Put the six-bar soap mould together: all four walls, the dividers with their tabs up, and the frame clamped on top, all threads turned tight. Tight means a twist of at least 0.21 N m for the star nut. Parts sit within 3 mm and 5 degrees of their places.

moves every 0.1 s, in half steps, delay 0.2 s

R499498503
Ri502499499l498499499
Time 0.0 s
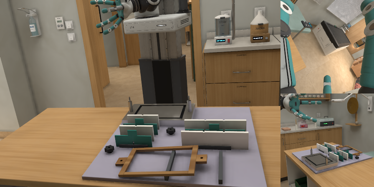C518 R453509574408507462463509592158t500410647i585472647m553573647r447573647l415472647e507419653

Ri510497495l490497495
Ri519494490l481494490
Ri518494489l482494489
Ri517495487l483495487
hold
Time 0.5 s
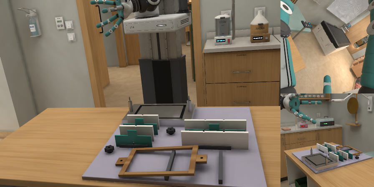C518 R453509574408507462463509592158t500410647i600467640m553573647r447573647l400467640e507419653

Ri509497492l491497492
hold
Ri504498496l496498496
R495506507499504494500t500504500m498497500r502497500
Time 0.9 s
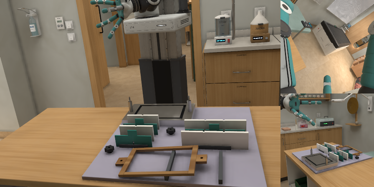C518 R453509574408507462463509592158t500410647i610464632m553573647r447573647l390464632e507419653

R490516510496510486500t500507500m496494500r504494500
R488528516493518476500t500510500m494492500r506492500
R488540519490524467500t500510500m494492500r506492500
R491552521488530459500t500508500m494492500r506492500
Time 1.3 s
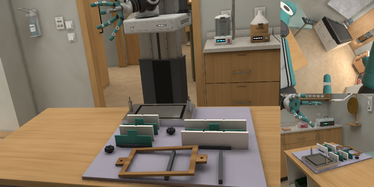C518 R452513576406515468470515594148t500418647i612463630m548567647r452567647l388463630e507419653

R499558522484534452500t500506500m494492500r506492500
R512560516479536447500t500505500m494491500r506491500
R521558509476536447500t500506500m494491500r506491500
R531556498474536446500t500507500m494491500r506491500
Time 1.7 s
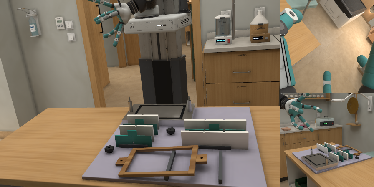C518 R452524580409539485496529596128t500427647i612463629m542558647r458558647l388463629e506419652

R539550491472536447500t500507500m493491500r507491500
R546542480469534451500t500508500m494492500r506492500
R549534472468534452500t500508500m497497500r503497500
R552524463468534452500t500508500m498497500r502497500
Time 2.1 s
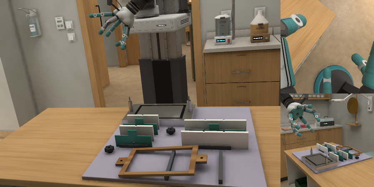C518 R461538578430571495539543581102t500436647i612463629m533546647r467546647l388463629e505420652

R553516456466534453500t500508500
R554506446464534454500t500504499i499501501m495494499r505494499l501501501
R553498440464534454500t500500499i501500500m500499500r501499500l499500500
R551488432463534456500t500502500m500499500r500499500
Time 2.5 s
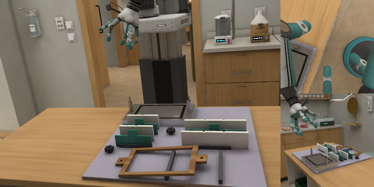C518 R472542569453588491568543559092t500445647i612463629m531543647r469543647l388463629e504420651

R547478425462536457500t500502500m502502500r498502500
R542466420460536458500
R535458417460536458500
R526452421461534460500
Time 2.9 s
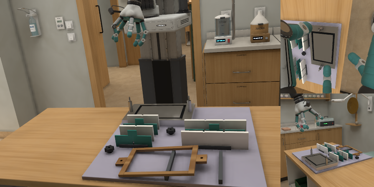C518 R483540552477594474591530527089t500447646i612463630m531542647r469542647l388463630e503420651

R516450428464530465500
R509456444472524475500
R504466463480518481500
R501480481489510488500
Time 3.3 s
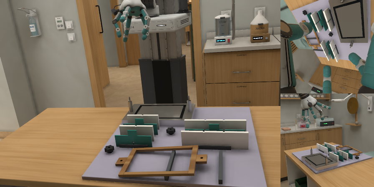C518 R489529533492587451600507497090t500447646i612464630m531543647r469543647l388464630e502420650

R499490494
hold
hold
hold
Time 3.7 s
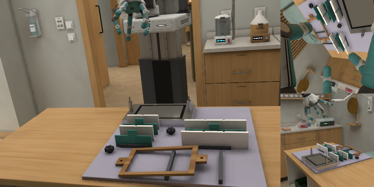C518 R489527530495585447600501492090t500447646i612464630m531543647r469543647l388464630e501420650

hold
R499496505
R500496507
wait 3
R498502504
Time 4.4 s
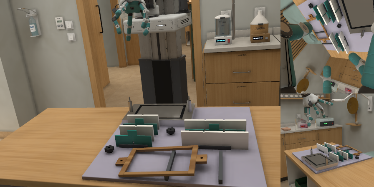C518 R489526531495585447600501492090t500447646i612464630m531543647r469543647l388464630e501420651

R498512504e500514500
R498526504e500530500
R499538503e502542499
R499548503e500546496
R499552503e500546493
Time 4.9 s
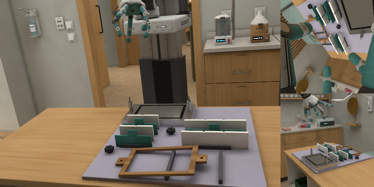C518 R489530531495585447600501492090t500447646i612464630m531543647r469543647l388464630e501423651

R499542503e501542497
R499536503e500540500
R498536504e500540500
R498536504e500542500
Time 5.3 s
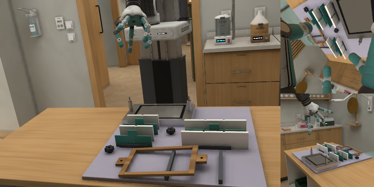C518 R489540531495585447600501492090t500447646i612464630m531543647r469543647l388464630e501433650

R499540503e502544499
R499542503e501544497
R499540503e502542499
R499534503e501540502
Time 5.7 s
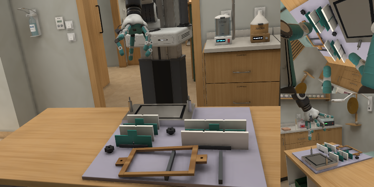C518 R489549531495585447600501492090t500447646i612464630m531543647r469543647l388464630e501441650

R499524503e501538506
R499510503e500524504
hold
hold
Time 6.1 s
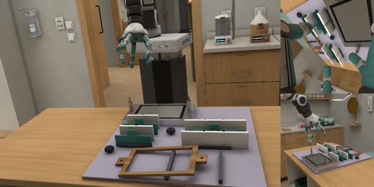C518 R489557531495585447600501492090t500447646i612464630m531543647r469543647l388464630e501450650

hold
hold
hold
B504502500
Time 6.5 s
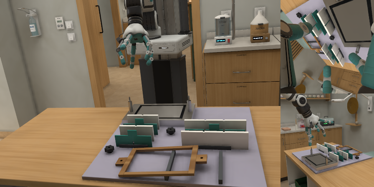C518 R489557531495585447600501492090t500447646i612464630m531543647r469543647l388464630e501451651

B511507500
B521513500
B531519499
B539523499
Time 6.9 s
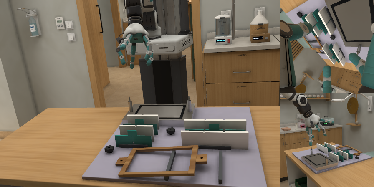C518 R489556527495585447600501492090t500447646i612464630m531543647r469543647l388464630e502451646

B544527499
B548529500
B550531499
B550530499
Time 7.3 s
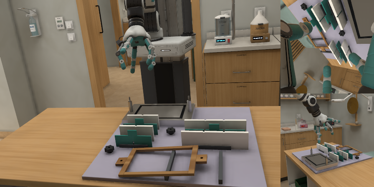C518 R490557508495585447600501492090t500447646i612464630m531543647r469543647l388464630e503451631

B548529499
B544527500
B539524499
B532519499
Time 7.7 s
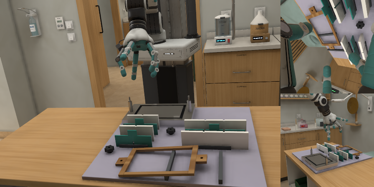C518 R492557483494585448600501492090t500447646i612464630m531543647r469543647l388464630e505451606

B523513500
B513508500
hold
hold
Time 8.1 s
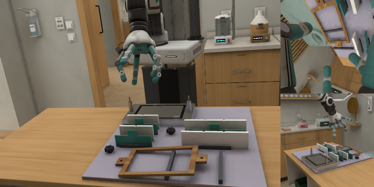C518 R493557469494585448600501492090t500447646i612464630m531543647r469543647l388464630e506451590

hold
hold
hold
hold
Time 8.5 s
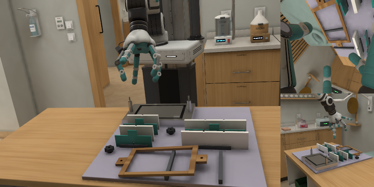C518 R493557469494585447600501491090t500447646i612464630m531543647r469543647l388464630e506451589

hold
hold
R506494503501506497500t500503500m498498500r502498500
R515490503505512493500t500506500m496495500r504495500
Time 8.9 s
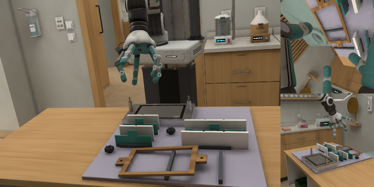C518 R493557469494585447600501491090t500447646i612464630m531543647r469543647l388464630e506451588

R532488503507524484500t500509500m494493500r506492500
R548492503510536478500t500510500m493491500r506491500
R565496502515550473500t500511500m493491500r507491500
R579498501519562468500t500511500m493490500r507491500
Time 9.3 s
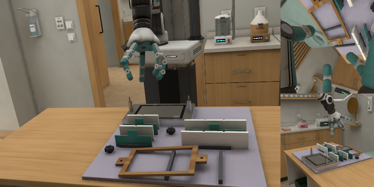C518 R499556469495588453596492474072t500456646i612464630m526536647r474536647l388464630e508451588

R588498500520570467500t500511500m493490500r507491500
R591496501521574469500t500502499m498497499r502497499
R593496502523578473500t500500501m499499500r500499500
R596496502524582474500t500502500m499498500r501498500
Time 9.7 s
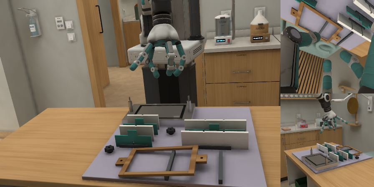C518 R515556469496594466574480436048t500468646i612464630m519526647r481527647l388464630e512453583

R598498501525584479500t500504500m498496500r503497500
R595500501524584482500t500505500m497496500r503496500
R589506502523578487500t500509497i499500500m495494497r505494497l501500500
R577516502520568491500t500501500i501500499m499500500r500499500l499500499
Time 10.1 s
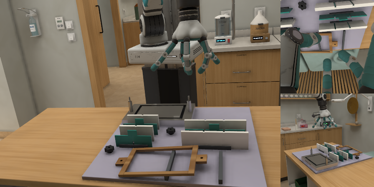C518 R538556469498599488513488402042t500471646i612464630m517523647r483524647l388464630e521462571

R552536502513548495500t500499501i502499498m500501501r500500501l497499498
R527556503508528498500i503499498l497499498
R509560504i503499497l498499498
R502558503
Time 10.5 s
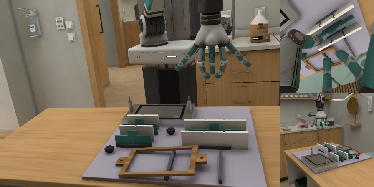C518 R550562469499600499477499403039t500473646i611464631m516522647r484522647l389464631e525468565

R499554503i501500499
R499554503
R499552503
R499554503
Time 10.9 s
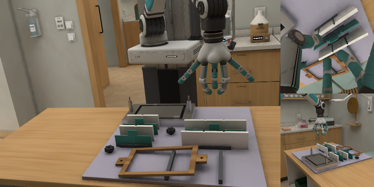C518 R551574469499600500475500403039t500473647i613463629m516523647r484522647l387463629e527472561

R499554503
R499552503
R499550503
R498544504
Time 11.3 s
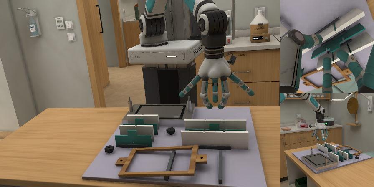C518 R551586469499600500475500403039t500472647i613463629m516523647r484522647l387463629e528477557

R498528504
hold
hold
hold
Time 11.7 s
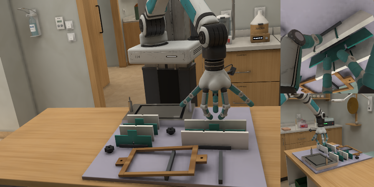C518 R551595469500600500475500403039t500472647i613463629m516523647r484522647l387463629e528480554

hold
R495508499500502500500t500502500m499498500r501498500
R489520497t500506500m497495500r503495500
R489528497t500504500m498497500r502497500
R496528500t500507497i499500501m496494497r504495497l501501501
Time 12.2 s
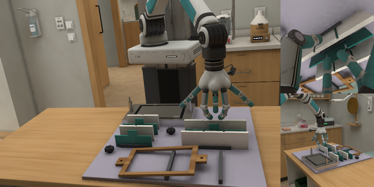C518 R551595469500600500475500403038t500473647i613463629m516522647r484522647l387463629e528481554

R499524503t500502500i501500500m499498500r501498500l500501500
R501516502499500498500t500504498i499500501m498497498r503497498
R499508503t500507497i496501504m496494497r504494497l504501503
Rt500498501i500500499m500500501r500501501l499499499
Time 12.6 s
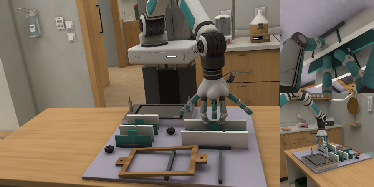C518 R549602468500600500474500403026t500480646i613463629m513517646r487517646l388464630e528484552

Rt500496502i502499498
Ri503499497
Rt500500501m500500501r500500501
R499498503t500504500m497496500r503496500
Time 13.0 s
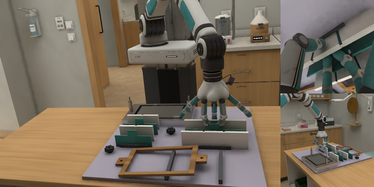C518 R549603468500600500474500403023t500480646i611464630m512516646r488516646l388463630e528485551

R499500503t500505500r503495500
Rt500505500m496495500r503495500
Rt500505500m497495499r503495499
Rt500505500m497495499r504495499
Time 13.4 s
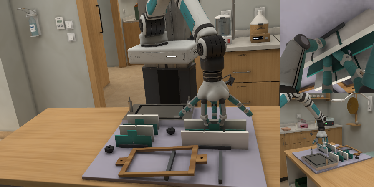C518 R549603468500600500474500403019t500482646i613463629m510514647r490514647l387463629e528485551

Rt500505500m497495500r503495500
Rt500500499m499500500r503496500
Rt500509494i498501502m495494495r504494495l502501502
Rt500518489i494502505m491488490r509488490l505502504
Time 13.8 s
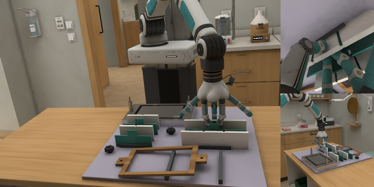C518 R549603468500600500474500403009t500487647i613463629m508510647r493510647l387463629e528485551

Rt500524484m488483486r512484485l506502505
Rt500522485i494502505l506502505
Ri494502505l506502505
R498494501i494502505r511484487l506502505
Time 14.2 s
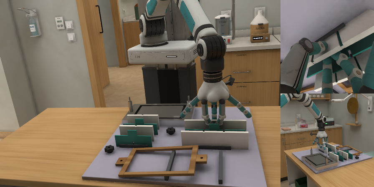C518 R549603468500600500474500403006t500489646i608465633m506509646r494509646l391465633e528485551

Ri494502504l506502504
Ri494502504l506502504
Ri494502504l507502504
Ri493502504l507502504
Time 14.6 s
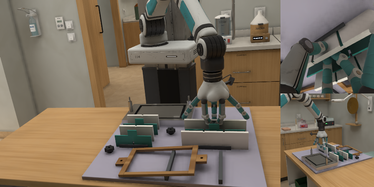C518 R549603468500600500474500403006t500489646i602467638m506509646r494509646l398467638e528485551

Ri494502503l507502504
R499486503l506502503
R499466503i496501502
R501442502
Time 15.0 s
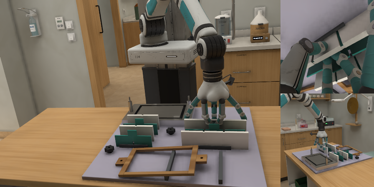C518 R549603468500600500474500403006t500489646i594469643m506509646r494509646l406470643e528485551

R499422503
R497410506500494500500
R492404514500484500500
R484422528501466502500
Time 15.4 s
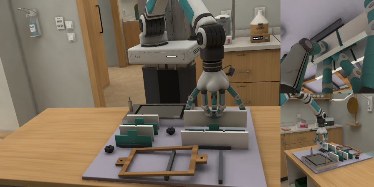C518 R549592468500600500474500403006t500489646i590470645m506509646r494509646l410471645e527480555

R472454548501440502500
R463482560501422502500
R461494564501416502500
R463496563503416501500
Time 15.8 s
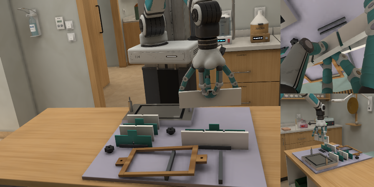C518 R546577473500600500500500400006t500489646i590471645m506509646r494509646l410471645e525470563

R464498565503416501500
R462498566501416502500
R462498566501416502500
R463496563503414501500
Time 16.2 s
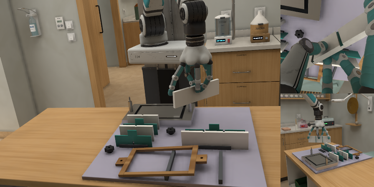C518 R539577486499600500558501418006t500489646i590471645m506509646r494509646l410471645e521461572

R463496563504414502500
R461496564504416502500i499501500m490483488r511483487l501500500
R462498566503416501500
R464498565503416501500
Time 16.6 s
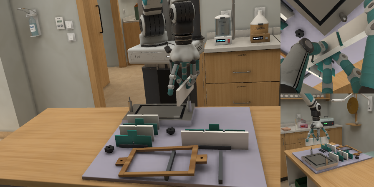C518 R530577502497600501597503475006t500489646i590471645m506509646r494509646l410471645e517453584

R464498565503416501500
R463496563503416501500
R463496563504414502500
R461496564505414501500
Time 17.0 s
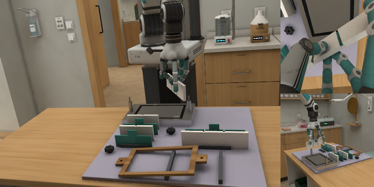C518 R523577513497600501596503528006t500489646i589471645m506509646r494509646l411471645e514450591

R461498564505416501500
R465506559503422501500
R469522555503430501500
R477538541503448501500
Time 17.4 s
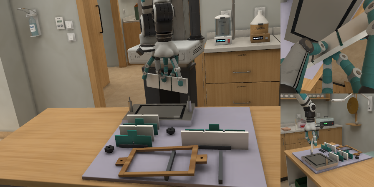C518 R514577528496600501555502583006t500489646i589471645m506509646r494509646l411471645e511446604

R487550521503472501500
R493554508503488501500
R498550504
R499534503
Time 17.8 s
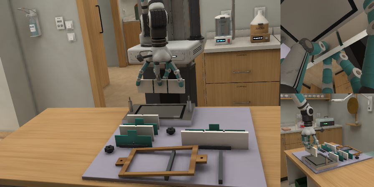C518 R510584535495600501527500596006t500489646i589471645m506509646r494509646l411471645e511446602

R499514503t500521486r511482486
hold
hold
hold
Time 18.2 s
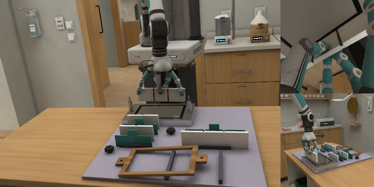C518 R510592535495600502525499597006t500489646i589471645m506509646r494509646l411471645e511448595

hold
hold
R500500500
hold
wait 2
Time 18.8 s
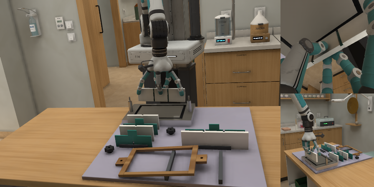C518 R510592535495600502526500597006t500489646i589471645m506509646r494509646l411471645e511448595

R499510505
R498520508
R500520507m491483487
R499512503
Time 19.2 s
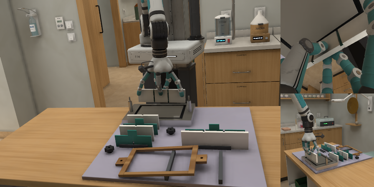C518 R510594535495600502526499597006t500489646i589471645m506509646r494509646l411471645e511449594

R499508503
R499508503
R503504501
R505502501498500501500
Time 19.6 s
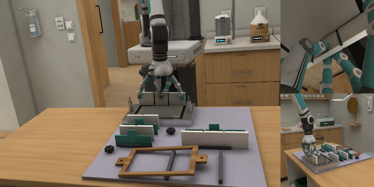C518 R510597536495600502526499597005t500488646i589471645m506508646r494508646l411471645e511450591

R503504501498500497500
R498508504499500494500
R495510503497500495500
R495508503498500497500
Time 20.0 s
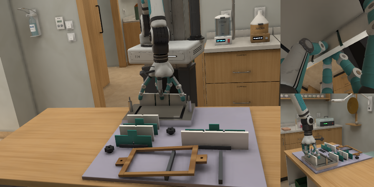C518 R511599535496600501526500597005t500488646i589471645m506508646r494508646l411471645e512450590

hold
hold
R499498503
hold
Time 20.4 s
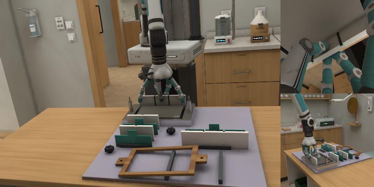C518 R511600536498600500526500597005t500488646i589471645m506508646r494508646l411471645e511451589

Rt500516490m494487492r508486490
Rt500506497m498495497r503495497
Rt500499500m500501500r500501500
hold
Rt500500499m500500499r500500499
Rt500500499m501500499r499500499
Rt500498500i502499499m502502500r498502500l498500499
Rt500493500i509497495m504505500r496506500l491497496
Rt500491500i513496493m505507500r495508500l487496493
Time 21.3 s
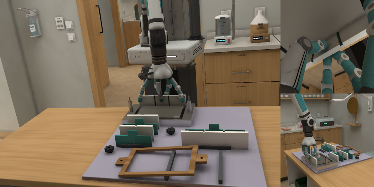C518 R511600536498600500526500597011t500486646i589471645m508510646r493510646l411471645e511451589

Rt500495500i517494489r496506500l485495490
Ri514495491m502504501l488496491
R498492501t500499500i510497492m502503501r498502501l490497492
R498474501500504500500t500495501i506498495m503505501r496504501
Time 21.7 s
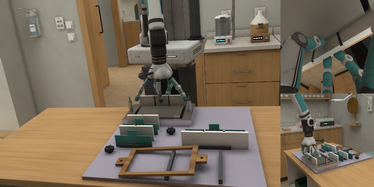C518 R511600536498600500526500597026t500478646i604466636m512517646r488517646l397466637e511451589

R496456498500512500500t500495500m503505500r496504500l496499497
R489450488500532500500t500496500l497499498
R481456479498554501500r499502500
R474476471498572501500
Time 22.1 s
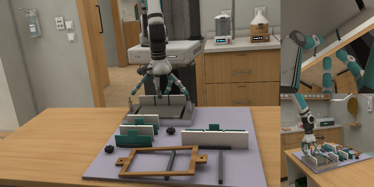C518 R510594535498600501532500595036t500474647i612464630m515521647r484521646l388464630e511449593

R471492466500584500500m501500500
R469498462499588498500
R470498464497588499500
R470498464498588501500
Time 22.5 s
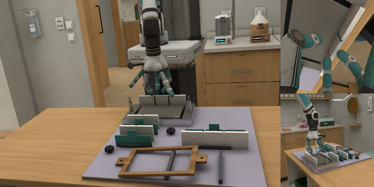C518 R505590528499600501577500564039t500472647i613463629m516522646r484522646l387463629e509449594

R468500465498590501500
R468500465498590501500
R470498464498588501500
R470498464498588501500
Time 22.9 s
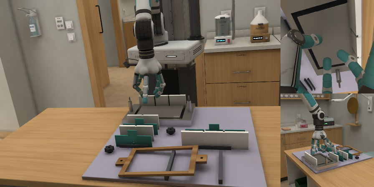C518 R498590520499600501600501504039t500472647i612463629m516522646r484522646l387463629e506451588

R471498466499590498500
R471498466499590498500
R470498464498588501500
R470498464498588501500
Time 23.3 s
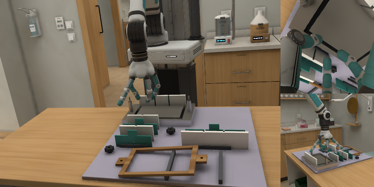C518 R492590512500600501581501442039t500472647i612463629m516522646r484522646l387463629e504454583

R470498464498590501500
R468498465500590500500
R470500469499586498500
R474504471497574499500
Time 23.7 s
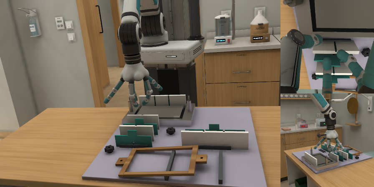C518 R486590504500600501529501404039t500472647i612463629m516522646r484522646l387463629e501457577

R480510477498558501500
R488518486500538500500
R494522494500520500500
R498514501
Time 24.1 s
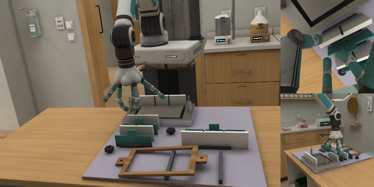C518 R480592498500600500480500402039t500472647i612463629m516522646r484522646l387463629e498461573

hold
hold
hold
R498508501497500499500t500502500m499499500r501499500
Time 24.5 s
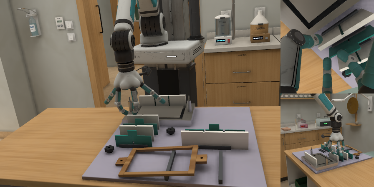C518 R480595497500600501474501403039t500472647i612463629m516522646r484522646l387463629e497463570

R498518501t500505500m497496500r503496500
R499524503t500505500
R499526503t500504500m497496500r503496500
R499522503t500505498i499500501m497496498r503496498
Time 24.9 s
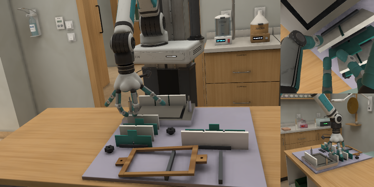C518 R480597497500600500474500403033t500476647i612463629m515520647r485520647l387463629e497464570

R499516503t500501500i500500499m499499500r500499500
R499508503
Ri501500499r500501501
hold
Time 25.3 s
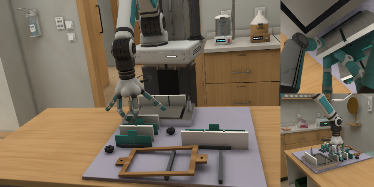C518 R480602497500600500474500403026t500479646i612464630m513517646r488517646l387463629e496466567

hold
R499500503t500503500m498497500r502497500
Rt500505500m497496500r503496500
Rt500505500m497496500r503496500
Rt500505500m497496500r503495500
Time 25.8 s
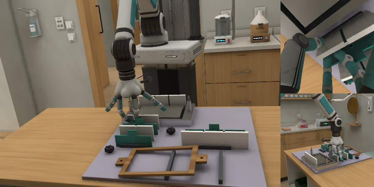C518 R480602497500600499474500403022t500481647i613463629m511516647r489516647l387463629e496466567

Rt500505500m497496500r503495500
Rt500505500m497496500r503495500
Rt500505500m497495500r503495500
Rt500500499m496495499r501499499
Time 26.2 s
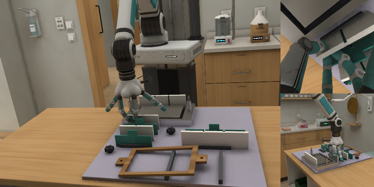C518 R480602497500600499474500403012t500487647i613463629m509512647r492511647l387463629e496466567

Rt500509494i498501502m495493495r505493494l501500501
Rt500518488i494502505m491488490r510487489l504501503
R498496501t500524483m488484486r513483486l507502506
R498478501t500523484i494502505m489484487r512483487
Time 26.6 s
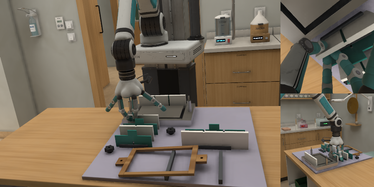C518 R480602497500600499474500403007t500488646i612464630m507509647r493509646l388464630e496466567

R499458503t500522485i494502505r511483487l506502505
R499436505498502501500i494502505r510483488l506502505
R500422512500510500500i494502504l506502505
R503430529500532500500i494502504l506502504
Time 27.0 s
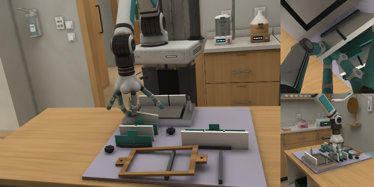C518 R480597497500600499474499403005t500489646i604466636m506509646r495509646l395466636e497464569

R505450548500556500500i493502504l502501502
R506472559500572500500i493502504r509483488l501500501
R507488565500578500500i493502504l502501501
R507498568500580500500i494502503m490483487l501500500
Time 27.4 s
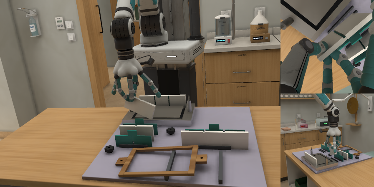C518 R481584506499600499442499419006t500489646i596469642m506509646r494509646l400468640e500455582

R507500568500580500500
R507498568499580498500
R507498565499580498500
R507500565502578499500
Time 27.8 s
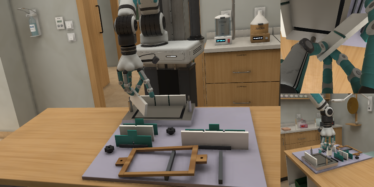C518 R483584518499600499409499458005t500489646i590471645m506509646r494509646l406469644e501451589

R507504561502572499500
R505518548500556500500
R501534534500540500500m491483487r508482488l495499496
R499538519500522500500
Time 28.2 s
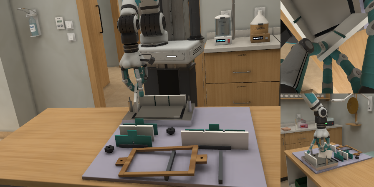C518 R485585530499600500401499511005t500489646i590471645m506509646r494509646l406469644e503448597

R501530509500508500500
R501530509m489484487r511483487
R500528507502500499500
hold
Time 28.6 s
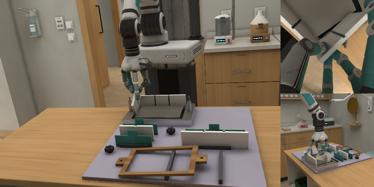C518 R485589533499600499403499526005t500490645i590471645m506509645r495509646l406470644e503448596

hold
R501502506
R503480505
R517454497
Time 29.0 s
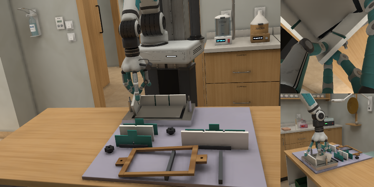C518 R485589533499600499403499526005t500490645i590471645m507509645r496509645l406470644e502448596

R539434487
R574448476
R600476465
R615494459
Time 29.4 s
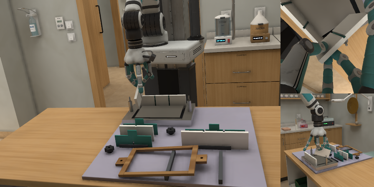C518 R491580531499600499403499526006t500489646i590471645m507509646r495509646l406470644e505446602

R617498458
R618498460501500497500
R618498460
R619498459
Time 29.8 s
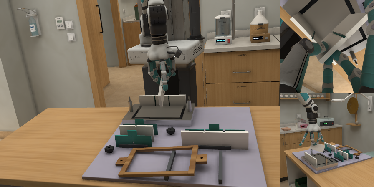C518 R515578522498600500403498526006t500489646i590471645m507509646r495509646l406470644e511447599

R615502459
R600516465
R579534473
R548548484
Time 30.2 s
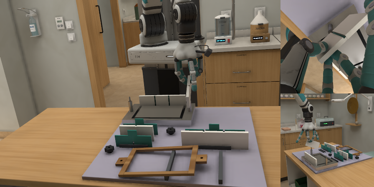C518 R542580512499600501403499526006t500489646i590471645m507509646r495509646l406470644e521452588

R522554494
R504552500
R499542503
R498524504
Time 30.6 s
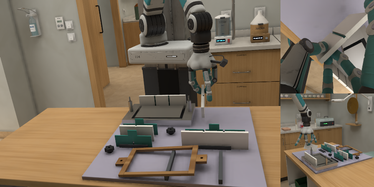C518 R549590510499600501403499526006t500489646i590471645m507509646r495509646l406470644e525456581

hold
hold
hold
R497502499
R496506498499500498500
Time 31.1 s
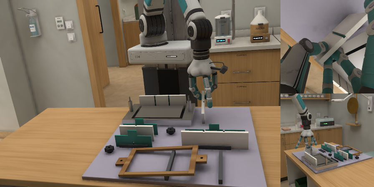C518 R549594510500600500403500526006t500489646i590471645m507509646r495509646l406470644e526458577

R497510499
R498512501
R498512501
R498512501
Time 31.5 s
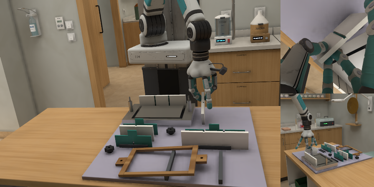C518 R548596509500600500403500526005t500489646i590471645m506509645r495509646l406470644e526459576

R498512501
R499514503m490484488
R499514503
R499514503
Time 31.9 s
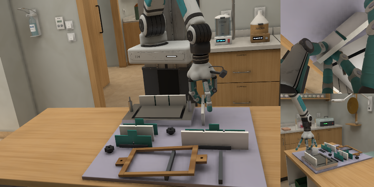C518 R548598509500600500403500526005t500489646i590471645m506509645r495509646l406470644e526460575

R498512501
R498512501
R498512501
R499512503
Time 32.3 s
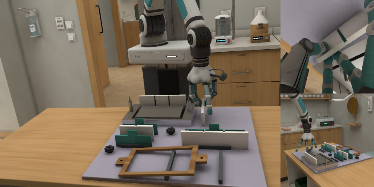C518 R548601509500600500403500526005t500489646i590471645m506509645r495509646l406470644e527461573

hold
hold
R498500501
hold
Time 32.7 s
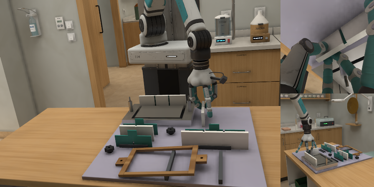C518 R548603509500600500403500526005t500489646i590471645m506509645r495509646l406470644e527462572

Rt500517489m492488492r509487490l496498497
Rt500506497m497496498r503495497l498499499
R499498503t500499500m501500500r500501500l499500500
hold
Rt500500499m500500499r500500499
Rt500500499m500500499r499500499
Rt500497500i505498497m501502500r497503500l496499497
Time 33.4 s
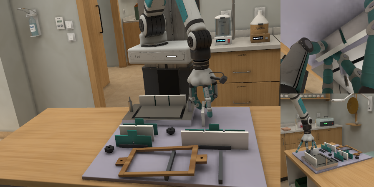C518 R548603509500600500403500526010t500487646i590471645m508511646r494511646l405470644e527463572

Rt500495500m501503500r497504500
Rm501502500l497499498
R499492503i509497495m501502500r498502500l493497495
R499490503i513496492m501502501l489496492
Rt500500501i514496491m501502501r498500501l490496492
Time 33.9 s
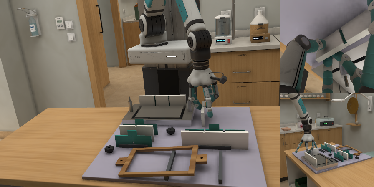C518 R548603509500600500403500526017t500483646i594469642m509513646r491514646l402469641e527463572

Ri510497492l492497493
R499498503i506498495
Ri504499496m501500500
Rt500502500m499498500r502498500l495499496
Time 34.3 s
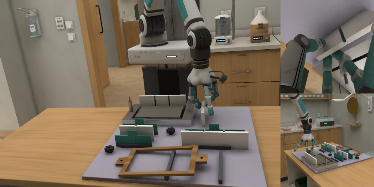C518 R548602509500600500403500526020t500482647i609465633m510515647r489515647l392465634e527462572

Rt500505500m497496500r503496500
R499500503t500505500i502499498m497496500r503495500
Rt500506500m497495500r504495500
Rt500506500m497495500r504495500
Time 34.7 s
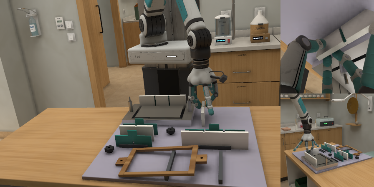C518 R548602509500600500403500526016t500484647i609465633m510513647r490513647l389464631e527462572

Rt500500499m498497499r501499499
Rt500510493i501500499m495493494r506491493l502500502
Rt500519487i498501502m490487489r510485488l505501504
Rt500524483i495501504m488483486r513482486l506502505
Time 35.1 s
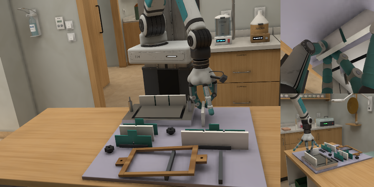C518 R548602509500600500403500526009t500487648i610464631m507510648r493511648l387464629e527462572

Rt500523484i494502505r512483487l506502505
Ri494502505l506502505
R499492503t500522485i494502504r511483487l506502505
R499476503i496501503l506502504
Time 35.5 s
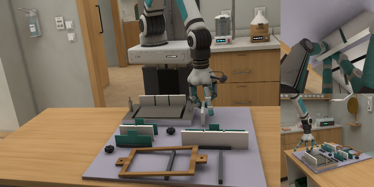C518 R548603509500600500403500526006t500489646i606466635m506509646r494509646l393465634e527462572

R499454503i497501502l506502504
R499432503i497501502l505502503
R495416503i498501501l506502503
R483408507i498501501l505502503
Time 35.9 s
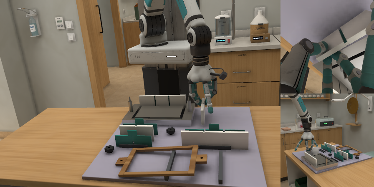C518 R548598509500600500403500526006t500489646i600467640m506509646r494509646l401468640e526460575

R465414516i498501501l505502503
R429442529i496501502l505501502
R398472540
R384492546i496501502m489483487
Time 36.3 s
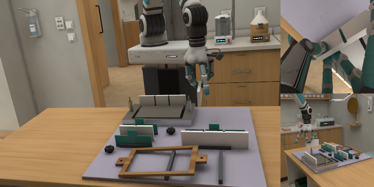C518 R545580511501600500403501525006t500489646i597469642m506509646r494509646l407470643e522453586

R379498547
R379498547i497501501r510482487
R380498548
R380498548499502503500i497501501
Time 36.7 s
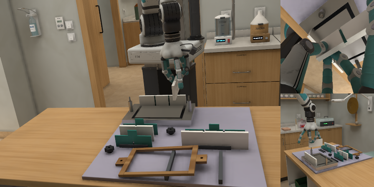C518 R519577521501600500403501526006t500489646i593470644m506509646r494509646l411471645e511447599

R384502546
R397518541
R415534533
R447548521
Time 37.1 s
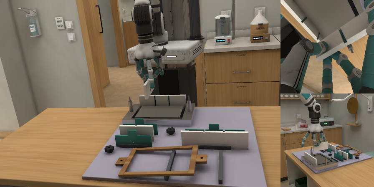C518 R497577530501600499404501526006t500489646i590471645m506509646r494509646l411471645e507446605

R475554510
R493554504
R499544503
R499524503
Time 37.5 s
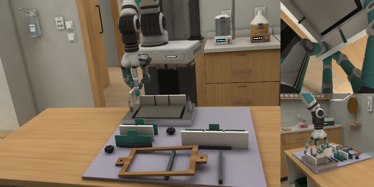C518 R485588535500600500404500526006t500489646i589471645m506509646r494509646l411471645e502448597

R499506503
hold
hold
R500506500
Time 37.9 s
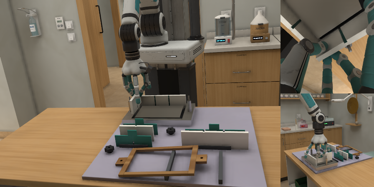C518 R485593535500600500404500526006t500489646i589471645m506509646r494509646l411471645e502449594

R499516498
R500518500
R500512504
R501508506
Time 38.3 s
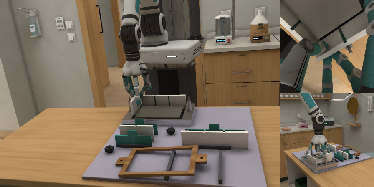C518 R485594534500600500404500526006t500489646i589471645m506509646r494509646l411471645e501450593

R499508505m490482487r510482487
R499510505497500499500
R500510504
R500510504496502500500
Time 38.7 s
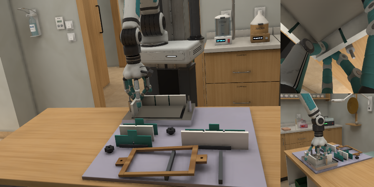C518 R485597535500600500404500526006t500489646i589471645m506509646r494509646l411471645e501451591

R500508504
R499504505497500499500
hold
hold
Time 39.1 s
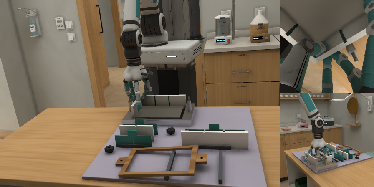C518 R486600535500600497404501527006t500489646i589471645m506509646r494509646l411471645e500451589

hold
Rt500512493m495491494r505490494
Rt500501500m500499500r500499500
R499496503t500499500m500501500r500501500
Rr500501500
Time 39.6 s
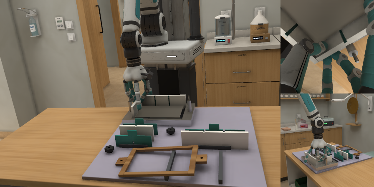C518 R486600535500600497404501527006t500489646i589471645m506509646r494509646l411471645e500451589

Rt500500499m500500499r500500499
Rt500500499m501500499r499500499
Rt500496499i502499499m503503499r497503499l498500499
Rt500491499i511496494m505507500r495507500l489497494
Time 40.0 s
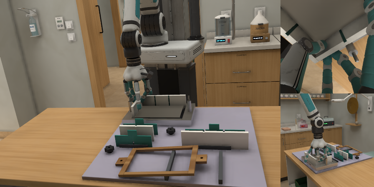C518 R486600535500600497404501527011t500486647i589471645m507511646r492511647l411471645e500451590

Rt500492500i516495491m505507501l484495491
Rt500496501i515495490l487496491
R499488503i512496491l488496491
R499470503i508497493l491497493
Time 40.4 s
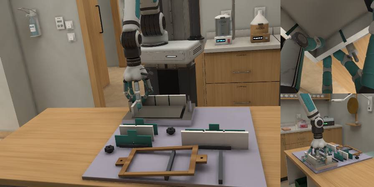C518 R486600535500600497404501527026t500478646i602467638m512517646r488517646l398467638e500451590

R501450495500494500500i506498495
R502436480500484500500
R505444456501468502500l499500499
R507468429501450502500
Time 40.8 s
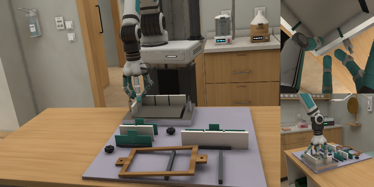C518 R486590533500600497402501522028t500478647i613463629m513518647r487518647l388464630e503448596

R511488406501434502500
R512498392501424502500l498499498
R511498387501420502500
R513498386500418500500
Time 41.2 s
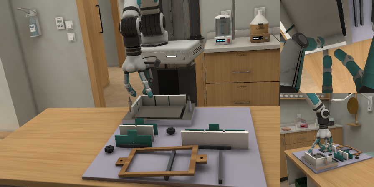C518 R488586517500600498401500484028t500478647i613463629m513518647r487518647l389464631e503450591

R514498388500418500500
R513500391500420500500
R512500396500424500500
R511500406500432500500
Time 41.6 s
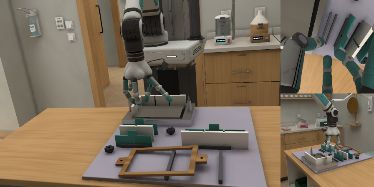C518 R490586493500600499427500431028t500478647i613463629m513518647r487518647l387463629e502459574

R508508426500444500500
R506524446500458500500
R503534466498474501500
R501532486497488499500
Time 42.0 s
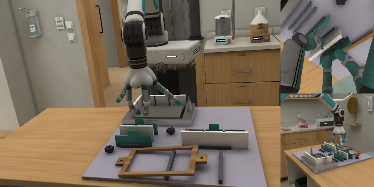C518 R492588474500600501466501406028t500478647i613463629m513518647r487518647l387463629e502470561

R499522498
hold
R499500503
hold
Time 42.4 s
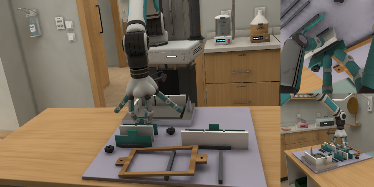C518 R493594471501600500474500403028t500478647i613463629m513518647r487518647l387463629e502476556

hold
R499508503
R499518503499500503500
R501526502
R501526502
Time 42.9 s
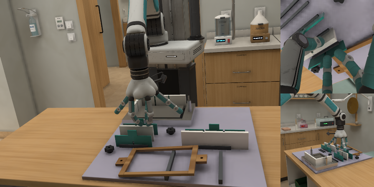C518 R493596471500600500474500403028t500478647i613463629m513518647r487518647l387463629e502477555

R499522503
R498516504
R499508503
hold
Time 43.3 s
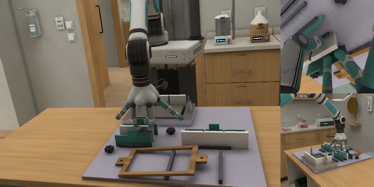C518 R493601470499600500474500403028t500478647i613463629m513518647r487518647l387463629e502479554

R499498503
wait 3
Rt500504500m498497500r502497500
R499500503t500506500m497496500r503496500
Rt500506500m497495500r503496500
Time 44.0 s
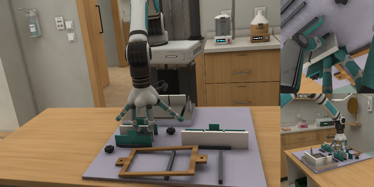C518 R493602471499600500474500403028t500478647i613463629m513518647r488518647l387463629e502480553

Rt500506500m497495500r503495500
Rt500506500m497495500r503495500
Rt500506500m496495500r503495500
Rm496495499r504495499
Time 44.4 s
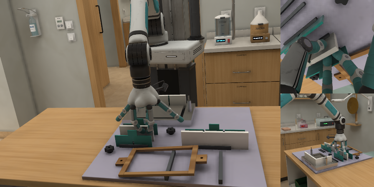C518 R493602471499600500474500403013t500487647i613463629m509512647r491512647l387463629e502480553

Rt500506497m497496497r503496497l501500501
Rt500515490i497501502m493489492r507490492l503501503
Rt500522484i494502505m489484487r511484487l506502506
R499494503t500523483i494502505m488482486r512482486l508503507
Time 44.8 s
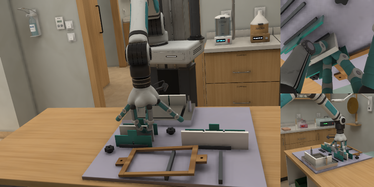C518 R493602471499600500474500403009t500489648i613463629m508511647r493511647l387463629e502480553

R499476503i494502505l507502506
R499454503i494502505l506502505
R499430503i494502504l506502504
R505418509500494500500i494502504
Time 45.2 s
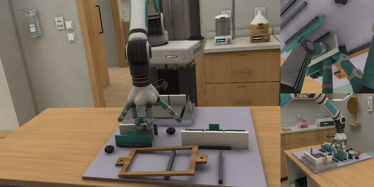C518 R493600471499600500474500403007t500490646i605466636m507510647r494510646l395466636e502479554

R520424530500476500500i494502504m489482486
R538440554500454500500i494502504l505502503
R556466576500436500500i493502504l506502504
R565486589500424500500
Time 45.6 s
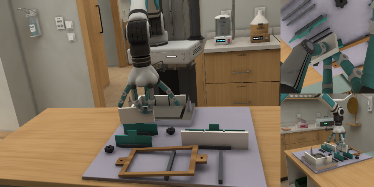C518 R496585475499600500486500401006t500490646i598468641m506510646r494510646l401468640e504471561

R568498597502418499500
R568498597502416499500i497501501r510481487
R570498598500416500500
R569498596500416500500i498501501m490482487l500500499
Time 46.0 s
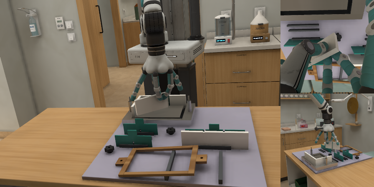C518 R510582493500600499541499409006t500490646i592470644m506510646r494510646l406470644e509459574

R566498594500420500500
R561500585502428499500l501500500
R549516569502442499500l504501502
R536536551500456500500
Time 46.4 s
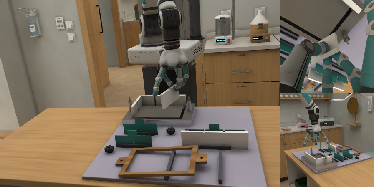C518 R526582514500600499588499453006t500490646i590471645m507510646r493510646l407470643e515451590

R519546528500474500500
R508544514500488500500
R500526504
hold
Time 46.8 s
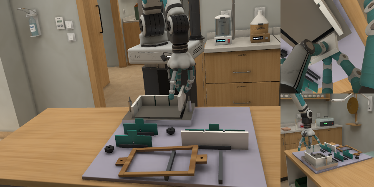C518 R531590521500600499596500473006t500490646i590471645m507510646r493510646l411471645e517451589

hold
hold
R498510504
R499520505m491481487r510481486
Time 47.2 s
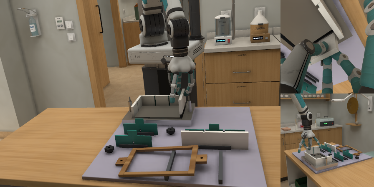C518 R532592521500600499597500474006t500490646i590471645m507510646r493510646l411471645e518452587

R499520505
R500512504
R499510505
R499508505
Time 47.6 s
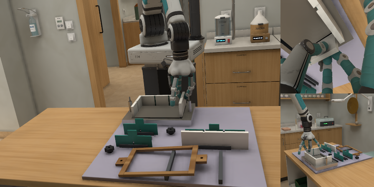C518 R531596522500600499597500474006t500490646i590471645m507510646r494510646l411471645e518453585

R499508505
R500508504497500499500
R500510504496500500500
R499510505496500500500
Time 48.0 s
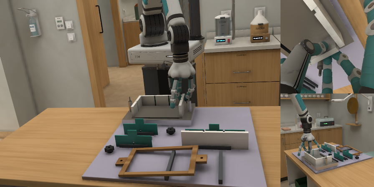C518 R532598522500600499597500474006t500490646i590471645m507510646r494510646l411471645e519454583

hold
R500500504498500501500
Rm491481487r509481487
hold
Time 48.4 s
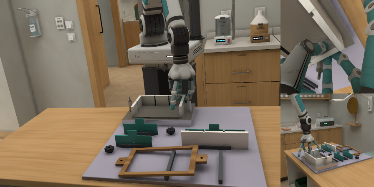C518 R532600523500600496597499474006t500490646i590471645m507510646r494510646l411471645e519454583

Rt500517489m493486491r507485491
Rt500506497m498495497r502495497
R498498501t500499500m500501500r500501500
hold
Rm501500500r500500499
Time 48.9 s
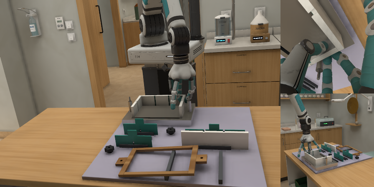C518 R532600523500600496597499474007t500489647i590471645m507510646r493510646l411471645e519454583

R499498503t500500499m501500499r499500499
Rt500498499m502502499r498502499
Rt500493499i508498496m504505499r495505500l492498496
Rt500490499i513496492m506507500r494507500l487496492
Rt500493501i513496492m504505501r496505501l487496492
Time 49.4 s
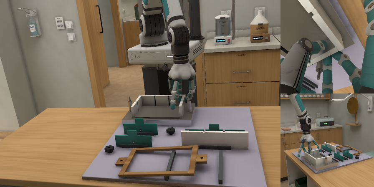C518 R532600523499600496597500474012t500487647i590471645m508512646r492512646l411471645e519454583

Rt500497501i513496491l487496491
R498494501i510497492l489496492
R498476501i508497493l492497493
R499454498500502500500l495498495
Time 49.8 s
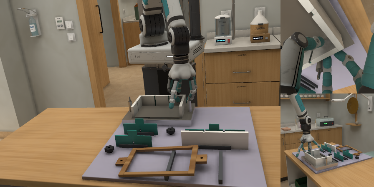C518 R532600523499600496597500474028t500478647i604466636m513518646r487518646l396466637e519454583

R503436485500512500500i503499497
R508434461499526498500
R513456426501546497500
R517482398502562496500
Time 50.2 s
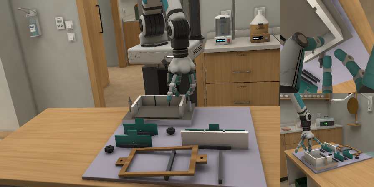C518 R532592521499600496596499471028t500478647i612464630m513518647r487518647l388463630e518451588

R520498378503572498500
R519500373502576499500
R519498373499578498500
R520498375499578498500
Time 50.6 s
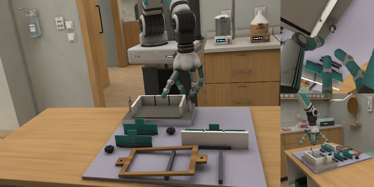C518 R535586501500600498575499434028t500478647i612464629m513518647r487518647l388463629e520457578

R521498377499576498500
R521498380499574498500
R520496387499570498500
R518500399499562498500
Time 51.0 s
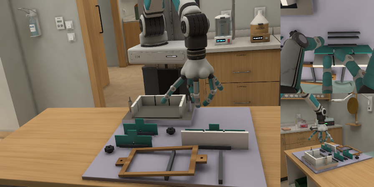C518 R539586474499600500528500404028t500478647i612464629m513518647r487518647l388463629e523472561

R514514420499548498500
R509528444497536499500
R505532469497520499500
R503528489497508499500
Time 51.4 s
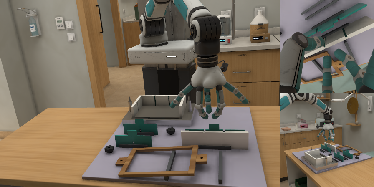C518 R543588452500600501483501401028t500478647i612464629m513518647r487518647l388463629e525491547

R501516497
hold
R499498503
hold
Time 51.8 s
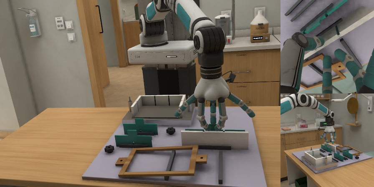C518 R544594448500600500473500404028t500478647i612464629m513518647r487518647l388463629e525499543

hold
R500508504
R501518506500498500500
R500526504
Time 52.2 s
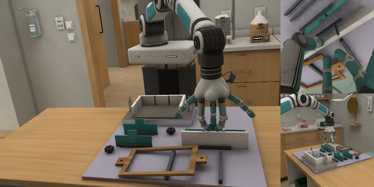C518 R544594447500600500474500404028t500478647i612464629m513518647r487518647l388463629e525499543

R499526503
R499522503
R499516503
R499508503
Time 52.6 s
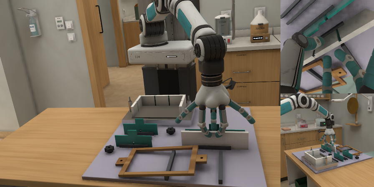C518 R544600448500600500474500403028t500478647i612464629m513518647r487518647l388463629e526502542

hold
hold
hold
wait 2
R499496505
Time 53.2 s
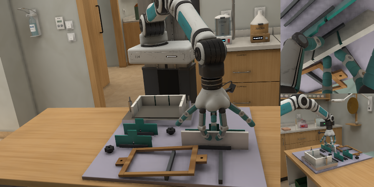C518 R544602448500600500474500403028t500478647i612464629m513518647r487518647l388463629e526503542

hold
hold
hold
Rt500508500i499500500m496495500r503495500l501500500
Rt500508501m495494498r505493498
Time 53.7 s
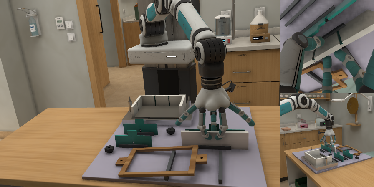C518 R544602448500600500474500403028t500478647i612464629m513518647r487518647l388463629e526502542

Rt500508500m495493497r505493497
Rt500508499m494492496r506492496
Rm495493497r505493497
Rt500508499m495493497r505493497
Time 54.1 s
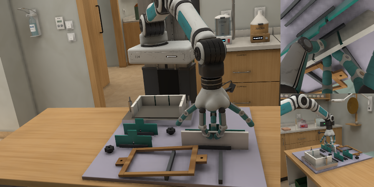C518 R544602448500600500474500403012t500487647i610464630m508512645r492511645l389463630e526502542

Rt500511497m495492496r506492496
Rt500514494
Rt500518490m495492495
Rt500520487
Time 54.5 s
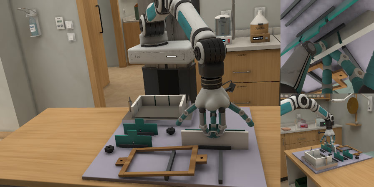C518 R544602448500600500474500403007t500488649i610464630m507509645r493509645l389463630e526502542

Rt500518488r505492494
hold
R499496503
R499478503
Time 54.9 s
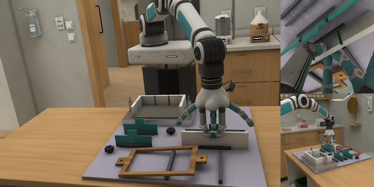C518 R544602448500600500474500403007t500491648i610464630m507511646r493511646l389463630e526502542

R499456503
R496432505
R491418512
R471424538501500502500
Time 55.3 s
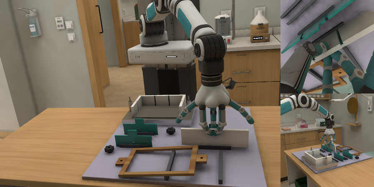C518 R544596448500600500474500403008t500490648i610464630m507511646r493511645l389463630e525498544

R450444566
R433468587501500502500
R426486596
R423496600502500503500
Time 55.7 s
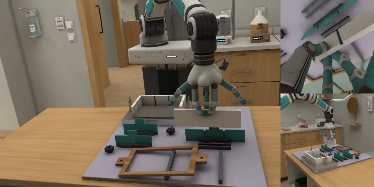C518 R539584455499600500475500403008t500490648i610464630m507511646r493511645l389463630e523485550

R422498601
R422498601502500503500
R422498601
R424498597501502502500
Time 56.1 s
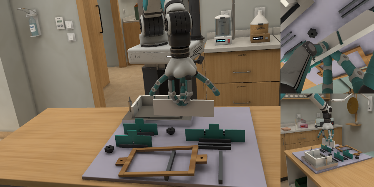C518 R523582476498600500475500403008t500490648i610464630m507511646r493511645l389463630e516468563

R430502591502502503500
R445518573502500503500
R461534552
R478538529
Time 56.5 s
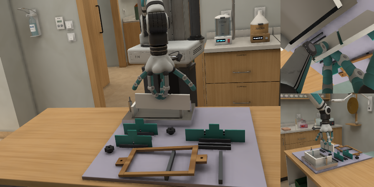C518 R507583496497600501474500404008t500491648i610464630m507511646r493511645l389463630e510458576

R491530512
R498516504
hold
R499496503
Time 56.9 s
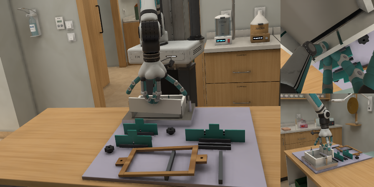C518 R502590503496600501474500403008t500491648i610464630m507511646r493511645l389463630e508457576

hold
hold
R498504501
R500510500
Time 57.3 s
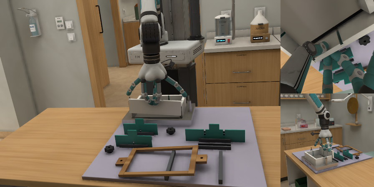C518 R502591503496600501474500403008t500491648i610464630m507511646r493511645l389463630e508458576

R500510504
R501506509
R501504509
R501504506
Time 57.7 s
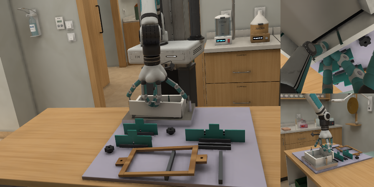C518 R502593503496600501474500403008t500491648i610464630m507511646r493511645l389463630e508458575

R500506504
R500508504
R500506504499500498500
R502506503498502497500
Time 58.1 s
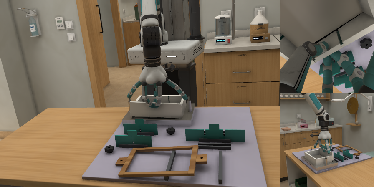C518 R502595504496600501474500403008t500491648i610464630m507511646r493511645l389463630e508459574

R499508503498502492500
R495510503498500492500
R495508503499500494500
R498506504498500497500
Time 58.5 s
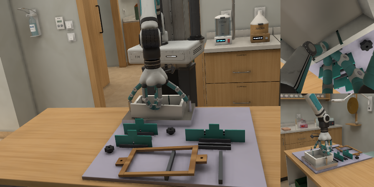C518 R503597504498600500473500404007t500491648i610464630m507511646r493511645l389463630e507459573

R498502504
R498500504
hold
hold
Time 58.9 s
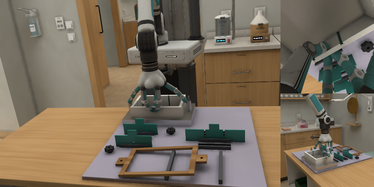C518 R502599504501600499473500404008t500491648i610464630m507511646r493511645l389463630e506460573

Rt500501499i501500499m496493496r504493496
R499496503m499497499r501498499
Rt500501500i501500500m500501500r500501500
Rt500501499i501500500m500501500r500501500
Rm501501500r500501500
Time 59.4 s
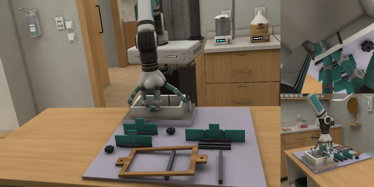C518 R502598504501600499473500404009t500488648i610464631m507511646r493511646l389463630e506460573

Rt500500499i499500500r499501499
Rt500497499i499500500m502502499r498502499
Rt500492499i501500500m505506500r495506500
Rt500489499m507508500r493507501l499500500
Rt500496499i501500500m503502501r498502501l498500500
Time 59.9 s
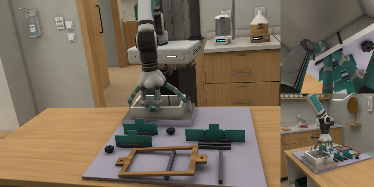C518 R502598504501600499473500404014t500487647i610464630m508514645r491514645l389463630e506460573

R500484500t500498500i501500499m502502501r498502501
R502466499t500496500m503504501r497504501
R514452488m503504500r497504500
R532448472m502502500r498502500
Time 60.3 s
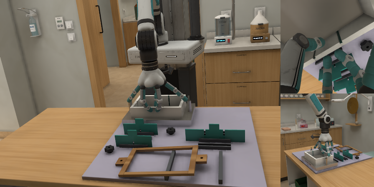C518 R502595504501600499473500404030t500478647i612464629m514519647r486519646l387463629e506459575

R553462448m500499500r500499500
R570482430
R580496419
R584498417500500500500m499499500
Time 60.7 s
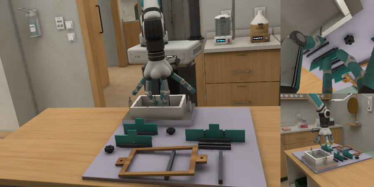C518 R510588496501600499473500404035t500475647i613464629m515521647r485521646l387463629e509458575

R585498419
R583498420498498501500
R581498421
R576498424
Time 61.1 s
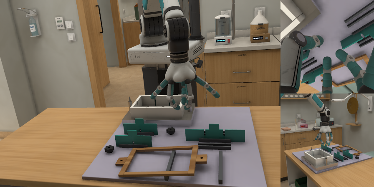C518 R528588477500600500473500404034t500475647i613464629m515520647r485520646l387463629e516468564

R566504434
R552510449
R535516468498500501500
R517518486
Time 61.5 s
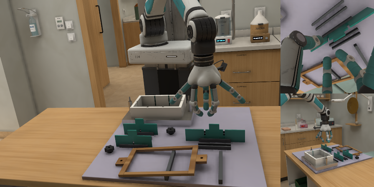C518 R543589462500600500474500403034t500475647i613464629m514520647r485520646l387463629e524481553

R507514496
hold
hold
hold
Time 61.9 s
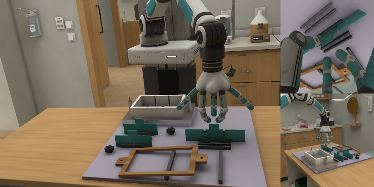C518 R547592458499600500474500403034t500475647i613464629m514520647r485520646l387463629e527487549

R498508504501500497500t500502500m499498500r501498500
R498520504t500505500m497496500r503496500
R498528501t500505500m497496500
R499528503t500502500m499499500r502498500
R499526503t500505498i498500502m497496498r503496498l501500501
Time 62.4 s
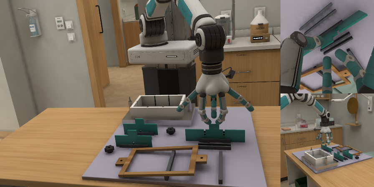C518 R547595458500600500474500403030t500477647i613464629m513518647r486519647l387463629e527489549

R499518503t500501500i500499500m499499500r501499500l500500499
R499508503t500502499m499498499r501498499l501500500
Rt500506498i496501503m497496498r503496498l502501502
Rt500499501i501500500m500500501r500500501l498499498
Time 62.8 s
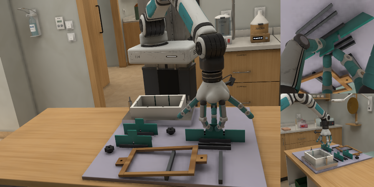C518 R547600458500600500474500403020t500482646i612464630m511515646r489515646l387463629e527491547

Rt500500501i501500500m499500500r500499500
Rt500507501i501500498m496495500r504495500l496499496
Ri502499497m494492496r505493497l496499496
Rt500510498i504499496m494492496r506492496l496499496
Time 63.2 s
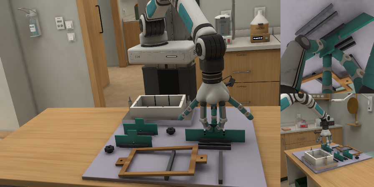C518 R547601458500600500474500403017t500484646i613463629m510514646r490514646l390464632e527491547

Rt500506498i504499496m494491494r506492494
Rt500509497i504499496m494492495r507492495l496499496
Rt500512494i504499496m493492494
Rt500515492r507493495l496499496
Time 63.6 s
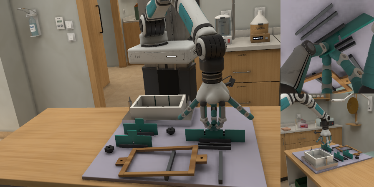C518 R547601458500600500474500403003t500491646i613463629m506508644r493508644l389464631e527491547

Rt500516490i504499496m493492493r508491493
Rt500517488i503499497l496498496
Rt500518487m493491493l496498496
Rt500518486l496499496
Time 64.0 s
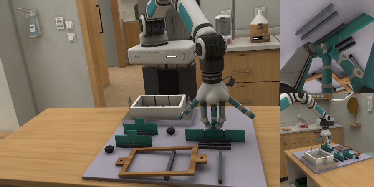C518 R547601458500600500474500403002t500493647i616462626m506508644r494508645l387464629e527491547

hold
hold
R499476503
R499452503
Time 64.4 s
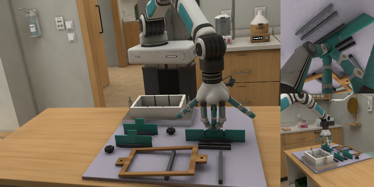C518 R547601458500600500474500403002t500494646i617462625m506508644r494508645l383462625e527492547

R499426503
R495414507
R481412527
R465424552
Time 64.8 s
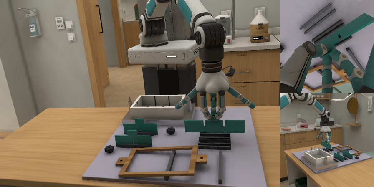C518 R547590458500600500474500403002t500494645i617462625m506508644r494508644l383462625e526487549

R447452581501500502500
R432482602
R425496610502500503500
R425498610
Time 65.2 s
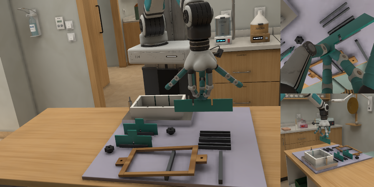C518 R537577474500600500474500403002t500494645i617462625m506508644r494508644l383462625e521468564

R428498611
R428498611502500503500
R428498608
R432498602502500503500
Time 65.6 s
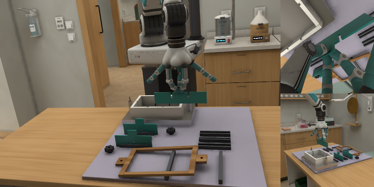C518 R523577494499600500474500403002t500494645i617462625m506508644r494508644l383462625e516458576

R442498587
R453500571
R468504548501500502500
R481508532
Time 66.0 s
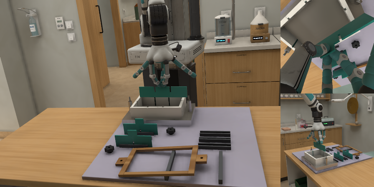C518 R510578514497600501474500403002t500494645i617462625m506508644r494508644l383462625e511450591

R490506515
R496500505
hold
hold
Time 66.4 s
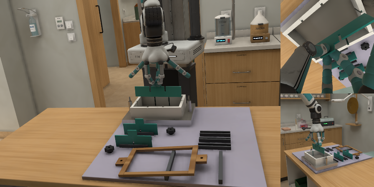C518 R506579519496600501474500403002t500494645i617462625m506508644r494508644l383462625e510448595

R500508504501502502500
R501518506502502503500
R500518504
R499512503
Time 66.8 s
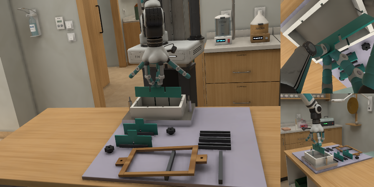C518 R507581520495600502473501404002t500494645i617462625m506508644r494508644l383462625e510449593

R498508504
R499508503
R501506502
R503506501499500498500
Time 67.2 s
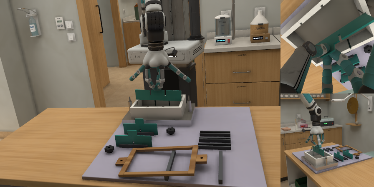C518 R507583520495600502473501404002t500494645i617462625m506508644r494508644l383462625e510449592

R499508503498500497500
R496510505499500494500
R495504503499500494500
R497500502
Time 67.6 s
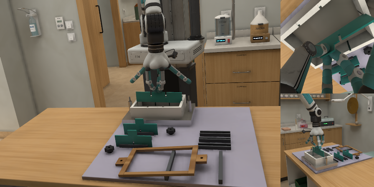C518 R507585520496600502473501404002t500494645i617462625m506508644r494508644l383462625e510450591

hold
hold
hold
R498510504
R498524504499500498500
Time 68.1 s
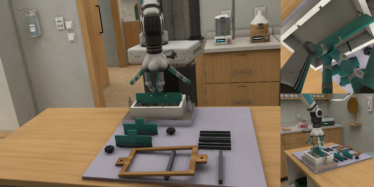C518 R507586520499600501473501404002t500494645i617462625m506508644r494508644l383462625e509450590

R498534504
R499534503
R499526503
R499516503
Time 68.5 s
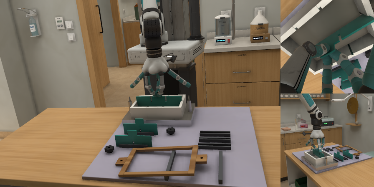C518 R506592520499600501473501404002t500494645i617462625m506508644r494508644l383462625e509452585

R499508503
hold
hold
R499498503t500502499m495493495r506493495l499499499
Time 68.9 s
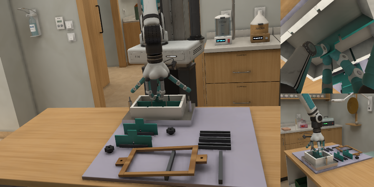C518 R506595520499600501473501404001t500494645i617462625m506508644r494508644l383462625e509453584

Rt500501500m498498499r502497499l500500499
Rt500501499i500500499m501500500r499500500l500501500
R498498504t500501499i500500499m501501500r499501500l499500500
Rt500501499i500500499m501501500r499501500l498499498
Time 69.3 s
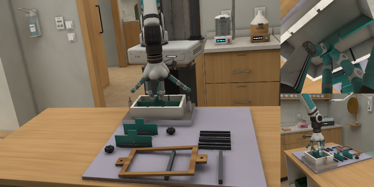C518 R506595520499600501473501404003t500492647i617462625m506508644r494508645l383462625e509453584

Rt500500499m500501500r500501500
Rt500498499i503499497m501503500r499503500
Rt500492499i502499498m504506500r496506500l501500501
Rt500491500i501500499m504506501r496505501l503501503
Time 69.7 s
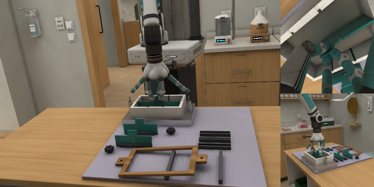C518 R506595520499600501473501404006t500491646i614463628m508509645r493509645l383462625e509453584

Rt500493501i499500501m503504502l503501503
Rt500497501i498500502m501501501r499501501l503501503
Rm500500501
hold
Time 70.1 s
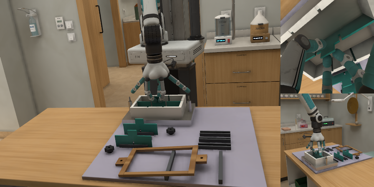C518 R506595520499600501473501404020t500482646i615463627m511515646r489515646l385463627e509453584

R499494503t500497500m501502500r499502500
R498482501t500494500m503505500r497505500
R494468494
R481458474
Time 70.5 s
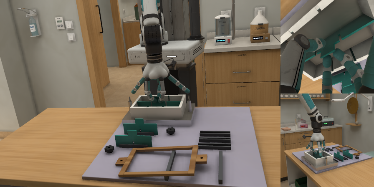C518 R506595520499600501473501404022t500481646i613463629m511516646r489515646l387463629e509453584

R464456454
R443472429
R428490407
R421500398i500501500
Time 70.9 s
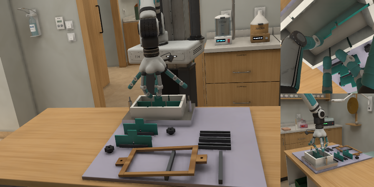C518 R502587515499600501473501404033t500476646i613463629m514520646r486520646l387463629e508452586

R424504401497500499500
R438524420
R454542444
R476552470
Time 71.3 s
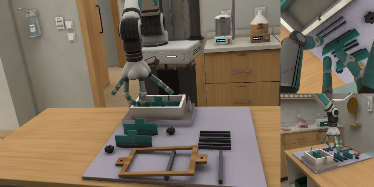C518 R487586494500600501473501404033t500475646i613464629m514520646r486520646l387463629e501461572

R491546492
R499526503
hold
hold
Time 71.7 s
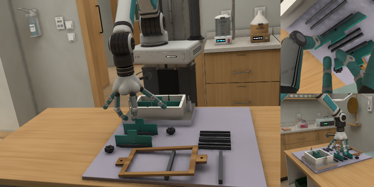C518 R480596486500600501473501404033t500475646i613464629m514520646r486520646l387463629e497469563

hold
R501508502500498500500t500502500m499498500r501499500
R501520502t500505500m497496500r502497500
R498526501
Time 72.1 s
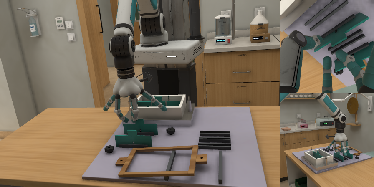C518 R480597486500600500473500404033t500475646i613464629m514520646r486520646l387463629e497470563

R498526501t500504500m498496500r502496500
R499524503t500503499i499500501m499498499r501498499l501500501
R500518504t500507496i495501504m496494497r504495497l505501504
R499508503t500500501i500499500m499499500r501499500l501500500
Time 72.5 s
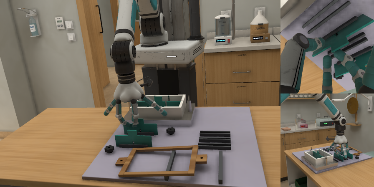C518 R480603485500600500474500403024t500480646i613464629m512516647r488517646l387463629e496472560

Rt500502500i500500501m499498500r501499500l501500500
Rt500505498i496502504m497497498r502497498l503501503
Rt500498501i501500499m501501501r500501501l498500499
Rt500506501i504499496m496495500r504495500l499500498
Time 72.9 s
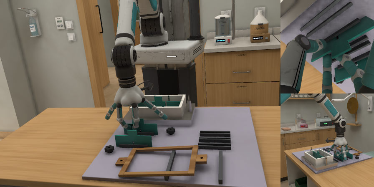C518 R480605486500600500474500403017t500484646i612464630m510513646r490514645l389464631e496474559

Rt500508500i504498496m495493497r504494499l497499496
Rt500510498i503499497m494492495r505492496l498499498
Rm493491494r506492495l499500499
Rt500508497i501500498m493491493r506492495
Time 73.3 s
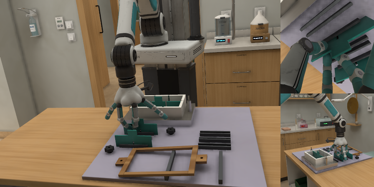C518 R480605486500600500474500403007t500490646i613463629m507509645r492510645l389464630e496473559

Rt500512495i500500499m492491492r506493495
Rt500513495i499500501r507493495
Rt500515492i498500501r508492493
Rt500516490
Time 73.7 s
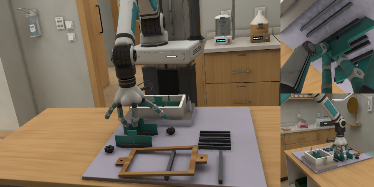C518 R480605486500600500474500403002t500492647i613463628m506507644r493507644l388464629e496473559

Rt500516488m493490492
hold
hold
hold
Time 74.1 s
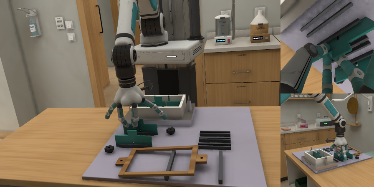C518 R480605486500600500474500403002t500494646i610464630m506509644r494509645l389464629e496474559

R499476503
R499454503
R499430503
R500416504500498500500
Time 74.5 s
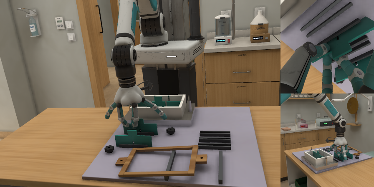C518 R480604486500600500474500403002t500494646i610464630m506508644r494509644l389464629e496473560

R508406509498486501500
R520412519498472501500
R538442534500448500500
R550476547500426500500
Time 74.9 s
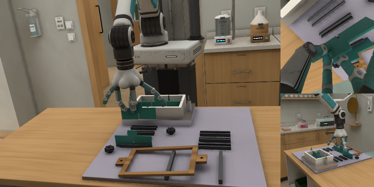C518 R481587486499600499478499402002t500494646i610464630m506508644r494509644l389464629e498465568

R558494552498416501500
R558496552498414501500
R559498551498414501500
R558498552498416501500
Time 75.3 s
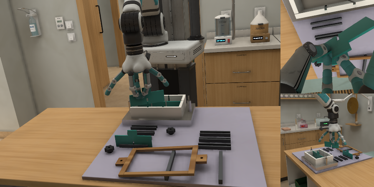C518 R491580494499600498526498403002t500494646i610464630m506508644r494509644l389464629e503457577

R555498551499418503500
R553498548498422504500
R546502540499434503500
R535506533499448503500
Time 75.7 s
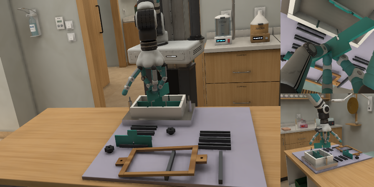C518 R503580505499600496577498437002t500494646i610464630m506508644r494509644l389464629e508452586

R522512522500466500500
R512516514500482500500
R502512508
hold
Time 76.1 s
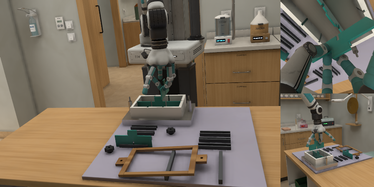C518 R512582511499600495596500472002t500494646i610464630m506508644r494509644l389464629e511450590

hold
hold
R498504504499504503500
R498512504500506507500
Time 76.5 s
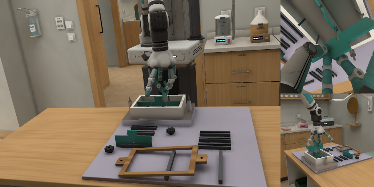C518 R512583512499600495597500474002t500494646i610464630m506508644r494509644l389464629e511451589

R498512504499504505500
R498506501
R499504503
R499508503
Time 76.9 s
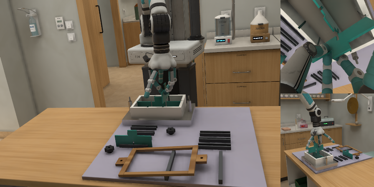C518 R512586512496600495596503471002t500494646i610464630m506508644r494509644l389464629e512451588

R499510503
R499508503
R499506505
R499506505503500501500
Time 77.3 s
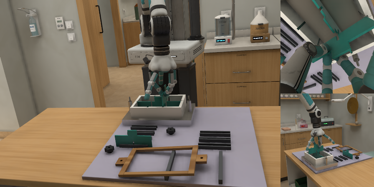C518 R512588512496600495596503471002t500494646i610464630m506508644r494509644l389464629e512452586

R499508503506500499500
R499512498508500498500
R499508498506500499500
hold
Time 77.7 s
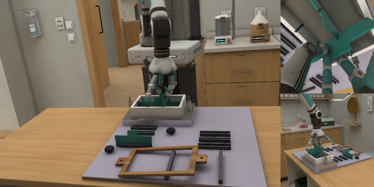C518 R512590512496600498596503472002t500494646i610464630m506508644r494509644l389464629e512453584

hold
hold
R498510501502500499500
R499522498504498500500
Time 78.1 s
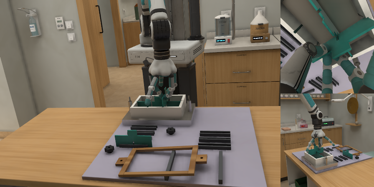C518 R512591512496600500596504472002t500494646i610464630m506508644r494509644l389464629e512454582

R499526498
R500524500
R499520503
R499518503
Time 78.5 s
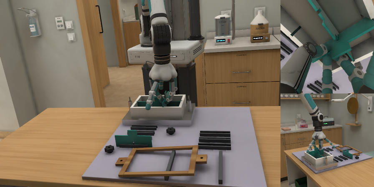C518 R512595511496600502596504473002t500494646i610464630m506508644r494509644l389464629e512456578

R499516503
R499512503
hold
hold
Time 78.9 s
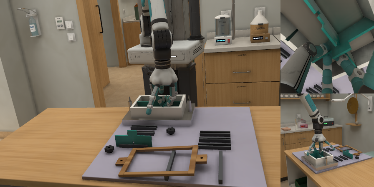C518 R512599511496600502596504473002t500494646i610464630m506508644r494509644l389464629e512458575

Rt500501499i501500499m494492494r506493495
R499498503m498497498r502498498
Rt500501499i501500500m501501500r499500500
Rt500501499i501500500r499501500
Rm501501500r499501500
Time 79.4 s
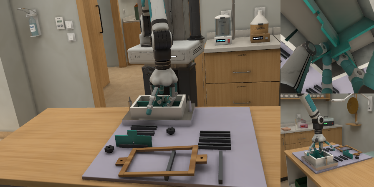C518 R512599511496600502596504473003t500491647i610464630m506508644r494508644l389464629e512458575

Rt500500499i499500500m500501500r500501500
Rt500498500i499500500m501503500r499503500
Rt500492500i501500500m504506501r496506501
Rt500490500m504506501
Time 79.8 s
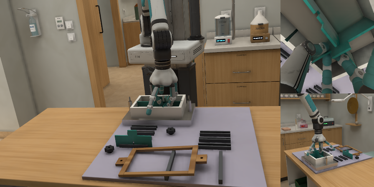C518 R512599511496600502596504473007t500491646i610464631m507510644r492510645l389464629e512458575

Rt500493500i501500500m504505502r497504502l499499500
Ri501500499m504505502r499501501
R499490503m504505503
R499472503m504504503
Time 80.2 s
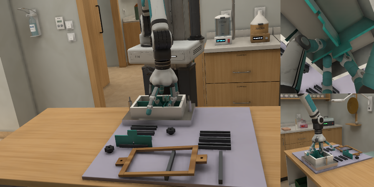C518 R512599511496600502596504473020t500482646i612464630m510514645r489515646l388464629e512458575

R494454497500506500500
R484444484499518498500m499499500
R471450466497534499500m498497499
R456470447497552499500m497496499
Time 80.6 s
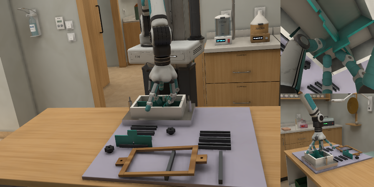C518 R511594511496600502596504471025t500482646i613464629m514519648r489516646l387463629e511456578

R444488431497566499500
R438498420497574499500
R434498418497578499500
R434498418497578499500
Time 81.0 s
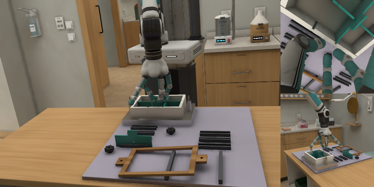C518 R503588500498600501580502440022t500482646i613464629m511516647r489516646l388463629e508458576

R434498418497578499500
R435498420497578499500
R437500423497576499500
R444502431497568499500
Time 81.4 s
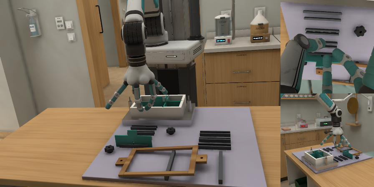C518 R489588482499600501534501406021t500482646i613464629m511515647r489516646l388463629e501467565

R455514445497556499500
R467532463498538501500
R479542480498522501500
R491538492498510501500
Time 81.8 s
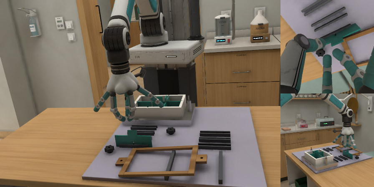C518 R477589467500600501485501401021t500482646i613464629m511515647r489516646l388463629e495478555

R497524499
R501510502
hold
R499498503
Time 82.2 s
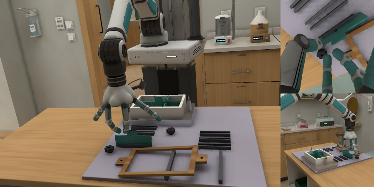C518 R474597464500600500474500403021t500482646i613464629m511515647r489516646l388463629e494485551

hold
R499502503
R499512503499502498500
R501522502
R499526503
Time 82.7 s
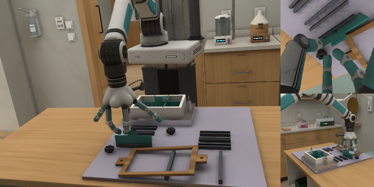C518 R474598464500600500474500403021t500482646i613464629m511515647r489516646l388463629e494485551

R499524503
R499520503
R499512503
R499504503
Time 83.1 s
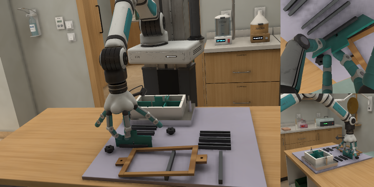C518 R474604464500600500473500404021t500482646i613464629m511515647r489516646l388463629e493488549

R499500503
hold
hold
Rt500509500i499500500m496494498r504495500l497499497
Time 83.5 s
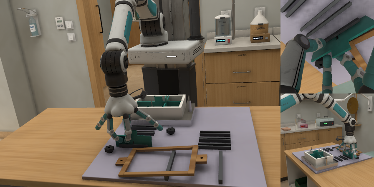C518 R474605464500600500473500404021t500482646i613464629m511515647r489516646l388463629e493489549

Rm494492496r505493498
Rt500509499m494492495r505492496
Rt500508498m494492495r506491495l498500498
Rt500508498m494493496r506492496
Rt500511495m494493496r506493496
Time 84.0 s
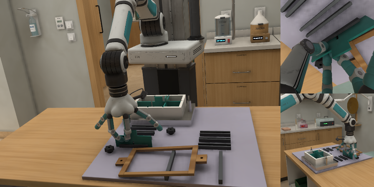C518 R474605464500600500473500404006t500490646i611464629m506508644r492510645l385462627e493489549

Rt500514493m494493495r507492495l501500500
Rt500516491r508491493
Rt500517488l502500502
Rt500518486l502501502
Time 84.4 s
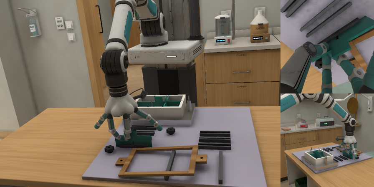C518 R474605464500600500473500404002t500492647i611464630m506507644r493508645l384463626e493489549

Rt500516487m494492494
hold
R499494503
R499476503
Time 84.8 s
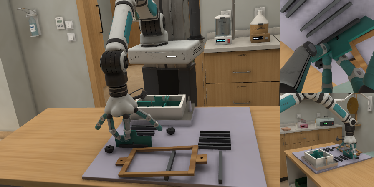C518 R474605464500600500473500404002t500493646i611464630m506508644r494508645l388464629e493489549

R499452503
R499426503
R502412508500502500500
R510412529500518500500
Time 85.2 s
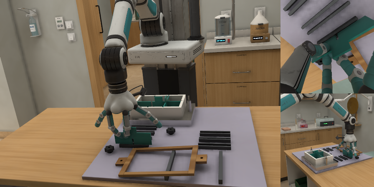C518 R474601464500600500473500404002t500493645i611464630m506508644r494508645l388464630e493486550

R520426555502538499500
R532454588502560499500
R541482610503576501500
R546496624504584500500
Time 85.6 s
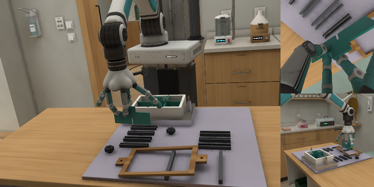C518 R477584469500600500461500408002t500493645i611464630m506508644r494508645l388464630e496474559

R548498627504588500500
R548498627503588501500
R546498624503586501500
R543498614504580500500
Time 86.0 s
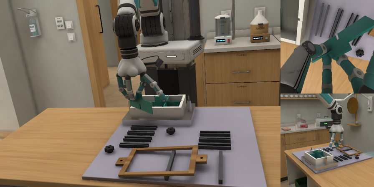C518 R487582494500600501416501446002t500493645i611464630m506508644r494508645l388464630e501459574

R539498600504570500500
R531500582504556500500
R523502563503544501500
R514506545503530501500
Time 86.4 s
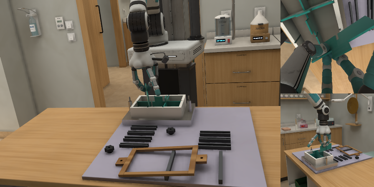C518 R496582517501600503400501501002t500493645i611464630m506508644r494508645l388464630e506450590

R509506527503518501500
R503504512
R500500504500502500500
hold
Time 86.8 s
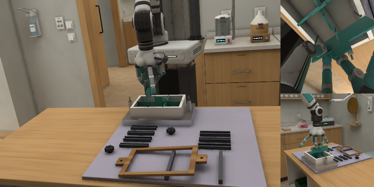C518 R500583527501600504403500525002t500493645i611464630m506508644r494508645l388464630e507448596

hold
R499508503500502500500
R501518502502504499500
R501520502
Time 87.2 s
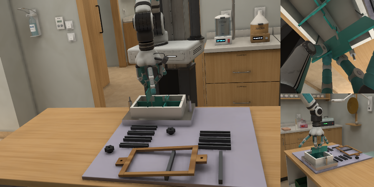C518 R500583528501600504403500526002t500493645i611464630m506508644r494508645l388464630e507448596

R499514503
R498510504
R499508503
R498506501497500499500
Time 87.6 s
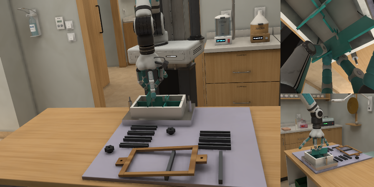C518 R501587528501600505404500528002t500493645i611464630m506508644r494508645l388464630e507449593

R497506499496500500500
R499508503494500501500
R501512506492500502500
R501508506492500502500
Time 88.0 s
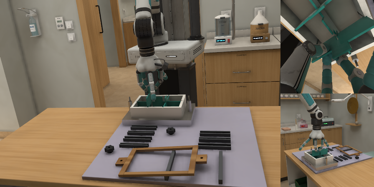C518 R500589527501600504404500528002t500493645i611464630m506508644r494508645l388464630e507450592

hold
hold
hold
hold
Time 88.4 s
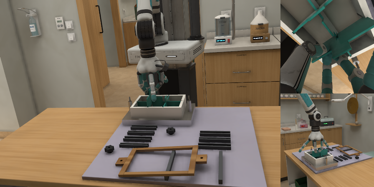C518 R501591528500600500404500528002t500493645i611464630m506508644r494508645l388464630e507449592

hold
R498500501
hold
R499500503
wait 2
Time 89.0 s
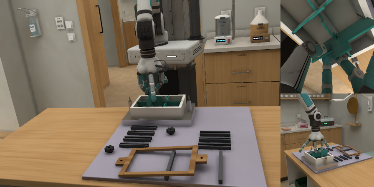C518 R501591527500600500404500528002t500493645i611464630m506508644r494508645l388464630e507449592

R499500503
R499510503
R499520505497500499500
R499524505
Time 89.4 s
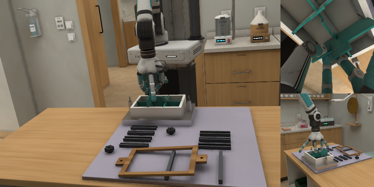C518 R501591528500600499404500528002t500493645i611464630m506508644r494508645l388464630e507449592

R500522504
R499520503498500501500
R499518503
R499514503
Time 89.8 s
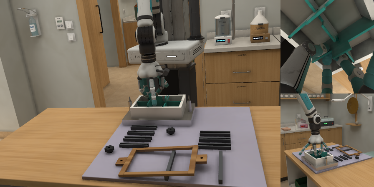C518 R501597528500600499404500528002t500493645i611464630m506507644r494508645l388464630e507451589

R499510503
R499506503
hold
hold
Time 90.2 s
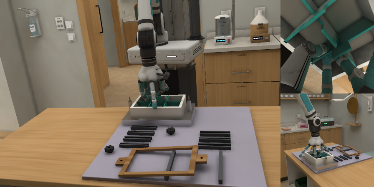C518 R501600528500600498404500528001t500493645i611464630m506507644r494508645l388464630e506452586

R499500503t500501500m497496498r504495497
R499498503t500499500i501500500m500499500r500499500
Ri500501500m501501500r499501500
Ri499500500
Rt500500499r500501499
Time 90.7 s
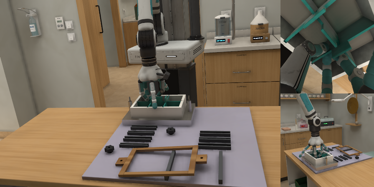C518 R501599528500600498404500528004t500491646i612464629m506508644r493508645l388464630e506452586

Rm500501500r500501500
Rt500495499m503505500r498504500
Rt500491500i503499498m505508501r497505501
Rt500492501m504506502l499499500
R498492501i502499499
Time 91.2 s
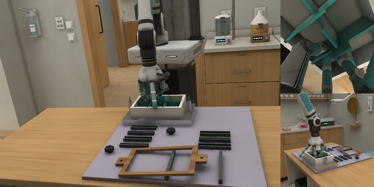C518 R501600528500600498404500528008t500489645i609465631m508510644r492510645l388464630e506452586

R498476501i501500500m502502502r499501501
R499454498500498500500i501500500
R499434491500494500500m500499501
R500428472499484498500
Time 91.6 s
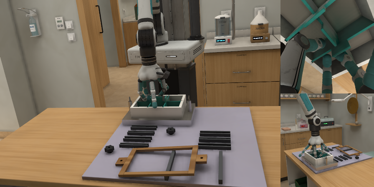C518 R501598528500600498404500528021t500482646i612463629m511516646r489514646l387463629e507451587

R503450438501464497500m499499500
R505474405501446497500
R505492384499434498500
R504498378499430498500
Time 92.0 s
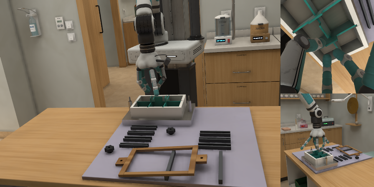C518 R501585521501600498401501514021t500481646i613463629m511515647r489515646l387463629e507449593

R504500378498428497500
R506498379495428496500
R506498379494428497500
R506498379495430499500
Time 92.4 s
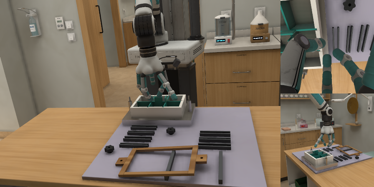C518 R502584495503600499406503465021t500481646i613463629m511515647r489515646l387463629e506458576

R504498378495430499500
R504498382494432497500
R505504393494438497500
R504514410494448497500
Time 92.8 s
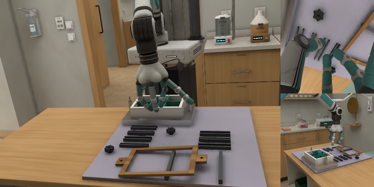C518 R503584469506600499437503423021t500481646i613463629m511515647r489515646l387463629e506472559

R502534439495464499500
R502550467496480500500
R502554487497492499500
R499550498497498499500
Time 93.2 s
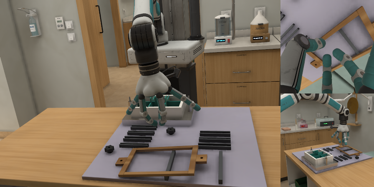C518 R504588449509600499470502405021t500481646i613463629m511515647r489515646l387463629e505490546

R498546504
R499536503
R499520503
hold
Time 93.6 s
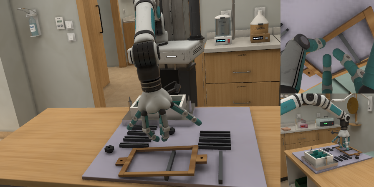C518 R504600447509600498474500403021t500481646i613463629m511515647r489515646l387463629e505497543

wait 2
R499498503
R499500503t500497500m502502500r499503500
R502510503500498500500t500496500m503504500r498504500
R502518503t500496500m502503500
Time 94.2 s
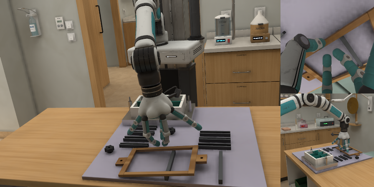C518 R504603447509600498474500404021t500481646i613463629m511515647r489515646l387463629e505499542

R502524503r498502500
R501522502
R501518502
R501514502
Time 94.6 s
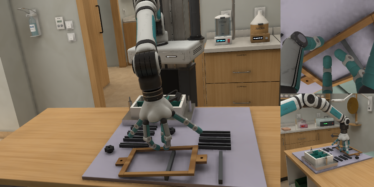C518 R504606448509600498474500403029t500477646i613463629m513518647r487518646l387463629e505501541

hold
hold
hold
hold
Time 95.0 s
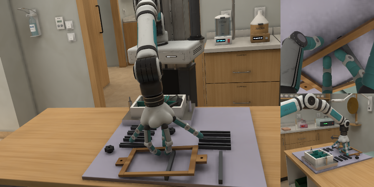C518 R505610447509600498474501403030t500477646i613463629m513518647r486519646l387463629e505503541

hold
hold
R499496503
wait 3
Rt500502500m498498500r501499500
R499500503t500505500m497496500r503496500
Rm497496500
Rt500505500m497495500r503496500
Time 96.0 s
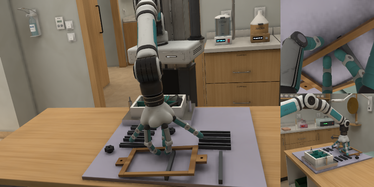C518 R505610447509600498474500403028t500478646i613463629m512517647r487518646l387463629e505503541

Rt500504500m497495500r503496500
Rt500504500m497495500r503496500
Rt500505500m496495499r503496500
Rt500499500m499499499r503496500
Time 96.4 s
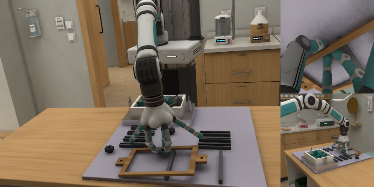C518 R505610447509600498474500403016t500484646i613463629m509512647r490513647l387463629e505503541

Rt500499500
Rt500510495i498501502m495492495r504494496l501501501
R499494503t500520489i494502505m491486491r508489491l504502504
R499476503t500525484i494502505m488482487r511484487l506502505
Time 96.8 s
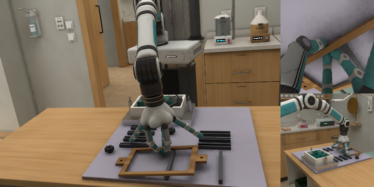C518 R505610447509600498474500403012t500484647i613463629m508511647r493510647l387463629e505503541

R499452503i494502505r511484487l506502505
R499426503t500522485i494502505l506502505
R500410507i494502505m490481487r510483487l506502505
R502408527i494502504l506502505
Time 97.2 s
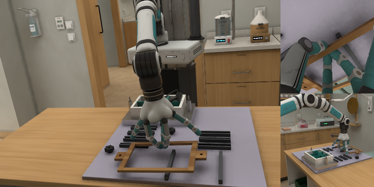C518 R505604447509600498474500403008t500487646i606466635m506510646r494510646l394466635e505500542

R503416554498500501500i494502504l506502504
R504444583i493502504l503501502
R504476604499500503500i493502504
R504496620i494502503l502501501
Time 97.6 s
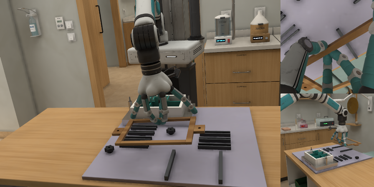C518 R505586455508600497474499403008t500487646i599468640m506510646r494510646l401468640e506486549

R507498628499500503500i495502503
R506496635i496501502l503501502
R505496638501500502500m491481487l504501502
R505498638501500502500
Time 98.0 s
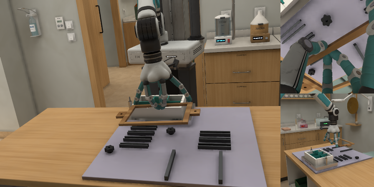C518 R507585480506600496474497403008t500487646i592470644m506510646r494510646l403469642e507467564

R505500638499500503500
R506500635499500503500r509482487l502500501
R505498633500500504500
R504498620
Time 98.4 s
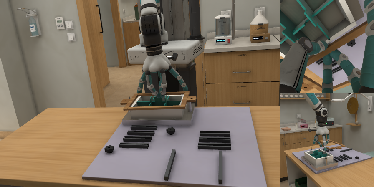C518 R509585508505600495474496403008t500487646i590471645m506510646r494510646l407470644e508453583

R504500599
R504504571
R501508546
R500506523
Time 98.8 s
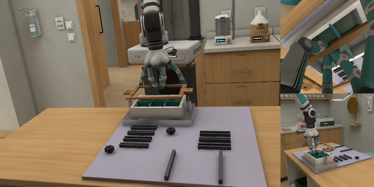C518 R510585531503600494474495403008t500487646i590471645m506510646r493510646l408470644e510446601

Rm492480487l501501500
R499498503
hold
Rl502500501
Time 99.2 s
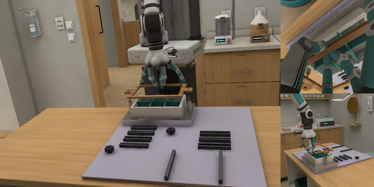C518 R511586536503600495474496403008t500487646i590471645m506510646r493510646l409470645e510446604

R498504501497502499500
R498514501497502495500
R497518502
R497514502
R498510501
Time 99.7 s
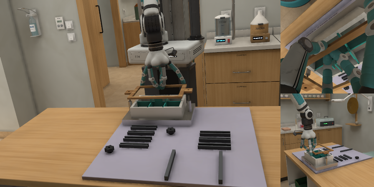C518 R511588536504600494473495404008t500487646i590471645m506510646r494510646l411471645e510446603

R498510501
R498510501498500501500
R501510502500500504500
R501510502500500504500
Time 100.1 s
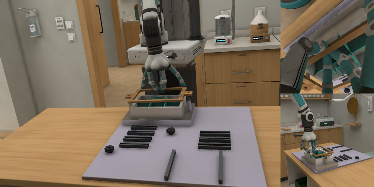C518 R510591535505600494474496404008t500487646i590471645m506510646r493510646l411471645e509447600

R501512502500500504500
R499514503m493480487r508481486
R499516503
R498512501
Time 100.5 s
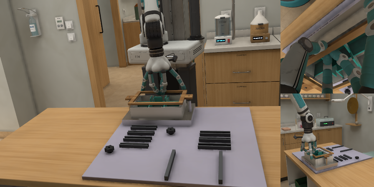C518 R511593535502600494474495404008t500487646i590471645m506510646r493510646l411471645e510448597

hold
hold
hold
hold
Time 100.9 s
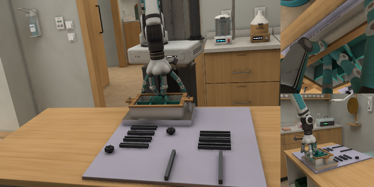C518 R511596535502600494474495404008t500487646i590471645m507510646r494510646l411471645e510448595

Rt500521486m492482488r509483488
Rt500511494m497490495r504491495
R499498503t500499500m500499500r500499500
Rm501500500r499500500
Rm500501499r500500499
Rt500500499m501501499r500501499
Rt500499499r499501499
Rt500495500i503499499m504504500r496504500l497499499
Rt500492500i513496493m506508500r494507500l487496492
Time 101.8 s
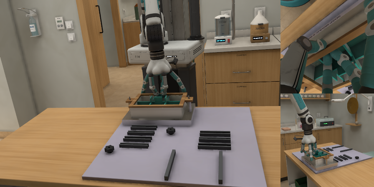C518 R511596535502600494474495404013t500484647i590471645m508512647r493512646l411471645e510448595

Rt500494500i516495490m505506500l484495490
Rt500498500i514496490l484495489
R499492503i508497493l489497491
R499480503i507498494l492498494
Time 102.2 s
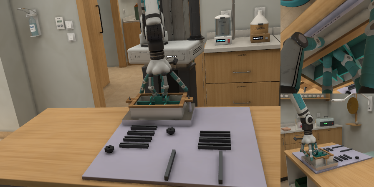C518 R511596535502600494474495404027t500477646i601467639m512517646r488517646l401467640e510448595

R499468503i507498494
R498462501l497499497
R498462501
R498466501i502499498
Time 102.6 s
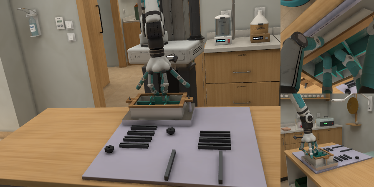C518 R511591535502600494474495404029t500478646i609465633m513518646r487519646l388464630e510447600

R499476503
R499488503
Ri501500499
hold
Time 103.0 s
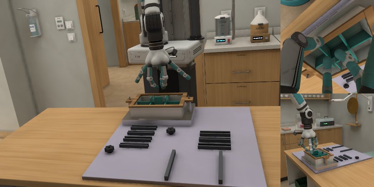C518 R511586535502600494474495404029t500478646i612464630m513518646r487519646l388464629e510445605

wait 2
Ri502499498
hold
R498500501
Ri500500499
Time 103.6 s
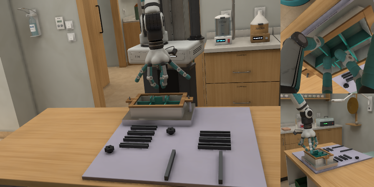C518 R511585535502600494474495404029t500478646i612464630m513518646r487519646l388464629e510445605

hold
Ri501500499
Ri503499497r500500501
Rt500490504i500500499m505508504r495507504l503501504
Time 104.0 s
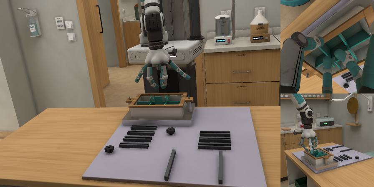C518 R511586535502600494474495404029t500478646i610464632m513518646r487519646l388464629e510445605

Rt500472506i491503507m518525507r482525507l512504510
Rt500449504i482506512m530542504r469542503l521507515
Rt500450498i480506511m533545496r467545496l523507514
Rt500464494i487504506r477531493
Rt500480494m512516494
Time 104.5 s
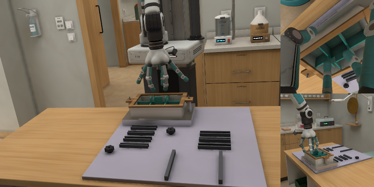C518 R511586535502600494474495404087t500448653i599468641m530541653r470542653l398467638e510445605

hold
hold
hold
R499494498500494500500t500505500i498501500m499499500r501499500l502501500
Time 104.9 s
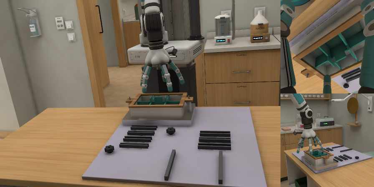C518 R511586535502600494474495404158t500410647i586472647m552572647r448572647l413472646e510445605

R499492494500486500500t500509500i495502500m497496500r503496500l506502500
R500492488500478500500t500511500i492502500m495493500r505493500l508503500
R499494482499468503500t500510500i491503500m494492500r506492500l509503500
R499496475499456503500t500508500i491503500m494492500r506492500l509503500
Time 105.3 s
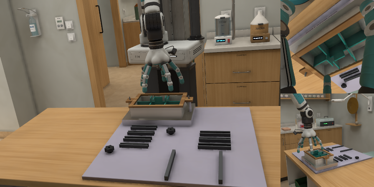C518 R511585534502600494478495402157t500414647i583473647m551570647r449570647l417473647e510445605

R501496469499448503500t500506500i490503500m494492500r506492500l510503500
R502498464499440503500t500504500i490503500m494492500r506491500l510503500
R501498462499434503500t500505500i490503500m494491500r507491500l511504500
R502498460499432503500t500506500i490503500m494491500r507491500l511504500
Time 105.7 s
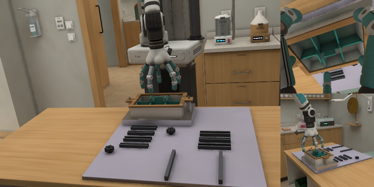C518 R511584529502600495508495400132t500426647i571477647m544560647r456560647l429477647e510446601

R502498460499432503500t500507500i490503500m494491500r507491500l511504500
R502500460499432503500t500508500i490503500m493491500r506491500l511503500
R502498460499430503500t500508500i490504500m493491500r506491500l511503500
R502498460498430504500t500508500i489504500m493491500r507491500l511503500
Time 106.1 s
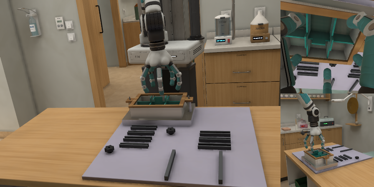C518 R511584520502600496555495416110t500433647i559481647m536549647r465549647l442481647e510449594

R500498461499430503500t500508500i489504500m493491500r507490500l511504500
R500498461499430503500t500509500i489503500m493491500r507490500l511504500
R502498460499430503500t500510500i489503500m493490500r507491500l511504500
R503498461499432503500t500510500i494502500m497495500r503495500l505502500
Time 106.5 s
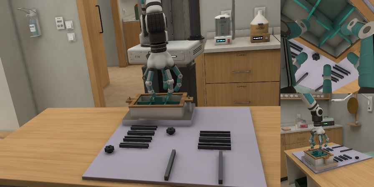C518 R512584510502600497592497460082t500445647i545486647m527537647r473537647l457486647e510452586

R502498460499432503500t500511500i494502500m497496500r502497500l504501500
R502498460499430503500t500511500
R502498460501430502500t500503499i493503498m496494498r504495498l507502498
R500498461500430500500t500508497i485505494m491487494r509487494l515505494
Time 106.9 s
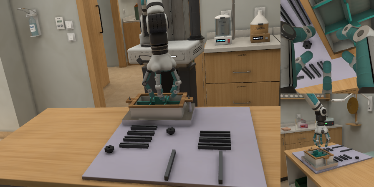C518 R512584502501600498600499504063t500456647i537488647m522531647r478530647l464488647e511455581

R500498461500430500500t500502500i501500500m500501500r500501500l499500500
R500498461498430501500t500505499i498501499m498498499r502498499l502501499
R502498460498430501500t500499502i508497503m505507503r495507503l492498503
R503500461501432502500t500499501l495498502
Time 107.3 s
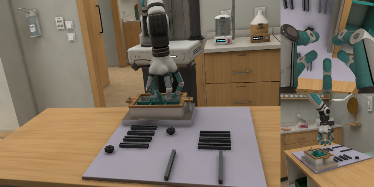C518 R512584493502600499585499553044t500465645i526492644m516522644r483523644l473491644e511459574

R503506461501436502500
R501520469500446500500
R500532477500458500500
R499540487500472500500
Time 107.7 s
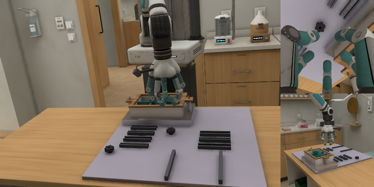C518 R513585484501600500549499587055t500464647i534489647m521529647r479529647l466489647e511464567

R500544493498482501500
R499546498
R499542503
R499538503499500498500
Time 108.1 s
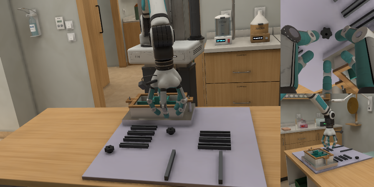C518 R513593480500600501528499596056t500464647i534489647m521529647r479529647l466489647e511470561

R499534503
R498518501
R499504503
hold
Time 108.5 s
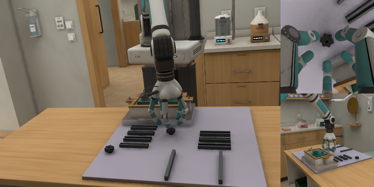C518 R513602480501600501527499596056t500464647i534489647m521529647r479529647l466489647e511474557

R499498503
Rt500502500i497501500m499498500r501498500l502501500
R499504503t500505500i494502500m497495500r503496500l505502500
R501510502498500501500t500505500r503496500l505502500
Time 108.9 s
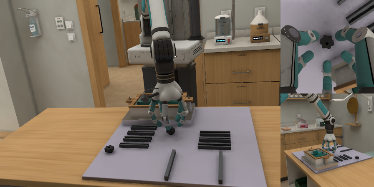C518 R513603480501600501527499596056t500464647i534489647m521529647r479529647l466489647e511474557

R501516502t500505500i494502500m496495500r503496500l505502500
R499518503t500505500m497496500r503496500l505501500
R499518503t500503499i494502498m497496498r503496498l505502498
R499516503t500501500i499501500m499499500r501499500l502500500
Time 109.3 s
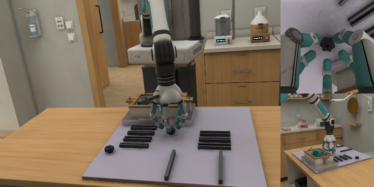C518 R513606479500600500527500596044t500470647i528491647m518524647r482525647l471491647e512475556

R499512503t500501500r501499500l501500500
R499508503
R499504503
hold
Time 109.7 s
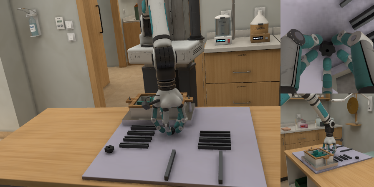C518 R513610480500600500527500596039t500473646i525492647m516522647r484522646l474491646e512477555

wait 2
R499498503t500503500i496501499m497497499r502498500l503501500
R499500503t500504500i494502499m497495499r503496500l504502500
Rt500504500m497496500l504502500
Rt500504500i495501500m498496500r503496500l505502500
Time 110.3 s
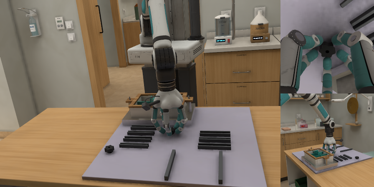C518 R513610480500600500527500596035t500475646i524493647m515521647r485521646l476492647e512478554

Rt500504500i496501500m497496500r503496500l505501500
Rt500504500i500499500m497496500r503496500l501500500
Rt500502499i496501498m498497498r502497498l504501498
Rt500506496i489504494m494492494r506492494l511504494
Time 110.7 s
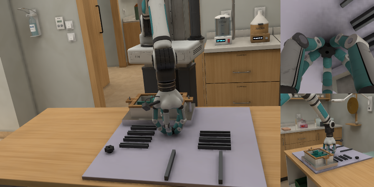C518 R513610480500600500527500596027t500479647i520494647m513517647r488518647l479493647e512478554

Rt500511494i484506491m491488491r509487491l517506491
Rt500511494i483506491m490487491r509486491l517506490
hold
hold
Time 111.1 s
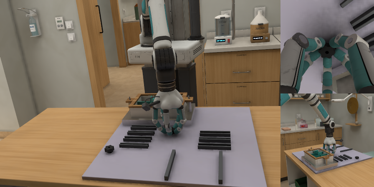C518 R513611480500600500527500596024t500480646i519494646m512516646r489517646l480494646e512478554

Rm491487492
R499496503
hold
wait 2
R499478503
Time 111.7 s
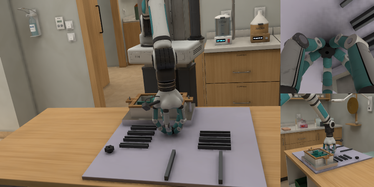C518 R513610480500600500527500596024t500480646i519494646m512516646r488517646l481494646e512478554

R499454503
R499428503
R500416504
R507408512501498502500
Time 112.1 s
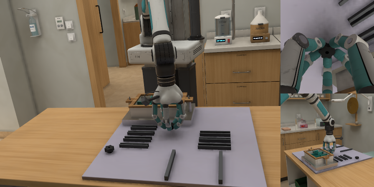C518 R514602480500600500527500596024t500480646i519494646m512516646r488517646l481494646e512473558

R516412528501494502500
R536436558500486500500
R555466588500478500500
R565486601500476500500
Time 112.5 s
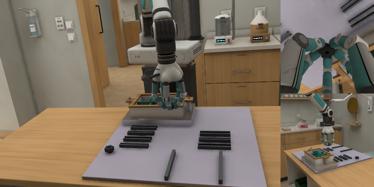C518 R516586483499600500524501597024t500480646i519494646m512516646r488517646l481494646e512466565

R563494598502478499500
R553500585502480499500
R542502568502484499500
R529504546500490500500
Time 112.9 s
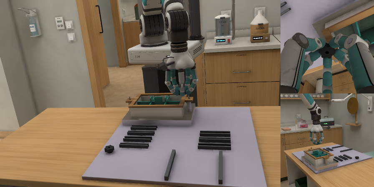C518 R530584503500600500507500600024t500480646i519494646m512516646r488517646l481494646e517456579

R516506528500494500500
R507504512m492487492l515506492
R501502506
R499500503502500499500
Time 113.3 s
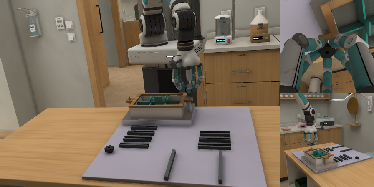C518 R535585512499600499500501600024t500480646i519494646m512516646r488517646l481494646e519453585

hold
hold
R498506504
R498514504497500499500
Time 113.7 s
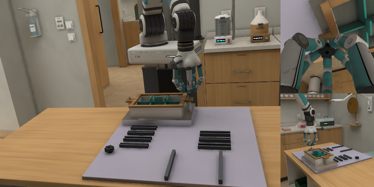C518 R535585512500600500500500600024t500480646i519494646m512516646r489517646l481494646e519453585

R499514503
R499508503
R499504503
R499504503
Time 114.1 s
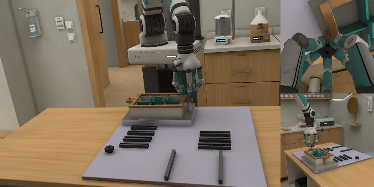C518 R535588512500600499500501600024t500480646i519494646m512516646r489517646l481494646e519454583

R499506503i484507491r507486492
R499506503
hold
hold
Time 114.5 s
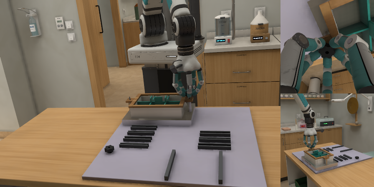C518 R535590512500600499500501600024t500480646i519494646m512516646r488517646l481494646e520454583

hold
R499502503500504500500
R499504503500508500500
R499504503500518500500
R499500503500530500500
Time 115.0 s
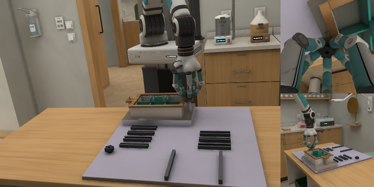C518 R535590512500600499501501600024t500480646i519494646m512516646r488516646l480494646e520455582

R499500503500552500500
R499500503500572500500
R500500504500590500500
R500500504500600500500
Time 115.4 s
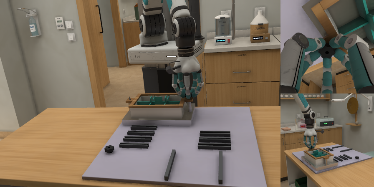C518 R535591512500600499524501597024t500480646i519494646m512516646r488516646l480494646e520455582

R500500504500606500500
R499500503500608500500i484505491r508486492l516507491
R499500503500610500500
R499500503500612500500
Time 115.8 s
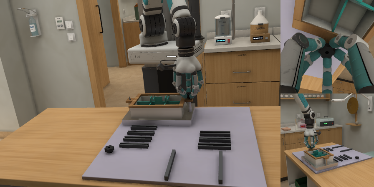C518 R535591512499600500580501560024t500480646i519494646m512516646r488516646l480494646e520455582

R499500503500612500500
R499500503500610500500
R501500502500610500500
R501500502500610500500
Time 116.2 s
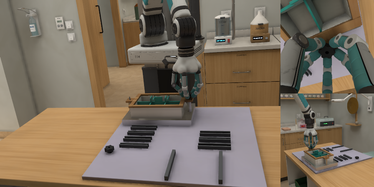C518 R535591512499600500599501484024t500480646i519494646m512516646r488517646l480494646e520455581

R499500503500610500500
R499500503500610500500
R499500503500610500500
R499500503500610500500
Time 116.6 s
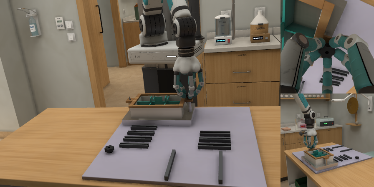C518 R536591512499600501558501418024t500480646i519493646m512515646r489517646l480494646e520455581

R499502503500612500500
R499502503500612500500i484507491m491488492l516505491
R499500503499610498500
R499500503499610498500
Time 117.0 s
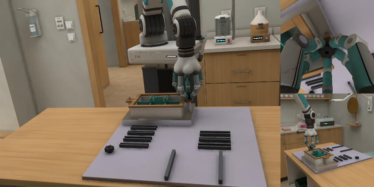C518 R536591512500600501481501402024t500480646i519493646m512515646r489517646l480494646e520455581

R499502503500610500500
R499502503500610500500
R499500503500610500500
R499500503500610500500
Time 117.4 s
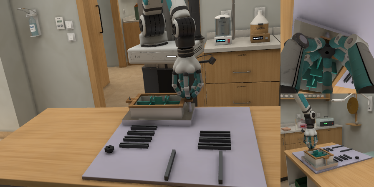C518 R536591512501600500417501445024t500480646i519494646m512516646r488517646l481494646e520455581

R499502503500608500500
R498502504499606498500
R498500504499606498500
R499500503500606500500
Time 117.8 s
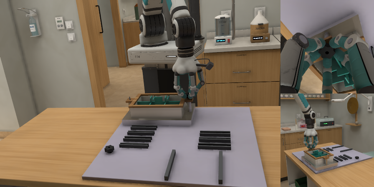C518 R535591512501600500402501520024t500480646i519494646m512516646r488517646l481494646e520455581

R499502503500592500500
R499502503500574500500
R499500503500548500500
hold
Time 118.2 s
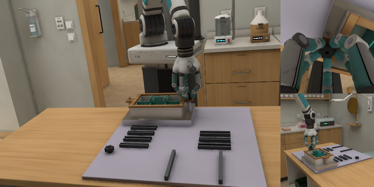C518 R535591512501600499441501580024t500480646i519494646m512516646r488517646l481494646e520455581

hold
R499500503500496500500t500509495i486506492m492489493r507487492l514506492
R499500503500492500500t500504498i493503497m496495497r503494497l507503497
R499502503500490500500t500499500i500499500m501500500r500500501l500500501
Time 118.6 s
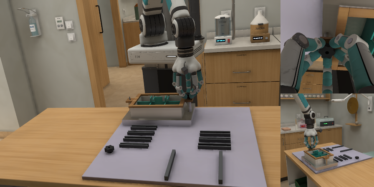C518 R535591512501600499459501591024t500480646i519494646m512516646r488517646l481494646e520455582

R499502503498484501500r500501500l499500500
R499502503498466501500t500499500i501500500m501500500
R499500503500442500500t500499500i501500500m501500500r500501499l499500499
R499498503500418500500t500498500i502500500m501501500r499501500l498500500
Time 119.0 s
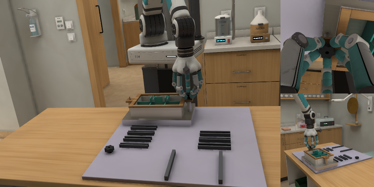C518 R535591512500600499452501588027t500479646i520494647m513517646r487518647l479493647e520455581

R499498503500402500500t500494500i506498500m503504500r497505500l495499500
R499496503500396500500r496505500
R499496503501394502500i504498500r497503500l496499500
R499496503500394500500m501502500l498499500
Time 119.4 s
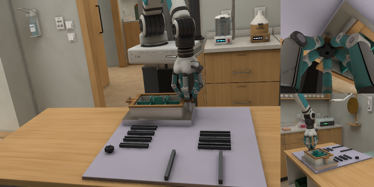C518 R535591512501600499413501549032t500476646i523493647m514519646r486519646l477493647e520455581

R499498503500394500500
R498498501500394500500
R499498503500394500500
R499498503500394500500
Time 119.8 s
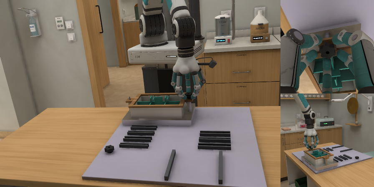C518 R535591512500600500403500474039t500472646i527491647m516522646r483522646l473492647e520455581

R499496503500394500500
R499496503500394500500
R499498503500394500500
R499498503500394500500
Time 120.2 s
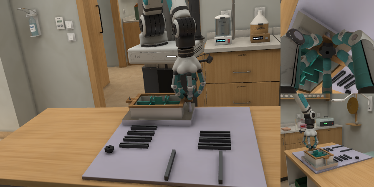C518 R535591512500600500458500409040t500472646i527491647m516522646r483522646l473491647e520455581

R499498503500394500500
R499498503500394500500
R499498503500394500500
R499498503500394500500
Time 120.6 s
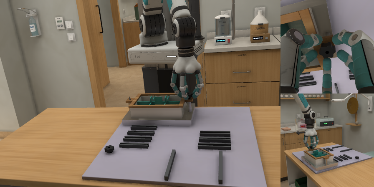C518 R535591512500600500524500403040t500472646i527491647m516522646r483522646l473491647e520455581

R499498503500394500500
R499498503500394500500
R499498503500394500500
R499498503500394500500
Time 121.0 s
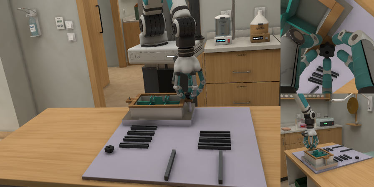C518 R535591512500600500585500448040t500472646i527491647m516522646r483522646l473491647e520455581

R499498503500394500500
R499498503500392500500
R498498501500392500500
R498498501499394498500
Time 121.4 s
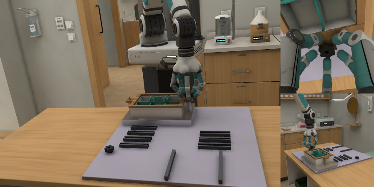C518 R536591512500600500595500532040t500472646i527491647m516522646r483522646l473491647e520455581

R499498503499396498500
R499498503500396500500
R499498503500406500500
R499498503500426500500
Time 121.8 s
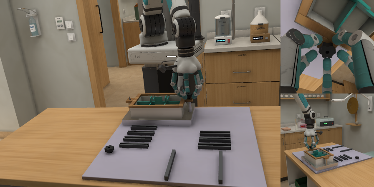C518 R535591512500600500553500585040t500472646i527491647m516522646r483522646l473491647e520455581

R498498504500454500500
hold
R499498503
hold
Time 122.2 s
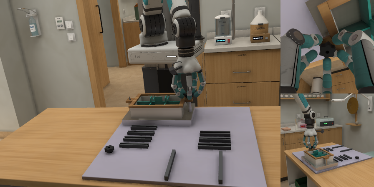C518 R535591512500600500501500600040t500472646i527491647m516522646r483522646l473491647e520455581

Ri499500500l501500500
Rt500503500i496501500m498497500r502497500l504501500
R499498503497500499500t500504500i495502500m497496500r503497500l505502500
R499498503497502499500i495502500r503497500l505502500
R499498503500506500500t500504501i495502500m497496500r503496500l505502500
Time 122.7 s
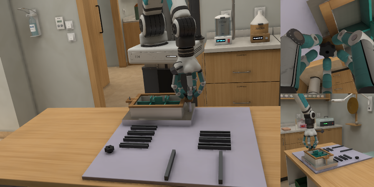C518 R536591512500600500500500600038t500473646i526492647m516522646r484522646l474492647e520455581

R499498503500510500500t500504501i495501500m497496500r503496500l505502500
R498498501500514500500t500504500i499500500m497496500r503496500l503501500
R499498503500530500500t500504500m500499500r503496500l500500499
R499500503500552500500t500504498i493503497m497495497r503496498l507501497
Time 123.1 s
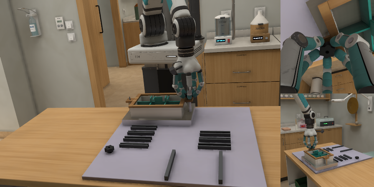C518 R536591512500600500504500600028t500478647i521493647m513517647r487518647l479494647e520455582

R499500503500574500500t500508495i486505493m492490493r506491493l514503493
R499500503500594500500t500512493i481507489m488486490r509486490l519505490
R499498503498604501500
R499498503498606501500i482506490
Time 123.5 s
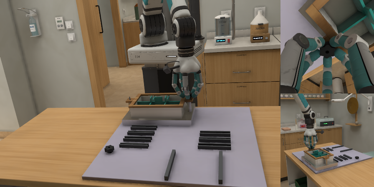C518 R536591512500600500539500592025t500479647i520493647m512516647r489517647l480494647e520455581

R499498503500606500500m490487491
R499498503500606500500
R499498503500606500500
R499498503500606500500
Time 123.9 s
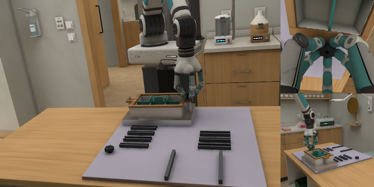C518 R536591512499600500595501530024t500480646i519494647m512516646r489516646l481494647e520455581

R499498503500606500500
R499498503500606500500
R499498503500606500500
R499498503500606500500
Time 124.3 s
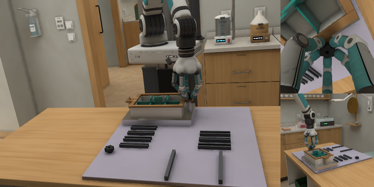C518 R536591512499600500593501464024t500480646i519494647m512516646r489516646l481494647e520455581

R499498503500606500500
R499498503500606500500
R499498503500606500500
R499498503498606501500i483506491r508486492l517506491
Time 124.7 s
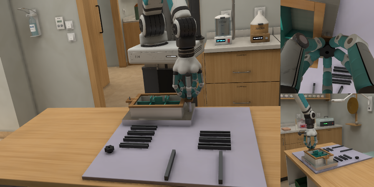C518 R535591512499600501541501409024t500480646i519494647m512516646r489516646l481494647e520455581

R499498503498608501500
R500498504499608498500
R499498503499606498500
R499498503500606500500
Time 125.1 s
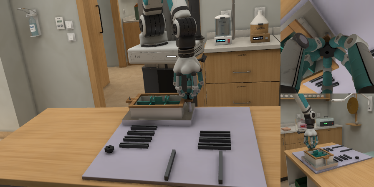C518 R535591512499600501465501406024t500480646i519494647m511516646r489516646l481494647e520455581

R499498503500606500500
R499498503500606500500
R499498503500606500500r508485491
R499498503498606501500
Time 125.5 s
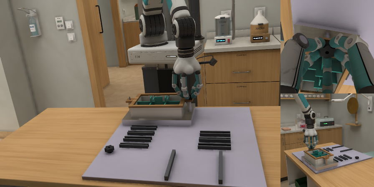C518 R535591512500600501409501458024t500480646i519494647m511516646r488516646l481494647e520455581

R499498503498606501500
R499498503500606500500
R499498503499606498500
R501498502500598500500
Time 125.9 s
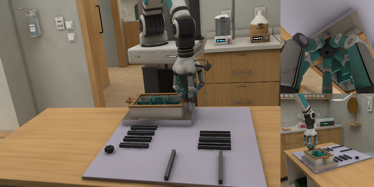C518 R535591512500600500406500533024t500480646i519494647m511516646r488516646l481494647e520455581

R501498502500580500500
R501498502498554501500
R499498503498526501500
R499498503500508500500
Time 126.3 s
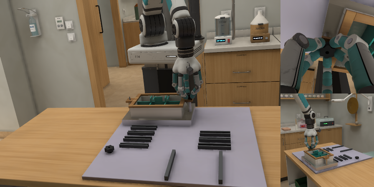C518 R535591512501600500449500586024t500480646i519494647m511516646r488516646l481494647e520455581

hold
hold
R499498503500496500500t500506497i490503495m495492496r505491495l510503495
R501498502500490500500t500501500i499500500m499499500r500499500l501500500
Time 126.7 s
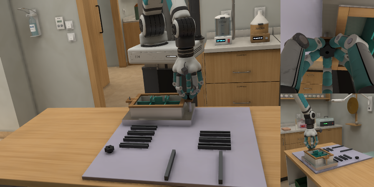C518 R535591512500600500459500591024t500480646i519494647m511516646r488516646l481494647e520455581

R501498502500488500500t500499500i501500500m500501500r500501500l499500500
R499498503500486500500r500501500
R499500503499466498500t500499499i500499499m501500499r500500499l499500499
R499500503499442498500i500499499r500501499
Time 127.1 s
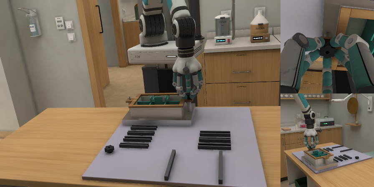C518 R536591512500600500455500589027t500479647i521494647m512518647r487517647l480493647e520455581

R499498503500418500500t500495500i504498500m503502500r497504500l496499500
R499496503498402501500t500493500i507497499m505504499r496505500l494498500
R499498503500396500500t500495500i505498500m504504500
R499498503500394500500t500498500m502503500
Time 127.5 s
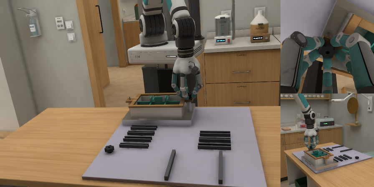C518 R536591512501600500424500565030t500477646i522493647m513519646r487519646l478493646e520455581

R498498501500394500500
R498498501500394500500
R499498503500394500500
R499498503500392500500
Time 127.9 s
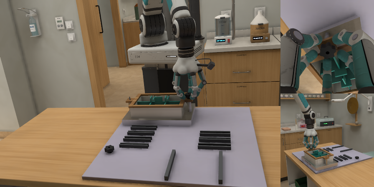C518 R536591512500600500400500494040t500472646i527491646m517523646r484523646l473492646e520455581

R499498503500392500500
R499498503500394500500
R499498503502394499500
R499498503502394499500
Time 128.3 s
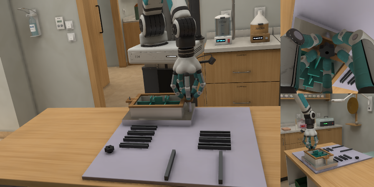C518 R536591512500600500434500425040t500472646i527491647m517523646r483523646l473491646e520455581

R499498503500394500500
R499498503500394500500
R499498503500394500500
R499498503500394500500
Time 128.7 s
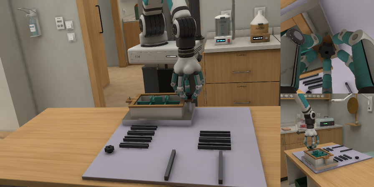C518 R536591512500600501506501400040t500472646i527491647m517523646r483523646l473491646e520455581

R498498504500394500500
R499498503500394500500
R499498503500392500500
R499498503500392500500
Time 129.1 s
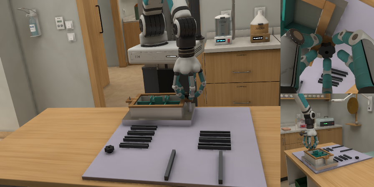C518 R536591512499600501580501440040t500472646i527491647m517523646r483523646l473491646e520455581

R499498503500394500500
R499498503499394498500
R499498503499394498500
R498498501500394500500
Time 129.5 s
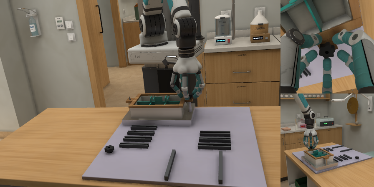C518 R536591512499600500600501505040t500472646i527491647m517523646r483523646l473491646e520455581

R498498501500394500500
R499498503500394500500
R499498503500394500500
R499498503500406500500
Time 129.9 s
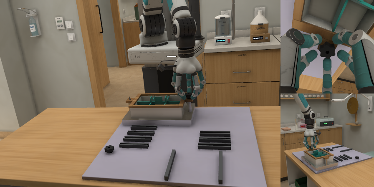C518 R536591512500600500568500574040t500472646i527491647m517523646r483523646l473491646e520455581

R499498503499426498500
R499498503499454498500
hold
hold
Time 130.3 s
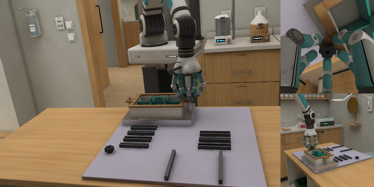C518 R536591512500600500503500600040t500472646i527491647m517523646r483523646l473491646e520455581

R499496503
R497496502499502503500t500503500i496501500m498497500r502497500l504501500
R497496502499504503500t500504500
R499498503500506500500t500504500i495502500m498497500r502497500l504501500
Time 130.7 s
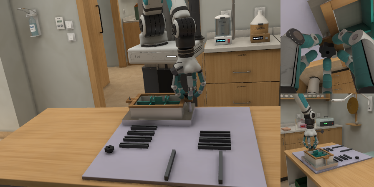C518 R536591512501600500499500600040t500472646i527491647m517523646r483523646l473491646e520455581

R499498503500510500500t500504500i495502500m497497500r503497500l505501500
R499498503500518500500t500504500i495502500m498497500r503497500l504501500
R499498503500536500500t500504500i495502500m498497500r503497500l505502500
R499498503500558500500t500504500i499500499m498496500r502496500l500500499
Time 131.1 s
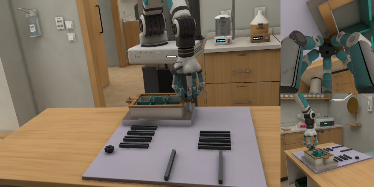C518 R535591512499600500503500600032t500476646i522493647m514520646r486519646l478493647e520455581

R499498503500582500500t500499500i500500499m497496500r499500500l500500499
R499498503500598500500t500502499i494502497m498497498r502496498l506501498
R499498503500606500500t500507496i487505495m494493495r506491495l512504495
R499500503498606501500t500512494i483506491m491489491r509486491l517505491
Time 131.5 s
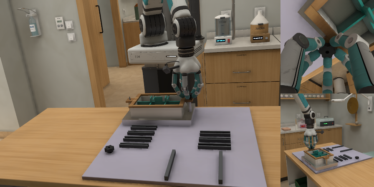C518 R535591512499600500542500591027t500479647i521493647m513517647r488518647l479493646e520455581

R499498503498606501500t500512494i483506491m490488491r509486491l517505491
R499498503500606500500r508486491
R498498501499608498500m491489492
R499498503500608500500i483505491
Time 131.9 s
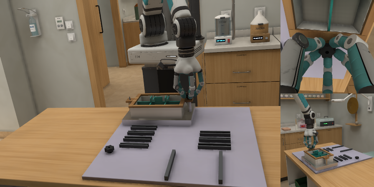C518 R535591512499600500594501535024t500480646i519494646m512516646r489517646l481494646e520455581

R499498503500606500500
R499498503500606500500
R499498503500606500500
R499498503500606500500
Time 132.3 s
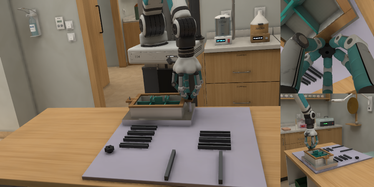C518 R535591512500600501587501450024t500480646i519494646m512516646r489517646l481494646e520455581

R499498503500608500500
R499498503498608501500
R499498503498606501500
R499498503499606498500
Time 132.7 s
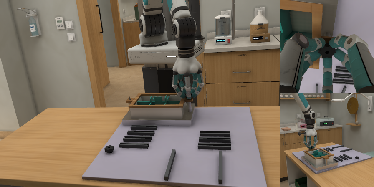C518 R536591512500600501536501407024t500480646i519494646m512516646r489517646l481494646e520455581

R497498502499606498500
R498498504500606500500
R499498503500606500500i483504491m490489492r507485492
R499498503500608500500
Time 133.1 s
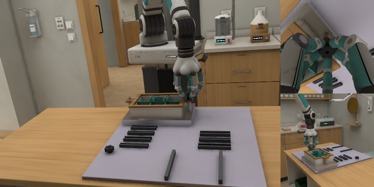C518 R535591512501600501460501408024t500480646i519494646m512516646r489517646l481494646e520455581

R499498503498608501500
R499498503498606501500
R499498503500606500500
R499498503500606500500
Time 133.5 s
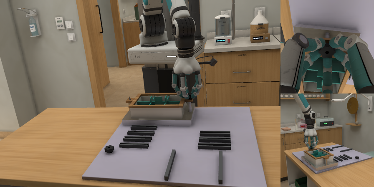C518 R535591512500600500407500463024t500480646i519494646m512516646r489517646l481494646e520455581

R499498503500606500500
R499498503500606500500
R499498503500606500500i483503491l516506491
R499498503498594501500
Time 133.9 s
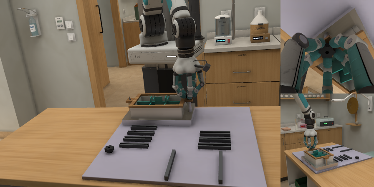C518 R535591512500600500408500539024t500480646i519494646m512516646r489517646l481494646e520455581

R499498503498576501500
R499498503500546500500
R499498503500518500500
R499498503500504500500
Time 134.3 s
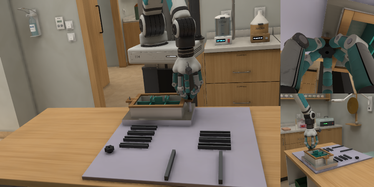C518 R535591512500600499453500588024t500480646i519494646m512516646r489517646l481494646e520455581

hold
Rt500510494i485502492m492490493r507486492l515505492
R499498503500496500500t500505498i493501497m496495497r503494497l507502497
R499498503500492500500t500499500i500501500m500501500r500500501l500500501
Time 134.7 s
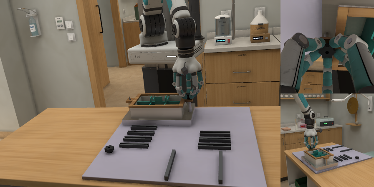C518 R535591512500600500460500592024t500480646i519494646m512516646r489517646l481494646e520455581

R499498503500490500500i501500500r500501500l499500500
R499498503500488500500t500499500m501500500r500501500
R499500503500472500500i500499499m501500499r500501499l499500499
R499500503500450500500t500498499i501499499m501501499r499501499l498500499
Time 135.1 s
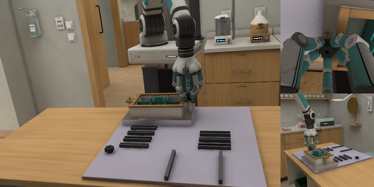C518 R535591512500600500455500589027t500478646i521494647m512518646r488518647l479493647e520455581

R499498503500426500500t500494500i506497500m504505500r497504500l494499500
R499498503500406500500i507497500m504506501r496504500l494499500
R499498503499396498500i505498500m503504501l496499500
R499498503499394498500
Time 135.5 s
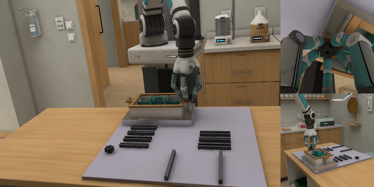C518 R535591512500600500422500563034t500474646i524492646m515520646r486521646l476492646e520455581

R498496501500394500500
R498498501500392500500
R499498503500392500500
R499498503500394500500
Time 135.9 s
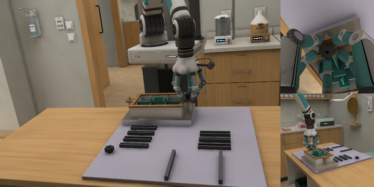C518 R535591512500600500400500490040t500472646i527491646m517523646r484523646l473492646e520455581

R499498503500394500500
R499498503500392500500
R499498503500392500500
R499498503500394500500
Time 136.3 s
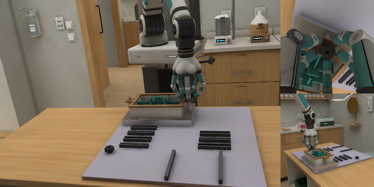C518 R535591512500600500436500423040t500472646i527491646m517523646r484523646l473492646e520455581

R499498503500394500500
R499498503500394500500
R499498503500394500500
R499498503500392500500
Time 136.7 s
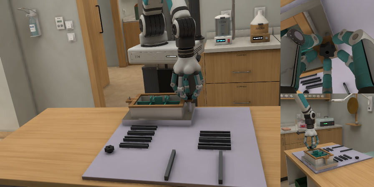C518 R535591512500600500519500402040t500472646i527491646m517523646r484523646l473492646e520455581

R499498503500392500500
R499498503500394500500
R499498503500394500500
R499498503500394500500
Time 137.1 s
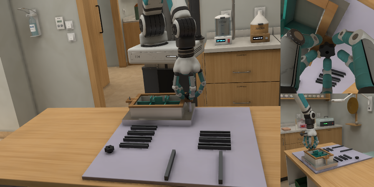C518 R535591512500600500577501436040t500472646i527491646m517523646r484523646l473492646e520455581

R499498503500394500500
R499498503500392500500
R499498503500392500500
R499498503500394500500
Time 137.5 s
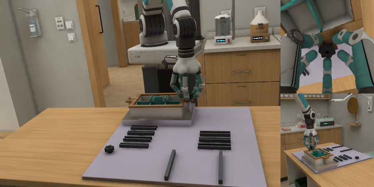C518 R536591512499600500600500509040t500472646i527491646m517523646r484523646l473492646e520455581

R499498503500394500500
R498498501500394500500
R498498501500394500500
R498498504499402498500
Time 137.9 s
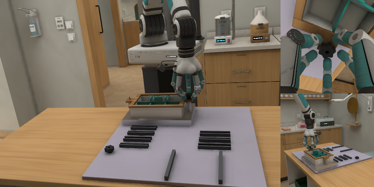C518 R536591512499600500557500582040t500472646i527491646m517523646r484523646l473492646e520455581

R498498504499420498500
R499498503500444500500
R501498502500472500500
hold
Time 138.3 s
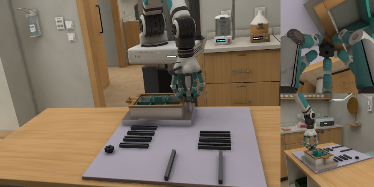C518 R535591512500600500505500600040t500472646i527491646m517523646r484523646l473492646e520455581

hold
R499496503500502500500t500501500l501500500
R499496503500504500500t500504500i496501500m498497500r502497500l504501500
Rt500504500
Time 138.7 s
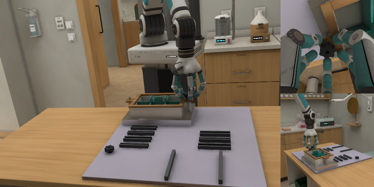C518 R536591512500600500498500600040t500472646i527491646m517523646r484523646l473492646e520455581

R499498503498506501500t500504500i496502500m497496500r502497500l504501500
R499498503498510501500t500504500i496502500m497496500r502497500l504501500
R499498503500518500500t500504500i496502500r502497500l504501500
R498498501499538498500t500504500i496501500m497496500r502497500l504501500
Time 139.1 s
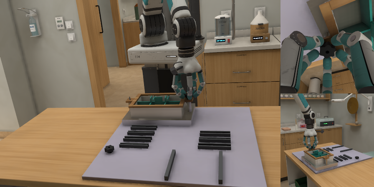C518 R536591512499600500501500600032t500477646i523492646m514520646r486520646l477493646e520455581

R498498501499558498500t500499500i498501500m497496500r502496500l504501500
R499498503500580500500i501500500m500500499r499500500l502501500
R499498503500598500500t500505498i494502497m496495497r503495497l506502497
R499500503500606500500t500511495i487504493m492490493r507490493l512504493
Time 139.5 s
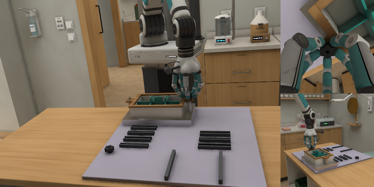C518 R535591512500600499533501594027t500478647i521493647m513517647r487518647l480494647e520455581

R499498503500606500500t500514493i483506490m488486490r510487491l517504490
R499498503500606500500t500512494i484505492
R499498503500608500500i485505492m489487491
R499496503500608500500
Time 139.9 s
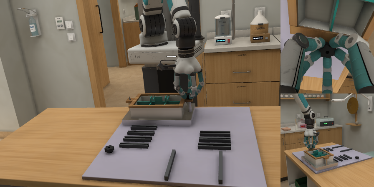C518 R535591512499600500593501536024t500480646i519494646m513516646r488516645l481495646e520455581

R499498503500606500500
R499498503500606500500
R499496503500606500500
R499498503500608500500
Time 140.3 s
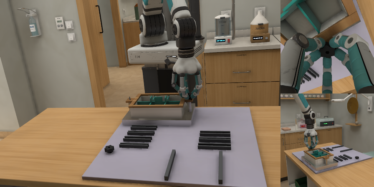C518 R535591512499600500595501469024t500480646i519494646m513516646r488516645l481495646e520455581

R499498503500608500500
R499498503500606500500
R499498503500606500500
R499498503497606499500t500512494i486506492m488488491r508488493l516502491
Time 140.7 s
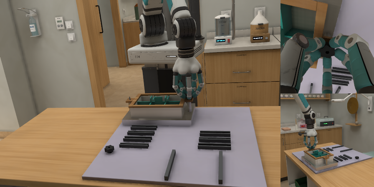C518 R535591512500600501545501411024t500480646i519494646m513516646r488516645l481495646e520455581

R499498503498608501500
R499498503500608500500
R501498502500606500500
R499498503499606498500
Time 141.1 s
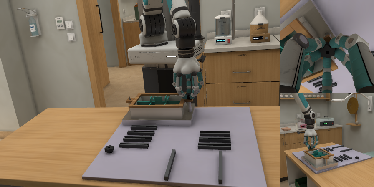C518 R535591512500600501469501405024t500480646i519494646m512516646r488516645l481495646e520455581

R499498503499606498500i486504492r510489492l516504491
R499498503500608500500
R499498503500608500500
R499498503498606501500
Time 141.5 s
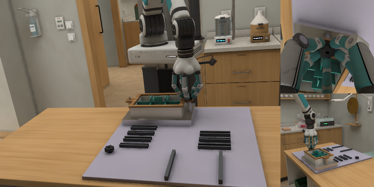C518 R536591512501600500411501454024t500480646i519495646m512516646r488516645l481495646e520455581

R499498503498606501500
R499498503500606500500
R499498503500606500500
R499498503500606500500
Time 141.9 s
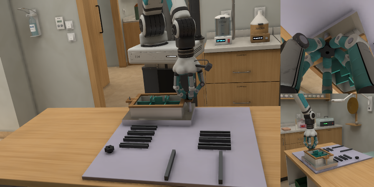C518 R536591512500600500405500530024t500480646i519494646m512516646r488516645l481495646e520455581

R499498503500594500500
R499498503500574500500
R499498503500546500500
R499498503500520500500
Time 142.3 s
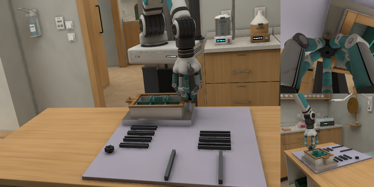C518 R536591512500600500447500585024t500480646i519494646m512516646r488516645l481495646e520455581

hold
hold
R499498503500494500500t500508496i491503495m492492494r507493495l510502495
R499498503500490500500t500502499i498501499m498498499r502498499l503501499
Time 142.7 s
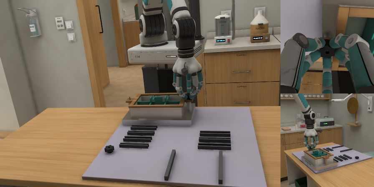C518 R536591512500600500460500592024t500480646i519494646m512516646r488516645l481495646e520455581

R499498503500490500500t500499500i500499500m501500500r500501500l499500500
R499498503500486500500i500499500
R499498503500466500500t500499500i500499500m500500499r500501500l499500500
R499498503500442500500i501499500m500501500r500501500
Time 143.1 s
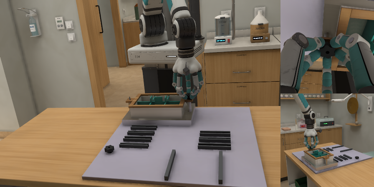C518 R536591512500600500454500589027t500479646i521494646m513517646r487517646l480495646e520455581

R499498503499418498500t500496500i503499500m502503500r498503500l497499500
R499498503499402498500t500494500i506498500m504505500r496505500l493497500
R498498501500394500500i505498500m503504500r497504500l494497500
R498498501500392500500
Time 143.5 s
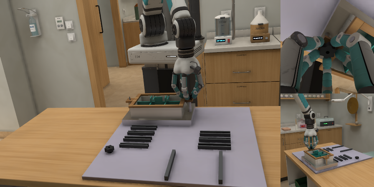C518 R536591512501600500419500558032t500476646i523493646m514519646r486519646l478494646e520455581

R499498503500392500500l499499500
R498498504500394500500
R499498503499394498500
R499498503499392498500
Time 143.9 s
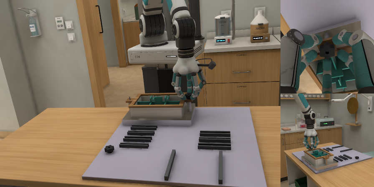C518 R536591512500600500401500483040t500472646i527491646m517523646r483522646l473491646e520455581

R499498503500392500500
R499498503500392500500
R499498503500394500500
R499498503500394500500
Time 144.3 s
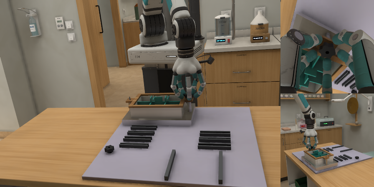C518 R536591512500600500442501419040t500472646i527491646m517523646r483522646l473491646e520455581

R499498503500392500500
R499498503500392500500
R499498503500394500500
R499498503500394500500
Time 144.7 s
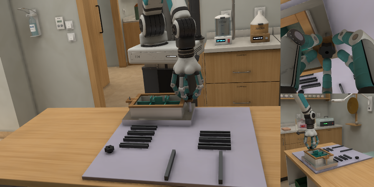C518 R536591512500600501517501401040t500472646i527491646m517523646r483522646l473491646e520455581

R499498503500392500500
R499498503500392500500
R499498503500392500500
R499498503500394500500
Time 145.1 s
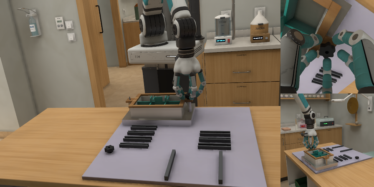C518 R536591512500600501582501442040t500472646i527491646m517523646r483522646l473491646e520455581

R499498503500394500500
R499498503500392500500
R498498501500392500500
R498498501499396498500
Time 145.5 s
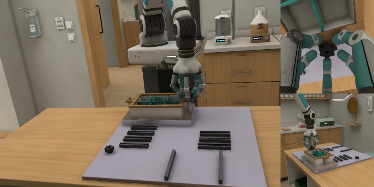C518 R536591512499600500596501526040t500472646i527491646m517523646r483522646l473491646e520455581

R499498503499412498500
R498498504500434500500
R499498503500464500500
hold
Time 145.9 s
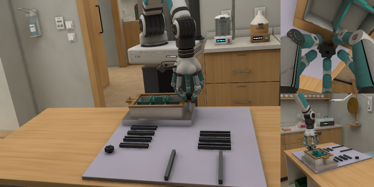C518 R536591512500600500565500576040t500472646i527491646m517523646r483522646l473491646e520455581

R499498503500498500500
hold
hold
R499496503t500501500i499500500m499499500l501500500
R499496503498502501500t500505500i496501500m497497500r502497500l505501500
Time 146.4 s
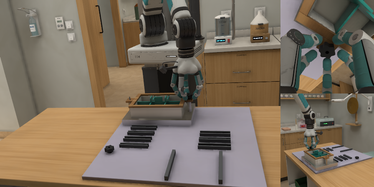C518 R535591512500600500557500582040t500472646i527491646m517523646r483522646l473491646e520455581

R499496503498504501500
R499498503499506498500t500505500i496501500m497497500l505502500
R498498501499510498500t500505500i496501500m497496500r502497500l505502500
R498498501500518500500t500505500i496501500r502497501l505502500
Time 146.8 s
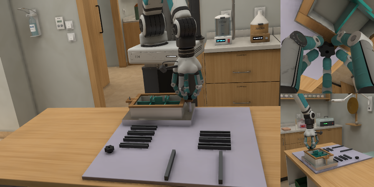C518 R536591512499600500558501581033t500477646i524492646m515520646r485520646l477492647e520455581

R499498503500538500500t500499500i496501500m497496500r502497501l505502500
R500498504500560500500i496502500m500500499r503497500l500500499
R498498504500582500500i500501500r504496500
R499500503500598500500t500503499i497502498m497496498r502497498l506501498
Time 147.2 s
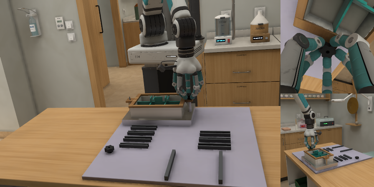C518 R535591512500600500574500567028t500478647i521492647m513518647r487518647l480494648e520455581

R499500503500606500500t500508497i491504495m493491496r506492495l513503495
R499498503500608500500t500512495i485506492m490486493r508486491l518505492
R499498503500608500500t500513494i483506491m490486492r509485491l519506490
R499498503500608500500m490487491
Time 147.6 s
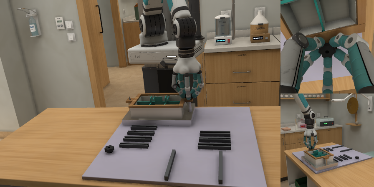C518 R536591512499600500600501502025t500479646i520493646m512516646r489517647l481494647e520455581

R499498503500608500500
R499498503500608500500i484505491
R499498503500608500500
R498498504500608500500
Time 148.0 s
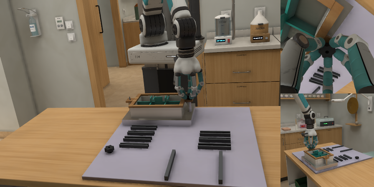C518 R536591512500600500572501431024t500480646i519494646m512516646r490517646l481494647e520455581

R498498504500608500500
R499498503500608500500
R499498503500608500500
R499498503499608498500
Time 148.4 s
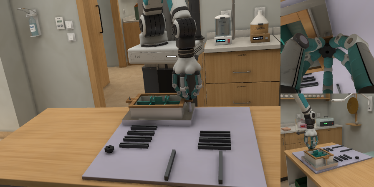C518 R535591512500600501502501400024t500480646i519494646m512516646r490517646l481494647e520455581

R499498503497608499500i484504491m490486491r507485491l518507489
R499498503500604500500
R499498503500592500500
R499498503500576500500t500510495i486505493m489488492r505487493l517505491
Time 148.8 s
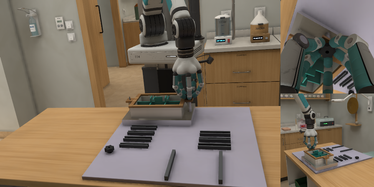C518 R535591512500600500430500428024t500480646i519493646m512515646r490517646l481495647e520455581

R499498503500556500500t500508496i490505495m490492494r503489495l514502493
R499498503500538500500t500509495i490506494m488492493l515501492
R499498503498520501500t500510495i488507493m487491492r503486494l517501491
Rt500511494i487508492m486489491r504485493l519501490
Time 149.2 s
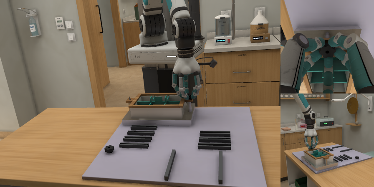C518 R535591512501600501404501471024t500479647i519492646m514515646r491518646l481497647e520455581

R499498503500502500500t500512494i486509492m485489490r505484492l520501489
hold
R499498503499504498500r504484492l520500489
R499498503499522498500
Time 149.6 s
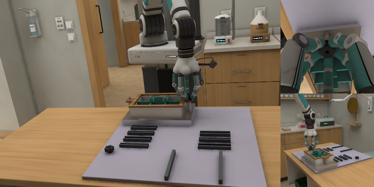C518 R535591512500600500403500476024t500480646i518492646m513515646r490518646l481496647e520455581

R499498503500542500500
R499498503500548500500i487510492m484490490l521500489
R499498503500546500500
R499498503500548500500
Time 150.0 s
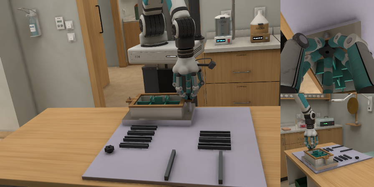C518 R535591512500600500400500495024t500480646i518492646m513515646r490517646l481496647e520455581

R499498503500550500500
R499498503500534500500i487511492m483490490r503484493l521498489
hold
Rm481491490l522497489
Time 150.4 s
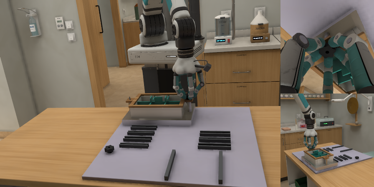C518 R535591512501600500404500528024t500480646i518492646m514514646r490517646l481497647e520455581

hold
R499498503500504500500i488512492l522496489
R499498503500514500500
R499498503498524501500
R499498503498528501500i488513492l523495488
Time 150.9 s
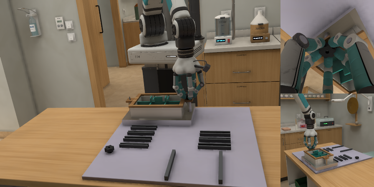C518 R535591512500600500405500530024t500480646i518492646m514515646r490517647l481496647e520455581

R499498503499528498500
R499498503499518498500
R499498503500508500500
Ri489514492m480491489r502485493
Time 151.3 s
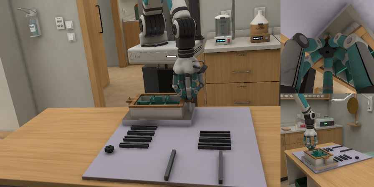C518 R535591512500600500411500545024t500480646i518492646m514515646r490517647l481496647e520455581

hold
Rt500509496i490507495m488491493r503490495l516500492
R499496503t500503499i497504499m495498498r500496499l506499498
Rt500499500i501500500m500501500r499500500l500499500
Rr499500500l500499500
Rm499501500r499500500l500499500
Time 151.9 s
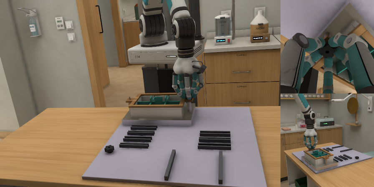C518 R535591512500600500412500548025t500479647i519491647m515514646r490518647l480497647e520455581

Rt500499499i501500499r499500499l500499499
Rt500497499i503500499m501503499r498502499l498498499
Rt500493499i507499499m502507499r495505499l493495499
Rt500495501i506500501m502507500l493495500
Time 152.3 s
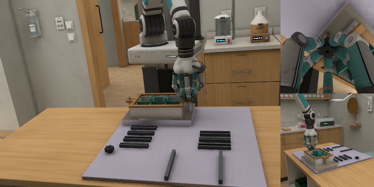C518 R535591512500600500413500548029t500477646i521491646m516516646r489519646l478496647e520455581

Rt500497501i504500501m501505501r496503501l496497501
R498494501t500498501i503500501m501503501r497502501l497498501
R497484499t500495500i506499500m503505500r496504500l495498500
R492472498500494500500t500493500i507498500m504506500r495506500l494497500
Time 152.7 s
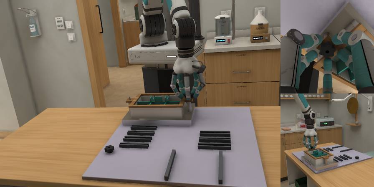C518 R535591512500600500413500549040t500472647i526491647m517523646r484523646l472492647e520455581

R478466490500482500500t500494500i506498500
R462470478500470500500
R446480462500454500500r499501500
R432492449500440500500m500501500
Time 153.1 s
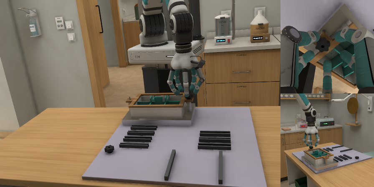C518 R532586510500600500409500541054t500465647i533489647m521528647r479529647l467489647e518454583

R416498442500430500500
R407500436500422500500
R404498433500418500500
R403498431498416501500
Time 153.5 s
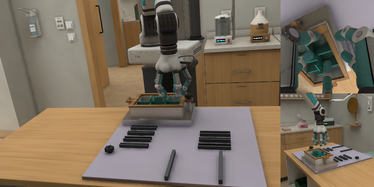C518 R517584499501600500400501497056t500464647i534489647m521529647r479529647l466489647e513456578

R403498431498416501500
R403498431498416501500
R403498431498416501500
R403498431498416501500
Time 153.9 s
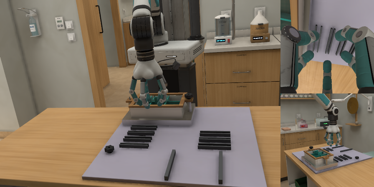C518 R496584484501600501420501440056t500464647i534489647m521529647r479529647l466489647e505463569

R404498433500416500500
R406500434500418500500
R414504439498424501500
R427512450498436501500
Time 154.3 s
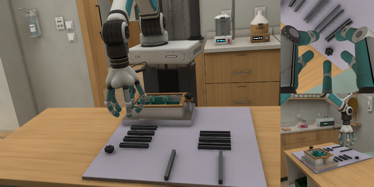C518 R475584469501600501469502405056t500464647i534489647m521529647r479529647l466489647e496474559

R448530465498454501500
R467550480498472501500
R486558492498486501500
R496554500
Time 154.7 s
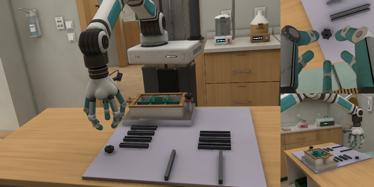C518 R462589459500600501510501401056t500464647i534489647m521529647r479529647l466489647e489488550

R499546503
R499538503
R499522503
R499506503
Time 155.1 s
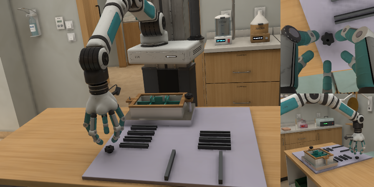C518 R460601458500600501514501401056t500464647i534489647m521529647r479529647l466489647e487495547

hold
hold
R501504502498498501500t500503500i498501500m499498500r501498500l503501500
R502512503497496499500t500505500i495502500m497496500r503496500l506502500
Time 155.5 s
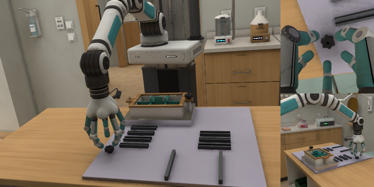C518 R460603458500600501514501401056t500464647i534489647m521529647r479529647l466489647e487496546

R502518503t500505500i495502500m497496500r503496500
R499520503500498500500t500505500i495502500m497496500r503496500l506502500
R499520503t500505500i495502500m497496500r503496500
R499516503t500503499i496501499m498497499r502497499l505502498
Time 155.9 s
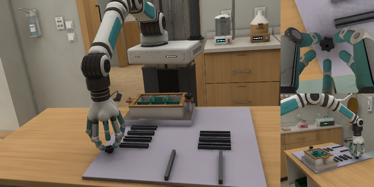C518 R461606458500600500516500401047t500469647i530490647m519526647r481526647l471490647e487497546

R499512503t500507497i490503496m494492496r506492496l510503496
R499510503t500501500i499500500m500499500r500499500l501500500
Rt500499501m501501501r500501501l497499501
hold
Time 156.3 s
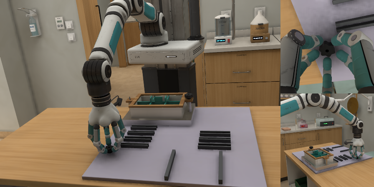C518 R461610458500600500516500401033t500476645i522493645m514520645r486520645l479493645e487499545

hold
R499498503t500503500i497501500m498498500r501498500l503501500
R499500503t500505500i496502500m497497500r502496500
Ri495502500m497497500l504502500
Rt500505500i495501500m498496500r502496500l504502500
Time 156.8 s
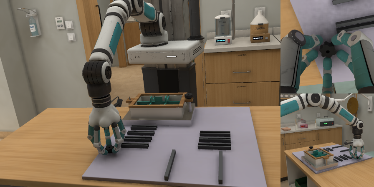C518 R461610458500600500516500401036t500474646i525492647m516522646r485522646l475492646e487500545

Rt500505500i495501500m498496500r503497500l504502500
Rt500503500i499500500m499498500r503496500l505501500
Rt500503498i495502497m497496498r503496498l504501498
Rt500507496i489504494m493491494r506491494l510503494
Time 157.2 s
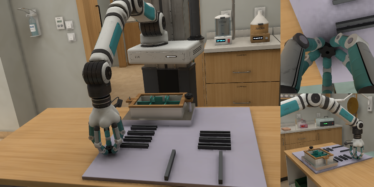C518 R461610458500600500516500401027t500480647i520493647m513518647r487518647l480494647e487500545

Rt500511493i483506490m490486490r509487490l515505490
Rt500511494r509487491l515505491
R499494503m491487492
R499476503
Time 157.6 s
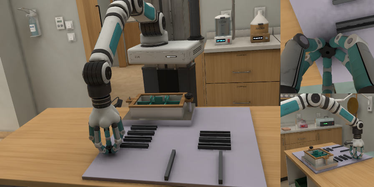C518 R461611458500600500516500401024t500481646i519494646m512517646r488517646l481494646e487500545

R499454503
R499432503
R500416504500498500500
R502408511500492500500
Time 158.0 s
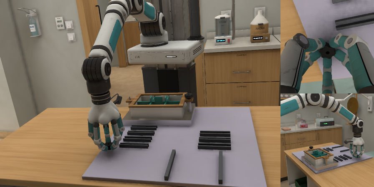C518 R461604458500600500516500401024t500481646i519493646m512517646r488516646l481494646e487495547

R504410523500480500500
R509436548500456500500
R513466571500432500500
R516486583502420499500
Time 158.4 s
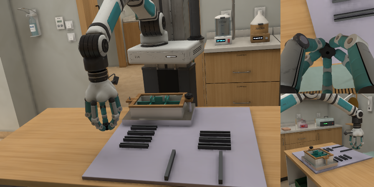C518 R461588460500600500523500403024t500481646i519493646m512517646r488516646l481494646e488487551

R517494585502416499500
R518498587502416499500
R518498587500416500500
R518498587500414500500
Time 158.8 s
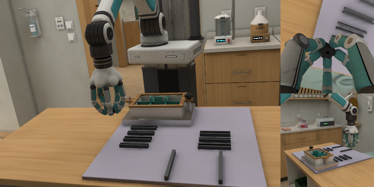C518 R465584476500600499570500429024t500481646i519493646m512517646r488516646l481494646e491472562

R518498587502414499500
R518498587502416499500
R517498585500416500500
R517498585500414500500
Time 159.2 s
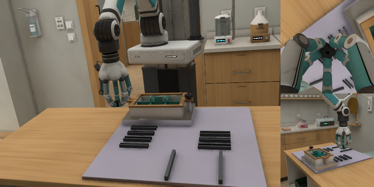C518 R469584494500600499599500484024t500481646i519493646m512517646r488516646l481494646e494462573

R518498584500416500500i485507491m492487492r507487492l514504492
R517498582500420500500
R516498576501426502500
R512500565503436501500
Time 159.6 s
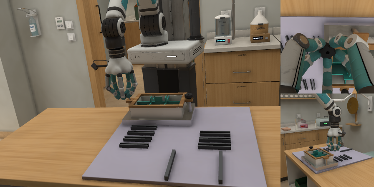C518 R473584511501600499590500544024t500481646i519494646m512517646r488516646l481494646e497454584

R510502550502450499500
R506504534500466500500
R503506521500480500500
R502504511
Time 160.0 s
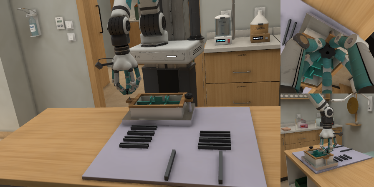C518 R477584525500600500560500580024t500481646i519494646m512517646r488516646l481494646e499450593

hold
R499498503500500500500
hold
R499500503
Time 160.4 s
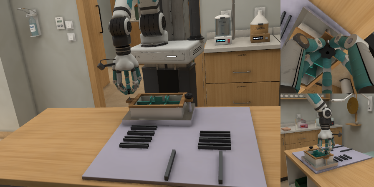C518 R477585527500600500552500585024t500481646i519494646m512517646r488516646l481494646e500449594

R498508504498500501500
R499514505
R500514504498500501500
R499510503
R499506503
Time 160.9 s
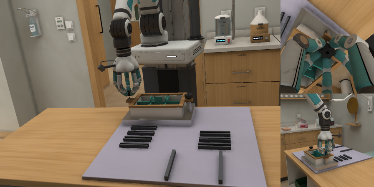C518 R477588528500600500552500585024t500481646i519494646m512517646r488516646l481494646e500450593

R499504503m493486492r509488492
R499504503
R499506503
hold
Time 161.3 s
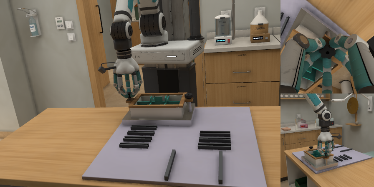C518 R477589528499600499552501585024t500481646i519494646m512517646r488516646l481494646e499450592

hold
hold
R499502503500504500500
R499504503500508500500
R499504503500518500500
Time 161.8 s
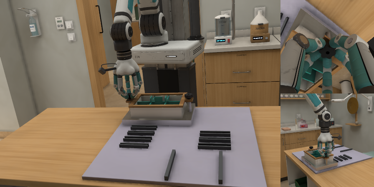C518 R477590528499600499553501585024t500481646i519494646m512517646r488516646l481494646e499451591

R499502503500530500500
R498502504500552500500
R498502504500572500500m491487492r507487493l514504493
R499502505500592500500
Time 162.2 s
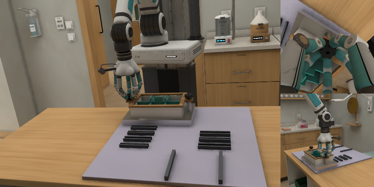C518 R477591527499600500563501578024t500481646i519493646m513517646r489517645l481494645e499451591

R500502504500604500500
R500502504500610500500
R500502504500610500500
R500502504500610500500
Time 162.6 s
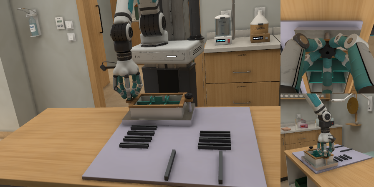C518 R477591528499600500596501526024t500481646i519493646m512517646r488516646l481494646e499451590

R500502504500610500500
R500502504500610500500
R500502504500610500500
R500502504500610500500
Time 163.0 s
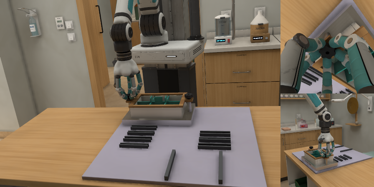C518 R477591528499600501586501449024t500481646i519493646m512517646r488516646l481494646e499451590

R500502504499610498500
R500502504499612498500
R500502504502612499500
R501502502502610499500
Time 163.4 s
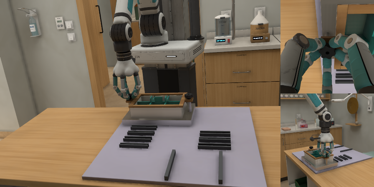C518 R477591528500600501515501401024t500481646i519494646m512517646r488516646l481494646e498451590

R501502502500610500500
R500502504500610500500
R499502503500610500500
R499502503499610498500
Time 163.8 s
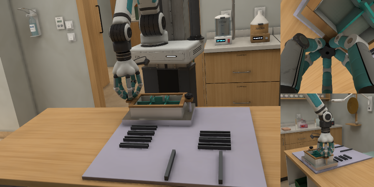C518 R477591528501600501447501415024t500481646i519494646m512517646r488516646l481494646e498451590

R499502503499610498500
R499502503500610500500
R501502502500610500500
R499502503500608500500
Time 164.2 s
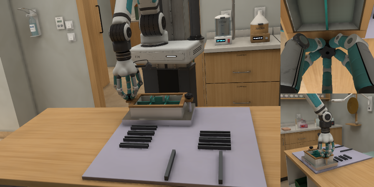C518 R477591528501600500402501478024t500481646i519494646m512517646r488516646l481494646e498451590

R499502503500608500500
R499502503500606500500
R499502503500604500500
R499502503500604500500
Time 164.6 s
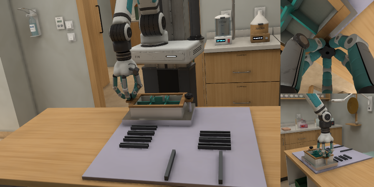C518 R477591528501600499416501554024t500481646i519494646m512517646r488516646l481494646e498451591

R499502503500604500500
R499502503500592500500
R499502503500576500500
R499502503500548500500i486508492m492487492r507487492
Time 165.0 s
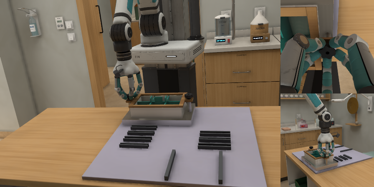C518 R477591527500600499484501599024t500481646i519494646m512517646r488516646l481494646e499451591

R499502503500520500500
hold
hold
R499502503500496500500t500507496i490505495m495491495r505491495l510503495
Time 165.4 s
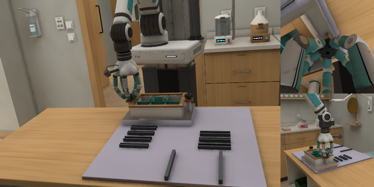C518 R477591527500600499512501599024t500481646i519494646m512517646r488516646l481494646e499451591

R499502503500492500500t500502499i498501499m499498499r501498499l502501499
R499502503500490500500t500499500i501500500m501500500r500501500l499500500
R499502503500486500500
R500502504500466500500t500499500m501500500r500501500l499500500
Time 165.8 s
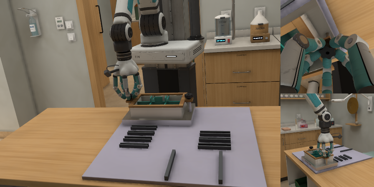C518 R477591527500600499509501600025t500480646i519494646m512518646r487517646l481494646e499451591

R500502504500442500500t500499500i501499500m501500500r500501500
R499500503500418500500t500497500i503498500m502503500r498503500l497499500
R499498503501402502500t500493500i506497500m503505500r497505500l495498500
R499496503501396502500t500494500m503504500
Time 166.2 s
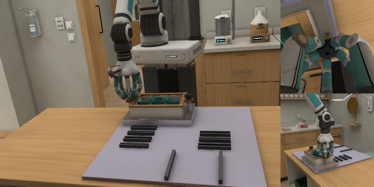C518 R477591528500600499477501597029t500478646i522494646m514519646r486518646l479493646e499451590

R499496503500394500500l496499500
R499496503500394500500
R499498503500394500500
R499498503502394499500
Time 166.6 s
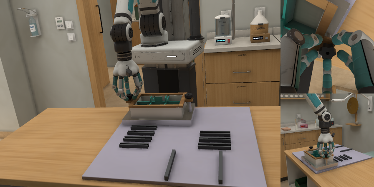C518 R477591528499600500422500562040t500472646i526491646m516523646r484522646l474491646e499451590

R499498503502394499500
R499496503500394500500
R499496503500394500500
R499498503500394500500
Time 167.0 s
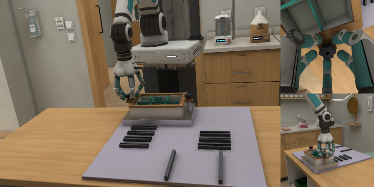C518 R477591528500600500401500490041t500472646i527491646m517523646r483523646l473491646e499451590

R499500503500394500500
R499498503500394500500
R499498503500392500500
R499498503500392500500
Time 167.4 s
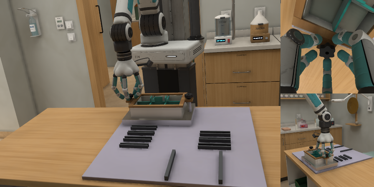C518 R477591528500600500436500423041t500472646i527491646m517523646r483523646l473491646e499451590

R498498504500394500500
R498498504500394500500
R499498503500394500500
R499498503500394500500
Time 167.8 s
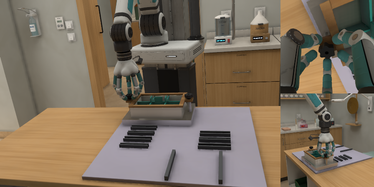C518 R477591528500600500510500400041t500472646i527491646m517523646r483523646l473491646e499451591

R499498503500394500500
R499498503500394500500
R499500503500394500500
R499500503500394500500
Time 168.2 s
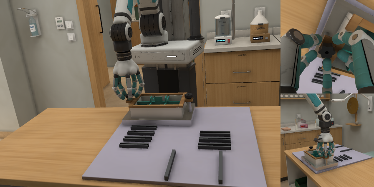C518 R477591528500600500577500436041t500472646i527491646m517523646r483523646l473491646e499451591

R499498503500394500500
R499498503500394500500
R499498503500394500500
R499498503500394500500
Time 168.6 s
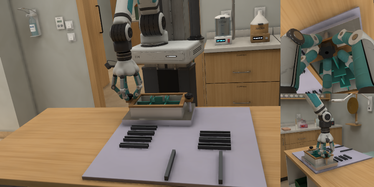C518 R477591528500600500600500508041t500472646i527491646m517523646r483523646l473491646e499451590

R498498501500408500500
R499498503499426498500
R499498503499454498500
hold
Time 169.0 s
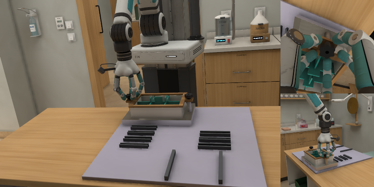C518 R477591528500600500568500573041t500472646i527491646m517523646r483523646l473491646e499451590

R499498503498496501500
hold
R499498503500500500500
hold
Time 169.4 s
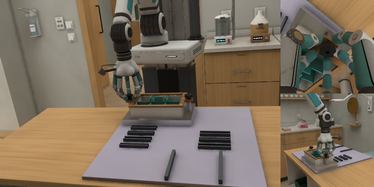C518 R477591528500600500551500586041t500472646i527491646m517523646r483523646l473491646e499451590

hold
R499498503500502500500t500503500i496501500m498498500r502498500l503501500
Rt500504500i496502500m498497500r502497500
R498496504500504500500t500504500i496502500l504501500
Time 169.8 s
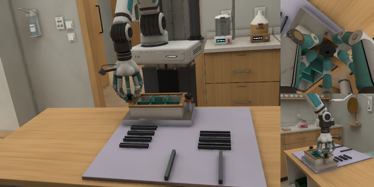C518 R477591528500600500551500586041t500472646i527491646m517523646r483523646l473491646e499451590

R498498504500504500500t500504500i495502500m498497500r502497500l504501500
R499498503500508500500t500504500i495501500m498497500r502497500l504501500
R499498503500514500500t500504500i495501500m498497500r502497500l504501500
R499498503500530500500t500500501i497501500m498497500r502497500l504501500
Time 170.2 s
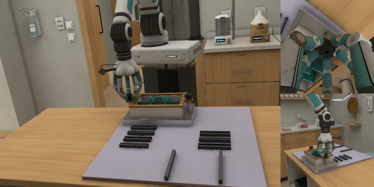C518 R477591528500600500553500585033t500477646i522493647m515520646r485520646l477493646e499451591

R499498503500552500500t500499500i500500499m498497500r502497500l499500500
R499498503500576500500t500501500i498501499m499500500r500499500l501500500
R499500503500594500500t500506498i491504496m496495497r504495497l508502497
R499500503500604500500t500511495i485506492m492490493r507490493l514504493
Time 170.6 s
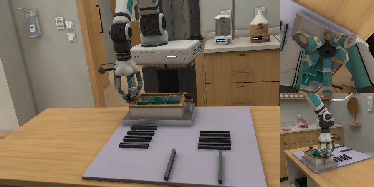C518 R477591528500600501571500571028t500478647i520493647m513517647r487517647l479494647e499451590

R499498503500606500500t500513494i482507490m490487491r509486491l517505491
R499498503500606500500t500511494
R499498503500606500500
R499498503498606501500
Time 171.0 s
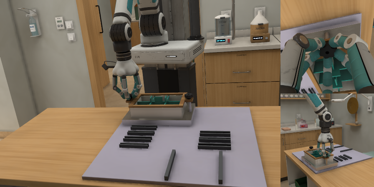C518 R477591528500600501600500496024t500481646i518493646m512516646r489517646l481494646e498451590

R499498503498606501500
R499498503500606500500
R499498503500608500500
R499498503500608500500
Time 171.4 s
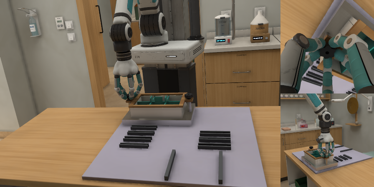C518 R477591528500600500575500434024t500481646i518493646m512516646r489517646l481494646e499451591

R499498503499606498500
R499498503499606498500
R499498503500606500500i483508490m492487492l515506491
R499498503500606500500
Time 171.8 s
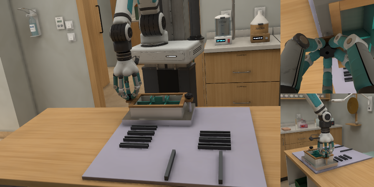C518 R477591528500600500507500400024t500481646i518493646m512516646r489517646l481494646e498451590

R499498503500606500500
R498498501500606500500
R498498501500606500500
R499498503498608501500
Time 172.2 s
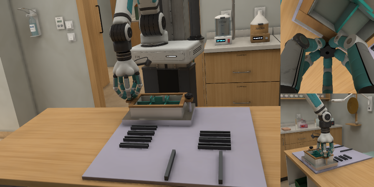C518 R477591528500600500428500430024t500481646i518493646m512516646r489517646l481495646e498451590

R499498503498608501500
R499498503500606500500
R498498504500606500500
R498498504500606500500
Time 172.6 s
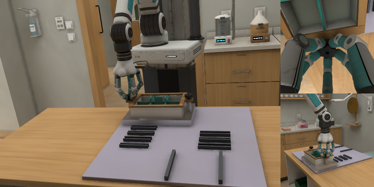C518 R477591528500600500400500492024t500481646i518493646m512516646r489517646l481495646e499451591

R499498503500606500500
R499498503500606500500
R499498503500606500500
R499498503500608500500
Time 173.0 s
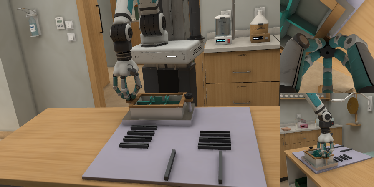C518 R477591528500600500423500564024t500481646i518493646m512516646r489517646l481495646e499451590

R499498503500598500500i483509490m491488493r507486492
R499498503500580500500
R500498504500556500500
R500498504500528500500
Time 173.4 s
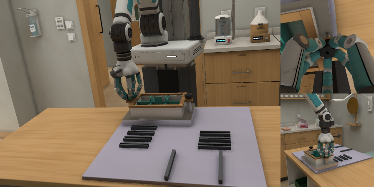C518 R477591527500600500488500599024t500481646i518493646m512516646r489517646l481495646e498451590

hold
hold
R500498504500494500500t500508496i486507492m493490494r506488494l512505493
R500498504500490500500t500503499i495503498m497496498r502495498l505502498
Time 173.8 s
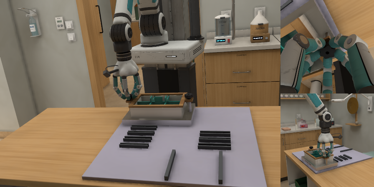C518 R477591528500600500514500599024t500481646i519494646m512517646r489517646l481495646e498451590

R500498504500488500500t500499500i501500500m501500500r500501500l500501500
R499498503500484500500m501500500l499500500
R499498503500464500500m501501500r500501500
R499498503500440500500t500500499i500500499l499500499
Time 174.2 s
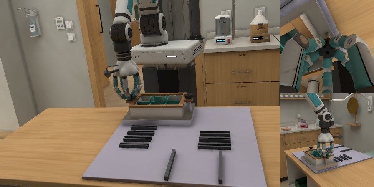C518 R477591528500600500509500600026t500479647i520493647m512517646r488517646l480494647e499451590

R499498503499418498500t500498499i502499499m502502499r499502499l498500499
R499500503499402498500t500494500i507497500m504504500r496505500l495498500
R499498503500394500500t500493500i507497500r496505500
R499498503500394500500t500496501i505498501m502503501r497503501
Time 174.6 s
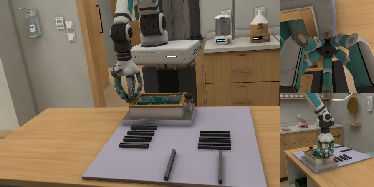C518 R477591528500600500461500592030t500477646i522493646m514519646r487519646l478494646e499451590

R499498503500394500500i501500500
R499498503500394500500
R499498503500392500500
R499498503499392498500
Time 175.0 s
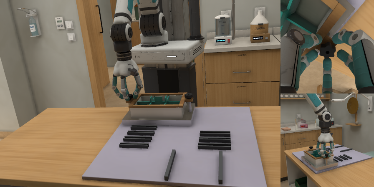C518 R477591528500600500412499547040t500472647i528491647m516522647r483523646l474492646e499451590

R499498503499394498500
R498498504500394500500
R498498504500394500500
R499498503500392500500
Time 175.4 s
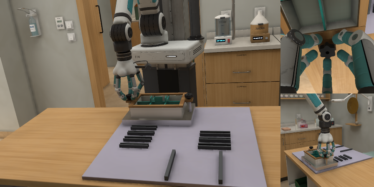C518 R477591528500600500404500471040t500472647i527491647m516523647r483523647l474492646e499451591

R498498501500392500500
R499500503500394500500
R499500503500394500500
R499498503500394500500
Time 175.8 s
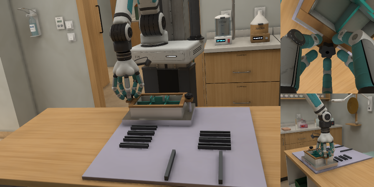C518 R477591528500600500453500411040t500472647i527491647m516523647r483523647l474492646e499451590

R499498503500394500500
R499498503500392500500
R499498503500392500500
R499498503500394500500
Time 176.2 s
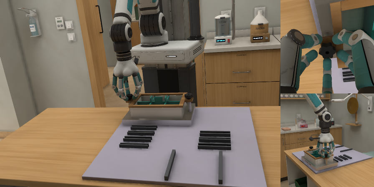C518 R477591528500600500529500404040t500472647i527491647m516523647r483523647l474492646e498451590

R499498503500394500500
R499498503500394500500
R499498503500394500500
R499498503500392500500
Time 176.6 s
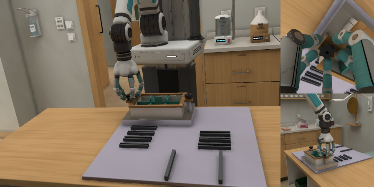C518 R477591528500600500588500453040t500472647i527491647m516523647r483523647l474492646e498451590

R499498503500392500500
R499498503500394500500
R499498503500394500500
R499498503500406500500
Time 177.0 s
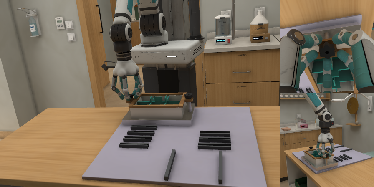C518 R477591528500600501593500538040t500472647i527491647m516523647r483523647l474492646e499451590

R499498503499426498500
R499498503499454498500
hold
hold
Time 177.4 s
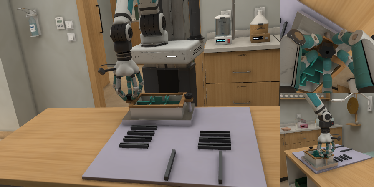C518 R477591528500600500557500582040t500472647i527491647m516523647r483523647l474492646e499451590

Rt500501500m500499500
R499498503498502501500t500505500i496501500m497496500r502496500l504501500
R499498503498504501500t500506500i495502500r503496500
R499498503500506500500t500506500m497496500r503496500l504501500
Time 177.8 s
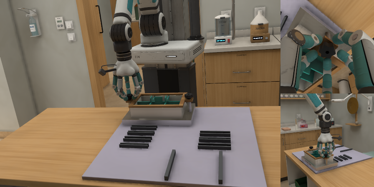C518 R477591528500600500550500587039t500473647i527491647m516522647r483523647l474492646e498451590

R499498503500510500500t500506500i495502500m497496500r503496500l505501500
R499498503500518500500t500506500i495502500m497496500r503496500
R499498503500538500500t500500499i495502500m499499500r503496500l505501500
R499498503500558500500i499500500r501499500l505502500
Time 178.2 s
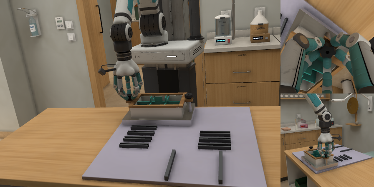C518 R477591528500600500555500583027t500479648i521493647m513518647r487518647l479493647e499451590

R499500503500582500500t500507497i493502496m495493496r504494496l506502497
R499500503500598500500t500513495i488505493m491488493r507489493l511503493
R498500504500604500500i486506492m491488492r507488492l512503492
R499498503500606500500t500513494i485506491m490486491r508487492l514504492
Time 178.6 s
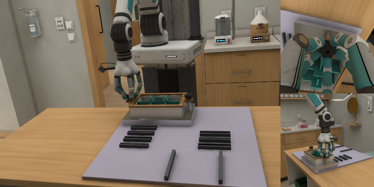C518 R477591527500600500588500548025t500480647i520493647m513517647r488517647l481494647e499451590

R499498503500608500500t500514493i484507490m489485490r509485490l516504491
R499498503500608500500i484507491
R499498503500606500500
R501498502500606500500m490484490r510485491
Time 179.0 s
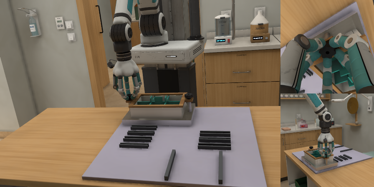C518 R477591528500600501596500472024t500481647i519493646m512517647r488517646l481494646e499451590

R501498502500608500500
R499498503500608500500
R499498503498606501500
R499498503498606501500
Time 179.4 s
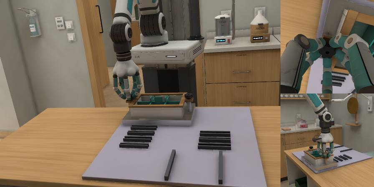C518 R477591528500600501540501408024t500481647i519493646m512517647r488517646l481494646e498451590

R499498503499608498500
R498498501499608498500
R498498501500606500500
R498498501498606501500
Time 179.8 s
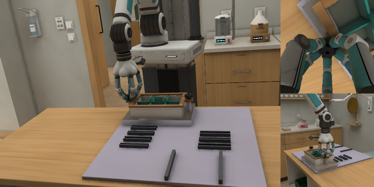C518 R477591528501600500473501404024t500481647i519493646m512517647r488517646l481494646e498451590

R498498501498606501500
R498498501500608500500
R498498501500608500500m491484490r509485490l515506491
R498498501498606501500
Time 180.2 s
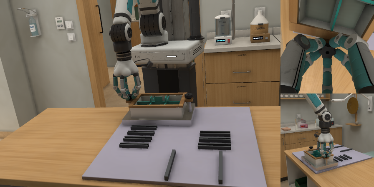C518 R477591528500600500413500450024t500481647i519493646m512517647r488517646l481494646e498451590

R499498503498606501500
R499498503500606500500
R498498501500608500500
R499498503500608500500
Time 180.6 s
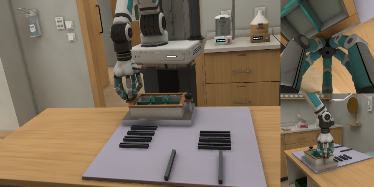C518 R477591528500600500406500535024t500481647i519493646m512516647r488517646l481494646e498451590

R498498504498606501500
R498498504500606500500
R499498503500606500500i485508491l516505491
R499498503500594500500
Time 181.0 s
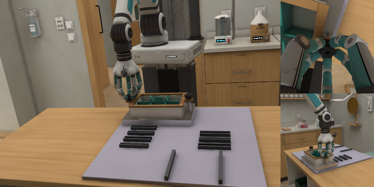C518 R477591528500600499450500586024t500481647i519493646m512516647r488517646l481494646e499451590

R499498503500574500500
R499498503500546500500
R499498503500520500500t500511495i488506494m493487493r507487493l512503494
Rt500510496i490506495m494488494r506488494l511503495
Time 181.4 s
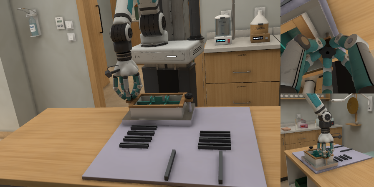C518 R477591527500600500509500600024t500481647i519494646m512517647r488517646l481494646e498451590

hold
Rt500509496m494489494r505489494l510503495
R498498504500496500500t500504498i495502498m497495498r503495498l505501498
R498498504500492500500t500500499i500499500m500499500r501500500l500500499
R499498503500490500500t500499500m501500500r500501500l499500500
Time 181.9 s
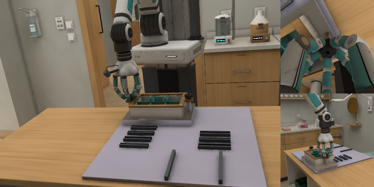C518 R477591527500600500514500599024t500481647i520494647m512517647r488517647l481494646e499451590

R499500503500488500500i501500500m501500500
R499500503500472500500t500499499m501500499r500501499l500500499
R499498503500450500500t500498499i502500499m501501499r499502499l498500499
R499498503500424500500t500493499i505498499m504504499r497505499l494499499
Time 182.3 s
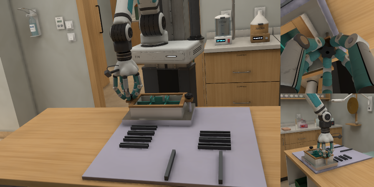C518 R477591528500600500507500600028t500479648i521493647m513518648r487518647l479493647e499451590

R499498503500406500500t500492500i507498500m505506499r496505500l492498500
R499498503500396500500t500495500i504498500m503504500l495498501
R499498503499394498500r499501500l498499501
R498498504499394498500
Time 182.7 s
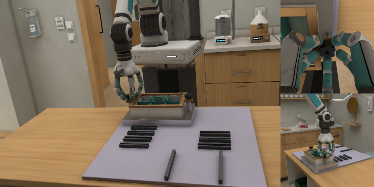C518 R477591528499600500457500590038t500473647i525492646m516522646r485522646l475492646e499451590

R498498504500394500500m500499500
R499498503500392500500
R499498503500392500500
R499498503500394500500
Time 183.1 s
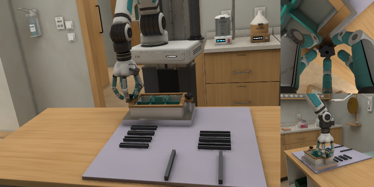C518 R477591528500600500403500525041t500471647i526491646m517523647r483523646l473491647e498451590

R499498503500394500500t500501500
R499498503500394500500
R499500503500394500500
R499500503500392500500
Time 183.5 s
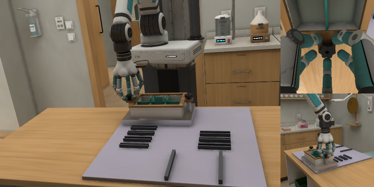C518 R477591528500600500409500458041t500471647i526491646m517523646r483523646l473491647e498451590

R499498503500392500500
R499498503500394500500
R499498503500394500500
R499498503500394500500
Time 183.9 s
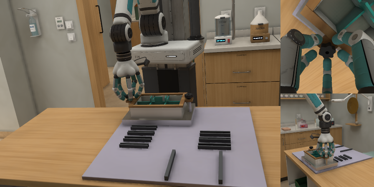C518 R477591528500600500466500406040t500472647i526491646m517523646r483523646l473491647e498451590

R499498503500394500500
R499498503500392500500
R499498503500392500500
R499498503500394500500
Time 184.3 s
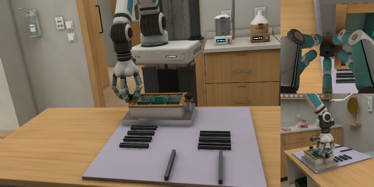C518 R477591528500600500541500409040t500472647i526491646m517523646r483523646l473491647e498451590

R499498503500394500500
R499498503500394500500
R499498503500394500500
R499498503500392500500
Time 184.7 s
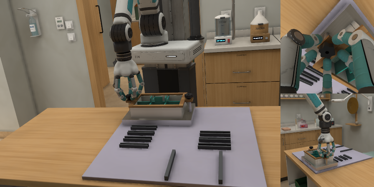C518 R477591528500600500594500465040t500472647i526491646m517523646r483523646l473491647e498451590

R499498503500392500500
R499498503500394500500
R499498503500402500500
R499498503500420500500
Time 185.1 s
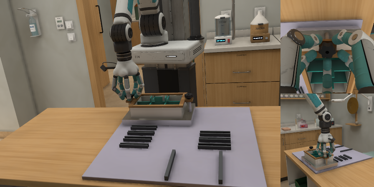C518 R477591528500600500591500541040t500472647i526491646m517523646r483523646l473491647e499451590

R499498503500446500500
R498498504500474500500
hold
hold
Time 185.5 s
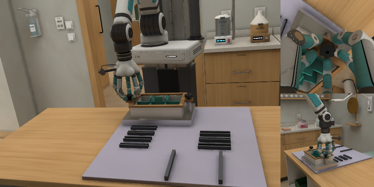C518 R477591528499600501553500585040t500472647i526491646m517523646r483523646l473491647e499451590

hold
R499498503497502499500t500503500i498501500m498498500r501498500l503501500
Rt500505500i496502500m497497500r502497500l505502500
R499498503499504498500t500505500m497496500
R499498503500506500500t500505500i496501500m497496500r502497500l505502500
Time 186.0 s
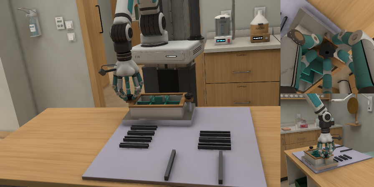C518 R477591528499600500551500586039t500473647i526491646m517522646r484523646l473491647e499451590

R499498503500510500500t500505500i496501500m497496500r502497500l505502500
R501498502500516500500t500505500i496501500m497496500r502497500l505502500
R499498503500536500500t500500499i496501500m499500500r503497500l503501500
R499500503500560500500t500500499i500501500r503497500l500500499
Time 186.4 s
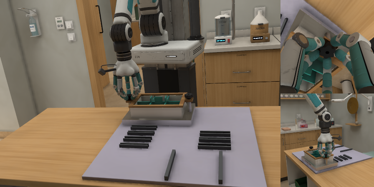C518 R477591528500600500554500584029t500479647i522493646m513518647r486519646l479493647e499451590

R500500504500582500500t500504498i497501498m496496498r501498499l505501498
R499500503500598500500t500509497i491504495m493490495r504493496l511503495
R499500503500604500500t500513494i484506491m490486491r507488492l517505491
R499498503498606501500t500514493i483507490m490485490r508487491l518505490
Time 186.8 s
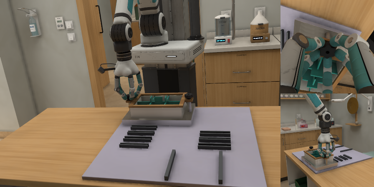C518 R477591528500600500583500556027t500479647i521493647m513518647r488518647l480494647e499451590

R499498503498606501500i484506491r508487492
R499498503500606500500
R499498503499606498500t500513494
R501498502500608500500
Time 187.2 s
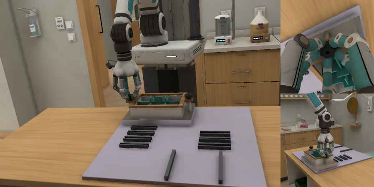C518 R477591528499600500598501482024t500481647i519493646m512516646r489517646l481494647e499451590

R501498502500608500500
R501498502500606500500
R499498503498606501500
R501498502498606501500
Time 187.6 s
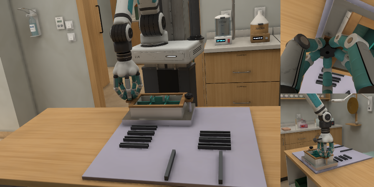C518 R477591528499600501557501418024t500481647i519493646m512516646r489517646l481494647e499451590

R501498502499606498500i485507491m491485491r507487492
R498498501499606498500
R498498501500606500500
R501498502498608501500
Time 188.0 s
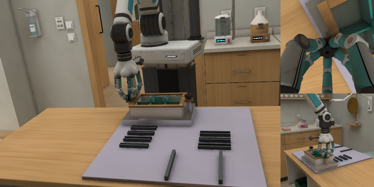C518 R477591528500600501483501401024t500481647i519493646m512516646r488517646l481494647e498451590

R498498501498608501500
R498498501500606500500
R498498501500606500500
R498498501498606501500t500513493i485507492m492484491r507486492
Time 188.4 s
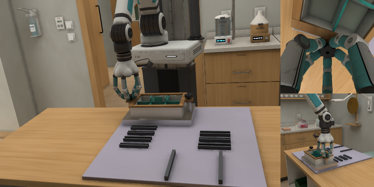C518 R477591528500600501419500442024t500481647i519493646m512516646r488517646l481494647e498451590

R499498503498606501500
R499498503498606501500
R498498501500608500500
R498498501500608500500
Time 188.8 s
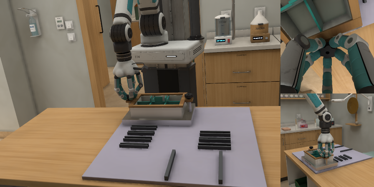C518 R477591528500600501401500515024t500481647i519493646m512517647r488517646l481494647e498451590

R498498504500606500500
R498498504498606501500
R499498503498606501500
R499498503500592500500
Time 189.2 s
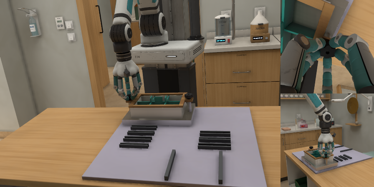C518 R477591528501600500441500581024t500481647i519493646m512516647r488517646l481494647e498451590

R499498503500574500500
R499498503500546500500
R499498503500520500500
Rm493483491r506485492
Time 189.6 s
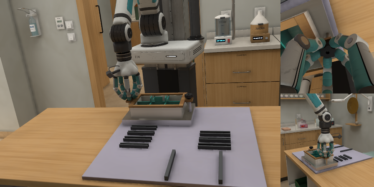C518 R477591527500600499504500600024t500481647i519493646m512517647r488517646l481494646e498451590

hold
Rt500512494i486506492m493485492r506487493l515505492
R499498503500496500500t500505498i494503497m497493497r503494497l507502497
R499498503500492500500t500499500i500500501m499500500r501500500l500499500
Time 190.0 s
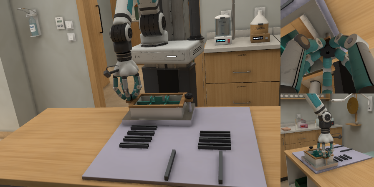C518 R477591527500600500512500599024t500481647i519493646m513516647r488517646l481494646e498451590

R499498503500490500500i501500500m500501500r500501500l499500500
R499500503500488500500m501500500
R499500503500472500500t500500499i501500499m501500499r500501499l500500499
R499500503500450500500t500498499i502499499m502501499r499501499l498500499
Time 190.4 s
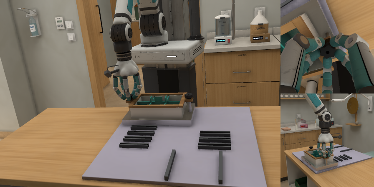C518 R477591527500600500506500600028t500479647i521493647m513519647r487518646l480493647e498451590

R498498504499424498500t500493500i505498500m504504500r496505500l494499500
R498498504499404498500t500491500i506498501m505505500r495506501l493498500
R499498503500394500500t500495500i504499500m503503500r497504501l495498500
R499498503500392500500m501501500l498499500
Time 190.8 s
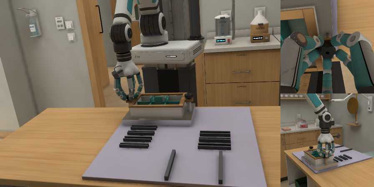C518 R477592528501600500464501593035t500475647i524492646m515521647r485521646l476493647e498451590

R499498503500392500500r500499500
R499498503500392500500m499500500
R499498503500392500500
R499498503500392500500i500500501
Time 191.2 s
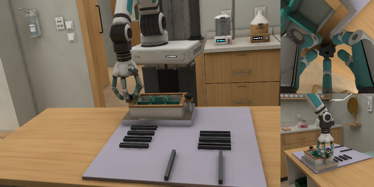C518 R477592528500600500409500541041t500471647i527491646m517523647r483523646l473492646e498451590

R499498503500392500500
R499498503500392500500
R499498503499392498500
R499498503500392500500
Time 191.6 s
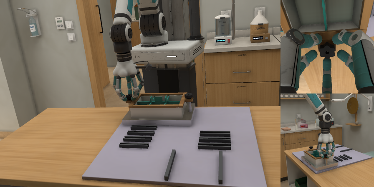C518 R477591528500600501411500454041t500471647i527491647m516523647r483523646l473491647e498451590

R499498503500392500500
R499498503500392500500
R499498503500392500500
R499498503500392500500
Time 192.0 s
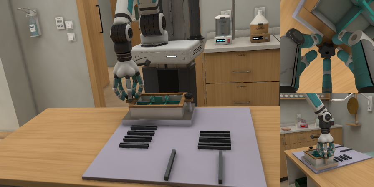C518 R477591528500600500461500408041t500471647i527491647m516523647r483523646l473491647e498451590

R499498503500392500500
R499498503500392500500
R499498503500392500500
R499498503500392500500
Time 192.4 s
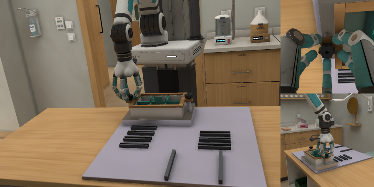C518 R477591528500600500538500408041t500471647i527491647m516523647r483523646l473491647e499451590

R499498503500392500500
R499498503500392500500
R499498503500392500500
R498498504500392500500
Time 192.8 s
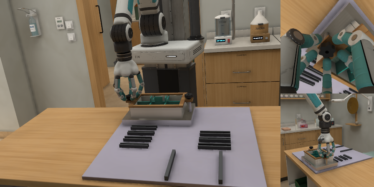C518 R477591528500600500593500462041t500471647i527491647m516523647r483523646l473491647e499451590

R498500504500406500500
R499500503500426500500
R499498503500454500500
hold
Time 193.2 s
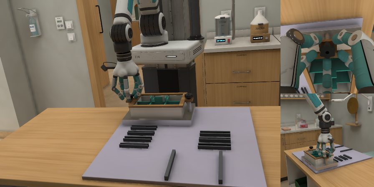C518 R477592528500600500594500533041t500471647i527491647m516523647r483522646l473491647e498451590

hold
Ri498500500m499499500
R499498503499502498500t500504500i495502500m497496500r502498500l504501500
R499496503499504498500t500505500i494502500m497496500r503497500l505501500
R499498503500506500500t500505500i494502499m497495500r503497500l505501500
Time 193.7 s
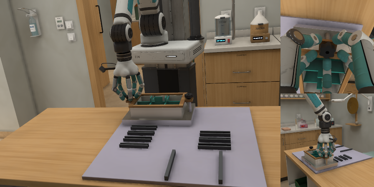C518 R477591528500600500589500545040t500472647i526491647m516522647r483522646l473492647e498451590

R499498503500510500500t500505500i494502499m497495500r503497500l505502500
R499498503500518500500t500505500i494502500m497495500r503496500l505502500
R499498503500538500500t500505500i499500500m496495500l505502500
R501498502500558500500t500500499i500500499m499499499r503496500l501500500
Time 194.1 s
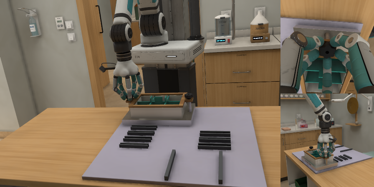C518 R477591528500600500591500542030t500477647i521493647m513518647r486519646l478493647e498451590

R501500502498578501500t500504497i492504495m495493495r503495497l507502496
R499500503498594501500t500509495i485506492m491489492r506491494l513504493
R499498503499602498500t500510495i484506492m490489492r506490493
R499498503499602498500t500511495i484506492m490488492r507489493l515504492
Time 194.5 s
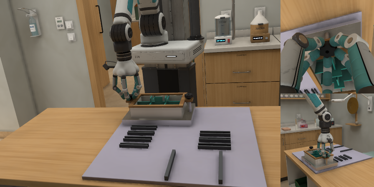C518 R477591528499600500600501494025t500479646i520493647m513516647r488517646l480494647e499451590

R498498501500602500500t500511495i483507491m489486491r508488493l516505491
R499498503500602500500t500512494i482507490r508487492l517505490
R499498503500602500500i482506490
R498498501500602500500
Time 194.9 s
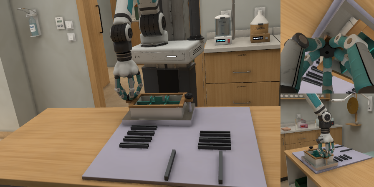C518 R477591528500600500576500435024t500480646i519494647m512516647r488517646l481494647e498451590

R498498501500602500500
R499498503498602501500
R499498503498602501500
R499498503500602500500
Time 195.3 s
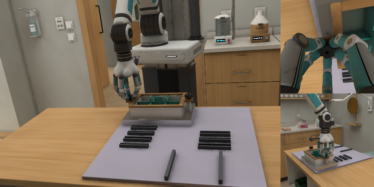C518 R477592528500600500511500401024t500480646i519494647m512516647r488517646l481494646e498451590

R499498503500602500500
R499498503500602500500
R499498503500602500500
R499498503500600500500t500508497i487504494m492489494r505491495l512503494
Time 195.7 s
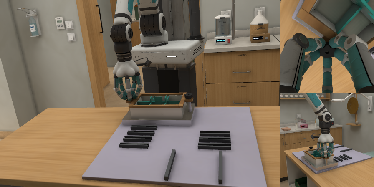C518 R477592528499600501441500420024t500480646i519494647m512516647r488517646l481494646e499451590

R499498503498588501500m492490494l512502494
R499498503498574501500t500509496m490489493r504489494l513502493
R499498503500556500500t500510495i485507492m488489492r505487494l515501493
R499498503500540500500t500511494i485510491m486489491r505485492l518499491
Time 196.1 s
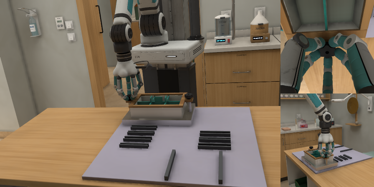C518 R477592528500600501403500477025t500480647i519492647m514515647r489518646l480495646e498451590

R499498503500522500500t500512494i485512491m484489491r505484492l519497491
Ri486512491m484490491
Ri486512491r504484492l520496491
hold
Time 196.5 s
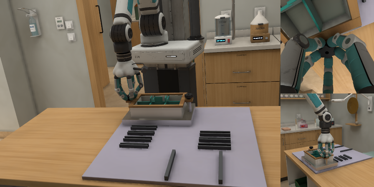C518 R477592527500600501400500507024t500480646i517491647m514513647r490518646l480497646e498451590

R499498503500502500500i486513491m483491491r504483492l520495491
R500498504500514500500
R500498504500526500500
R500498504500532500500i486513491m483490490r505483491l520495490
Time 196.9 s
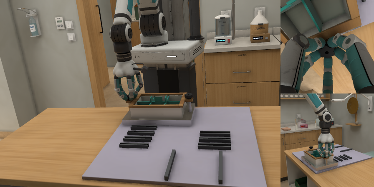C518 R477592527500600501400500508024t500480646i517492647m513514647r489518646l480496647e498451590

R500498504500532500500
R500498504499534498500
R500498504499534498500i487514491m482491490r504483491l521494490
R500498504500534500500
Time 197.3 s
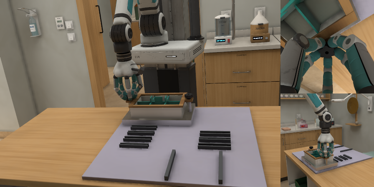C518 R477592527500600501404500527024t500480646i517492647m513514647r489518646l480495647e498451590

R500498504500532500500
R499498503500522500500
Ri487515491m481492490r503483491
hold
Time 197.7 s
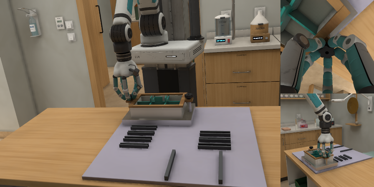C518 R477592527500600500412500548024t500480646i517492647m513514647r489517646l480495647e498451590

hold
R500498504500514500500
R500498504500524500500
R500498504500530500500
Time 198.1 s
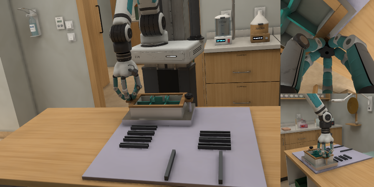C518 R477592527500600500414500550024t500480646i518493647m513514647r488517646l480494647e498451590

R500498504500530500500
R500498504500520500500
hold
hold
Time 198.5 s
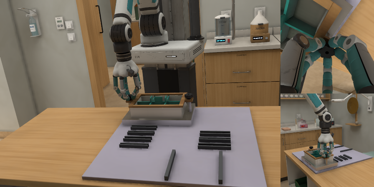C518 R477592527500600500423500564024t500480646i518493647m514514647r489517646l480495647e498451590

R499496503t500509496i489507494m488491493r502487494l515500493
Rt500503498i497504498m495498498r501495498l506499498
Rt500499500i500501500m500501500r500501500l500499500
R499496503i501501500l500499500
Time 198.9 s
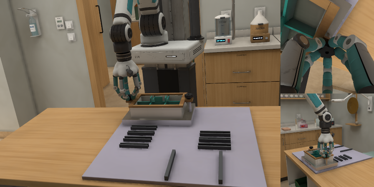C518 R477591528500600500425500566024t500480647i518492647m514513647r489517646l480495647e498451590

Rm499501500r499500500l499499500
Rt500499499i501501499m499501499r499500499l499499499
Rt500497499i503500499m500503499r498502499l498498499
R499494503t500499499i501500499m499502499r499501499l500499499
R499480503t500497500i504499500m502504500r497503500l497498500
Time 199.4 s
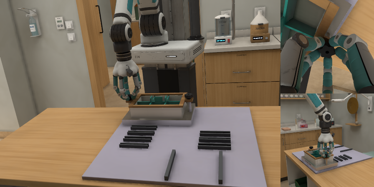C518 R477591528500600500426500567028t500478647i520492647m516515647r488519646l478495647e498451590

R499464503t500494501i507498500m503507500r495506501l494497500
R495450503498496501500t500490501i510497500m505509500r493508501l491496500
R488442503495492503500t500489500i511497500m505510500r493509501l490496500
R471444503489480509500t500489500i511497500m506510500r493510500l489496500
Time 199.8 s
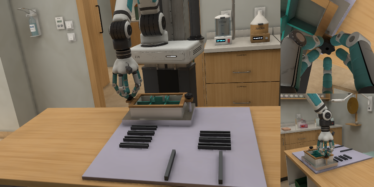C518 R477588528500600500426500567036t500474646i524491647m517520647r485522646l475493646e499450593

R455448503483466514500t500491500i510498500m505508500r494508500l491497500
R445454501479458519500r497504500
R444456502479456524500i503499500
R444458502480456525500
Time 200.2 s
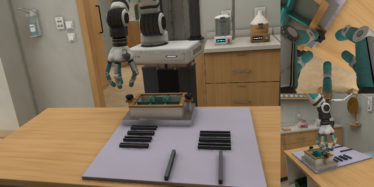C518 R471576527495600492417500556063t500461647i537488647m523531647r476533646l463488646e502446603

R443458501481458527500m500501500
R441460502483458531500
R441460502486460531500
R445462501486462531500
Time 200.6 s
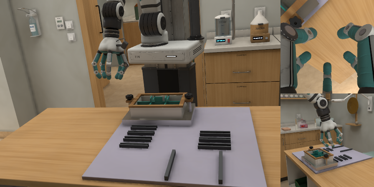C518 R459567527482595474404490527067t500458647i539487647m525533647r475534646l461487646e505444614

R450464501487466530500
R458470503492472526500
R469478502493480520500
R482490501497490511500
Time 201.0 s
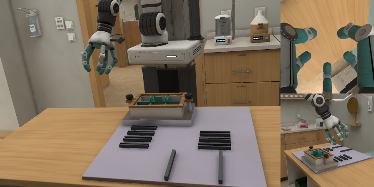C518 R447559526471586458405469502068t500458647i539487647m525534647r475534646l461487646e508443621

hold
R498498501
R499498503
hold
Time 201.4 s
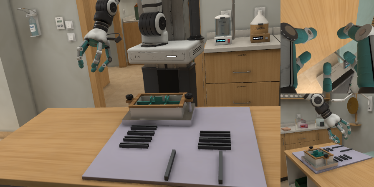C518 R443556526468582453408461494068t500458647i539487647m525534647r475534646l461487646e509443623

hold
hold
hold
hold
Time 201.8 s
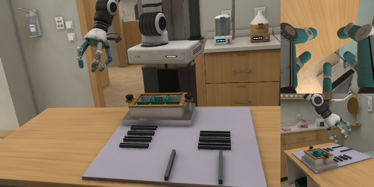C518 R443556526468582453408461494068t500458647i539487647m525534647r475534646l461487646e509443623

hold
hold
hold
hold
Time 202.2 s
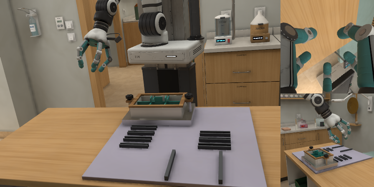C518 R443556526468582454408461494068t500458647i539487647m525534647r475534646l461487646e509443623

done
